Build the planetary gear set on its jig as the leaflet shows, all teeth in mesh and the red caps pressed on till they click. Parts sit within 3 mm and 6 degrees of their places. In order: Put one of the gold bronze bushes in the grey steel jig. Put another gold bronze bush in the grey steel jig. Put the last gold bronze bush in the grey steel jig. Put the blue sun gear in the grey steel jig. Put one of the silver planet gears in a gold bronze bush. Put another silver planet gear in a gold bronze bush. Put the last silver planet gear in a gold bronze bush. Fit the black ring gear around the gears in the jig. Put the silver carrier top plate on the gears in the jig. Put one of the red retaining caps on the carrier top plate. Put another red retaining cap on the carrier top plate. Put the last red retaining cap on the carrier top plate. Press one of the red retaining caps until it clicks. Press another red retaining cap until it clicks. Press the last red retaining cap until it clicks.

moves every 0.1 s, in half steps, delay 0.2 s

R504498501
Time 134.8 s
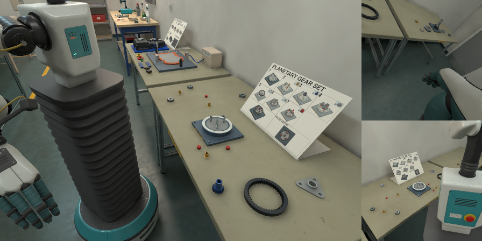C534 R422598316500600500582500443096t515488623i521606624m504606625r487607622l472604602e324541352

hold
Ri501500500r500489501l500498501
R501498503i502500500m501500500r500458494l502476507
Rm502500500r502436467l506446496
Ri502500500m502500500r503447447l507438468
Rr502475452l504460454
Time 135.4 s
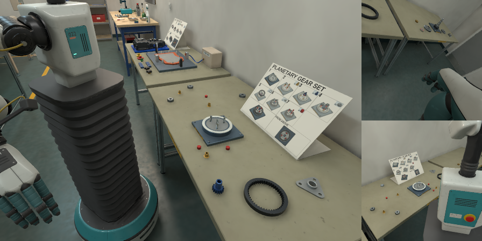C534 R422598317500600500582500443096t515488623i523605624m505606625r488565615l474579609e324542352

hold
Rl501500485
Rt500501500i500499500m500499500r500500498l501500494
R504496501t500512501i500485501m500488500l501500496
R504492501
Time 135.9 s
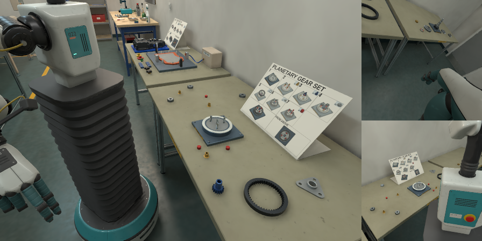C534 R422598317500600500582500443096t515488623i524605624m506606625r490540567l479539563e324542352

Rt500514501i500487500m500488500
Rt500512500i500489500m500488500
Rt500513500i500488500m500488500
Rt500513500i500488500m500488500
Rt500512500i500488500m500488500
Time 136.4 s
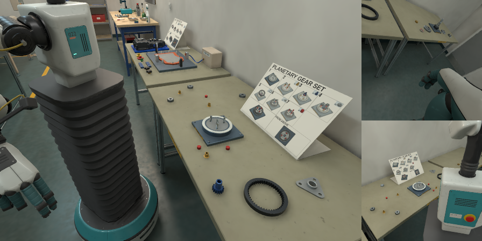C534 R422597316500600500582500443067t515506624i524586625m506589625r490540567l479539560e324541352

Rt500510500i500488500m500488500
R503496503t500509500i500493500m500488500
R503494503t500509500i500495500m500495500
Rt500503500i500497500m500495500
Rt500503500m500497500
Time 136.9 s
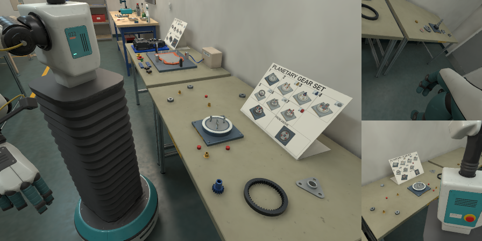C534 R422597317500600500582500443031t515523624i524569625m506570625r490540567l479539560e324542352

Rt500504499i500497499m500496499r500500499
Rt501517496i499492498m500492497r500500497l500500498
Rt500505499i500497499m500497499r500500499l500500499
Rt500498501i500502501m500501501r500500501l500500501 B499502505
Rl500500501 B497506513
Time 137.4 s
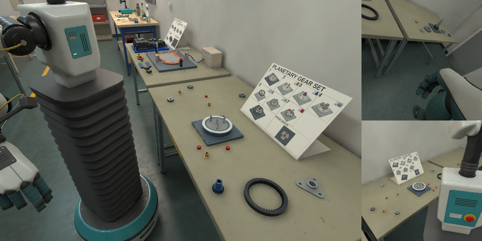C534 R422597317500600500582500443014t515534623i523562624m506563624r490540565l479539559e324542352

R505496504 B495510522
B493513531
Rt500499500 B491516540
B489520548
B488523554
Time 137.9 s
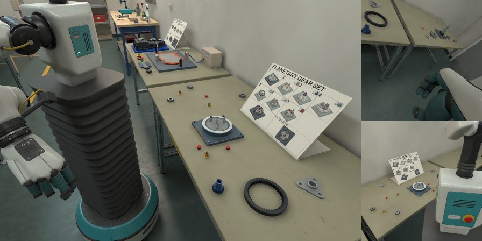C534 R437597327500600500587500451023t515528624i524566626m506566625r490540566l478539560e335540353

B486526560
B484528566
B483530572
B482531576
B481533579
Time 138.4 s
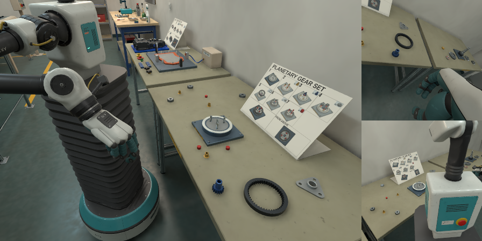C534 R468597358500600500596500473023t515528624i524566626m506566625r490540566l478539560e363541359

B480534581
B480534583
B480534582
B480534582
B481532579
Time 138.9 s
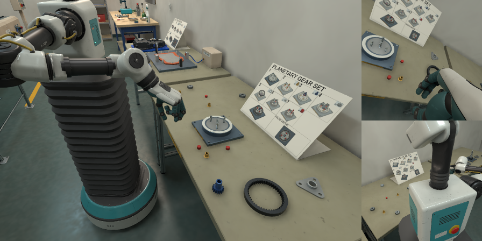C534 R494597402500600500600500500023t515528624i524566626m506566625r490540566l478539560e389541373

B482531576
B483530572
B484528567
B486526562
B487524556
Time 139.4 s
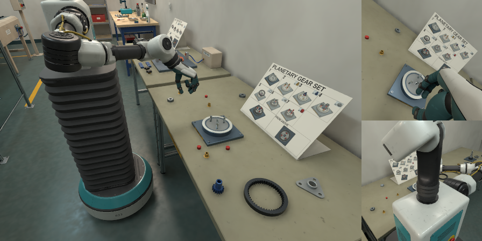C534 R506597454500600500596500529023t515528624i524566626m506566625r490540566l478539560e416541397

B489521549
B491517541
B492514533
B494510524
R499498502 B497506516
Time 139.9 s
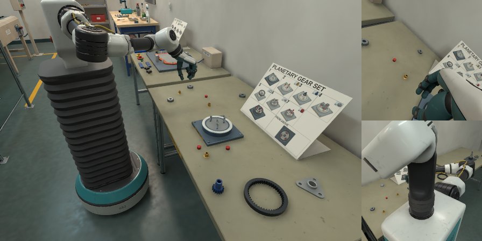C534 R507597490500600500589500546023t515528624i524566626m506566625r490540566l478539560e429541418

hold
hold
hold
hold
hold
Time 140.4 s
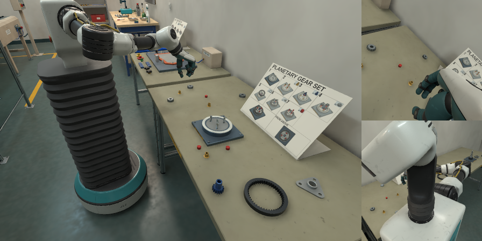C534 R506597496500600500587500550023t515528624i524566626m506566625r490540566l478539560e432541423

R498506516
R499516530501498498500
R499528547501494498500
R497540561501492498500
R493544566501490498500
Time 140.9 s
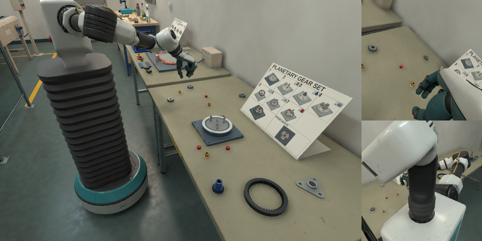C534 R506601501501600500586499551024t515528624i524566626m506566625r490540566l478539560e438522429

R492542564503490499500
R494538558503492499500
R495534552503494499500
R494530547503494499500
R494528543503494499500
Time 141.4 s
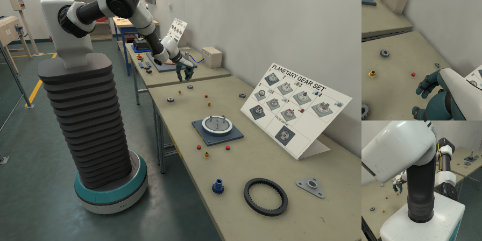C534 R505613518501600501581499558024t515528624i524566626m506566625r490540566l478539560e454509453

R494528543501494498500
R493528545501494498500
R491528546501494498500
R489518532
R490504513
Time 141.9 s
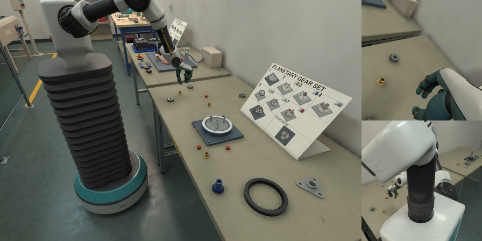C534 R504621528503600501578497563024t515528624i524566626m506566625r490540566l478539560e461508472

R493496502
hold
hold
hold
hold
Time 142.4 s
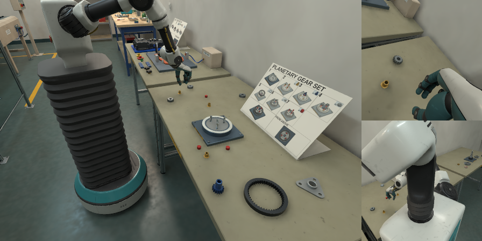C534 R504623531503600501578497563024t515528624i524566626m506566625r490540566l478539560e462508479

R493496502
R491494501
hold
hold
hold
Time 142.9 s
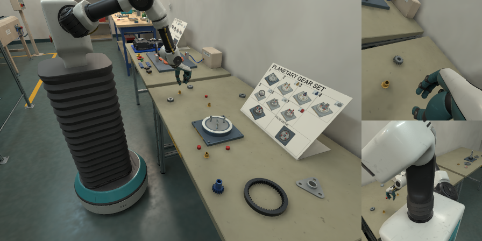C534 R503623531503600501577497563024t515528624i524566626m506566625r490540566l478539560e462508478

hold
R496496500503502499500
R494494500504504500500
R491492501506508502500
R491490501507512503500
R489490500512516503500
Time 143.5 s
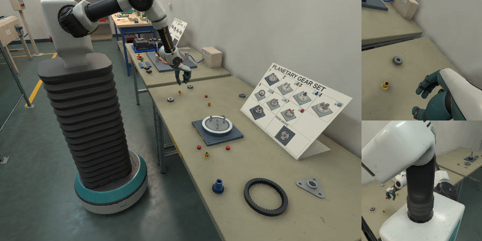C534 R503622531502600504580496560024t515528624i524566626m506566625r490540566l478539560e462508477

R490488498514520501500
R491486494516524502500
R494484487516528502500
R497480480514532501500
R504474469513534499500
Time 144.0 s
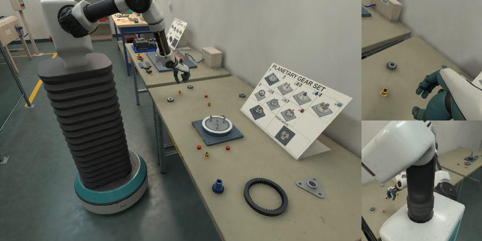C534 R501620531502599516589491545024t515528624i524566626m506566625r490540566l478539560e461509472

R513470460511530494500
R522466450507526488500
R527462446501522486500
R529462443500520485500
R526464439497518486500
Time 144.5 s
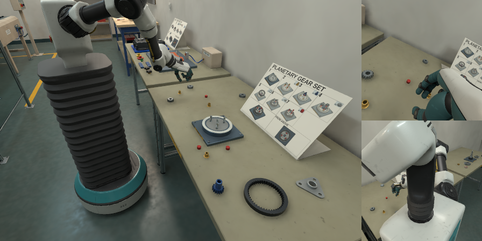C534 R506612519514596523597482516024t515528624i524566626m506566625r490540566l478539560e455513452

R521468435494518487500
R515474435494518489500
R508480435492520493500
R501488438493518497500
R494494444491516501500
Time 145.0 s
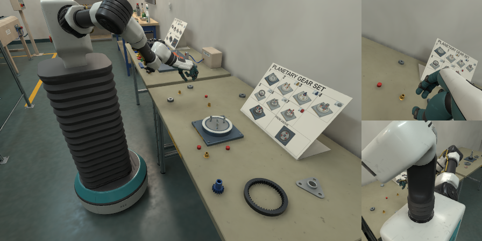C534 R512605503527595517596472502024t515528624i524566626m506566625r490540566l478539560e445521436

R489500451490514503500
R486504458490510505500
R485508466491506505500
R488510471491502505500
R488512480491498505500
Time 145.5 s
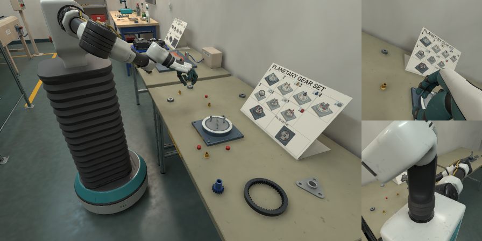C534 R510605488526596506596474492024t515528624i524566626m506566625r490540566l478539560e432538423

R487514490491496507500e463586501
R484518498492494510500e468582509
R484520507494492510500e469584518
R483518515494490509500e473582526
R482518523494488509500
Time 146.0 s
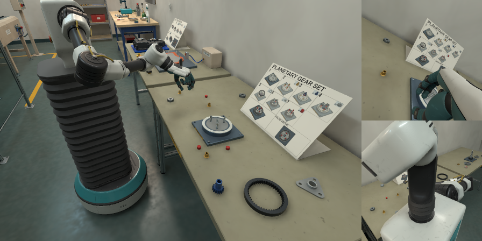C534 R506610483519598500598481497024t515528624i524566626m506566625r490540566l478539560e421562422

R485516528497486507500
R485516533499484508500
R484514537499482508500
R485510537500482506500
R487506538500484506500
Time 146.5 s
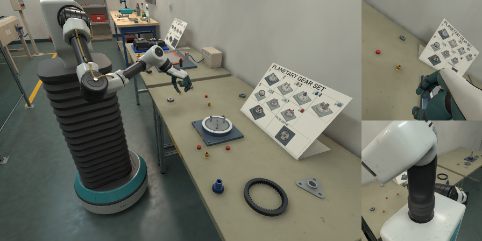C534 R501615490511599499599489510024t515528624i524566626m506566625r490540566l478539560e415584431

R488506536500486504500
R489504534501486503500
R490500531501486503500
R491500529501488503500
R493500523501492503500
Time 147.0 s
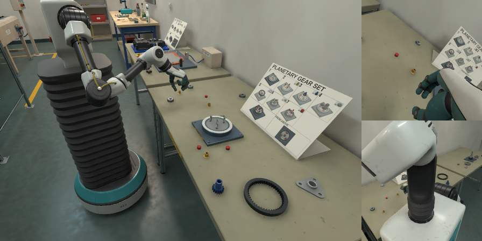C534 R498617499507600500597493524024t515528624i524566626m506566625r490540566l478539560e413596442

R495498517501494503500
R497498512
R500498506500498500500
hold
R499496502
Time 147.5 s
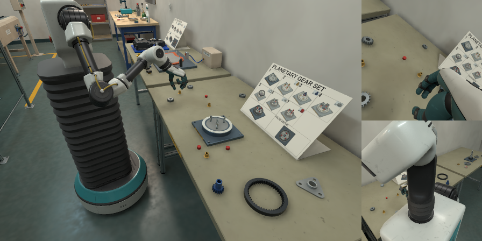C534 R497618503505600502595495530024t515528624i524566626m506566625r490540566l478539560e413600447

hold
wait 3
R501498503
R503500503
hold
R499498504
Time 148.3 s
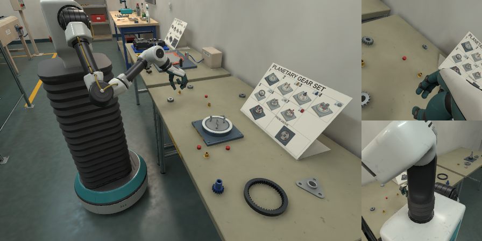C534 R497618503505600502595495530024t515528624i524566626m506566625r490540566l478539560e414600447

hold
R499500508
R501506524500494500500
R504516545500488500500
R505526569500482500500
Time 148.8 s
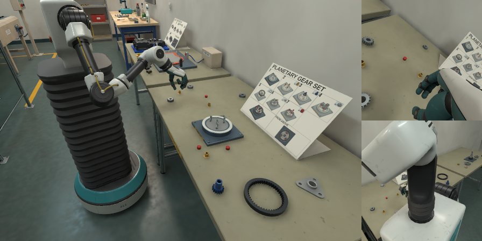C534 R497618504505600502595495531024t515528624i524566626m506566625r490540566l478539560e413601449

R507532586500476500500
R508536595498474499500
R507538597498472499500
R506538601501472498500
R507536597501472498500
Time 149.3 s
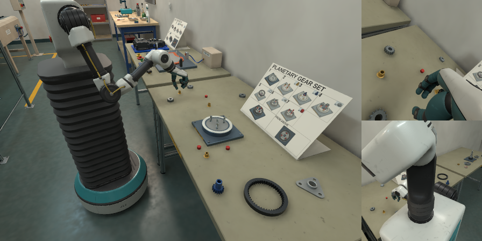C534 R499628527504600502585496552024t515528624i524566626m506566625r490540566l478539560e411614484

R507534593501474498500
R505530579500478500500
R504522562500484500500
R501514541501488498500
R498504521
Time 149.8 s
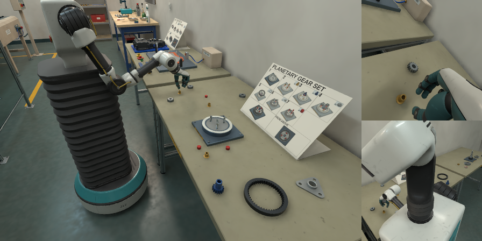C534 R502637550503600503572496569024t515528624i524566626m506566625r490540566l478539560e413613505

R498498506
hold
hold
hold
hold
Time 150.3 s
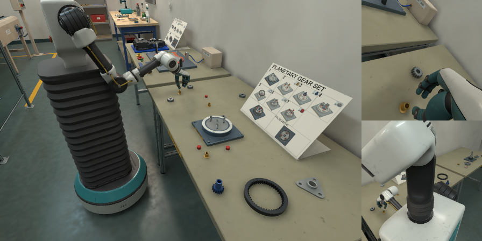C534 R502639552504600503570495571024t515528624i524566626m506566625r490540566l478539560e413613507

R498496499
R496496499
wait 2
R488508502
R480518503
R478524502
R484526502502500501500
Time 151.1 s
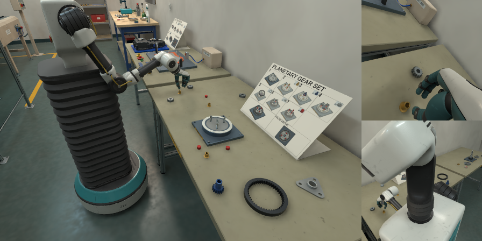C534 R500640552504600504570495571024t515528624i524566626m506566625r490540566l478539560e410613507

R491526501
R496524500
R499514502
hold
hold
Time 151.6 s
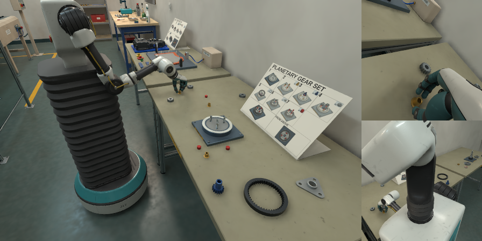C534 R498647552503600504570495571024t515528624i524566626m506566625r490540566l478539560e408614506

R497496501t500505500i500494500m500495500
hold
Rt500505500i500494500m500495500
Rt500504500i500494500m500495500
Rt500504500i500494500m500495500
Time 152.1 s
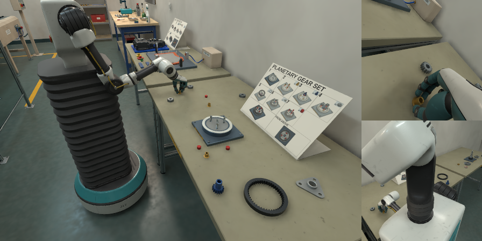C534 R498648553503600504570494571014t515532624i524561626m506561625r490540566l478539560e407614506

Rt500504500i500494500m500495500
Rt500501499i500498499m500499499
Rt500508497i499496498m500496497r500501499l501500499
Rt501514495i498494497m500494496r500500497l501500497
Rt502518494i498492497m500492496
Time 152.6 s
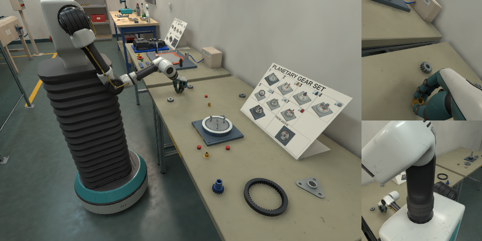C534 R498647553503600504570494571009t515533624i524556625m506558625r490540566l478539559e407614506

Rr500500497
Rr500500497l501501497
Rr500500497
Rr500500497
Rr500500497l500500498
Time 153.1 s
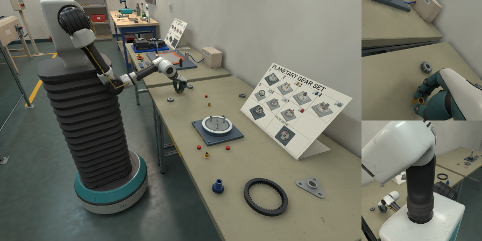C534 R498648553503600504570494571007t515535624i524555625m506558625r490540561l479540555e407614506

R497494501
R497480501r500501497l500500498
R500464500
R512446498499496502500
R525434497499492502500r500501499l500501499
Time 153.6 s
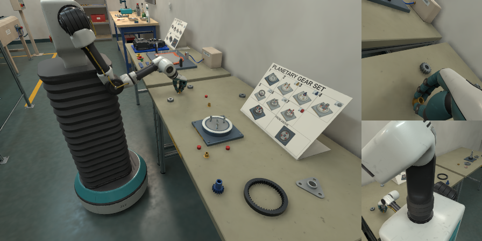C534 R498644553504600504570494571007t515535624i524555625m506558625r490540558l479540552e408614506

R543428495499488504500
R552430493498486506500
R554436493500486504500r499501499l500501499
R548446493500488504500
R536454495499490504500
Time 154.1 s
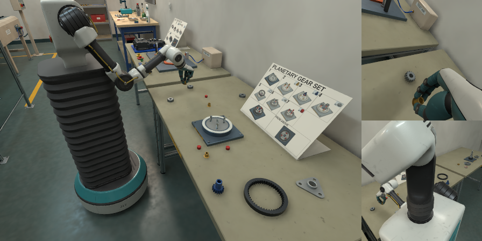C534 R510627551500600504562497578007t515535624i524555625m506558625r490541557l478541551e426607505

R522466498499494502500
R511480500500496500500
hold
hold
hold
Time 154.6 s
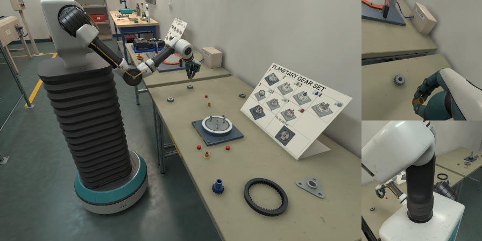C534 R516620550497600503558499582007t515535624i524555625m506558625r490542556l478542551e435601504

B501497497
B503488486
B505475470
B507462456
B508453446
B509449440
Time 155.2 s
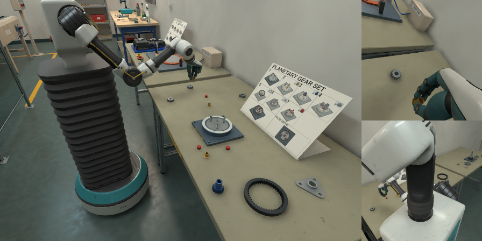C534 R519620540498600503561499579007t515535624i524555625m506558625r490542556l478542551e437601497

B509447438
B508449441
B507455448
B506465458
B504478472
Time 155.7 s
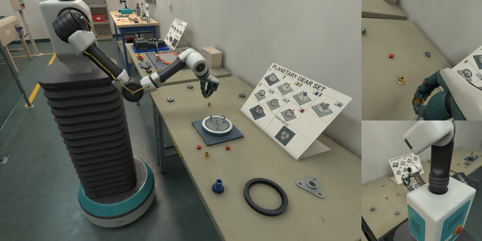C534 R535621482498600504577499564007t515535624i524555625m506558625r490542556l478542551e444601459

B502491489
hold
hold
hold
hold
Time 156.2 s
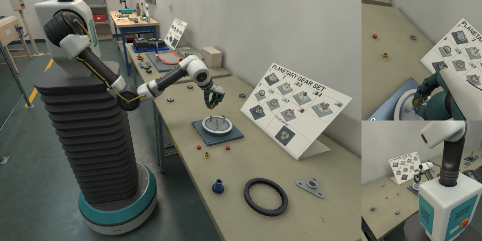C534 R536620459499600504582499557007t515535624i524555625m506558625r490542556l478542551e445601445

hold
hold
hold
R496496505
hold
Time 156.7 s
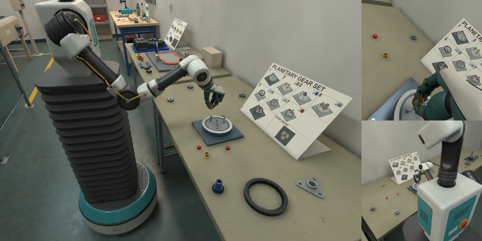C534 R537620459499600504582499557007t515535624i524555625m506558625r490542556l478542551e445601444

R500498500
R507504494500498500500
R513512490500496500500
R518522488501494503500
R518528488501494503500
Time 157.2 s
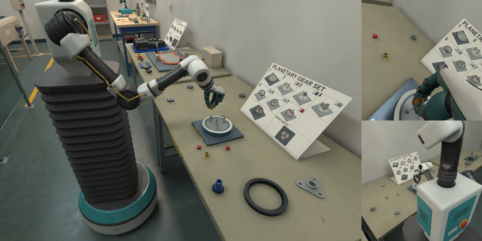C534 R538622458499600504582499558007t515535624i524555625m506558625r490542556l478542551e446600443

R512526492
R503522499
R497510501
hold
R497496501
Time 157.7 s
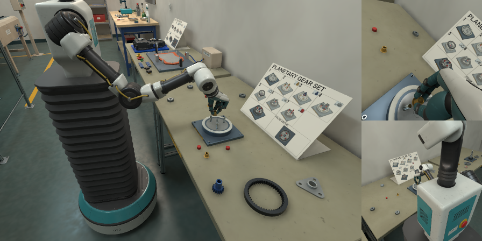C534 R541629456497600504580500560007t515535624i524555625m506558625r490542556l478542551e448599442

hold
R497498501
R488498502
R480498503499500502500
R481504503
R488512502
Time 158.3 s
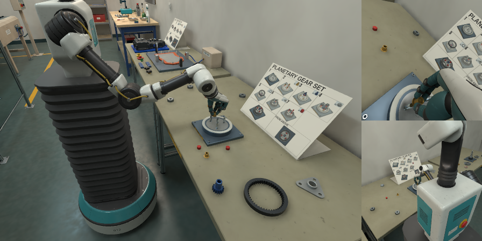C534 R540629456497600504580500560007t515535624i524555625m506558625r490542556l478542551e446600441

R493518502
R493526502
R495530502
R496540500
R496548500
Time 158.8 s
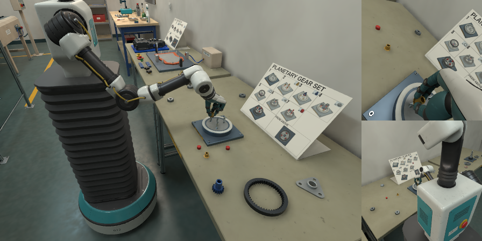C534 R538631456498600504580499560006t516536624i524555625m506559625r490542556l478542551e445601441

R496556500t501511497i499494498m500493498r500501500
R496558500t500503499i499498499m500498499
Rt500499500i500502500m500501500r500499500
Rt500497500i500504500m500504500r500499500
Rt500496500i500504500m500505500
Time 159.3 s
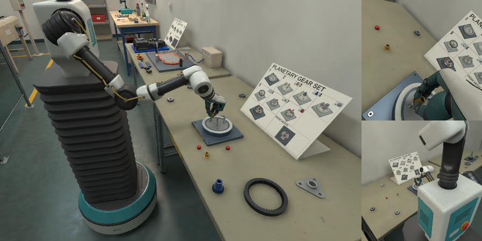C534 R538633456498600504580499560007t516535623i524556625m506559625r490542556l478542551e444601442

R495496502i500503500
Rm500503500
hold
Ri500503500r500500503l500499501
Ri500504500r500499504l501498505
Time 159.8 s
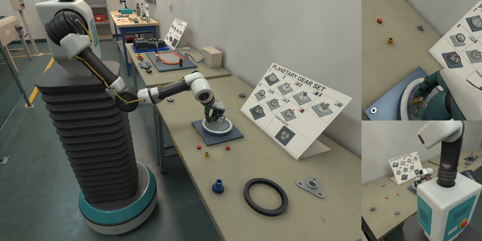C534 R537639456496600504580500560016t516531624i524560625m506564625r490541556l478542551e443602442

Rt499499501r500501505l500498504
Rm500500501r500499506l501499506
hold
Rt500499500r500498503l501500504
Rr500500502l500500502
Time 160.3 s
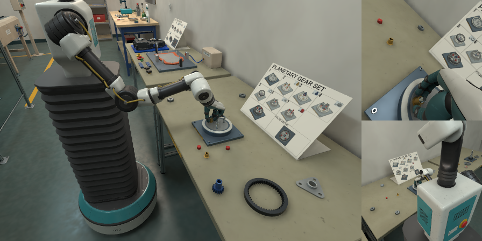C534 R538639456496600504580500560019t515530624i524564625m506564625r490541563l478539556e443602442

R499488502r500500502
R499470502
R498448506500498500500
R497432512500496500500
R501436535501492498500t500498500i499502500m500502499
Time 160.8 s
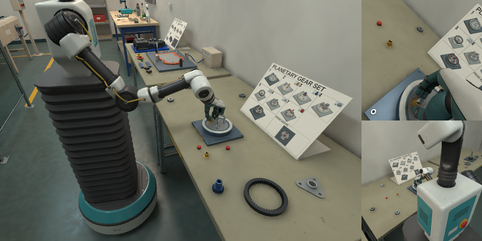C534 R538633456496600504580500561020t515529624i524564625m506564626r490540566l478539559e444601442

R503462568499484497500
R505488592499476497500m500502500
R504508598500474496500i500501500
R506520595500476496500
R505524592500476496500
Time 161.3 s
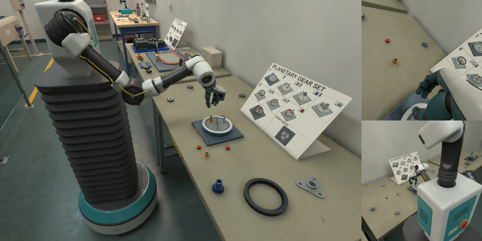C534 R539625472498600504570499571024t515527624i523566625m506566625r490540566l478539559e448598451

R506524595501476496500
R506526595502476494500
R504524589502478494500
R503520581501480496500
R504516566501484496500
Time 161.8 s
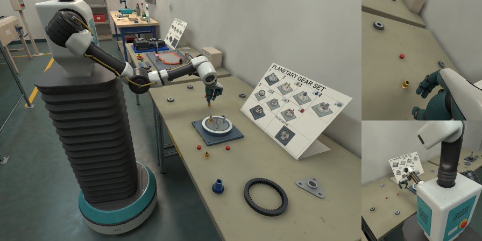C534 R542633497500600504552496585024t515527624i523566625m506566625r490540566l478539559e452592466

R502512550501488496500
R499506530501492498500
R497500514
hold
hold
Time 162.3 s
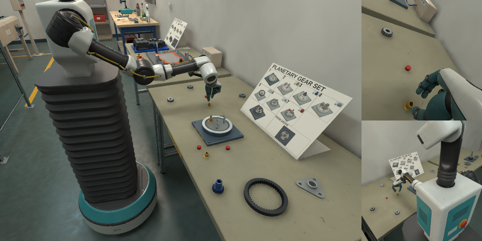C534 R543637511502600505542495591024t515527624i523567625m506566625r490540566l478539559e456584474

hold
hold
R497512501498500499500
R497526501
R497530501
R497528501
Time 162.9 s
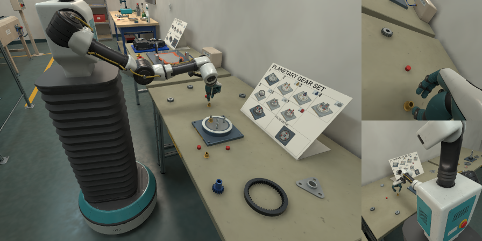C534 R543640511502600504542495591024t515527624i523567625m506566625r490540566l478539559e456584474

R497528503501500498500
R497524503
R497512501
hold
hold
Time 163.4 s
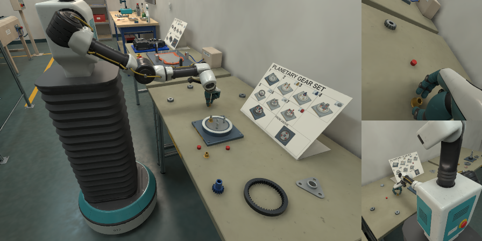C534 R543648511502600505542495591024t515527624i523567625m506566625r490540566l478539559e458583473

Rt500505500i500496500m500495500
hold
Ri500496500m500495500
Rt500504500i500495500m500494500
Rt500504500m500495500
Ri500495500m500494500
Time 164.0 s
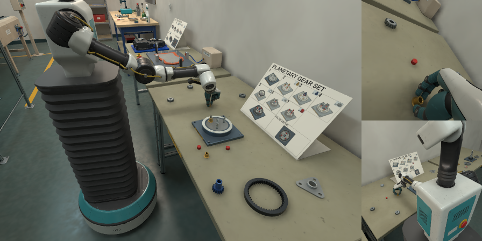C534 R543648511502600505542495591015t515532624i524562625m506561625r490540566l478539559e458583473

Rt500499500i500495500m500499499
Ri500495500
Rt501508498i500498499m500496498r500500499
Rt501515496i499497498m499493498r500500497l501500498
Rt502516496m499493498
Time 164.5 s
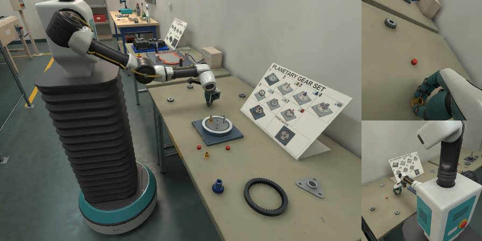C534 R543648511503600505542495591011t515531625i524557626m507558625r490540566l478539559e458583473

Rt501513496i499495498m499493497r500500497l501501497
Rr500500497
Rl501500498
Rr500500497l500500498
hold
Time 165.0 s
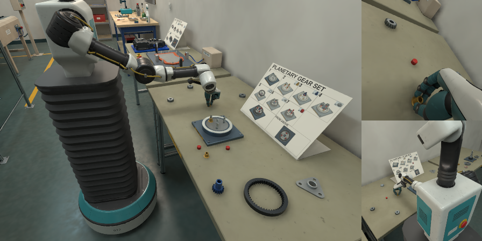C534 R543648511502600505542495591007t516536624i524558625m506556625r490540562l479540556e458583473

Ri498493497r500501497l500500498
Rt500512496m500493497r500501497l500501498
Rl500501498
Rt500513496r500501498l500501498
Ri498492498
Rr500501499
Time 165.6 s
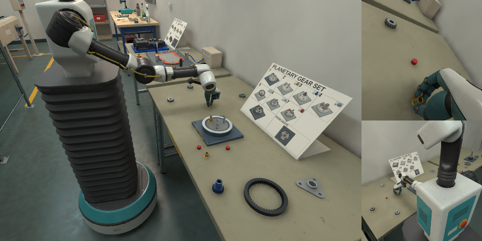C534 R543648511502600505542495591007t515535624i524558625m506556625r490541557l478541552e458583473

Rt500514495r499502499
R498484499i498492497
R499464497t501515495
R507452483500508500500m500492496
R520450460500520500500
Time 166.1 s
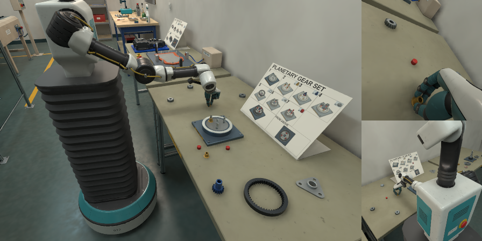C534 R543646510502600505542495591007t515535624i524558625m506556625r490543556l478541551e457584473

R533454438498530499500t501516495i498491497
R539462427497536501500t501516494
R536468424499538502500
R532470424500538500500
R521472424498538499500
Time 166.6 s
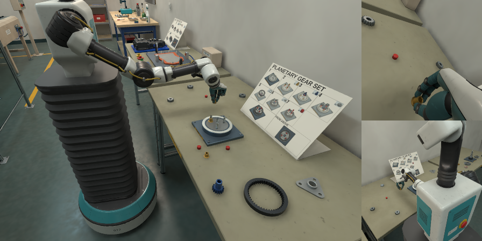C534 R550635496503600503562496578007t515536624i523558625m506556625r490543556l478541551e457586467

R513474423498536499500
R505474420500536500500
R497472419500538500500
R487474418498538499500
R478474418498538499500
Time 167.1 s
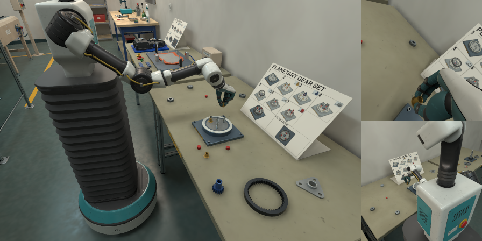C534 R555628474504600502585496552007t515536624i523558626m506556625r490543556l478541551e455592458

R472474418499536502500
R464474417499536502500
R459482417499536502500
R459496424499534502500
R467514442500526500500
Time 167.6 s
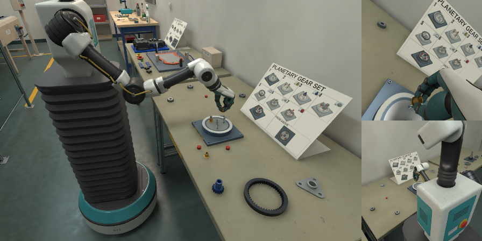C534 R549623454504600501597496523007t515536624i523558626m506556625r490543556l478541551e448598450

R481530467498516499500
R492526488
R496512499
R497500501499500502500
hold
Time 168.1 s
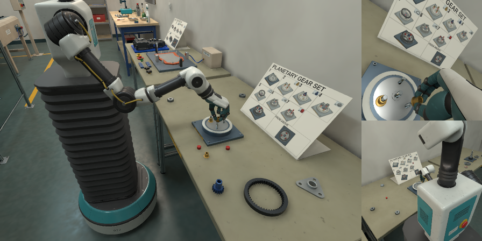C534 R543627440504600500600496503007t515536624i523558626m506556625r490543556l478541551e441604442

hold
R497504503500500496500
R496514505498500493500
R496520505500500494500
R497520501
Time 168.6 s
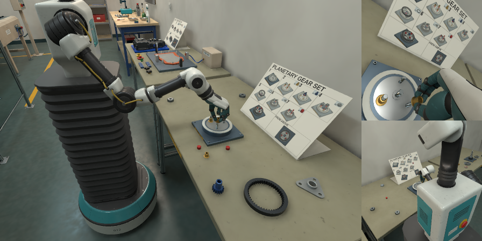C534 R543628440504600499600496503007t515536624i523558626m506556625r490543556l478541551e440604442

R497522501
R497522501t500515495m499491495
R497522501
R497520501t500511497i499493498m500493497
R497512501t500504499i500498499m501498499
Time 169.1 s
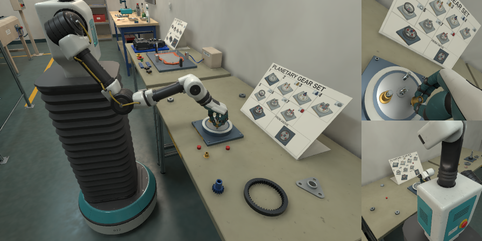C534 R543635440507600499600493503007t515536624i523558626m506556625r490543556l478541551e438606442

Rt500499500i500501500m501502501
Rt500497500i500504500m500504500
Rt500495500i500505500m500505500
Rt500494500i500505500m500508500r500498504l500499502
Rt500497500r500499504l501498505
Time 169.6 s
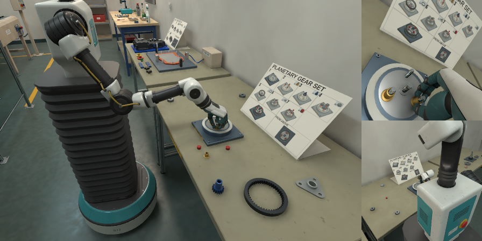C534 R543638440507600499600493503012t515533624i524561626m506558625r490543556l478541551e437606443

Ri500501500m500503500r500498507l500499504
hold
Rr500500503l500500502
Rr500500502
Rr500500502
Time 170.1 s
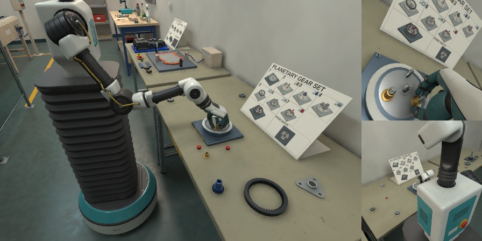C534 R542638440507600499600493503021t515529624i524565626m506564625r490540563l478540556e437606443

Rr500500502l501500502
R497492501r500500502
R497476501
R498456499l500500501
R492438488l500499501
R484432470500502500500t500498500i500502500m500502500
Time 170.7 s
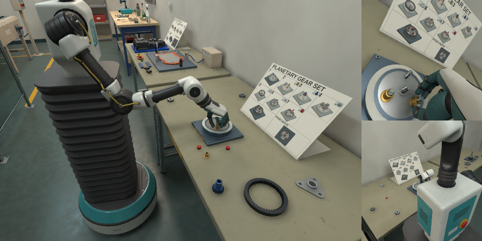C534 R542634440507600499600493503020t515529624i524565626m506564625r490541566l479540559e438606442

R473462442499506502500
R461500418501508503500
R457526408501508503500
R458534410500508500500
R461536418500508500500
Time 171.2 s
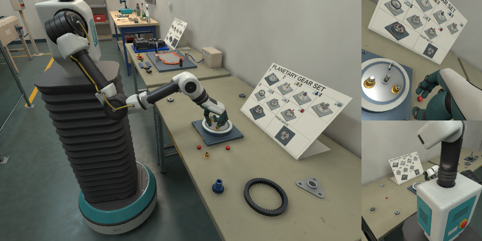C534 R536627426506600499600494498024t515527624i524566626m506566625r490540566l478539560e435606431

R466532429502506501500
R473524444502504501500
R480516462500504500500
R488506480
R495500496
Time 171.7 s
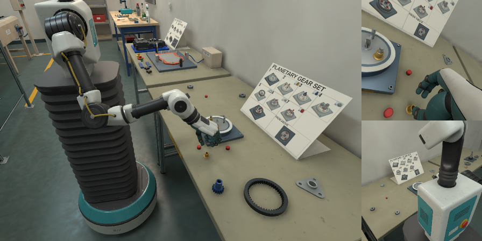C534 R527637406505600500600495492024t515527624i524566626m506566625r490540566l478539560e421603409

hold
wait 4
R499498502
hold
hold
R499496502
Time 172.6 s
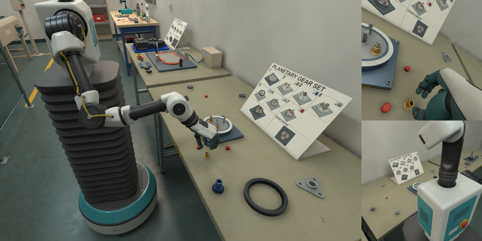C534 R526637405505600500600495492024t515527624i524566626m506566625r490540566l478539560e420603408

hold
R499504502
R501518503
R503528503
R503530503
R502530501
R500526500
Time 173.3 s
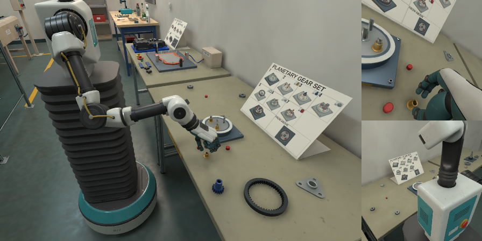C534 R527643405505600500600495492024t515527624i524566626m506566625r490540566l478539560e421604411

R499518502
R497508501
hold
hold
Rt500506500i500494500m500495500
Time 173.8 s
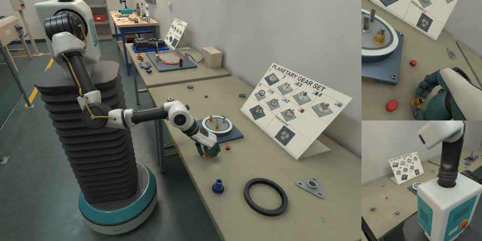C534 R527648405505600500600495492024t515527624i524566626m506566625r490540566l478539560e421605413

hold
R499496502499500502500i500494500m500495500
Rt500505500i500494500m500495500
Rt500504500i500494500m500495500
Rt500504500i500493500m500495500
Rt501504499i499497499m500498499
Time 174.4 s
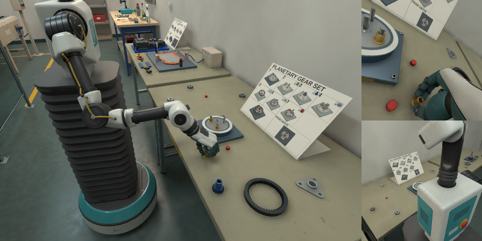C534 R527648405505600500600495492011t515534625i524559626m506560626r490540566l478539560e421605413

Rt501511496i498495497m499496497r500500498l501501498
Rt502518493i498493496m499494496r500500497
Rt502518493m499493496l501501497
Ri498491497m500493497r500500497
Rt502515495i497490496r500500497l500500498
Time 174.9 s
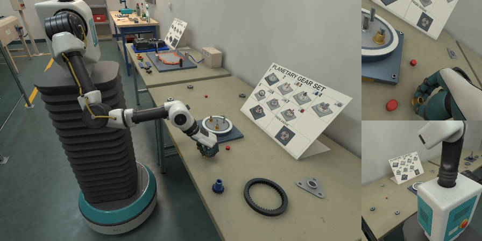C534 R527648405504600500600496492007t515536624i524558626m506558625r490541564l479540558e421605413

Ri497489496m500493497l500500498
Rr500500497l500500498
hold
R499486502r500501497l500501498
R499470502
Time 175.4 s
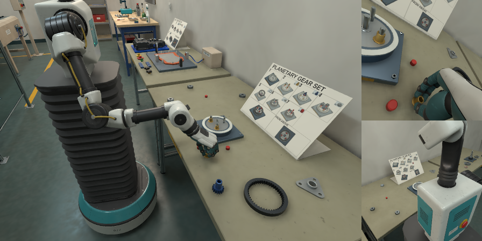C534 R527648405504600500600495492007t515536624i524558626m506558625r490540560l479540554e421605413

R503450510501504498500
R511436526500508500500r500501498l500501498
R522434547500514500500
R532442566500522500500
R538452579500526500500r500501499
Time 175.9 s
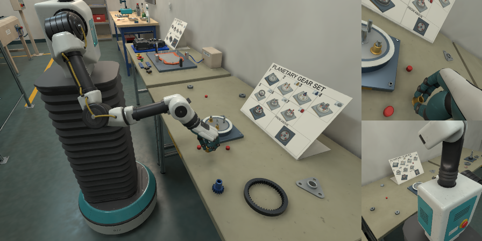C534 R529639407505600500599495489007t515536624i524558626m506558625r490541558l478541552e423605413

R542460585500528500500
R542466585500530500500
R543468583500530500500
R540472584501528498500
R541474587501528498500
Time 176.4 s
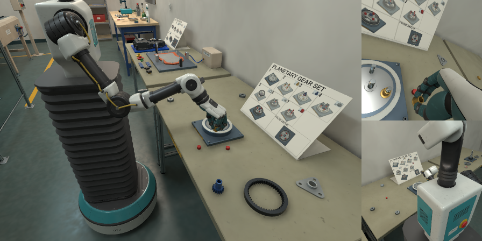C534 R540626429505600499593495463007t515536624i524558626m506558625r490543556l478542551e441604444

R539484582500528500500
R537496577501526498500
R527512558501520498500
R515522534500512500500
R505522515
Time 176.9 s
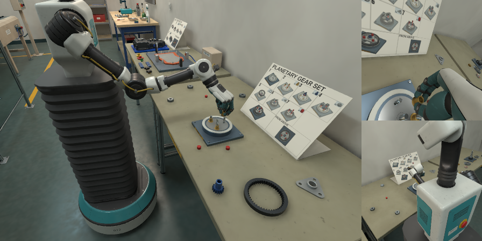C534 R551623449505600499581495442007t515536624i524558625m506558625r490543556l478542551e450596462

hold
hold
R497496503
hold
hold
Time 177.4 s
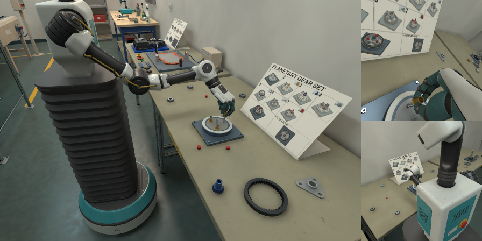C534 R553627453505600499578495438007t515536624i524558625m506558625r490543556l478542551e452593465

R498506499501500498500
R498518499
R496522500
R497520501
R497520501
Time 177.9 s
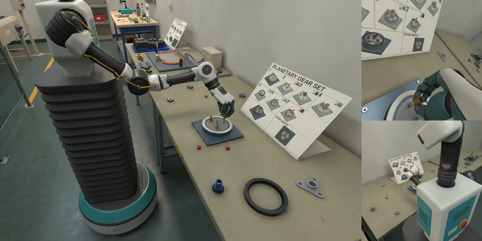C534 R553631453505600499578495438007t515536624i524558625m506558625r490543556l478542551e451594465

R497522501
R497522501
R497520501t501512496i498492497m500496498
R497510501t500504499i499497499m500499499
Rt500499500i500501500m500501500
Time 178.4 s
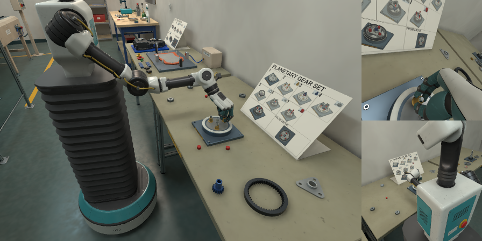C534 R553637453506600499578495438007t515536624i524557625m506558625r490543556l478542551e450595464

Rt500497500i500503500m500503500
Rt500495500i500505500m500505500
hold
Ri500504500m500502500
Rm500501501r500499504l500500503
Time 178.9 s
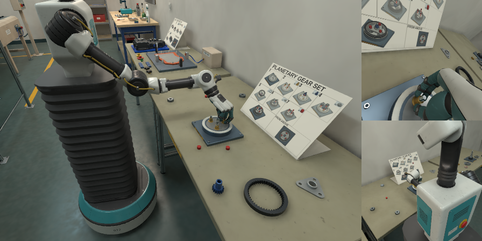C534 R553638453506600499578495438015t514532624i524562626m506562624r490543556l478542551e450595464

Rt501499500l500499504
Rm501501501r500498507l501497504
Rl501498505
Rr500499505l500500503
Rr500500502l500500503
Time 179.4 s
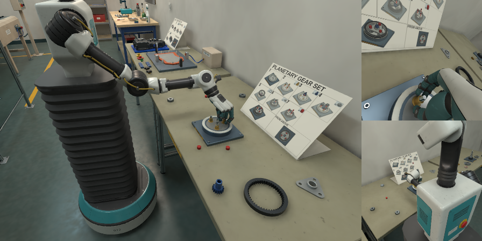C534 R553638453506600499578495438019t515530624i524565626m506564625r490541561l478540555e450595464

R499494502r500500502
R499478502
R497456501l501500501
R495436491
R492428477t500495501i500505500m500506500
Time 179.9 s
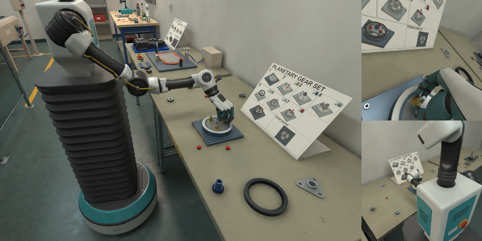C534 R553637453506600499578495438020t515530624i524565626m507564626r490540566l478539559e451594464

R485440445500496500500
R480464419499494502500t500495500
R476488402499492502500
R476498402499492502500
R476506402499492502500
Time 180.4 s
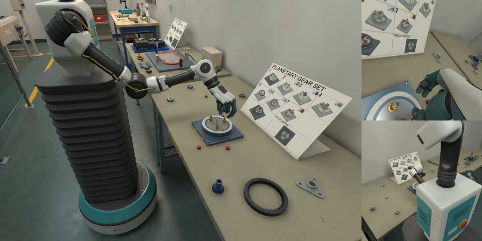C534 R550623440505600499580495440030t515525625i524569626m507570626r490540566l479539559e449597453

R475506404500492500500
R475508404500492500500
R476508402499494502500
R476508402499494502500
R476508402498492499500
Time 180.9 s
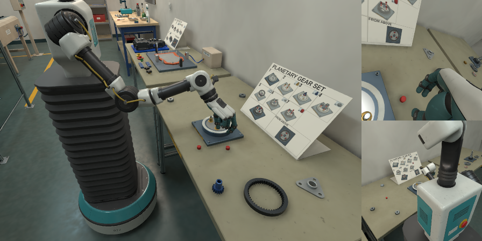C534 R544626413504600499585496447031t515524624i524570626m507570626r490540566l479539559e443600431

R475508404498492499500
R475508404500492500500
R475508404500492500500
R475508404500494500500
R477506410498494499500
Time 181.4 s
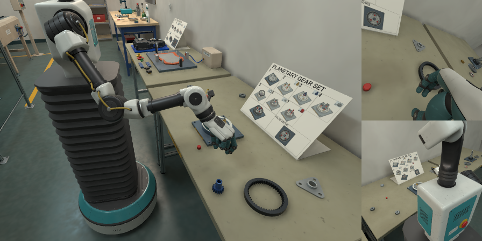C534 R538629386504600499588497453031t515524624i524570626m507570626r490540566l479539559e435596409

R479506421498494499500
R484504438499496502500
R488500459499498502500
R493498480498498499500
hold
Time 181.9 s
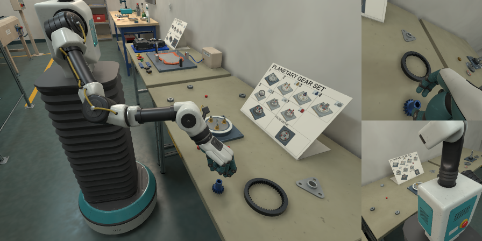C534 R533632365503600499591497458031t515524624i524570626m507570626r490540566l479539559e432589398

hold
hold
R501510503
R503524503
R503530503
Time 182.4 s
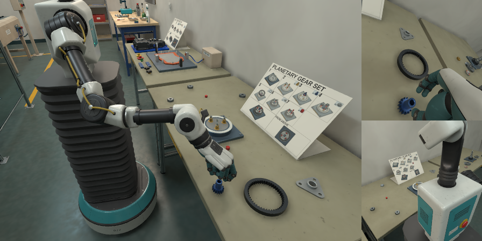C534 R532632363503600498591496458031t515524624i524570626m507570626r490540566l479539559e431589398

R501528503
R499526502
R499524502
R497514501
hold
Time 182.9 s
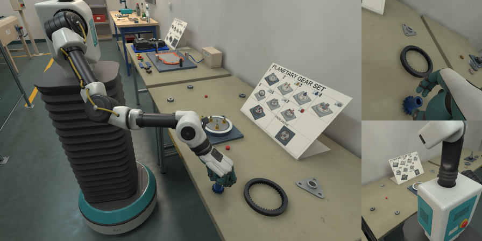C534 R533640363503600498591497458031t515524624i524570626m507570626r490540566l479539559e433591401

hold
Rt500505500i500494500m500494500
hold
Rt500505500i500494500m500494500
Rt500504500i500494499m500494499
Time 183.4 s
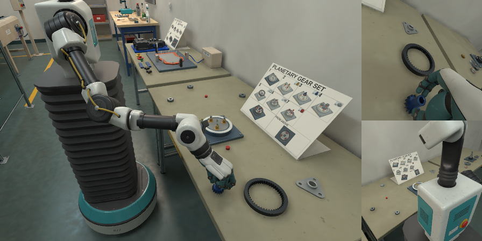C534 R533642363503600498591497458023t515527624i524565626m507566626r490540566l479539559e434592402

Rt500504500i500494500m500494500
Ri500494500m500494500
Rt500501500i499500500m500499500
Rt501508498i499498499m499497498r500500499l500500499
Rt501515495i498496497m499494496r500500497l500500497
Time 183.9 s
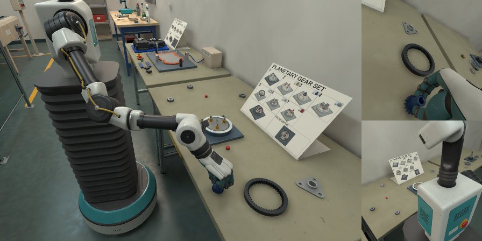C534 R533642363503600498591496458016t515529625i524559626m507561626r490540566l479539559e434591402

Rt502518494i499493497m499492496
Ri499492497r500500497
Rt501516495i499491497m500491496r500500497l501501498
Rl501501498
Rr500500497l501501498
Rr500500497l500500498
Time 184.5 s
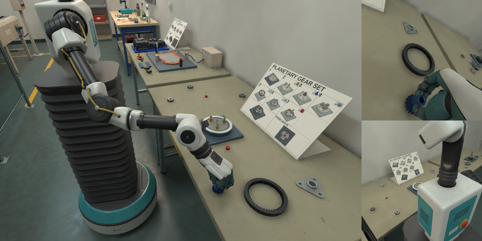C534 R533642363503600498591497458014t516532624i524560625m506561625r490540561l479540555e434592402

hold
Rt500516495r500501497l500500498
hold
R497492503
Ri498492498r499501499l500501499
R497494501
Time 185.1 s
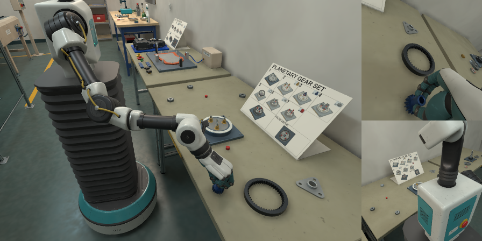C534 R533642363503600498591497458014t515532624i524560625m506561625r491541557l479540552e433592402

hold
Rr500501499l500501499
R499484504
R498464506
R500450522500496500500
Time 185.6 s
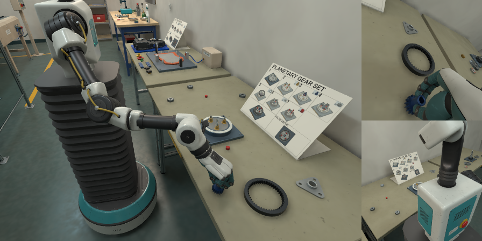C534 R533642363503600498591497458014t515532624i524560625m506561625r490542556l478542551e433591402

R503446553500490500500
R507452580503486499500
R510460596502484501500
R511466603500482500500
R512470606500480500500
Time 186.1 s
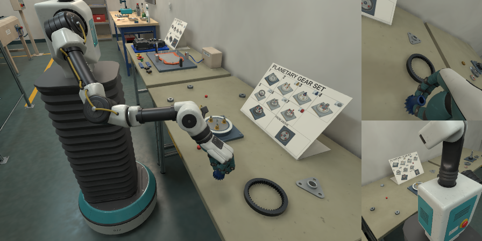C534 R535631375504600499594496465014t515532624i524560625m506561625r490542556l478542551e432593402

R511472603502480501500
R511470603502482501500
R511470603500482500500
R511470603501480498500
R511472603501480498500
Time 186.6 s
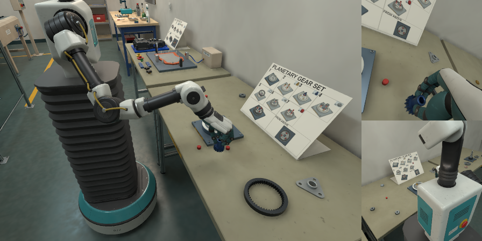C534 R538625401503600500598497480014t515532624i524560625m506561625r490542556l478542551e435598413

R510472605502482501500
R510472605502482501500
R512474606500480500500
R511484599500482500500
R510496594502484501500
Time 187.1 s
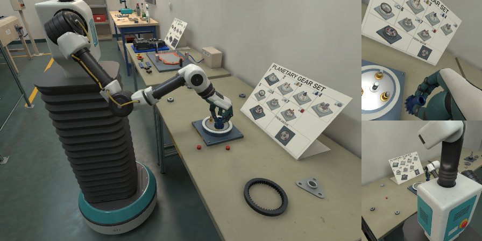C534 R542618429504600501600496498014t515532624i524560625m506561625r490542556l478542551e442601432

R506512573500486500500
R503524546
R499524519500496500500
R498510506
R497498501501500498500
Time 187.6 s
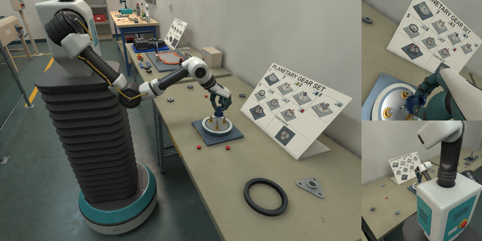C534 R545620450503600501599497511014t515532624i524560625m506561625r490542556l478542551e445601448

hold
hold
hold
R497504503
R495514502
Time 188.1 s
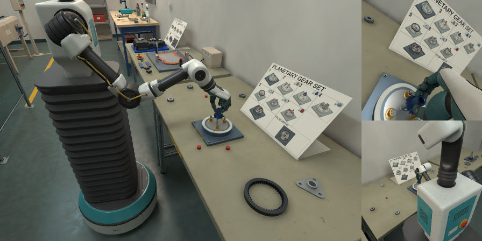C534 R545622450504600502599496512014t515532624i524560625m506561625r490542556l478542551e445601448

R495520502
R497520501
R497520501
R497520501
R497518501501502498500
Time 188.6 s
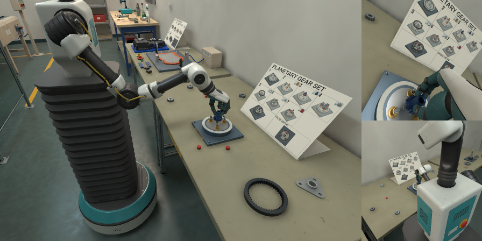C534 R545627450503600502599496512014t515532624i524560625m506561625r490542556l478542551e443603448

R497518501t500512497i499493498m500493498r500501500
R497510501500500500500t500504499i500498499m500498499r500501500
Rt500499500i500501500m500501500r500499500
Rt500497500i500504500m500503500r500499500
Rt500495500i500505500m500505500
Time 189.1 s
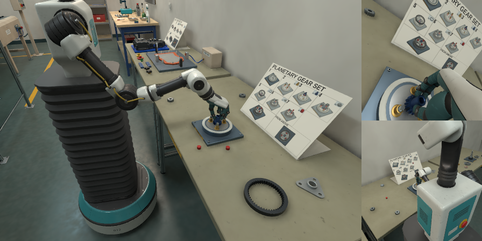C534 R545632450504600502599496511014t515531624i524559625m507561626r490543556l478542551e442604448

Rt500495500i500507500m500506500r500499504l500498503
Rt500498500i500505500m500504500l500499503
Rr500499507l501498506
Rl500499503
Rr500499504
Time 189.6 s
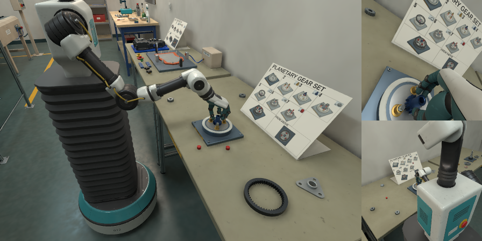C534 R545632450504600502599496511027t515525624i524567625m507567626r490541559l478541553e442604448

Rr500500502l500500502
Rr500500502
Rr500500502
R499492504l500500502
R499478504
R498462506t500494500i500506500m500506500
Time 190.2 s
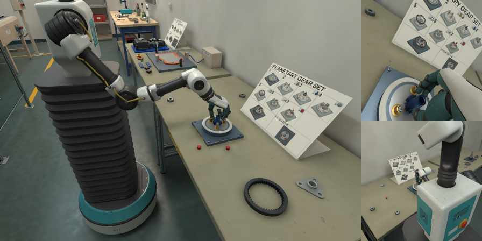C534 R544632450504600502599496511027t515526624i524568625m507568626r490540565l478540558e442604448

R501446520500494500500t500488500i500512500m500512500l501499501
R504444540500488500500
R507460559499484502500
R508482568499482502500
R506494560497484501500
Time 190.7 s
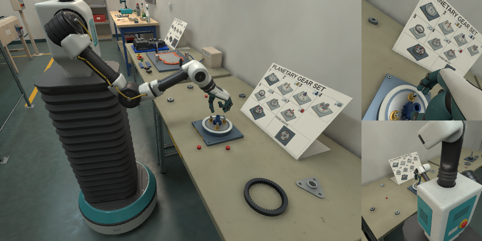C534 R545621456504600503598496517048t515516624i524579625m507579626r490540566l479539560e446600453

R505498543498488499500
R502496522500494500500
R497496507
hold
hold
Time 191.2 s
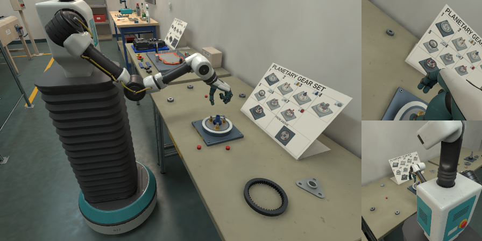C534 R547620467502600502596498528051t515514624i524580625m507580626r490540566l479539560e448598459

hold
hold
R499498502
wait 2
R497496501
hold
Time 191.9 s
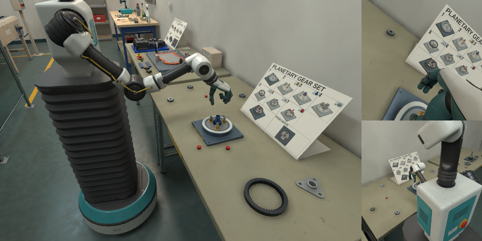C534 R547621467502600502596497527051t515514624i524580625m507580626r490540566l479539560e448598459

hold
B499503503
B497511513
B493522527
B490533539
B487542549
B485546555
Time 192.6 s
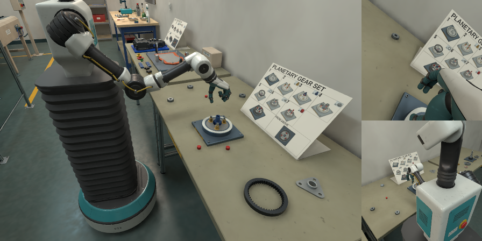C534 R547621477502600503595497531051t515514624i524580625m507580626r490540566l479539560e447598466

B484548558
B484546556
B486541550
B489533540
B493524528
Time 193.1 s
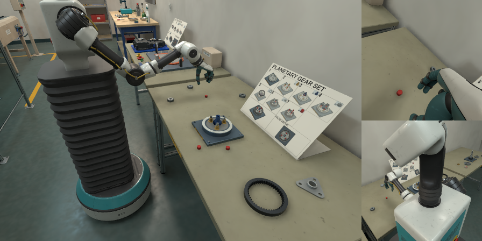C534 R531621538502600502586498551051t515514624i524580625m507580626r490540566l479539560e436598507

B497512514
hold
hold
hold
hold
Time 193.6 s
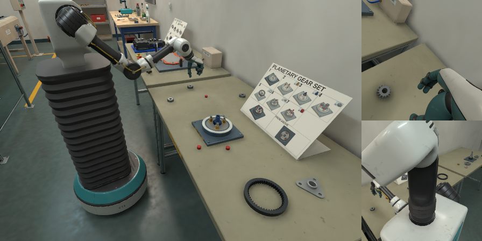C534 R523621557502600502582497557051t515514624i524580625m507580626r490540566l479539560e433598516

hold
hold
hold
hold
hold
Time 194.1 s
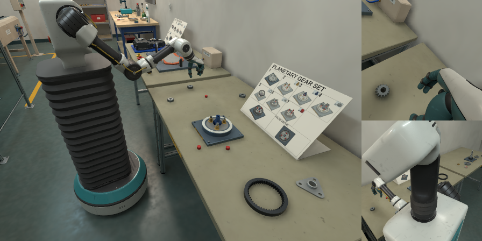C534 R523621556501600502582497557051t515514624i524580625m507580626r490540566l479539560e432598516

R493508512500496500500
R486522529500492500500
R482536547498488499500
R480546557498486499500
R479550560498484499500
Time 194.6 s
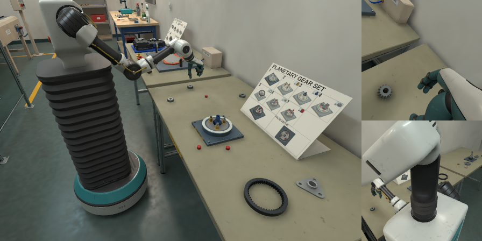C534 R522624559501600502580498560051t515514624i524580625m507580626r490540566l479539560e431598519

R481546555498484499500
R482536545500488500500
R486524531501492498500
R492512516
R496502505500498500500
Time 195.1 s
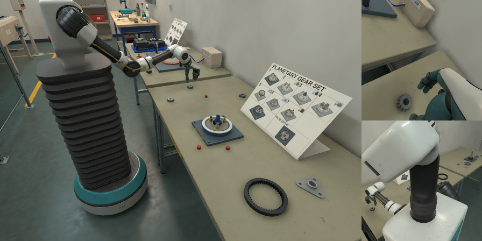C534 R518637574501600501571499570051t515514624i524580625m507580626r490540566l479539560e428596525

hold
hold
R496512500
R494526500
R493532497
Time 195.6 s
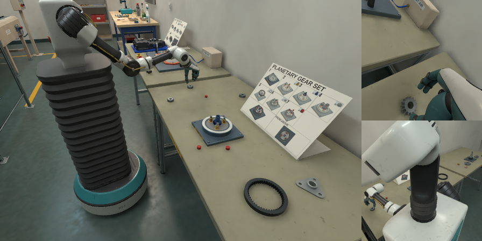C534 R518638575501600501570498571051t515514624i524580625m507580626r490540566l479539560e428596525

R494528498
R496528500
R497524501
R497512501
hold
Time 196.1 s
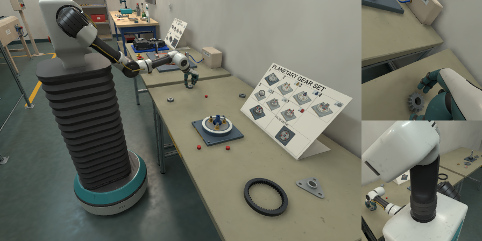C534 R517647574501600501570499571051t515514624i524580625m507580626r490540566l479539560e428597524

R497496501
Rt500506500i500495500m500494500
hold
Ri500495500m500494500
Rt500504500i500495500m500494500
Rt500504500i500495500m500494500
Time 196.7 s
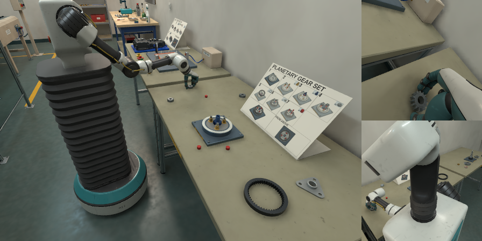C534 R517649574501600501570498571043t515518624i524576625m507575626r490540566l479539560e428597524

Ri500495500m500497500
Rt500499500i500494500m500500499
Rt501506499i499497499m500496498l500500499
Rt501513497i499495498m499492497r500500497l500500497
Rt502520495i499494498m499491497
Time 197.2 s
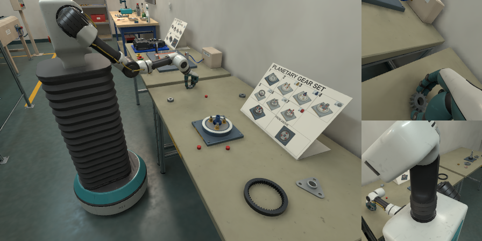C534 R517649574501600501570498571036t515520625i524571626m507571626r490540566l479539560e428597524

Rt501516497i499494499m500493498r500500497l501500497
Rt500512498i499496500m500494499r500500497l501501497
Rt500511498i499496499
Ri499495499r500500497l500500498
Rm500493498r500500497l500500498
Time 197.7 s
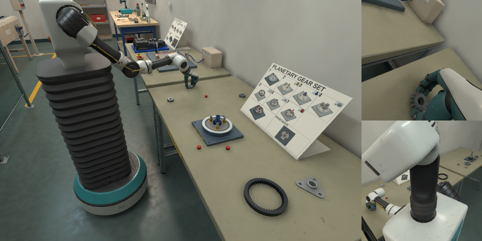C534 R517649574501600501570498571033t515522624i524570625m506570625r491540562l479539556e428597524

R498494499
R498478499r499501497l500501498
R498460493500502500500
R504450467501506498500
R510450437500512500500t500512498r500501499l500501499
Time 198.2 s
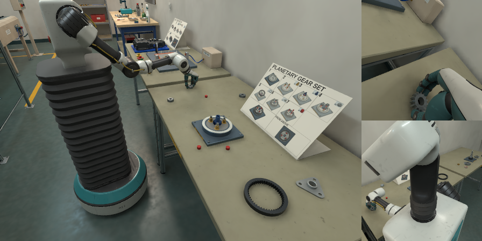C534 R517647574501600501570498571033t515522624i524570625m506570626r491540558l479540553e428597524

R516458414500514500500t500514497i499494498m500492497
R518466406500516500500t500515497i499493499m500491497r500502499l500501499
R517472401500516500500t500516497
R519472402500518500500t500516496i499493499
R519474402500518500500
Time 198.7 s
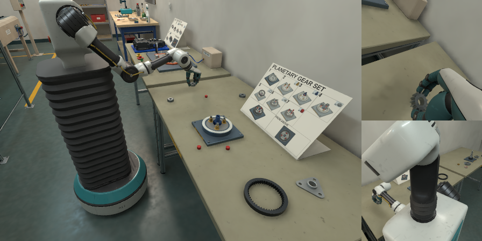C534 R521636554502600502578498562033t515522624i524570625m506570625r490542556l478542551e428603511

R517474401498516499500
R517474401498516499500
R517474401500518500500
R517474401500518500500
R517474401500516500500
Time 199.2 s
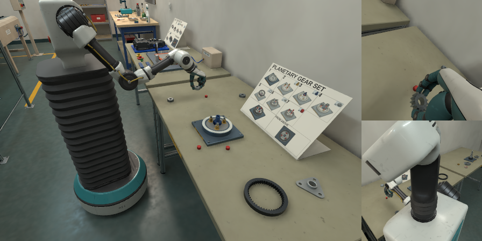C534 R526630527502600501587497549032t514522624i524569625m506570625r490542556l478542551e431604490

R520472400500516500500
R519474402500516500500
R517474401498518499500
R516474403498518499500
R517472401500518500500
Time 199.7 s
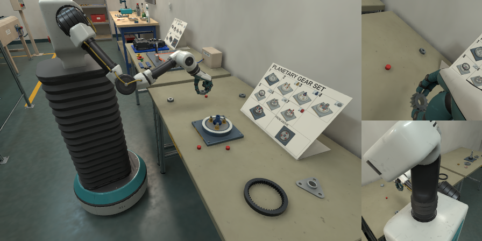C534 R532624500502600501594497535032t514522624i524569625m506570625r490542556l478542551e434599468

R517472401500518500500
R517474401498516499500
R519472402499516497500
R517474401501518498500
R517478401500518500500
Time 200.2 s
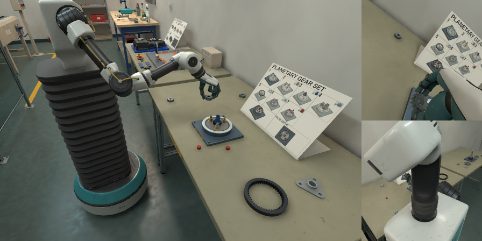C534 R537618473503600500598497519032t514522624i524569625m506570625r490542556l478542551e435588450

R518490400498516499500
R518506406498516499500
R512532425498514499500
R508552447498510499500
R502554473
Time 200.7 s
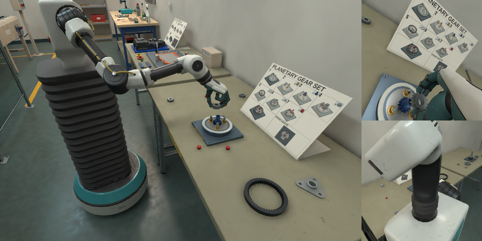C534 R542617447503600499600497503032t514522624i524569625m506570625r490542556l478542551e436580442

R499542491501502498500
R497520501
R496504500498500499500
hold
hold
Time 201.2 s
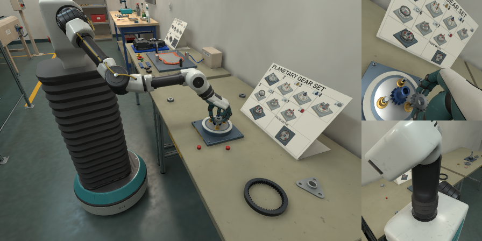C534 R543628441503600500600497500032t514522624i524569625m506570625r490542556l478542551e436583444

hold
hold
R497494503
hold
R497494503
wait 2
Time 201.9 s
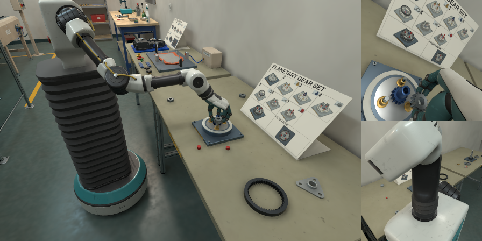C534 R543628441503600499600497500032t514522624i524569625m506570625r490542556l478542551e436583444

hold
R497508503503502499500
R497518503
R495522502
R497518501
R497518501500500500500
R497514501
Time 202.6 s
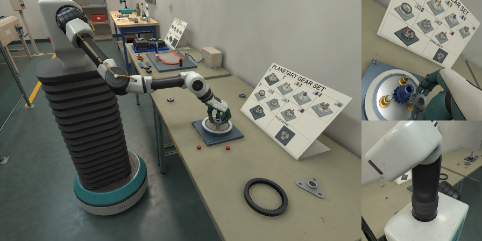C534 R543633442504600500600496499032t514522624i524569625m506570625r490542556l478542551e436585446

R496516500
R497516501t500512498i499495499m501493498
R497508501t500504499i500498499m500497499
Rt500499500i500501500m500501500
Rt500497500i500503500m500503500
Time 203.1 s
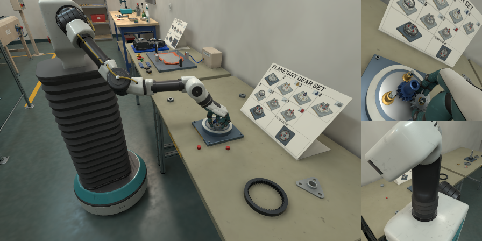C534 R543638441503600500600497499033t514522624i524569625m506570625r490542556l478542551e437586448

Rt500496500i500505500m500505500
Rt500494500i499508500m500507500r500500503l501498502
Rt501497500i499506500m500505500r500499504l501497503
Ri500503500m500502500r500498507l500499504
Rr500500504l500499503
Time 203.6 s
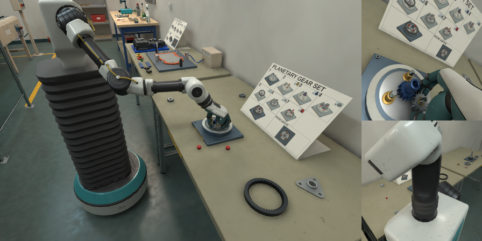C534 R543638441504600500600496499045t514516624i524576625m506577626r490542558l479541552e437586448

Ri500499500r500500504
Rr500500502l500500502
Rr500500502l500500502
Rr500500502
R497494503l501500502
R497482501r500499501
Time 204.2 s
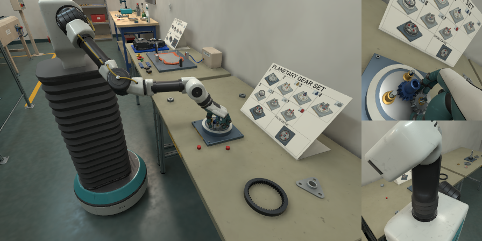C534 R543638441504600500600496499046t515516624i524577625m506578626r490541564l478539557e437586448

R497466501r500499501l501500502
R496446499l500500501
R495436496500502500500t500498500i500503500m500502500
R494440483502504501500
R494450472502508501500
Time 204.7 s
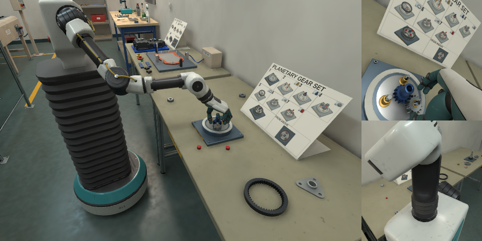C534 R543629441504600500600496499047t515516624i524577625m506578626r490540566l479539559e436583444

R495462468500508500500
R494474472500506500500
R495486485500504500500
hold
hold
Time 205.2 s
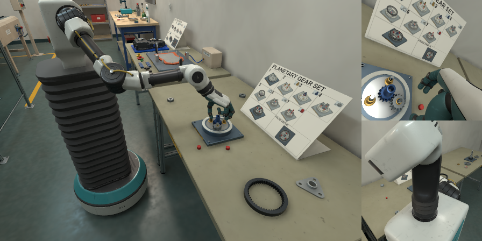C534 R542621434504600501600497493050t515514624i524580625m506579626r490540566l479539559e435578438

R497496501 B500499502
B499496509
B497491520
B496485531
B495480540
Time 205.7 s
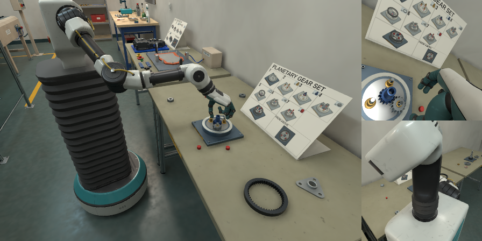C534 R544620437504600501600496495050t515514624i524580625m506579626r490540566l479539559e436577438

B494476549
B493472557
B492469564
B492466570
B492464574
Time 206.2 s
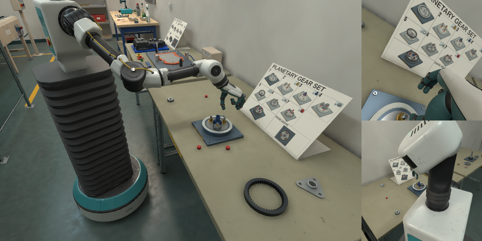C534 R561621458503600501599497513050t515514624i524580625m506579626r490540566l479539559e453577441

B491463577
B491462580
B491462580
B491461579
B492463576
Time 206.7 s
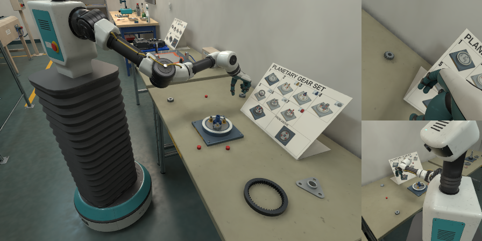C534 R580621503503600502590497543050t515514624i524580625m506579626r490540566l479539559e485577454

B492465571
B492468567
B493471560
B494475553
B495479543
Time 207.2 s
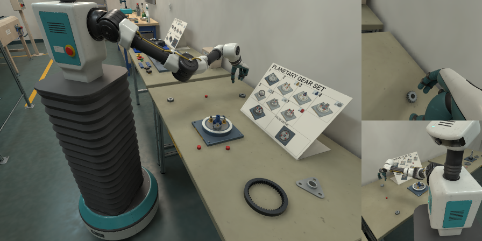C534 R585621544502600503576497565050t515514624i524580625m506579626r490540566l479539559e506577472

B496484534
B497489524
B498494513
hold
hold
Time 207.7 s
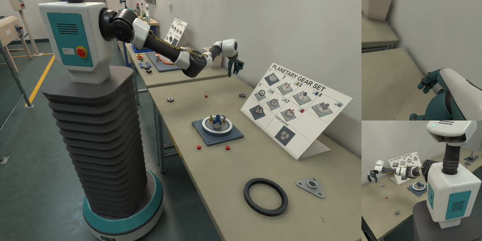C534 R584621562502600503568497573050t515514624i524580625m506579626r490540566l479539559e514577481

hold
hold
hold
hold
hold
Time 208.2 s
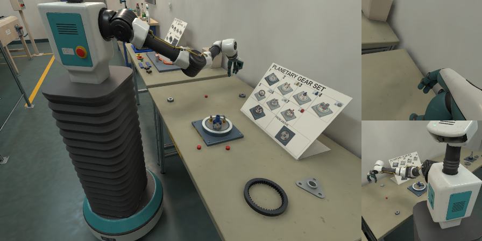C534 R584621562502600503568497573050t515514624i524580625m506579626r490540566l479539559e514577481

hold
R504504489500502500500
R513514477500506500500
R525524465498510499500
R532532457498512499500
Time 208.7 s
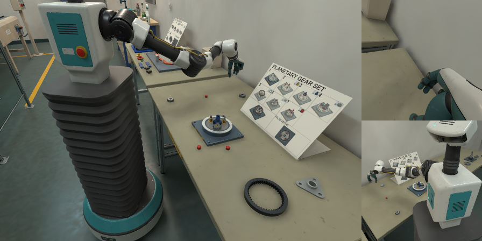C534 R585622560502600503569497573050t515514624i524580625m506579626r490540566l479539559e514577481

R538538448500516500500
R539540444500516500500
R536538447498514499500
R530534456498512499500
R522524466498510499500
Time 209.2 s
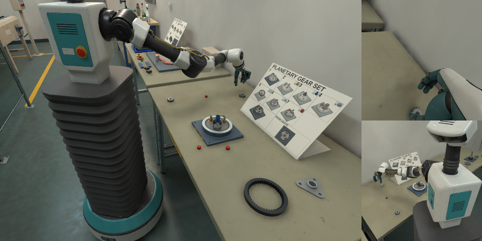C534 R595632548501600502577498563050t515514624i524580625m506579626r490540566l479539559e514577479

R514514475498508499500
R505506487
hold
R496496499
hold
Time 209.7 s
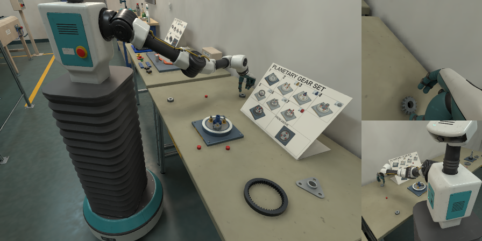C534 R600638541501600501582498558050t515514624i524580625m506579626r490540566l479539559e513578482

hold
R494510500
R492524499
R490530498502500501500
R492526499
R494526500
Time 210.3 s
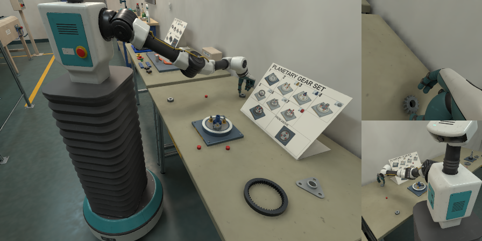C534 R600641541501600501581499558050t515514624i524580625m506579626r490540566l479539559e512579483

R496522499
R496512500
hold
R494494498
Rt500505500i500495500m500495500
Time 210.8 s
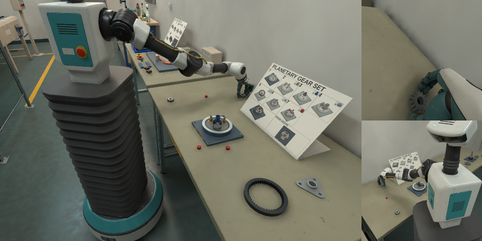C534 R600649542501600502582498558050t515514624i524580625m506579626r490540566l479539559e510580490

hold
Rt500505500i500495500m500495500
Rt500504500i500495500m500495500
Rt500504500i500495500m500495500
Ri500495500m500495500
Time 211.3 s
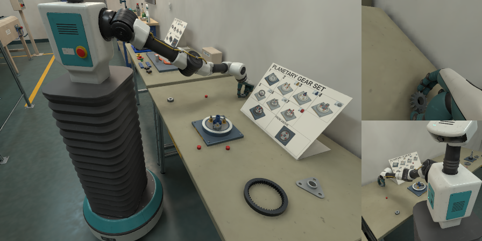C534 R600649541501600502582498558041t515519624i524575625m506574626r490540566l479539559e510580490

Rt500498500i500495500m500500499
Rt500504500i500498500m500498499
Rt501511498i499496499m500495498r500500497l500500498
Rt501515498m500494499l501500497
Rt501511498m500496499r500500497
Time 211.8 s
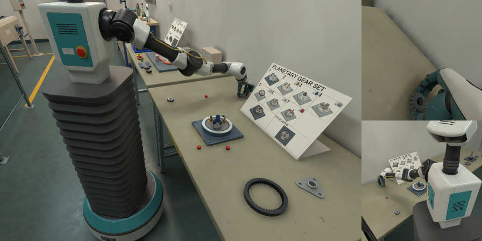C534 R600649541501600501582498558037t515519625i524570626m506571625r490540566l479539559e510580490

Rt501511498i500495499m500495499r500500497l501501497
Rm500494498r500500497
Rr500500497l500500498
Rr500500497l500500498
hold
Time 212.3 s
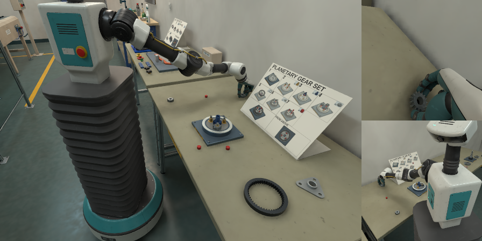C534 R600649541501600502582498558035t515521624i524571625m506571625r490540562l479540555e510580490

Rr500501497l500501498
R493494497
R491492496
Rr499501499l500501499
hold
hold
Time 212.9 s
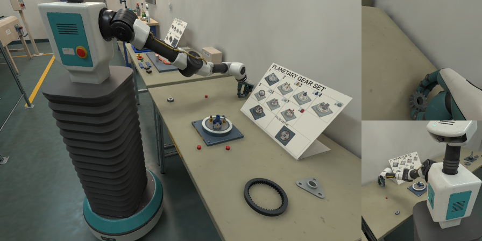C534 R599649541501600501582498558035t515521624i524571625m506571625r490541557l479541552e510581488

R494474500r500501499l500501499
R488454502500496500500
R472446511500486500500
R453450520500474500500t501512497i499494498m500494498r500501499
R440458528500466500500t501514497i499493498m500493498
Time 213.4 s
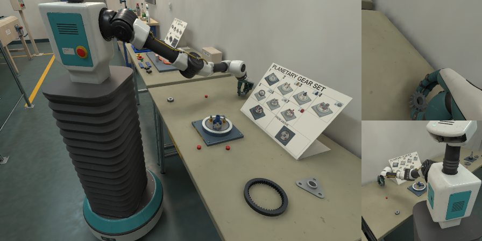C534 R599644542501600501581498559035t515521624i524571625m506571625r490542556l478542551e511580483

R436464531500464500500t501516496i499492498m500492497
R436470533500464500500m500492498
R437470533500462500500
R437472533501462503500
R437472533501462503500
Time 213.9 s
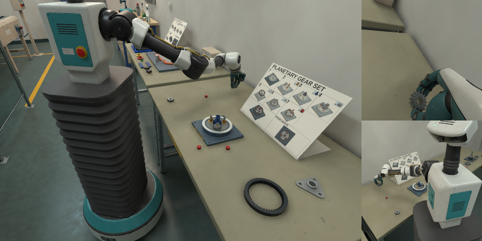C534 R585635549502600501561498579034t515522624i524570625m506570625r490543556l478542551e515576470

R438474532500462500500
R436474533500462500500
R436472533502464501500
R437472533502464501500
R440474532500464500500
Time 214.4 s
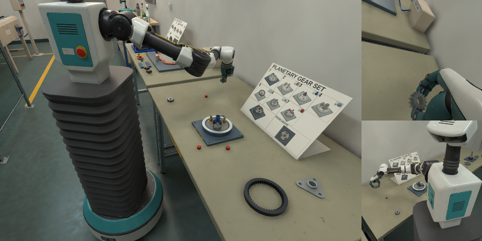C534 R567628559501600502526498597034t515522624i524570625m506570625r490543556l478542551e517571468

R437474533500462500500
R443476531499466502500
R448478529499470502500
R460482521500476500500
R471486514502484501500
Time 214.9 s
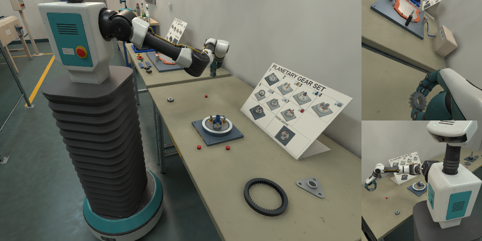C534 R553623568500600502496498600034t515522624i524570625m506570625r490543556l478542551e516574473

R483490506502492501500
hold
hold
hold
hold
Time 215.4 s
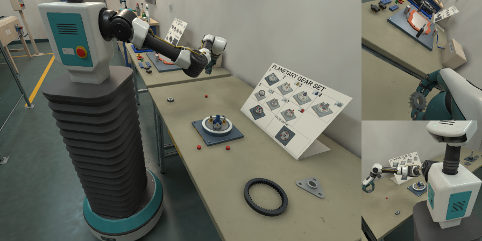C534 R546620571500600503483497598034t515522624i524570625m506570625r490543556l478542551e515576476

hold
R500498500
hold
R500498500
hold
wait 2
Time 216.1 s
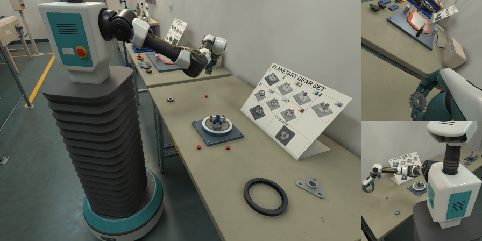C534 R547621571500600503483497598034t515522624i524570625m506570625r490543556l478542551e515576477

B496499499
B489498497
B480497494
B471495491
B463494489
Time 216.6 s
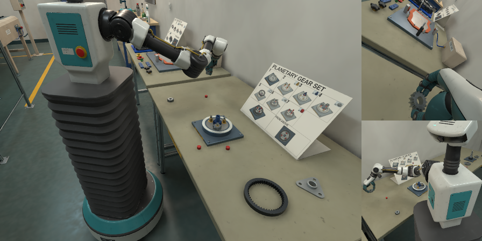C534 R548621568500600502483498599034t515522624i524570625m506570625r490543556l478542551e515576474

R497494492500500500500 B455493487
B449492484
B445491483
Rt501515497i499493499m500491497 B441490482
B439490482
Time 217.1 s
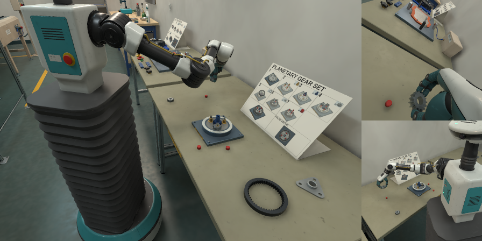C534 R552621532500600502489498599034t515522624i524570625m506570625r490543556l478542551e513576439

B438490481
B439491481
B441491482
B444491483
B450492485
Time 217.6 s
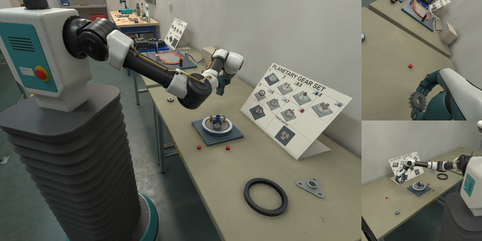C534 R554621492500600502495498600034t515522624i524570625m507570625r490543556l478542551e510576407

B456493486
B463494489
B470495491
B479496494
B489498496
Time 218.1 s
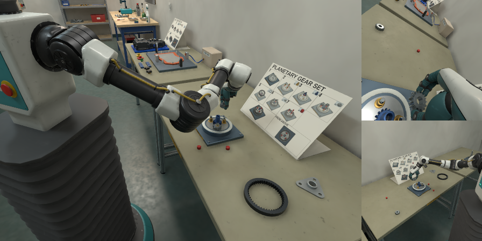C534 R553620459500600503500497600034t515522624i524570625m507570625r490543556l478542551e505577374

hold
hold
hold
hold
hold
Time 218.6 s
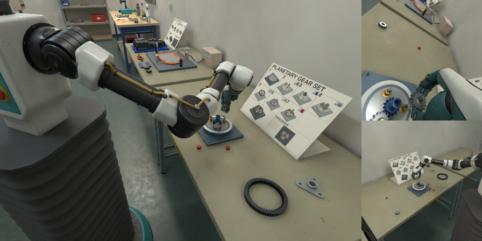C534 R553621454500600502501498600034t515522624i524570625m507570625r490543556l478542551e504577367

hold
hold
hold
hold
R497512501
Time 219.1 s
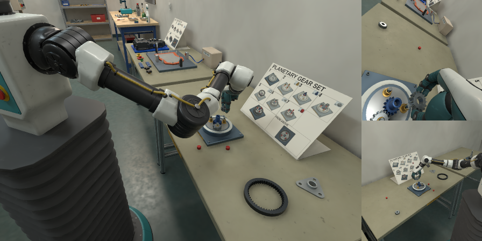C534 R553621453500600502501498600034t515522624i524570625m507570625r490543556l478542551e504576367

R498526499
R500530500
R500528500
R498514499
hold
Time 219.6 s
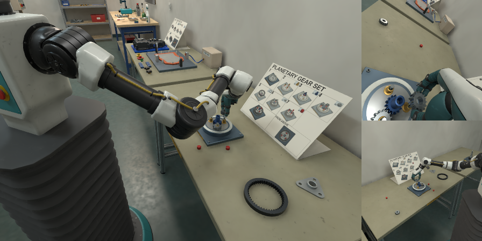C534 R554627454500600502501498600034t515522624i524570625m507570625r490543556l478542551e502579368

hold
hold
R497496501
hold
R498502499
R499512497501502498500
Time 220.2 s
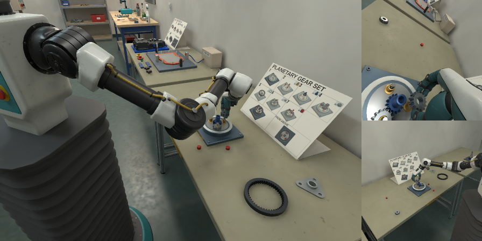C534 R554628454500600502501498600034t515522624i524570625m507570625r490543556l478542551e502580369

R497520497501504498500
R497524497
R496520499
R497516501
R497514501
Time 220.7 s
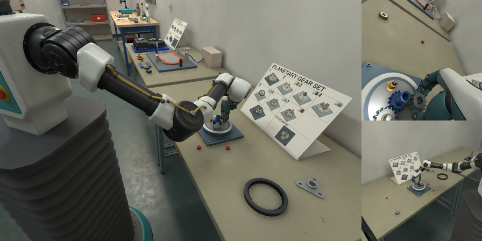C534 R554634453501600503503497600034t515522624i524570625m507570625r490543556l478542551e500583370

R498518499
R498514499t501508498i500497499m499495498
R498504499t500499500i500499500m500499500
R496498499t500498500i500502500m500502500
Rt500496500i500504500m501505500
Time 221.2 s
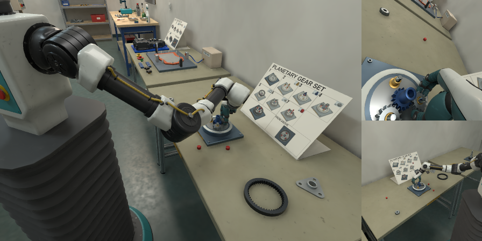C534 R554638454501600503503497600034t515521624i524570625m506570625r490543556l478542551e499585371

Rt500496500i500507500m500507500r500499502l500499501
Rt500496500r500497503l501497503
Rt500499500i500503500r500498506l501498506
Rr500499504l500499504
Rr500500503l500500503
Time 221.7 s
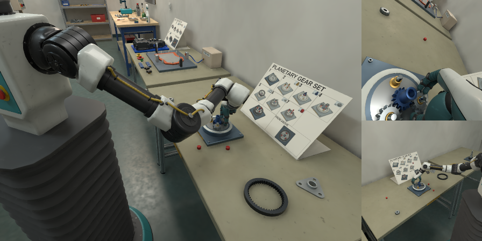C534 R554638453501600503503497600047t515516624i524577625m506578625r490540559l479540554e499585371

Rr500500502l500500502
Rr500500502
Rr500500502l500500502
Rr500500502
R498486499r500500502
R498468499r500500502l501500501
R495446502
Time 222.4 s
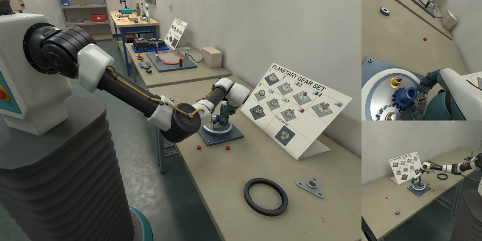C534 R554638453501600503503497600046t515516624i524577625m506578625r490540564l478540558e499585371

R490428509
R478430530t500497500i500502500m500502500l500499501
R460452557
R446480578500502500500i500502500
R441500584
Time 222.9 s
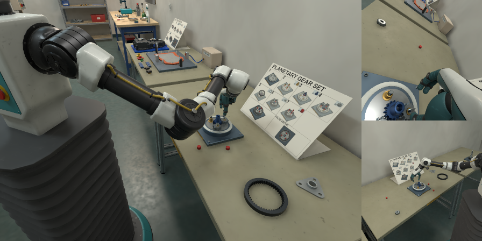C534 R551624458501600503503497600048t515515624i524578625m506579625r490540566l479539559e501581370

R440512582
R437516578498502499500
R434514575
R432512574
R430514574500502500500
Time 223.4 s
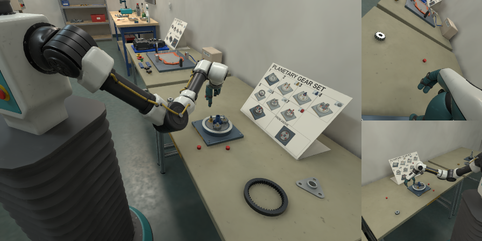C534 R534626482501600502505498600051t515514624i524579625m506580625r490540566l478539560e487595395

R429514571
R425514570
R424514567
R425514565500502500500
R425512565
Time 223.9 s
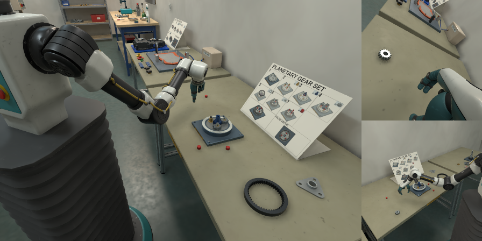C534 R515631502500600502506498600051t515514624i524579625m506580625r490540566l478539560e470600413

R421514564
R419512563
R424512556500502500500
R429510554
R440510543
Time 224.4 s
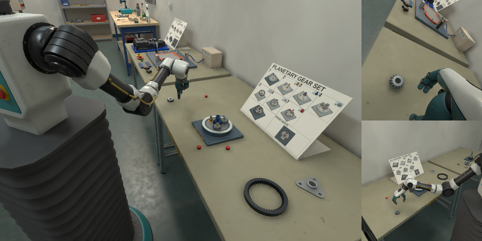C534 R496635518500600501507499600051t515514624i524579625m506580625r490540566l478539560e457599425

R453506531503502499500
R472502517
R486498508
hold
hold
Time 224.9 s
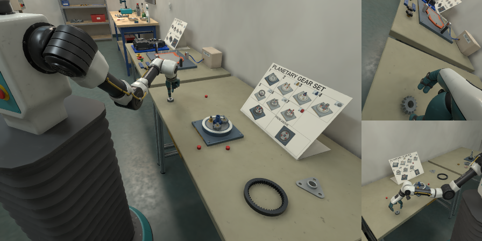C534 R485638527500600502508498600051t515514624i524579625m506580625r490540566l478539560e447596432

hold
hold
R499512497
R498526495
R498532495
R497530497
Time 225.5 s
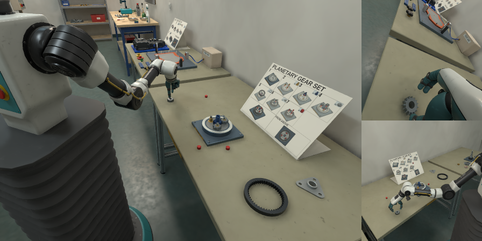C534 R485641527500600502508498600051t515514624i524579625m506580625r490540566l478539560e447596432

R497528497
R497524497
R496512499
R496502499
hold
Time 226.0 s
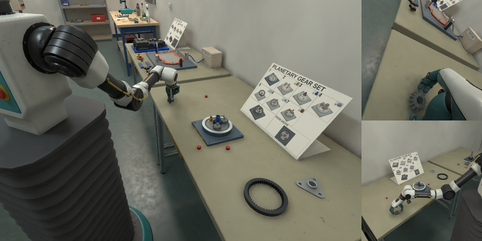C534 R485648526500600502508498600051t515514624i524579625m506580625r490540566l478539560e447596431

R498496499498500499500t500506500i500495500m500495500
R498496499
Ri500495500m500495500
Rt500504500i500495500m500495500
Rt500503500i500495500m500495500
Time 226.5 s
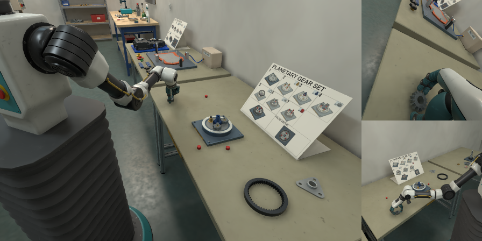C534 R485649526500600501508499600041t515519624i524575625m506575625r490540566l478539560e447596432

Rt500503500i500495500m500495500
Rt500499500i500501500m500495500
Rt500503500i500498500m500499500
Rt500511498i499495499m500497498r500500498l501501498
Rt501518496i499491498m500494497r500500497
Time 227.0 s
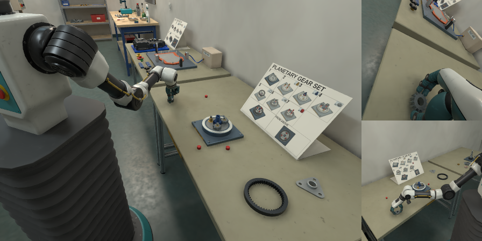C534 R485649526500600501508499600037t515519624i524571626m506570626r490540566l478539560e447596432

Rt501518496m499493497l501500497
Ri499491498m499491498r500500497l501500497
Rt501511498i499494499m500494499r500500497
Rl500500498
Rm501493498r500500497l500500498
R498492499l500500498
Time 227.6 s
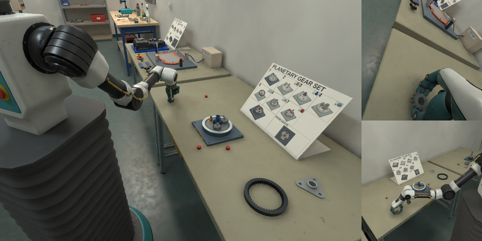C534 R485649526500600501508499600033t515522624i524569625m506571625r490540561l479539556e447596431

R498476499
R500454500r500501498l500501498
R507430498500508500500
R518414498500516500500t500512498i499494499l500501498
R527410498501522498500t500514497i499493498m500492497r499501499l500501499
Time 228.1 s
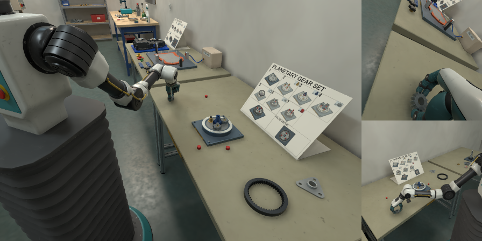C534 R485643526500600501509499600033t515522624i524569625m506571625r490541558l479540553e447596432

R531414497501524498500t501515497m500491497r499501499l500501499
R524434499500520500500t501516496i498493498
R518452498500514500500r500501499
R507472498
R501488498498502499500
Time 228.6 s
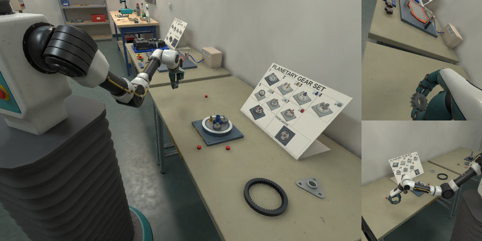C534 R492624526501600502526498596032t515522624i524569625m506570625r490542557l478541551e449593434

hold
hold
hold
B498497500
B495493500
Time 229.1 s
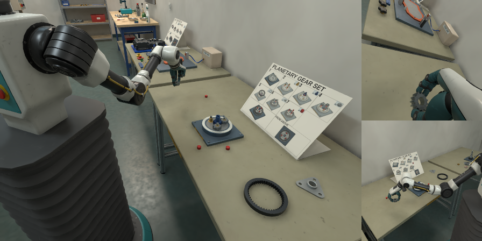C534 R493621526501600501529499596032t515522624i524569625m506570625r490542556l478541551e449592435

B491488500
B487483500
B483479500
B480475500
R499496497 B478471500
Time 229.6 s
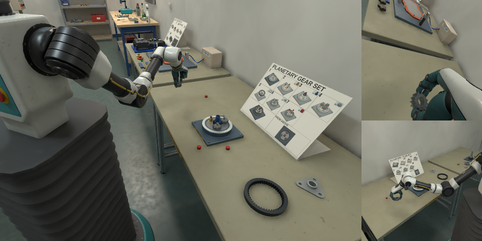C534 R498621518501600501529499596032t515522624i524569625m506570625r490542556l478541551e454592427

B476468500
B474465500
B472463500
B471462500
B470461500
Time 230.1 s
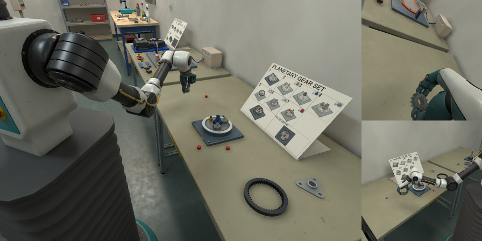C534 R508621502501600501529499596032t515522624i524569625m506570625r490542556l478541551e463592412

B470461500
B471462500
B472462500
B473464500
B475467500
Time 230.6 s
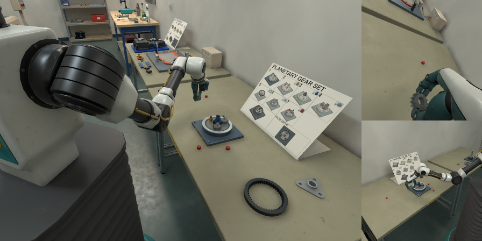C534 R524621477501600501529499596032t515522624i524569625m506570625r490542556l478541551e480592386

B477470500
B479473501
B483477501
B487482500
B490487500
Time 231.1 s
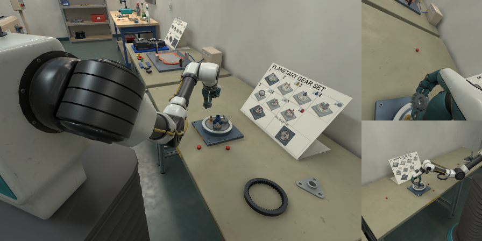C534 R533621461501600501529499596032t515522624i524569625m506570625r490542556l478541551e488592372

B493492500
hold
hold
hold
hold
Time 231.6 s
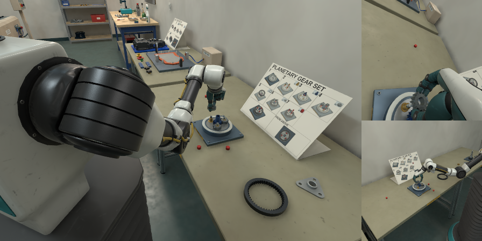C534 R536621456501600501529499596032t515522624i524569625m506570625r490542556l478541551e492592365

hold
hold
hold
hold
hold
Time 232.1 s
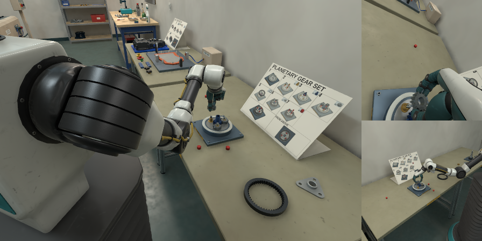C534 R537621456501600501529499596032t515522624i524569625m506570625r490542556l478541551e493592365

hold
R498510499
R501526498
R501532498
R501528498
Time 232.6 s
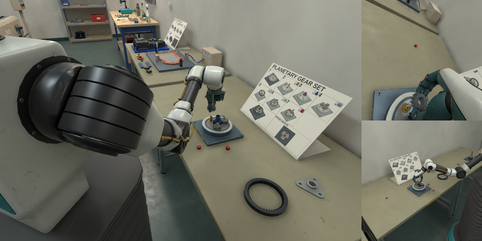C534 R537624456501600501529499596032t515522624i524569625m506570625r490542556l478541551e493593365

R500516500
hold
R498494499
hold
hold
hold
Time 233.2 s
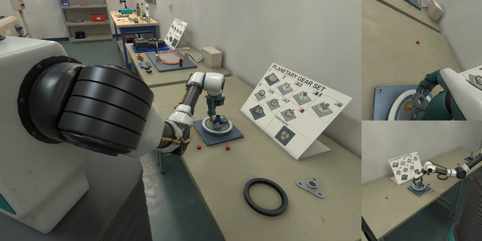C534 R537628456501600501529499596032t515522624i524569625m506570625r490542556l478541551e493593364

R496508499501498498500
R496518499
R497522497
R498518499
R496518499
R496514499
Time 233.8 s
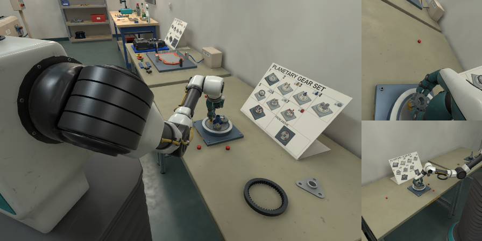C534 R537632456502600501528498596032t515522624i524569625m506570625r490542556l478541551e492594363

R496516499
R498518499t500512498i499495499m500493498
R499510497t500504500i500498500m500498500
Rt500499500i500501500m500501500
Rt500497500i500503500m500503500
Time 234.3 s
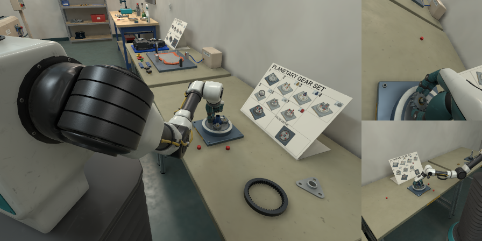C534 R537638456502600501528498596032t515522624i524569625m506570625r490542556l478541551e492594363

R496498499t500495500i500505500m500505500
Rt500495500i499507500m500506500r500500503l500499501
Rt500497500r500499504l501498505
Rr500500505l500499504
Rm501500500r500500504l500499503
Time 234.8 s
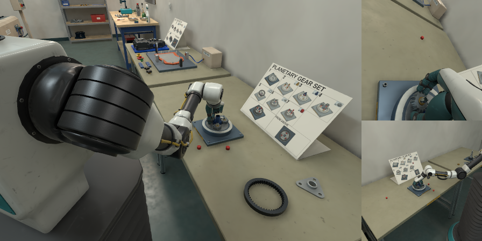C534 R537638456502600501528498596044t515517624i524576625m506576625r490542558l478541552e492595363

Rr500500503l500500502
hold
Rr500500502l501500502
Rr500500502
R498494499l500500502
R498480499r500499501l500500502
R498462499r500499501
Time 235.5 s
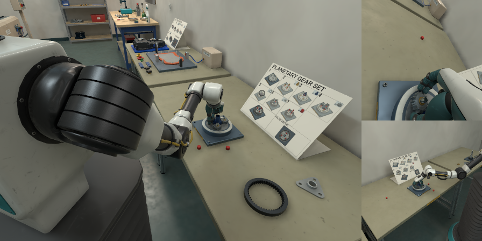C534 R537638456502600501528498596046t515516624i524578625m507577625r490542564l479540558e492595363

R498446499
R496438499r500499501
R496444499
R498458499
R498476499
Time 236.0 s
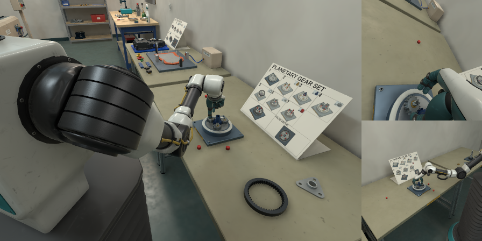C534 R537627456502600501528498596046t515516624i524578625m507577625r490540566l478539559e492593364

hold
hold
hold
Rt500497501i499504501m499496498
Rt500489502i497513502m498480487
Rt500479500i495521500m499472471
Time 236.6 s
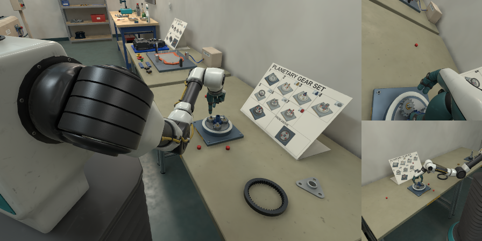C534 R537623456502600501528498596047t515516624i523578625m507577625r490540566l479540559e493592365

Rt500476498i494522498m500472458
Rt500482497i494516497m502486463
Rm501495478
hold
Rm500499497
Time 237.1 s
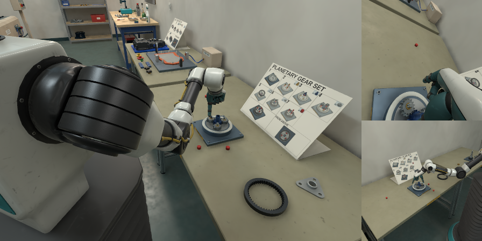C534 R537623456502600501528498596070t515490624i516605624m506544579r490540566l479540559e493592365

hold
hold
R501486486500504500500t500508501i500496501
R508478469500512500500t500517501i500488501
R515482450500522500500i500488501
R521492435500528500500t500506500
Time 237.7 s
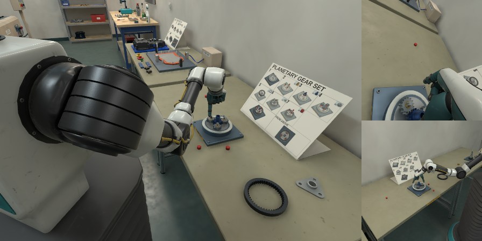C534 R538621453502600501532498595060t515495624i515598626m506543574r490540566l479540559e493594363

R525502424500532500500t500503500i500502499
R527506420498536499500t500508500i500495500m500500499r500500499
R525510420498536499500t500502500i500497500m500501500r499500500
R525512420500536500500t500506500i500494500r500500499
R527514420499536502500t500497500i500500499m500500501r500500501
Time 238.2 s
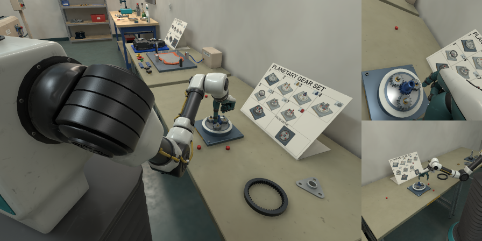C534 R545622433502600501559498581043t515508624i515588626m506543574r490540566l479540559e492604350

R527512420497536501500
R526512418498536499500i500501500
R528512418500536500500
R528512418499536502500
R528512418497536501500
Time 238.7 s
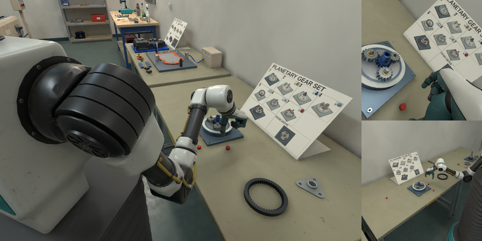C534 R552626414501600500581499559045t515506624i515588625m506544575r490540566l479540559e494610338

R525514420498536499500
R525514420500536500500
R527512420500536500500
R527512420500536500500
R527512420498536499500
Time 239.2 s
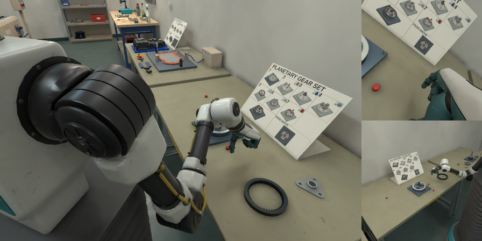C534 R560631389501600500597499525045t515505624i515588625m506543575r490540566l479540559e501614318

R527512420497536501500
R527512420499536502500
R527512420500536500500
R525512424500534500500
R522510433500530500500
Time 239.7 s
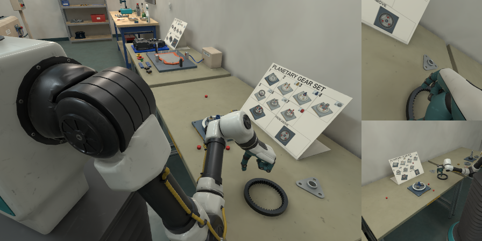C534 R567635370500600500600500495045t515505624i515588625m506543575r490540566l479540559e509612303

R516506448498522499500
R511504466498516499500
R504500484
R500498496
hold
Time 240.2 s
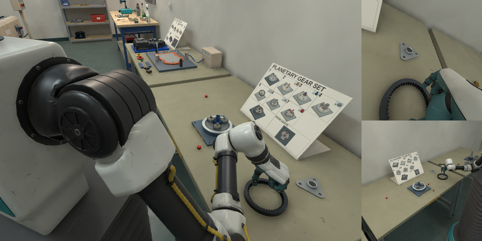C534 R572638355500600500596500473045t515505624i515588625m506543575r490540566l479540559e517605289

hold
hold
hold
R499498504
hold
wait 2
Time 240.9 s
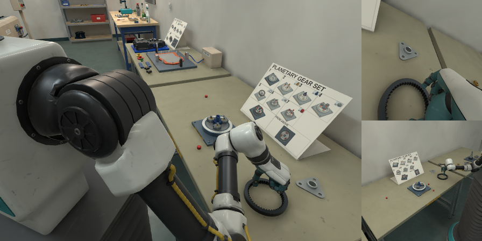C534 R572638355500600500596500473045t515505624i515588625m506543575r490540566l479540559e518605289

R499512502
R501528503
R501532503
R499532502
R500528500500500500500
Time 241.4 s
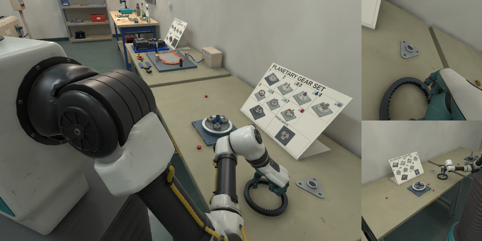C534 R573642356500600500596500473045t515505624i515588625m506543575r490540566l479540559e516606289

R498524499t500494500i500506500
R497514501t500483499i500517499
Rt500483499i500517498
Ri500514497
Rt501486496i501516495
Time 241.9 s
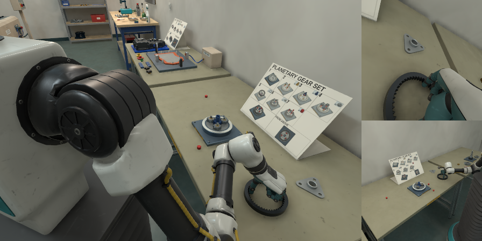C534 R573648356500600500596500473054t515499626i515593627m506543575r490540566l479540559e513608290

Rt501484495i501518494
Rt501482495i501521493
Rt501480494i501523492
Rt501478493i501525491
Rt501476491i501527489
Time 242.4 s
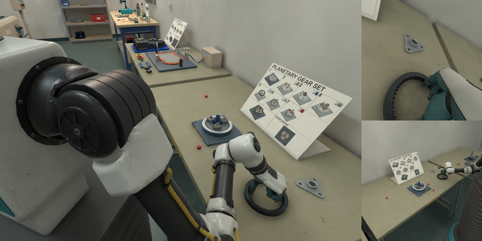C534 R573648356500600500596500473055t515499626i515593627m506543575r490540566l479540559e513608290

Rt501474491i501529488
Rt501474491i501531487
Rt501472490i501533485
Rt502471489i502535483
Rt502470489i502537482
Rt503469489i502538481
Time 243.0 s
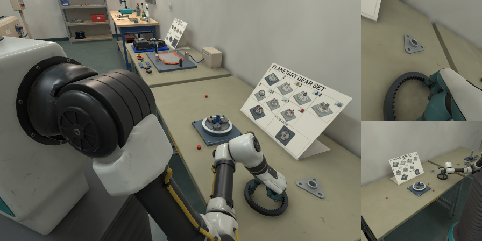C534 R573648356499600500596501473054t515500625i515594627m506543575r490540566l479540559e513608290

Rt501468488i502539480
Rt504466486i502539479
Rt502464485
Rt502462483i501538479
Rt501460482
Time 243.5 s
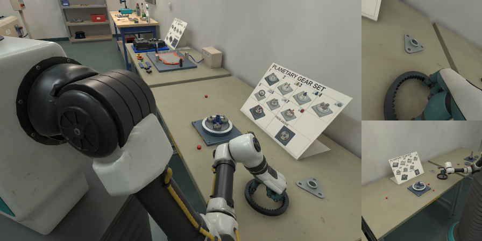C534 R573648356499600500596501473054t516501626i516596627m506543575r490540566l479540559e513608290

Rt501459481
hold
hold
Rt502458480
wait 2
Rt501457479
Ri500539479
hold
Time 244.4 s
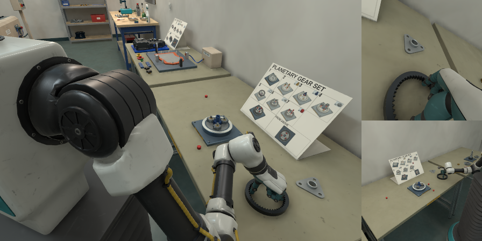C534 R573648356500600500596500473054t517500626i516595627m506543575r490540566l479540559e513608290

hold
hold
Rt501458480i501539479
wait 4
Ri502539479
hold
Rt502458479
hold
hold
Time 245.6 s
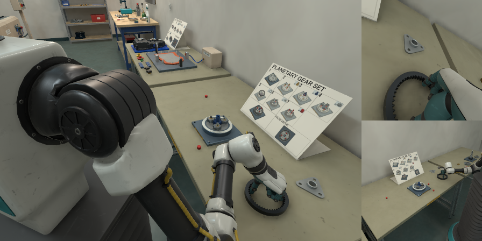C534 R573648356500600500596500473054t517500626i515595627m506543575r490540566l479540559e512608290

Rt501458479
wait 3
Rt501458480
hold
hold
Rt500459481
hold
hold
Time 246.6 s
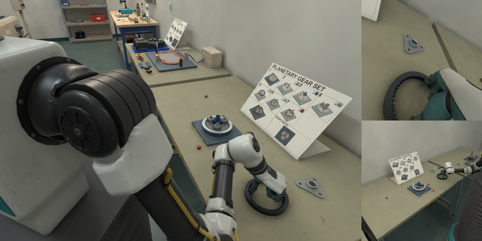C534 R573648356500600500596500473054t517500626i515595627m506543575r490540566l479540559e512608290

hold
Rt500458480
R498496499500500500500
hold
R497496501
Rt500458479
hold
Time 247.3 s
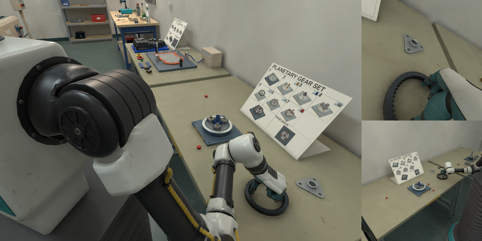C534 R573648356500600500596500473054t517500626i516594627m506543575r490540566l479540559e513608290

hold
hold
R499476502
R498454506
R492432527500492500500
R481430553500482500500
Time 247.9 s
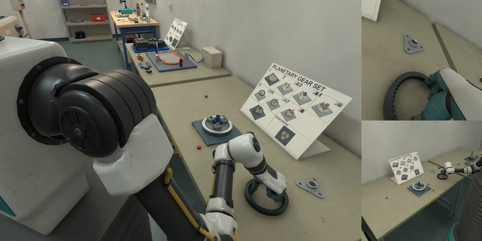C534 R573646356500600500596500473054t516500626i516594627m506543575r490540566l479540559e514607290

R474438578500472500500t501458480
R471454592500468500500t501459480
R467464601500466500500t501459481
R466472603500464500500
R467476601502464501500i501540479
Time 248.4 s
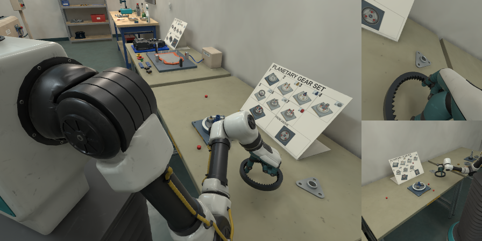C534 R568632373500600500600500494054t516500626i516594627m506543575r490540566l479540559e508612310

R468476599502466501500t501459481
R467474601503464499500t501458480
R467474601501464498500
R465474600500464500500
R465474600502464501500
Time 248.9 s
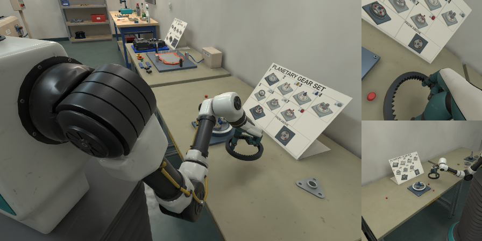C534 R560628398499600499597501524054t516500626i516594627m506543575r490540566l479540559e499612329

R468474599503466499500
R468476599503466499500
R465476600502464501500t501458479
R466480598502464501500
R468492593502468501500
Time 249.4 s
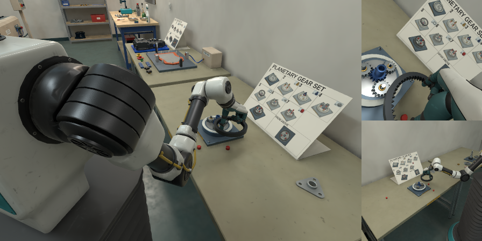C534 R551623429500600499582501557055t516499626i515594627m506543575r490540566l479540559e493602353

R470506581502472501500t502458479
R478518556503480499500
R490524526503490499500
R495516507502496501500
Rt501459480
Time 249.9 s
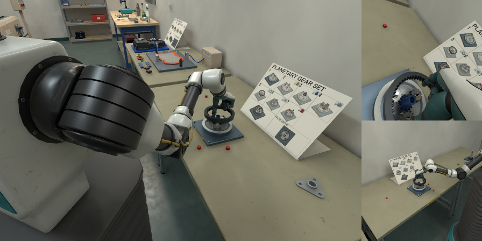C534 R545626450500600499565501576055t517499626i516594627m506543575r490540566l479540559e492594363

hold
hold
hold
Rt500458479
hold
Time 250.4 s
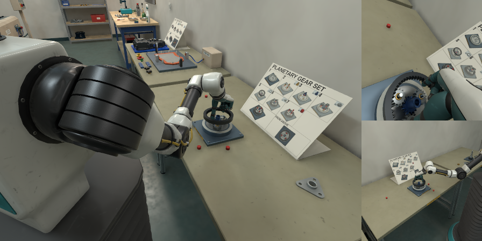C534 R545628450499600499564501577055t517499626i516594627m506543575r490540566l479540559e492594363

hold
hold
R496492499
hold
hold
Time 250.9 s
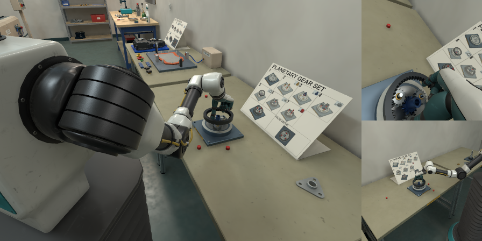C534 R545628450499600499564501577055t516499626i515594627m506543575r490540566l479540559e492595363

hold
hold
hold
hold
Rt502459480
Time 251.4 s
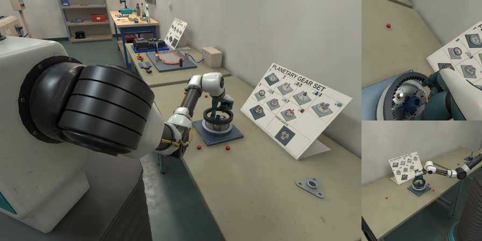C534 R545628450499600499564501577055t516499626i515594627m506543575r490540566l479540559e492595363

Rt502459480
Ri502540479
hold
hold
hold
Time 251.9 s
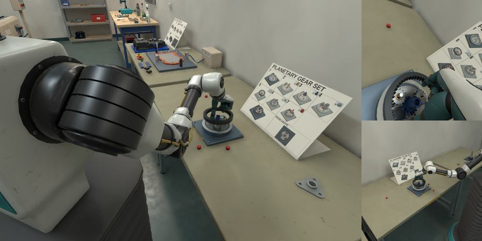C534 R545628450499600499564501577055t517499626i515594627m506543575r490540566l479540559e492595363

hold
Ri501540479
Rt500459479i501540479
Ri501540479
Rt501459479
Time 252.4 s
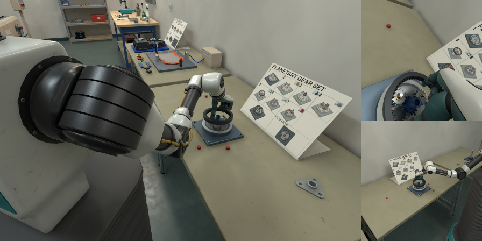C534 R545628450499600499564501577055t516499626i516594627m506543575r490540566l479540559e492595363

hold
Ri501540479
Rt501459480
hold
hold
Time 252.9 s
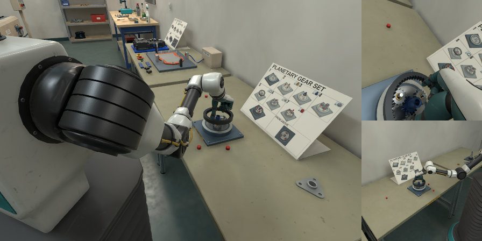C534 R545628450499600499564501577054t517499626i516594627m506543575r490540566l479540559e492595363

hold
Rt501460481
hold
hold
hold
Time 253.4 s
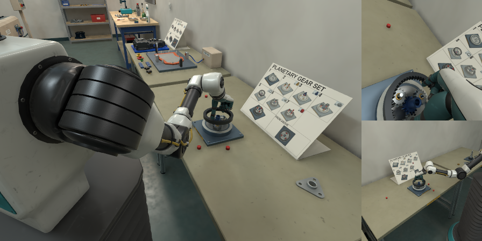C534 R545628450499600499564501577055t517499626i516594627m506543575r490540566l479540559e492595363

hold
hold
hold
hold
hold
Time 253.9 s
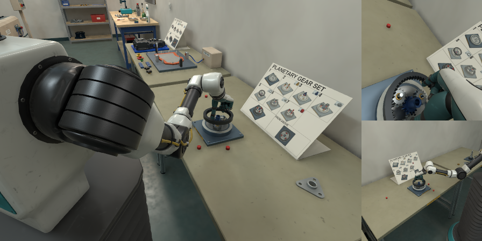C534 R545628450499600499564501577054t517499626i516594627m506543575r490540566l479540559e492595363

hold
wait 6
Rt501461482
hold
Rt500461482
Rt500461482
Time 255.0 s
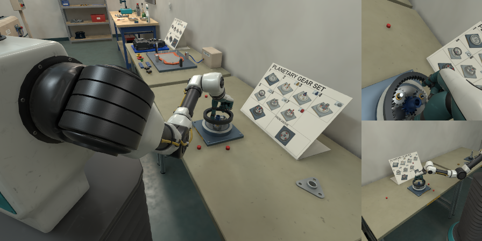C534 R545628450499600499564501577054t517500626i516594627m506543575r490540566l479540559e492595363

Rt499461482
hold
hold
R499500497504500501500t501461482
R499508497507500505500
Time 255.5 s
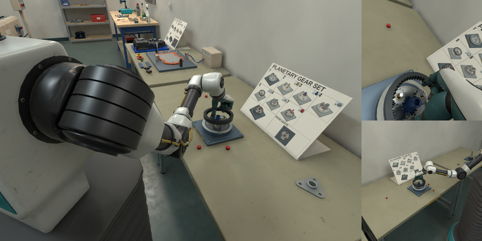C534 R545628450499600499564501577054t515500626i515595627m506543575r490540566l479540559e492595363

R499516497
R499516497
R496514499
R496510499t501461482
R496508499
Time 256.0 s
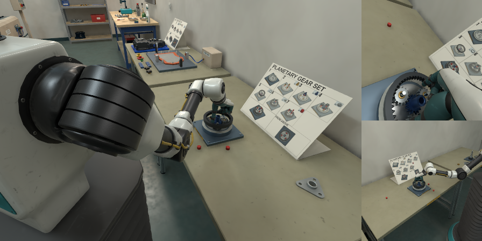C534 R545633450497600502564500577054t515500626i515595627m506543575r490540566l479540559e492596361

R499508497
R499502497
hold
Rt500476492i500520493
Rt499496499i500502499m500500499r500500499
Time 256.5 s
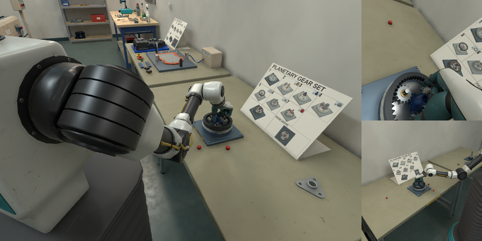C534 R545636450497600502564500577054t516500626i515594627m506543574r490540566l479540559e492596361

Rt499499500i500499500m500500498r500500498l500500499
Rt499500500i500498500r500500497l500500498
Rt499502500i500498500m500500498
Rr500501498
Rt499503500l501500499
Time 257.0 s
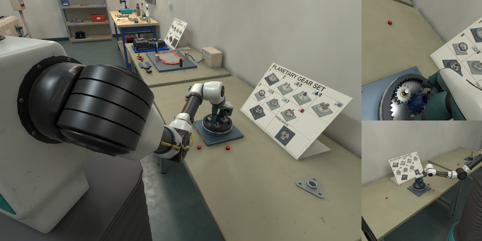C534 R545636450497600502564500577054t516498626i516591628m506543572r490540564l478540558e492596361

hold
hold
R496484499t499502501m500500499
R496468499
R498454499t499500500i499502499
R498448499502500501500t500501500i500503499
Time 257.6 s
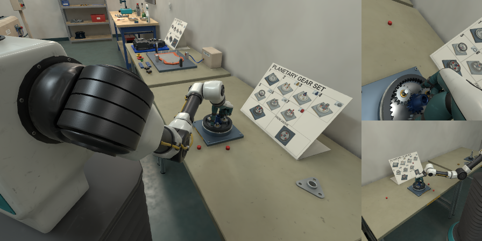C534 R545633450497600502564500576050t515500626i516587628m506543570r490541563l479540557e492596361

R498452499t500502500i500502499
R498462499t500497498i500510497m500500504r500499503l500499503
R498478499
Rt500497498
R496496499t500502499
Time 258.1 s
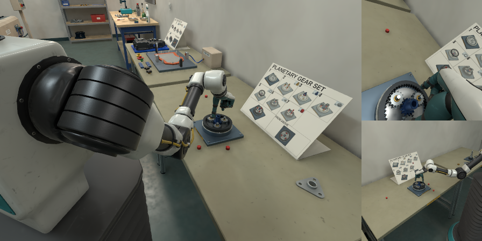C534 R545623450497600503564500576052t515500625i515591628m506543573r490540565l479539559e493595362

Ri500505498
hold
Rt500521500i500487501m500500498r500501499l500501498
Rt499500500i500505498m500500501r500500501l500501500
R497496497t500497500i500507498m500500501r500500501
Rm500500501r500500501
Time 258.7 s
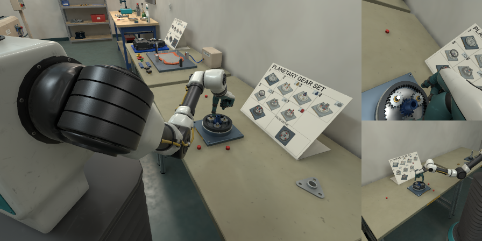C534 R545623450497600503564500576040t515510625i515585628m506543573r490540565l479539559e493595362

hold
Rt500498500
hold
Rt500511500i500498500m500500499r500500499l500500499
Rt501523500i500486502m500500498r500500498
Rt501518500i501490501m500500501
Rt500500501i503504499m499500517l501500499
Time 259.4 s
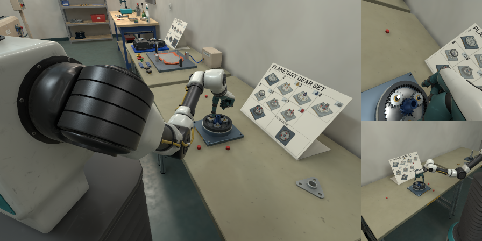C534 R545623450497600503564500576050t515503625i515592627m506543574r490540566l478540560e493595362

Rt500483501i505518497m498524543
Rt499471499i505520497m499549548r500500501l500500501
Ri506520496m501560534
Rt500484497i504512497m502544511
Rt500494498i502509497m501519500r500500501
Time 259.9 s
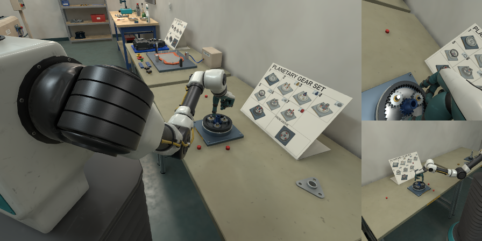C534 R545623450497600503564500576071t515498626i521594627m505574621r490540565l479539559e493595362

Rm500507499
R499496497t500504501i500498500m500496500
R508498484t500516501i500490500m500488500
R523502468t500516501
R539506449499502497500t500513500m500488500
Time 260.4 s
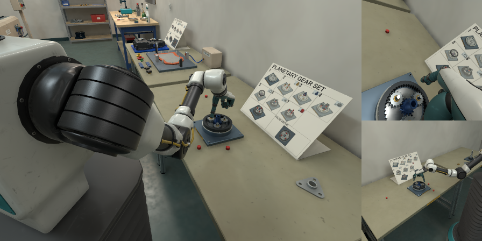C534 R545623450497600503564500576096t515489623i523601626m506605625r490540566l478540560e493595362

R553506435t500511500i501494499m500488500
R562508423t500514500i500490500m500488500
R566508420500502500500i500489500m500488500
R566510419t500504500i500489500m500495500
R568510419499502497500t500502500i500496500m500495500
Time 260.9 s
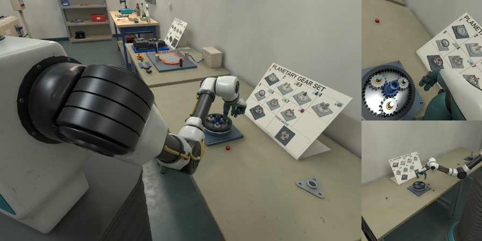C534 R557626436498600503565499576060t515511625i524587626m506584625r490540566l478540560e502601351

R567508421t500501500i500495500m500497500
R566508419500502500500t500509499i500496499m500495499r500500499l501500499
R566510419500502500500t500502500i500498500m500499500r499500500l501500500
R569510417t500511498i500494499m500494499r500500499l501500499
R568508419501502498500t499497500i500501500m500501500r500500501l500500501
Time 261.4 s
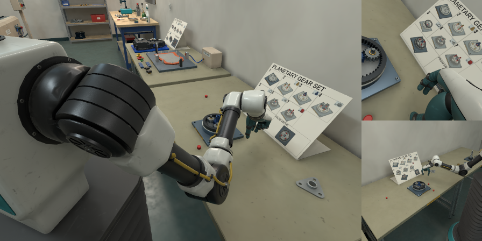C534 R578630412499600502567499575039t515521624i524575625m506575625r490540566l479540559e521603326

R566508419i500501500
R566510419499502497500m500503501
R568510419
R568510419498502499500
R566508419500504500500
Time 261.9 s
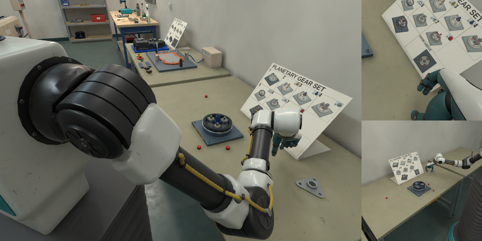C534 R596633390500600502568499574041t514519624i524575625m506575625r490540566l479539560e535594303

R562508423501502498500
R557508430
R545506445499502497500
R532502461
R514500480
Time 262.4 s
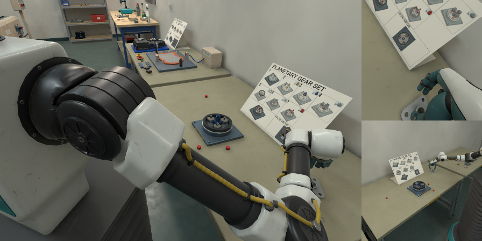C534 R612636371501600502568498573042t514519624i524575625m506575626r490540567l479539560e542583292

hold
R498496499
hold
R497498501
R497510501
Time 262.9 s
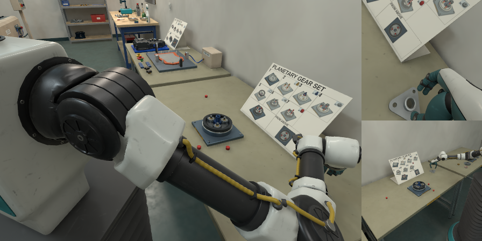C534 R617637365501600501569498572042t514519624i524575625m506575626r490540567l479539560e544580289

R499524502
R499532502
R499532504
R499528504500500500500
R497524501
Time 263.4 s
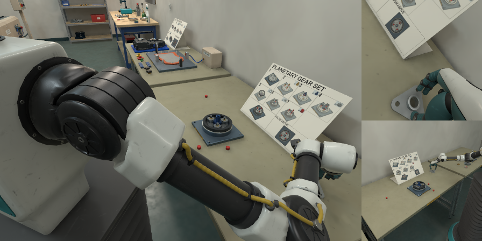C534 R618644366501600501569498572042t514519624i524575625m506575626r490540567l479539560e541585294

R498514499
R498502499
hold
Rt501505500i500495500m500495500
hold
Ri500495500m500494500
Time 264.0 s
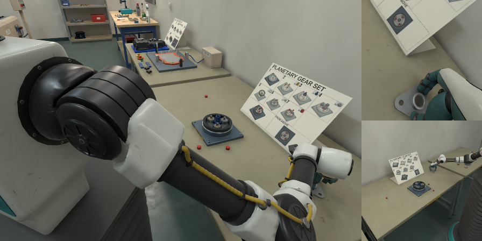C534 R618648366501600501569498572042t514519624i524575625m506575626r490540567l479539560e540587296

Rt500504500i500495500m500494500
Ri500495500m500495500
Rt500503500i500495500m500499499
Ri500499500m500498499r500500499
Rt501510498i499496499m500494498r500500497l500500498
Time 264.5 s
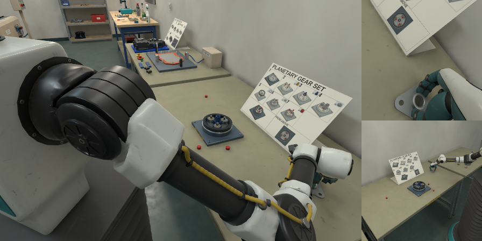C534 R618648366501600501569498572029t515524624i524568626m506568626r490540567l479539560e540587296

Rt501518496i499492498m500490497
Rt502519494i499491497m500490496r500500497l501500497
Rt501520494i499489497m500489496r500500497
Rr500500497l501501497
Rt501519495r500500497
Rr500500497l500500498
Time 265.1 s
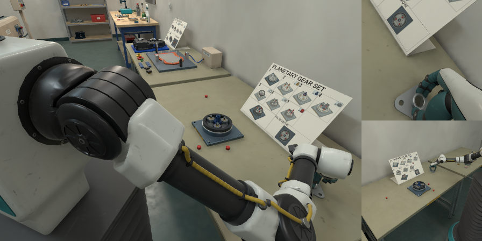C534 R618648366501600501569498572026t516526624i524567625m506567625r490540562l479540557e540587296

Rr500500497l500500498
R496494499
R496478500r500501498l500501498
R491460505t501517496i499492498m499490497r500501498l500501498
R475448525500504500500t501519495i499491498
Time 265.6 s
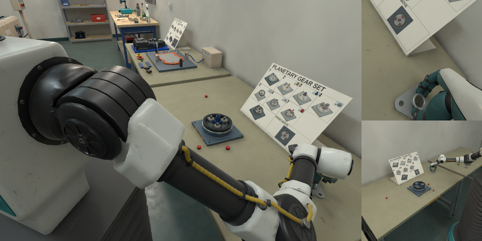C534 R617647366501600501569499572026t515525624i524566625m506567625r490540558l479540553e540587296

R455446549500508500500t501517495i499492498r499501499l500501498
R440454567500510500500t501519495i498491498
R432464574500512500500t502520494i498491497m500489496r499502499
R429470577500512500500
R430470580500512500500i499490497
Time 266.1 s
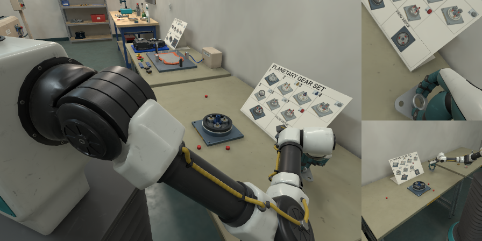C534 R608636377501600501574499568027t515525624i524566626m506567626r490541556l478542551e539588296

R430472580500512500500
R429472577500514500500
R427474577500514500500
R429472577500512500500
R429472577498512499500
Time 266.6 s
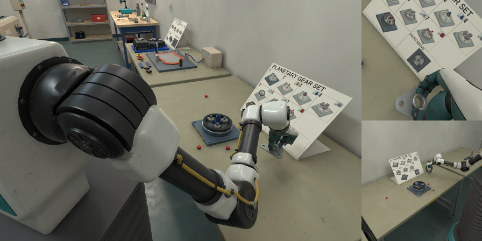C534 R587629401501600501582498557026t515525624i524566625m506567626r490543556l478542551e523602321

R430472576498512499500
R427474577500512500500
R429472577500512500500
R430472576500514500500
R429472577500514500500
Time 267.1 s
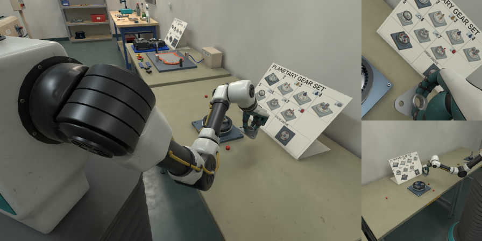C534 R571623420501600501588499548026t515525624i524566625m506567626r490543556l478542551e509603342

R430476576500512500500
R430478576500512500500
R431490572500512500500
R438502566500510500500
R456518545500508500500
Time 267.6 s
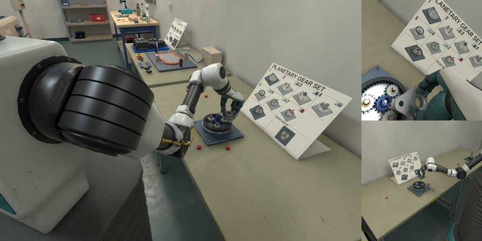C534 R552618441501600500593499537026t515525624i524566625m506567626r490543556l478542551e493594363

R476526523
R489518506
hold
R497496497
hold
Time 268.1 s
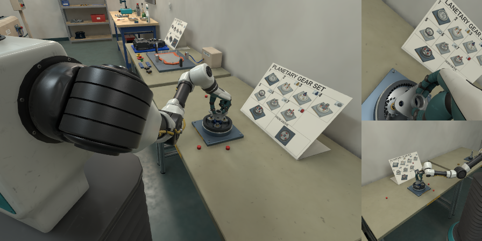C534 R545623450501600500595499532026t515525624i524566625m506567626r490543556l478542551e487588370

hold
R497504501499502497500
R499514502497504497500
R498518499497504497500
R498518499
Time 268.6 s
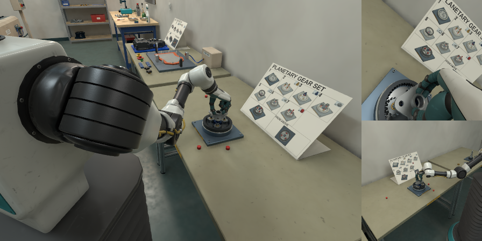C534 R544626450502600498595499531026t515525624i524566625m506567626r490543556l478542551e487588370

R496518499
R499514497
R499514497
R496516499t501516496i499492498m500492497
R496510499t500506499i499497499m500497499
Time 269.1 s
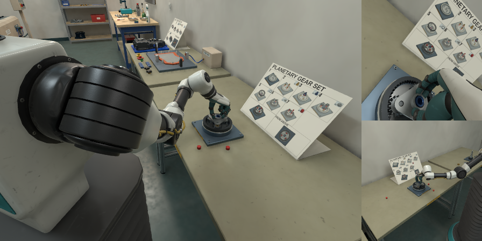C534 R545631450503600498595498530026t515525624i524566625m506567626r490543556l478542551e487588370

Rt500499500i500501500m500501500
Rt500497500i500503500m500503500
Rt500495500i500504500m500504500
hold
hold
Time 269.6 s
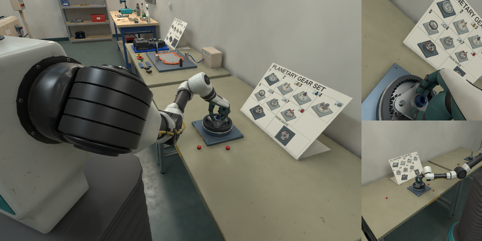C534 R545633450503600498595498530032t515523624i524569625m506570626r490543556l478542551e487588370

Ri500501500
Rt501497500
hold
Rt501497500
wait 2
R496478499
R498456495t499503501i500496500m500496500r500497510l501497509
R502434484
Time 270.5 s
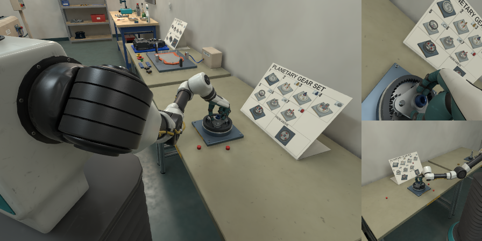C534 R545633450502600498595498530037t516520624i524571625m506572626r490543556l478542551e487588370

R505432465500502500500t499505500
R509466439t500505500
R512510419503502499500t500505499i499497500m500497499r500501500
R516542410503502499500t500503500i499500500m500500499r500501500
R516554414503504499500t500506499i499497500m500497499l500500499
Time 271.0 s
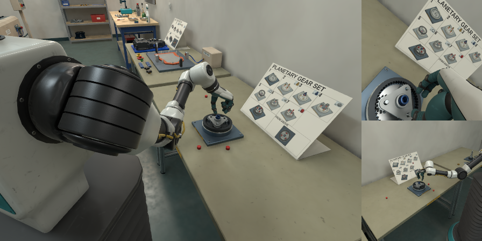C534 R546621441502600499596498529028t515524624i524567625m506568626r490540566l479539559e486596362

R514556422t500500501i500501500m500501500l501500500
R512548432500502500500t500499500l500500501
R509536445500502500500l500500501
R505524461t500499500
R502512479
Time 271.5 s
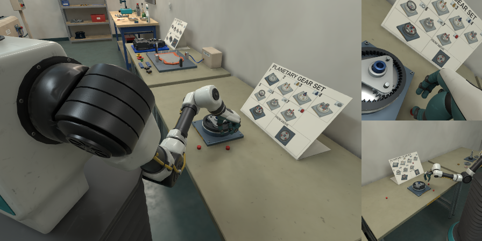C534 R551635420503600501596497527025t515527624i523567625m506567625r490541566l479539560e487609344

R498502493
hold
hold
R500510500
R502526501
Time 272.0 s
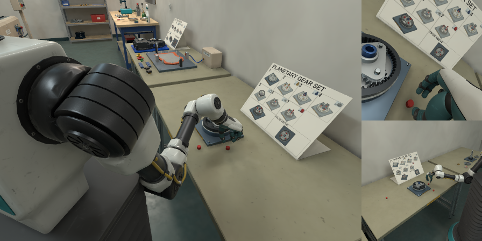C534 R551638416503600501596497527026t515526624i523567625m506567625r490541566l478539560e487610341

R502532501501502498500
R500530500
R498528499
R498524499
R498512499
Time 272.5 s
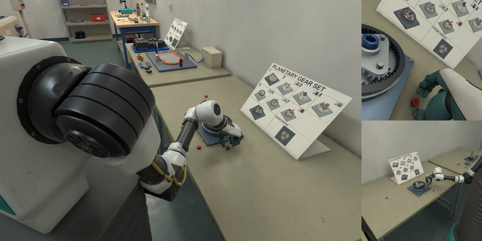C534 R552647416504600501597496526026t515526624i523567625m506567625r490541566l478539560e487611340

hold
hold
Rt500505500i500495500m500496500
hold
Rt500505500i500495500m500496500
Rt500504500i500495500m500496500
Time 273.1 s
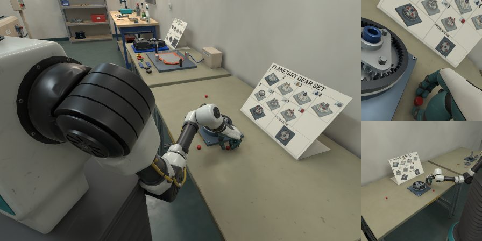C534 R552649416504600501597496526022t515528624i523565625m506565625r490541566l478539560e487611340

Rt500504500i500495500m500496500
Rt500504500i500495500m500496500
Rt500499500i500499500m500495500
Rt500506498i500497499m500498499l500500499
R498498499t501513496i499494498m500496498r500500497l501500497
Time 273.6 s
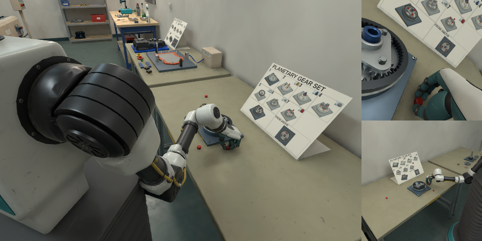C534 R552648416504600501597496526013t515532625i524559626m506560626r490541566l478539560e487611340

Rt502517494i499493497m500496497
Rt501513496i499495498r500500497
Ri499494498m500494498r500500497l501501497
hold
Rr500500497
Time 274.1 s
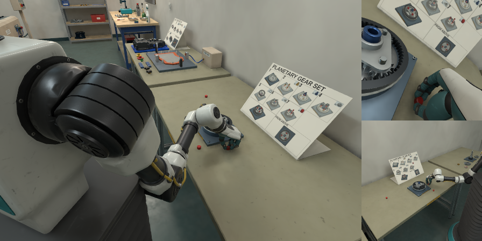C534 R552649416504600501597496526010t515535624i524559625m506561625r490541563l479539557e487611340

Ri498493498m499493497r500501497l500500498
R498494499
R498476499500498500500r500501497l500500498
R496458500500496500500
R490448503500486500500
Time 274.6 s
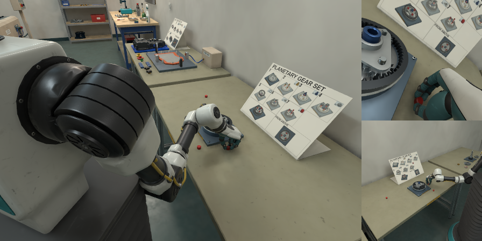C534 R552647416504600501596496526010t515534624i524558626m506560625r490541558l479540553e487611340

R483450504500474500500r500501498l500501499
R481456505501466498500
R481464505500464500500
R484470509500464500500
R485472516500464500500r500501500l500501499
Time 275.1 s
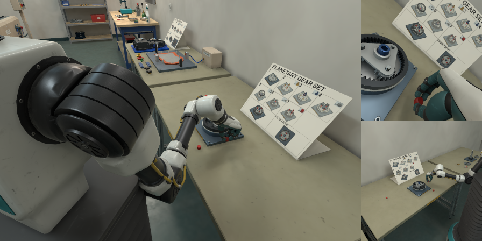C534 R549636418504600502589496545010t515534624i524558626m506560625r490542556l478541552e487611339

R489472523502464501500
R493472534503464499500
R498474542501464498500
R503472548500462500500
R507472554502464501500
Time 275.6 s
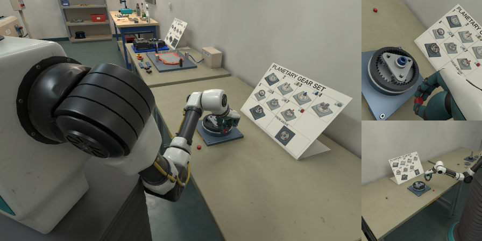C534 R547629426504600503566495575010t515534624i524558626m506560625r490543556l478542551e491610341

R510472562502464501500t501513496i499492497
R514472568500464500500t501515496i499491497m500492497
R515474572503464499500t502516495m500492496
R515488570503466499500i498491497
R513506561503470499500m500492496
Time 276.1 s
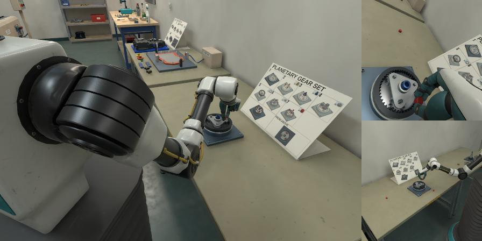C534 R550623441502600504540495592009t515534624i524558625m506560625r490543556l478542551e499602351

R507520542502480501500
R502528518502490501500
R499520504
Rt501514495i498493497m500494497
Rt501511497i498494498m500495498
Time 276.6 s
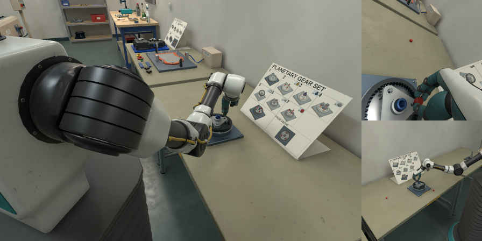C534 R553628453501600505521495598009t515534624i524557625m506559625r490543556l478542551e505591361

hold
R498498499
R500504500499500502500t502512496
R500510500496500505500
R501514498
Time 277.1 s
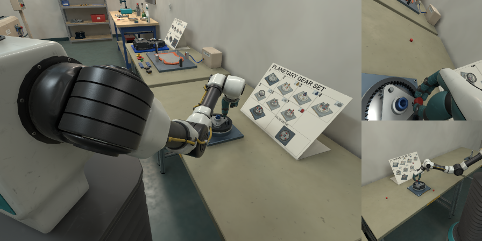C534 R553629453500600506521495598010t515534625i524558626m507560625r490543556l478542551e505591361

R499516497t501509497i499495498m500496498
Rt500503499i500498499m500498499
R496500499t500499500i500501500m500501500
Rt500497500i500503500m500503500
Rt500495500i500505500m500505500
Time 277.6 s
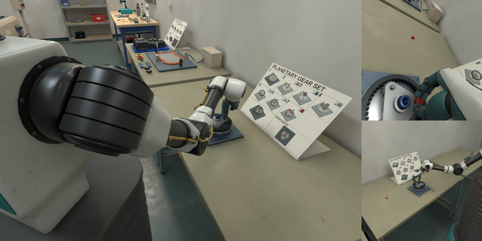C534 R553632453499600504521496598012t515533624i524559625m507560625r490543556l478542551e506590361

Rt500495500i500508500m500506500r500498503l501498504
Rt500497500i500505500m500503500r500497504l500499503
Rr500498506l501498506
Rr500499503
Rr500500502l500500503
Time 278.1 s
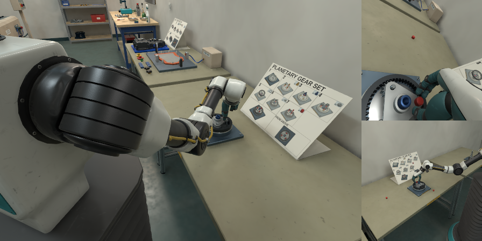C534 R553632453498600504521496598023t515528624i524566625m507566625r490540560l478540554e506590361

Rt500501500r500500502l500500502
Rl500500502
Rr500500502
R498494499r500500502
R498476499r500500502l500500501
R495456496t500498500i500501500m500502501
R483438483500496500500
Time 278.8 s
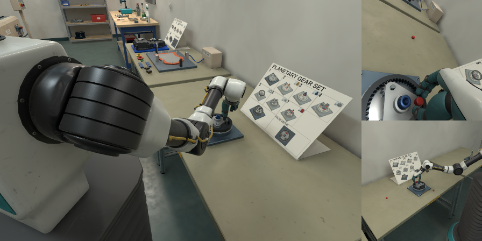C534 R553631453498600504521497598022t515529624i524566625m507566625r490540565l478539559e506590362

R468434466500492500500
R448458445500488500500i500501500
R435492430500484500500
R429520425498480499500
R429534425498480499500
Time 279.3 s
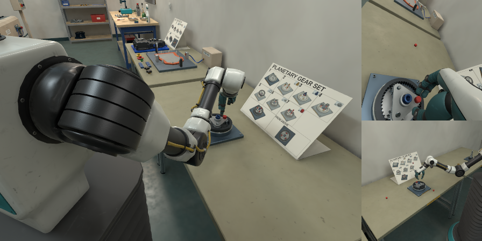C534 R545620444499600504515496599026t515527624i524567625m507568626r490540566l478539560e504595357

R430542427498482499500
R433544431498482499500
R436544434500482500500
R442544439500486500500
R459538456499490502500
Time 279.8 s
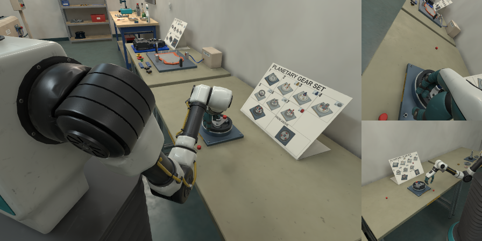C534 R526631423500600504496496600026t515527624i524567625m507568626r490540566l478539560e492612334

R473532475497492501500
R487518489
hold
hold
hold
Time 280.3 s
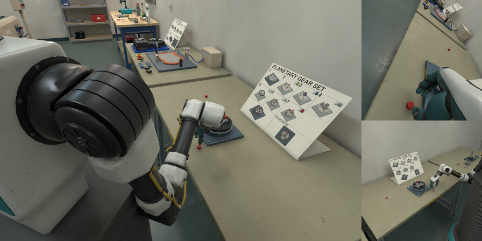C534 R520638417500600503491497600026t515527624i524567625m507568626r490540566l478539560e487615327

hold
R498512499
R498526499
R501532498503500499500
R500530500
R498530499
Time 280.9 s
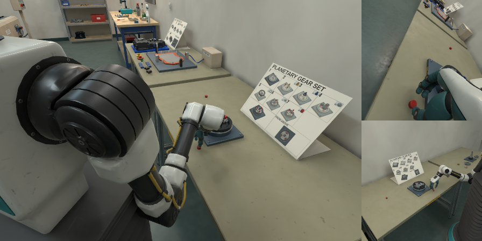C534 R520643417499600504491496599026t515527624i524567625m507568626r490540566l478539560e487616325

R497524501
R498514499
R498502499
hold
Rt500505500i500495500m500494500
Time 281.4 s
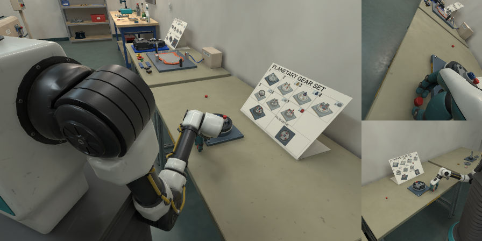C534 R520649417500600504491496599026t515527624i524567625m507568626r490540566l478539560e486616324

hold
Ri500494500m500494500
Rt500504500i500494500m500494500
Rt500504500i500494500m500494500
Rt500502500i500494500m500498499
Rt500499500
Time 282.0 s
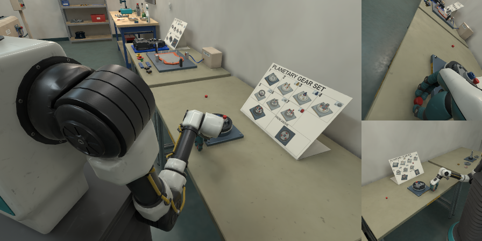C534 R520648417500600504491496599015t515532624i524561626m507561626r490540566l478539560e486616324

Rt500508498i499497499m499495498
Rt501514495i498495497m499492497r500500497l501500497
Rt501512496i499497498m499494498
Rt501513496i499496498m500494497
Ri499495498m500493497r500500497l501500498
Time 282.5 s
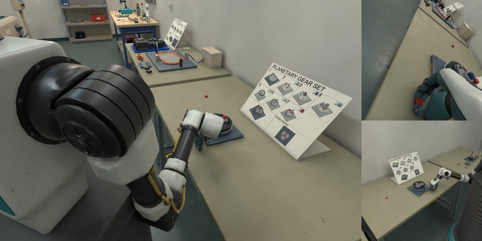C534 R520648417500600504491496599010t515533624i524557625m506558626r490540564l479539558e486616324

Rl501500498
Rr500500497l500500498
Rr500500497l500500498
hold
Rr500501497l500501498
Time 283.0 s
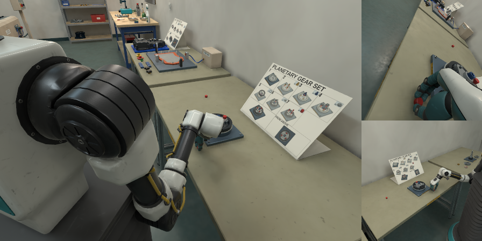C534 R520648417500600504491496599010t515533624i524557625m506559626r491540559l479540554e486616324

R497498501
R499498502
Rr499501499l500501498
hold
hold
R498478499r500502499
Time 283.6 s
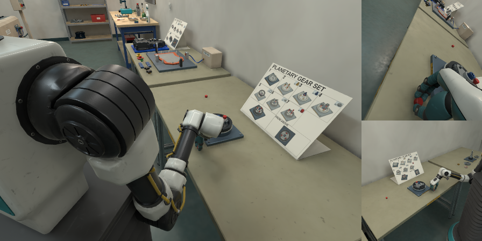C534 R520649417500600504491496599010t515533624i524557625m506559626r490542557l478541551e486616324

R497456501500502500500
R501434509501508498500
R505422519501514498500
R516424543501516498500
R526438566501518498500
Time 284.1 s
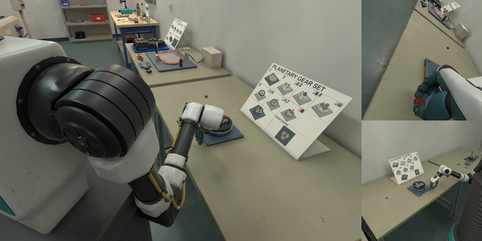C534 R521639418501600505495495600010t515533624i524557625m506559626r490543556l478541551e486616327

R533452581501516498500
R536460589501512496500t500513496
R535466591501510496500t500515495i499494498m500492497
R534472589501510498500t501517495i499493498
R533486581501508498500m499491496
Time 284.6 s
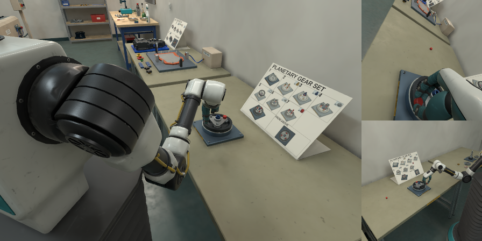C534 R530625438503600505508495600010t515533624i524557625m506559626r490543556l478541551e489607346

R526504570501506496500m499490496
R517522545i498492497
R506530522503502499500
R500522504503502499500
Rt501514495i498494498m500491496
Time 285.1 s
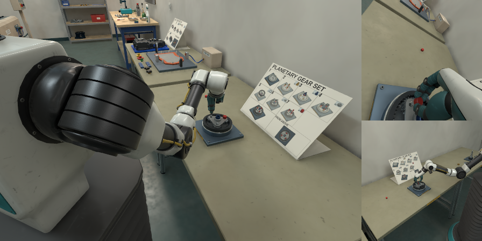C534 R537627456504600505514495599009t515534624i524557625m506559626r490543556l478541551e495594362

Rt501511496i499495498m500492496
R496498499
hold
Rt501513496m499493497
R496500499501500498500
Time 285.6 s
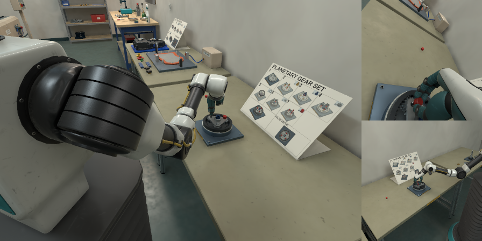C534 R537628456505600505514494599010t515533624i524557625m507558626r490543556l478541551e494595362

R496506499502500494500
R494512498501500492500
R496516499
R496512499t501506499i499498500m500497499
R499504497t500499500i500499500m500499500
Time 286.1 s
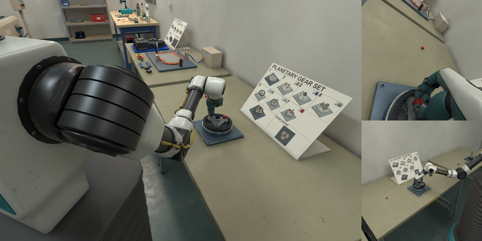C534 R537631456508599506514493599010t515533624i524557625m506558626r490543556l478541551e492596361

Rt500498500i500502500m500502500
Rt500496500i500504500m500504500
Rt500496500i500505500m500505500
Ri500504500m500504500
R498496499t500499500i500504500m500504500r500498504l500500502
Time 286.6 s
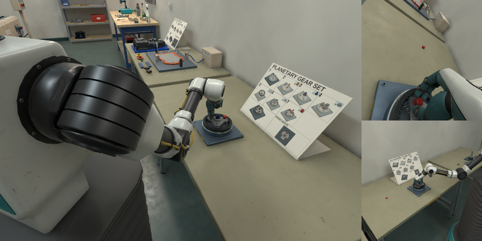C534 R537632456508599506514493599016t515530624i524560625m506561626r490543556l478541551e492596361

Rt500501500r500499504l500499503
Rr500499503
Ri500501500r500500502
Rr500500502l500500502
hold
Rr500500502
Rm500499499r500498503l500500502
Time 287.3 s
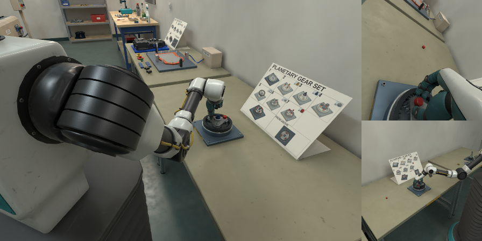C534 R537632456509599506514493599022t515528624i524565625m506566626r490542561l478540555e493596361

Rr500498503
R496488499r500499503
R496470499r500500502l501500502
R496458500500506500500t500498500i500503500m500502500
R494456500499516502500r500500501
R492462499500522504500l500499501
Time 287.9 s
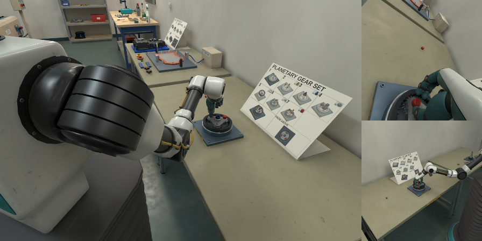C534 R537629456509599506515493599022t515528624i524565625m506565625r490540565l478540558e493596361

R491470501500524504500
R491480501499522504500
R492486499499516504500l501499501
R494490498499510502500
hold
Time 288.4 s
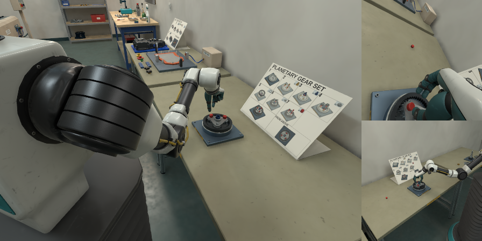C534 R535621456506600504535494594026t515527624i524568625m506567625r490540566l478539559e489594364

hold
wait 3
B503502499
B507507496
B512512493
B518517490
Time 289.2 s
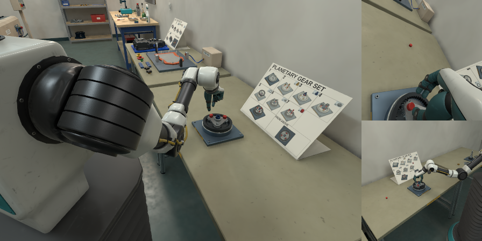C534 R535620456505600504537494593026t515527624i524568625m506567625r490540566l479539560e488594366

B523521487
B527526485
B532530483
B536533480
B539535478
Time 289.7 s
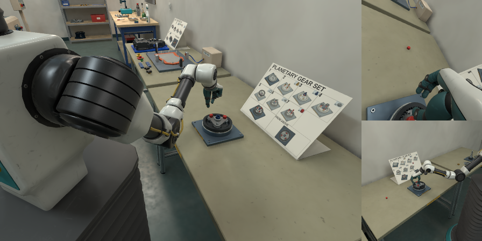C534 R535621467506600504541494591026t515527624i524568625m506567625r490540566l479539560e483594380

B542539476
B544541475
B546542475
B548544474
B549545473
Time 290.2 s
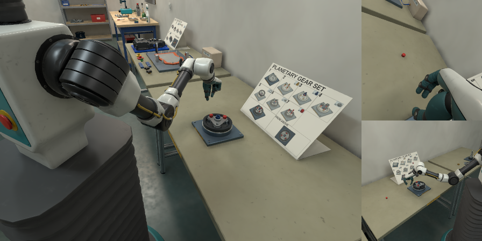C534 R537621486506600503549494587026t515527624i524568625m506567625r490540566l479539560e478594404

B549544473
B548544473
B548544474
B546542475
B544540476
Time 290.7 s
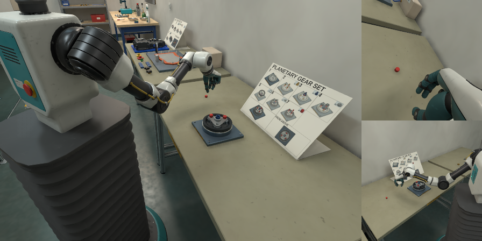C534 R541621508506600502557495582026t515527624i524568625m506567625r490540566l479539560e474594432

B541538477
B538535479
B534531481
B530528483
B526524485
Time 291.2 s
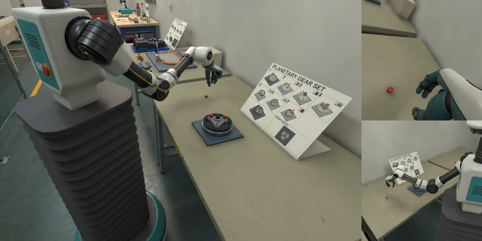C534 R546621527506600502564495577026t515527624i524568625m506567625r490540566l479539560e473594456

B521519488
B516514491
B510510494
B505505497
hold
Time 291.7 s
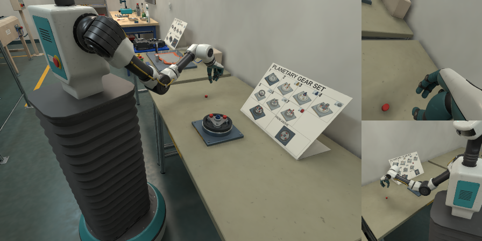C534 R550621536506600501567495574026t515527624i524568625m506567625r490540566l479539560e473594466

hold
hold
hold
hold
hold
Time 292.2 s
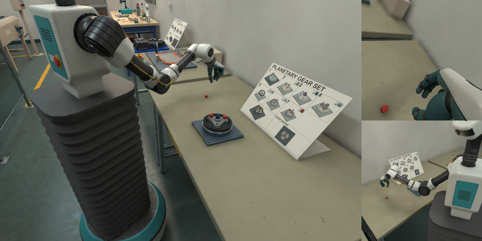C534 R550621536506600502568494573026t515527624i524568625m506567625r490540566l479539560e473594468

hold
hold
hold
R488514504500506500500
R477536508501514503500
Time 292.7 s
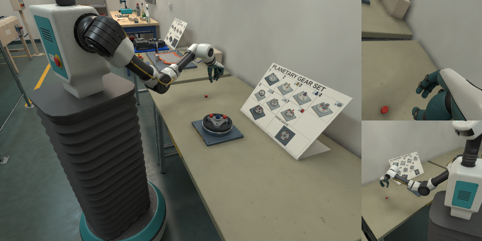C534 R550621536506600502568494573026t515527624i524568625m506567625r490540566l479539560e473594468

R468556511500520504500
R465564512500522504500
R466558510501520503500
R474542507502516501500
R486520503502508501500
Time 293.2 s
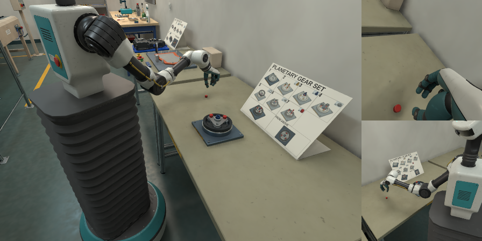C534 R544634539503600501578497562026t515527624i524568625m506567625r490540566l479539560e465597469

hold
hold
hold
hold
hold
hold
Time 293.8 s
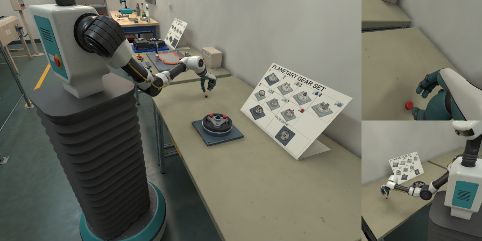C534 R541638539503600502581497558026t515527624i524568625m506567625r490540566l479539560e464598468

hold
R496510499500502500500
R494524498
R494532498
R496532499
R498528499
R498524499
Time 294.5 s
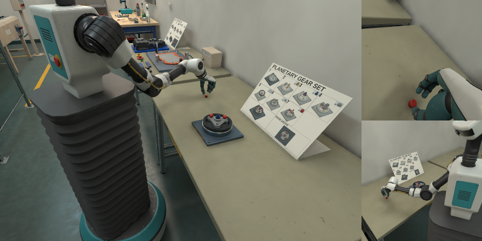C534 R541644539503600502582497557026t515527624i524568625m506567625r490540566l479539560e464598468

R497512501
hold
hold
R496496499t500505500i499495500m500496500
hold
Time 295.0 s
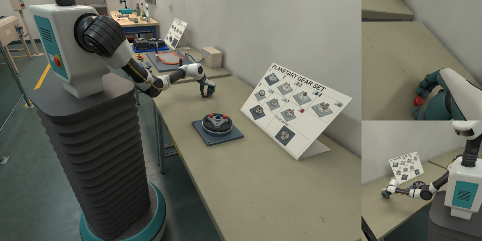C534 R541648539503600502582497557026t515527624i524568625m506567625r490540566l479539560e464599468

Rt500505500i500495500m500496500
Rt500504500i500495500m500495500
Rt500504500i500495500
Rt500504500i500495500m500495500
Rt500501500i500499500m501500500
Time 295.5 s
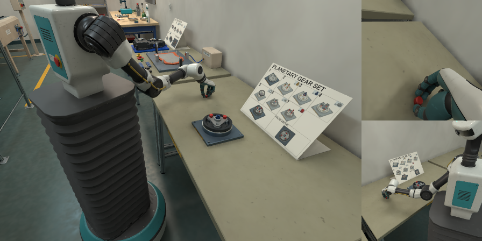C534 R541648539503600502582497557014t515532624i524561625m506561625r490540566l479539560e464599467

Rt501507498i499497499m500497499r500500499l500500499
Rt502514495i499494497m500495497r500500497l500500497
Rt502518494i498492497m499492496
Rt502516494r500500497l501500497
Rt501516494i498491497m500491496r500500497l501501497
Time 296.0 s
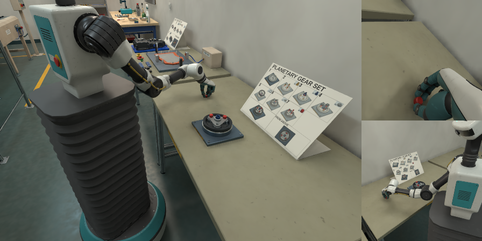C534 R541648539503600502582497557010t515535624i524559625m506560625r490540564l479539557e464599467

Rm500492497
Rr500500497l500500498
Rr500500497l500500498
R498494499
R498476499
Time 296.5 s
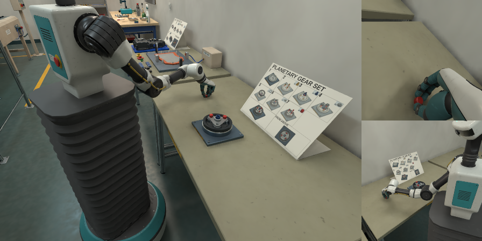C534 R541648539503600502582497557010t515535624i524559625m506560625r491540560l479539554e464599467

R499458491500502500500r500501498l500501498
R505450465500510500500
R513454434500518500500
R517460412500524500500t502515495m500491496r499501499l500501499
R520470400500526500500
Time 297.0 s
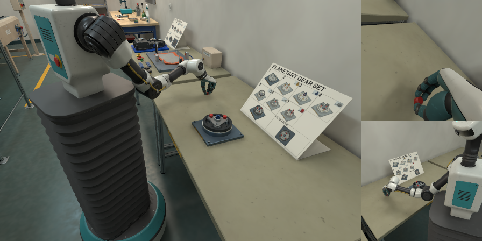C534 R543639532503600502586496552010t515535624i524559625m506560625r491541557l479540551e462602464

R517476395500526500500
R515476396500528500500r500502499l500501500
R513476396498530499500
R510476397498528499500
R507474395500528500500
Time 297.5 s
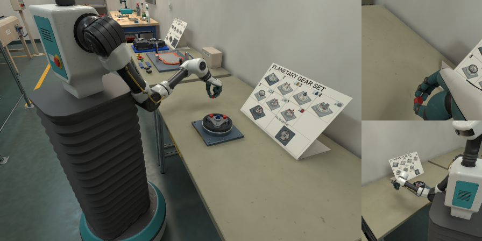C534 R547633507504600502595496531010t515535624i524559625m506560625r490542556l478542551e462608452

R505474394500530500500
R500476395500530500500
R496474395498530499500
R491474398498532499500
R488474399500532500500
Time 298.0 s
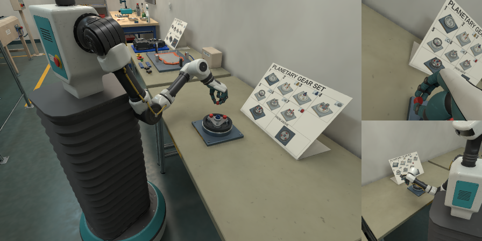C534 R548627476505600501600495502010t515535624i524559625m506560625r490543556l478542551e465614429

R484476397500532500500
R482478398498530499500
R480490404498528499500
R481506417498526499500
R487524445500518500500
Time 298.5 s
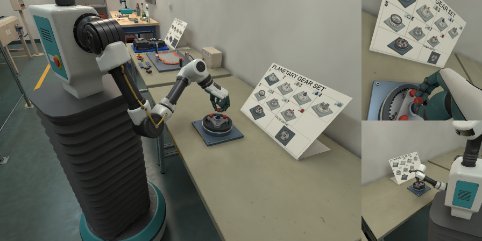C534 R544622448506600500596495473010t515535624i524559625m506560625r490543556l478542551e469612402

R492530476499508502500
R498522493
R499506502
hold
hold
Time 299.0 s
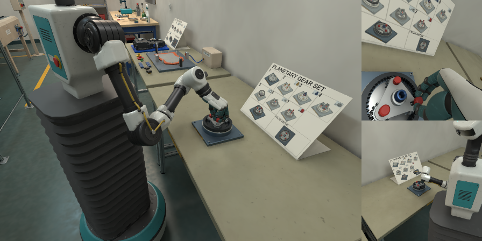C534 R542628440505600500594495466010t515535624i524559625m506560625r490543556l478542551e467609392

hold
hold
R501498503
R500498504
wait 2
R499498502
hold
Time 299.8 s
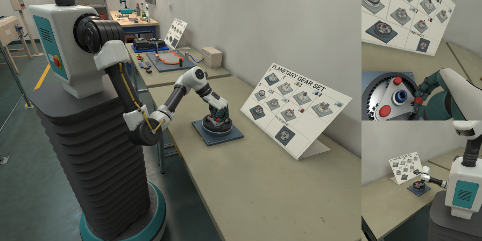C534 R543628441505600499594495466010t515535624i524559625m506560625r490543556l478542551e467610392

R499502504t500515495
R498510506498502499500
R496514505
R497516503498500499500
R499512502t501508498i499496499m500496498
Rt501500500i500501500m500499500
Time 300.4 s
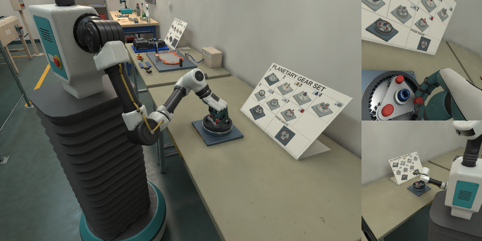C534 R542631441505600498593494465010t514535624i524559625m506560625r490543556l478542551e465611395

Rt500498500i500502500m500502500
R497500501t500496500i500504500m500504500
Ri500504500m500504500
R499498502t500497500
Ri500502500m500502500r500499502l500499501
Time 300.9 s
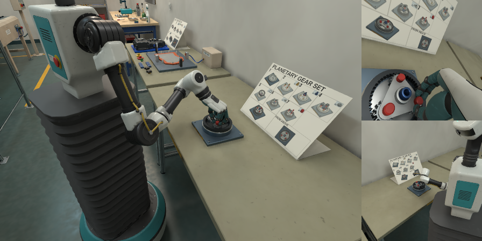C534 R542632441505600498594494465016t514531624i524562625m507562625r490543556l478542551e465611395

Rr500498504l500498504
Ri500501500r500499503l501498506
Rr500499506l501499503
Rt501499500l500500502
Rl500500502
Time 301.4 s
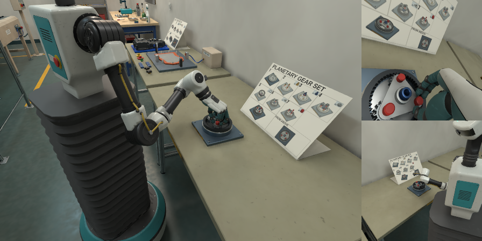C534 R543632441505600498594494465021t514529624i524565625m507565625r490541559l478540555e465611395

Rr500500502
R499488502r500500502
R499470502r500500502l500500502
R497458501
R497456501
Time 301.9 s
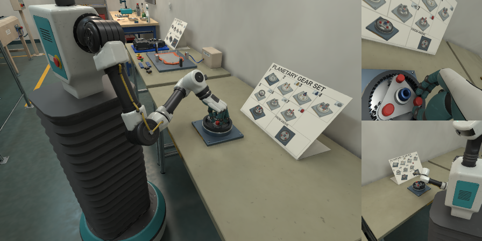C534 R543630441505600498594494465022t515528624i524565625m507565625r490541565l478540558e466611394

R499466502r500499501l501499501
R499482504
hold
hold
hold
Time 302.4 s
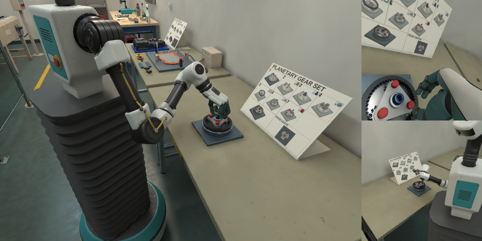C534 R543623441505600498594494465022t515528624i524565625m507565625r490540566l479539560e469610394

Rt504502500i500505501m500501500
Rt527513498i502525501m500513504r500500505l500500501
Rt546532486i503550492m500546503r498507532l500500514
Rt547549469i502561480m499565493r494547553l492521540
Rt523558457i501553472m498569476r490592535l481564537
Rt496549461i500531479m498543477r490595503l480577515
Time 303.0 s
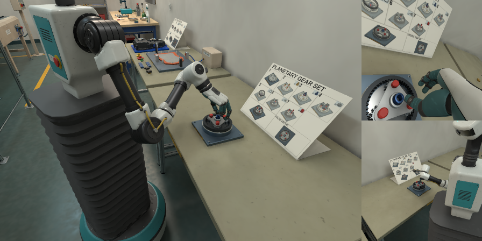C534 R543623441505600498594494465039t560555613i526611620m507606629r489546599l479539576e469610395

Rt489528477i500513489r499563478l486561490
Rt492509493i499499501m499503497l495526486
Rt499493505i493476519m499478514r503499501l500506495
Rt494479513i490445529m499431516r503453520l502484510
Rt483465512i493419522m501403484r506409502l512441509
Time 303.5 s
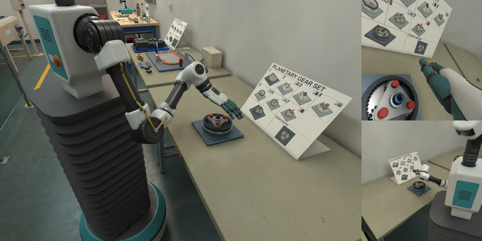C534 R543623441505600498594494465025t559600577i525636605m504644611r482642600l458618590e469610395

Rt470456502i497430508m502420457r507408464l518424481
Rt471462493i500460498m502461455r506444450l515441463
Rt480477494l510477461
Rt491490497i500496499m501498493
Rt496498498i500497499m501500495r500500494
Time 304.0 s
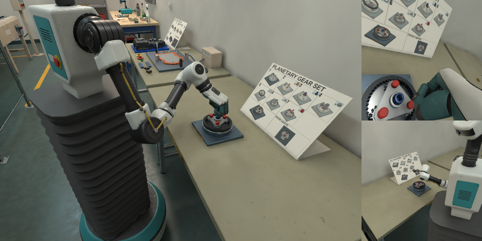C534 R543623441505600498594494465000t530552584i517552626m506544581r490540575l476539572e469610395

R497498501499500497500t498498499i500497499r500501495l500500497
R497500501497500492500t498498499
R496508500495500490500t497499498l500500499
R496522500495500490500
R496528500498500493500
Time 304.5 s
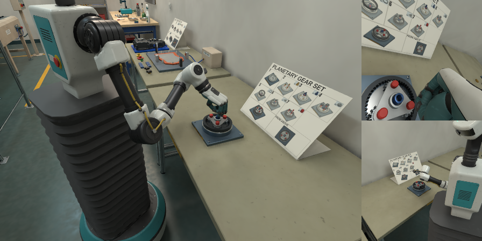C534 R543624441509600497593491465000t523544582i517548625m507544574r490540566l478539560e468610395

R496526500
R497522503
R495520502
R493520502
hold
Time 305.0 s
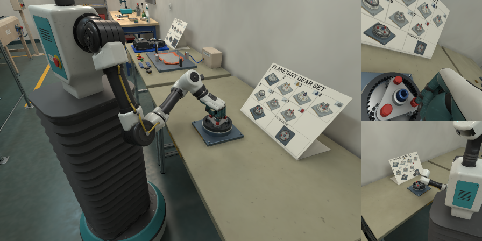C534 R542630441514599496593485465000t521545581i517548625m507544574r490540566l478539560e461613396

Ri500498499
hold
Ri500499500
Ri500497499
R493518497i500500501
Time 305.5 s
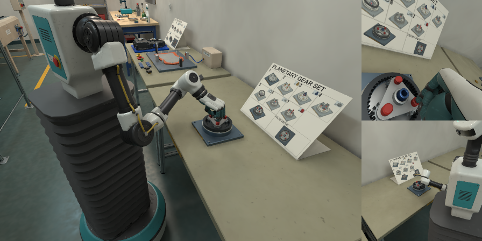C534 R542630441515599496593484465000t521545581i517549625m507544574r490540566l478539560e460613396

Ri501497499
hold
R494518498
Ri500498499
hold
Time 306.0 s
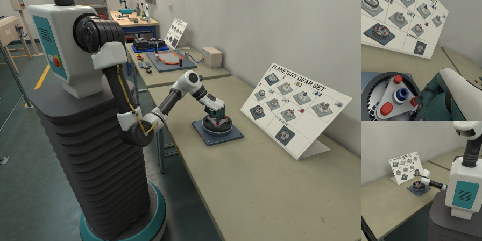C534 R542630440515599496593485465000t521544580i518548625m507544574r490540566l478539560e460613395

R494508500i499499500
R492492499
R493474508
R492456525
R485462548
R479480569i500501500
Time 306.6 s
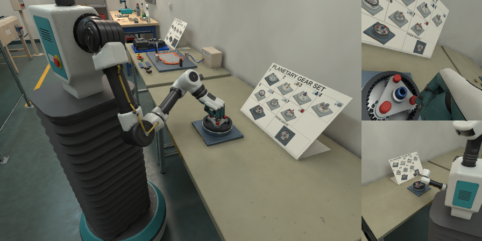C534 R541628441513599496593486465000t521544580i517546624m507544574r490540566l478539560e461613396

R479502569
R487522551
R492530527
R495528507
R496524499
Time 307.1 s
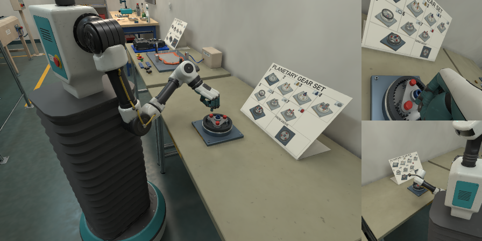C534 R537625455513599495593486465000t521544580i518546624m507543574r490540566l478539560e454618420

R496520500
R493518502i500502501
Ri499503501
Ri500501501
R496518500i499503501
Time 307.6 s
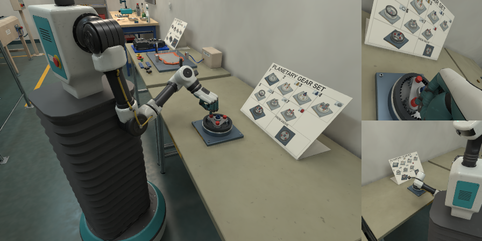C534 R537630456515599496593485465000t521544580i518546624m507543574r490540566l478539560e451618419

R496518500
R496510500
R496494500
R507476498
R525458497
R545460494i500499500
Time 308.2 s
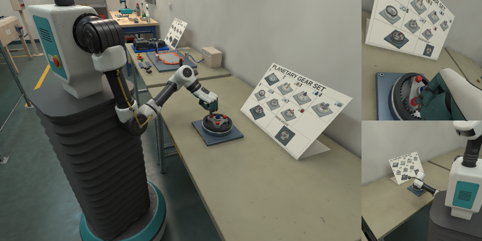C534 R536629456513599496593486465000t521544580i517548625m507544574r490540566l478539560e451618420

R566478491
R566500490
R549520491
R525528497
R504526500
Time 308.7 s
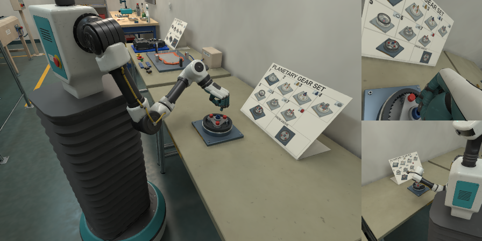C534 R551625453512599495593487465000t521544580i517548625m507544574r490540566l478539560e468614415

R496522500
R493520502
R493520502i500499500
R494518500
hold
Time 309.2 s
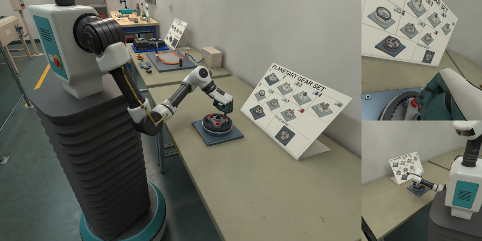C534 R553630453514599496593485465000t521544580i517549625m507544574r490540566l478539560e467614414

hold
hold
R494498500
R492476499
R486446499
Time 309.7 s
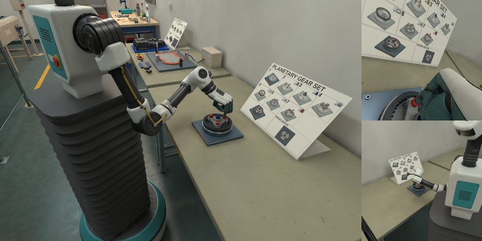C534 R553630453514599496593485465000t521544580i517548625m507544574r490540566l478539560e467614414

R472422495
R451428487i500501500
R438442482
R443458482
R458472488
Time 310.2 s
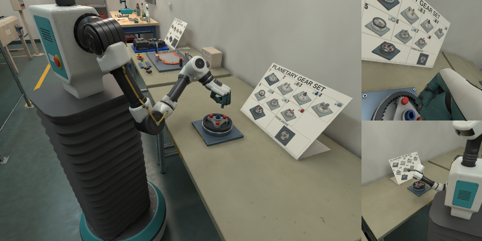C534 R545616451513599496593486465000t521544580i517546624m507543574r490540566l478539560e466614414

R478486496
R494494500
hold
hold
hold
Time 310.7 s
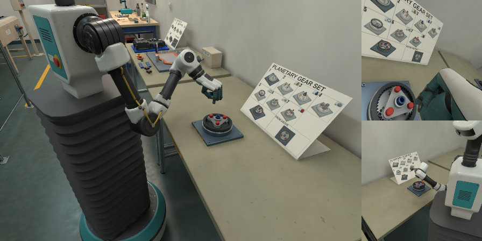C534 R538611448513599496593486465000t521544580i518546624m507543574r490540566l478539560e464615414

Rt500501507i499510503m499500504r500500501
Rt499493527i499524505m498505523r500498514l501498505
Rt496470542i498547503m498528544r499507538l500500526
Rt495447535i502551498m499552545r497544554l497525546
Rt496452518i503537496m502552528r497562542l493560539
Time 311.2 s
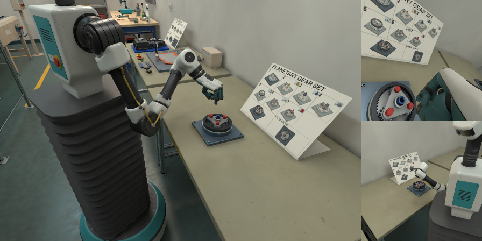C534 R538611448513599496593486465004t519538606i517566629m505548597r490538581l479536567e464615415

Rt498470503i504519496m499535509r499553518l494564518
Rt499488498m499519500r500525501l498540499
Rr500514498l500514495
Rl500506497
Rt500499500r500506499
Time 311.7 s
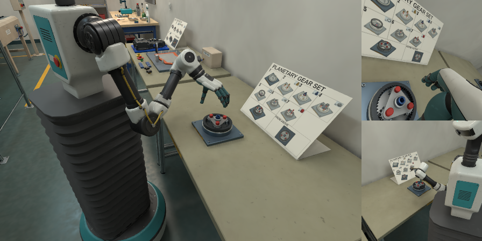C534 R538611448513599496593486465096t515489623i521604625m504605625r488601623l472601604e464615414

hold
hold
hold
hold
hold
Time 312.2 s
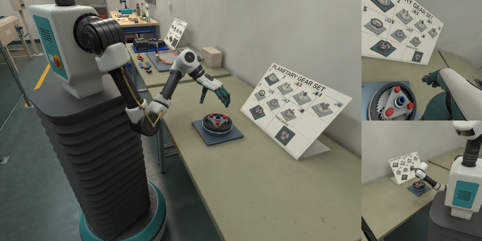C534 R538611448513599496593486465096t515488623i521604625m504606625r488607622l472604602e464615414

hold
hold
hold
hold
hold
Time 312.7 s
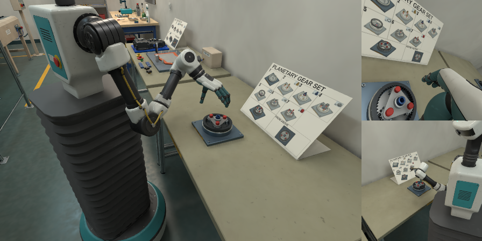C534 R538611448513599496593486465096t515488623i521604625m504606625r488607622l472604602e464615415

done
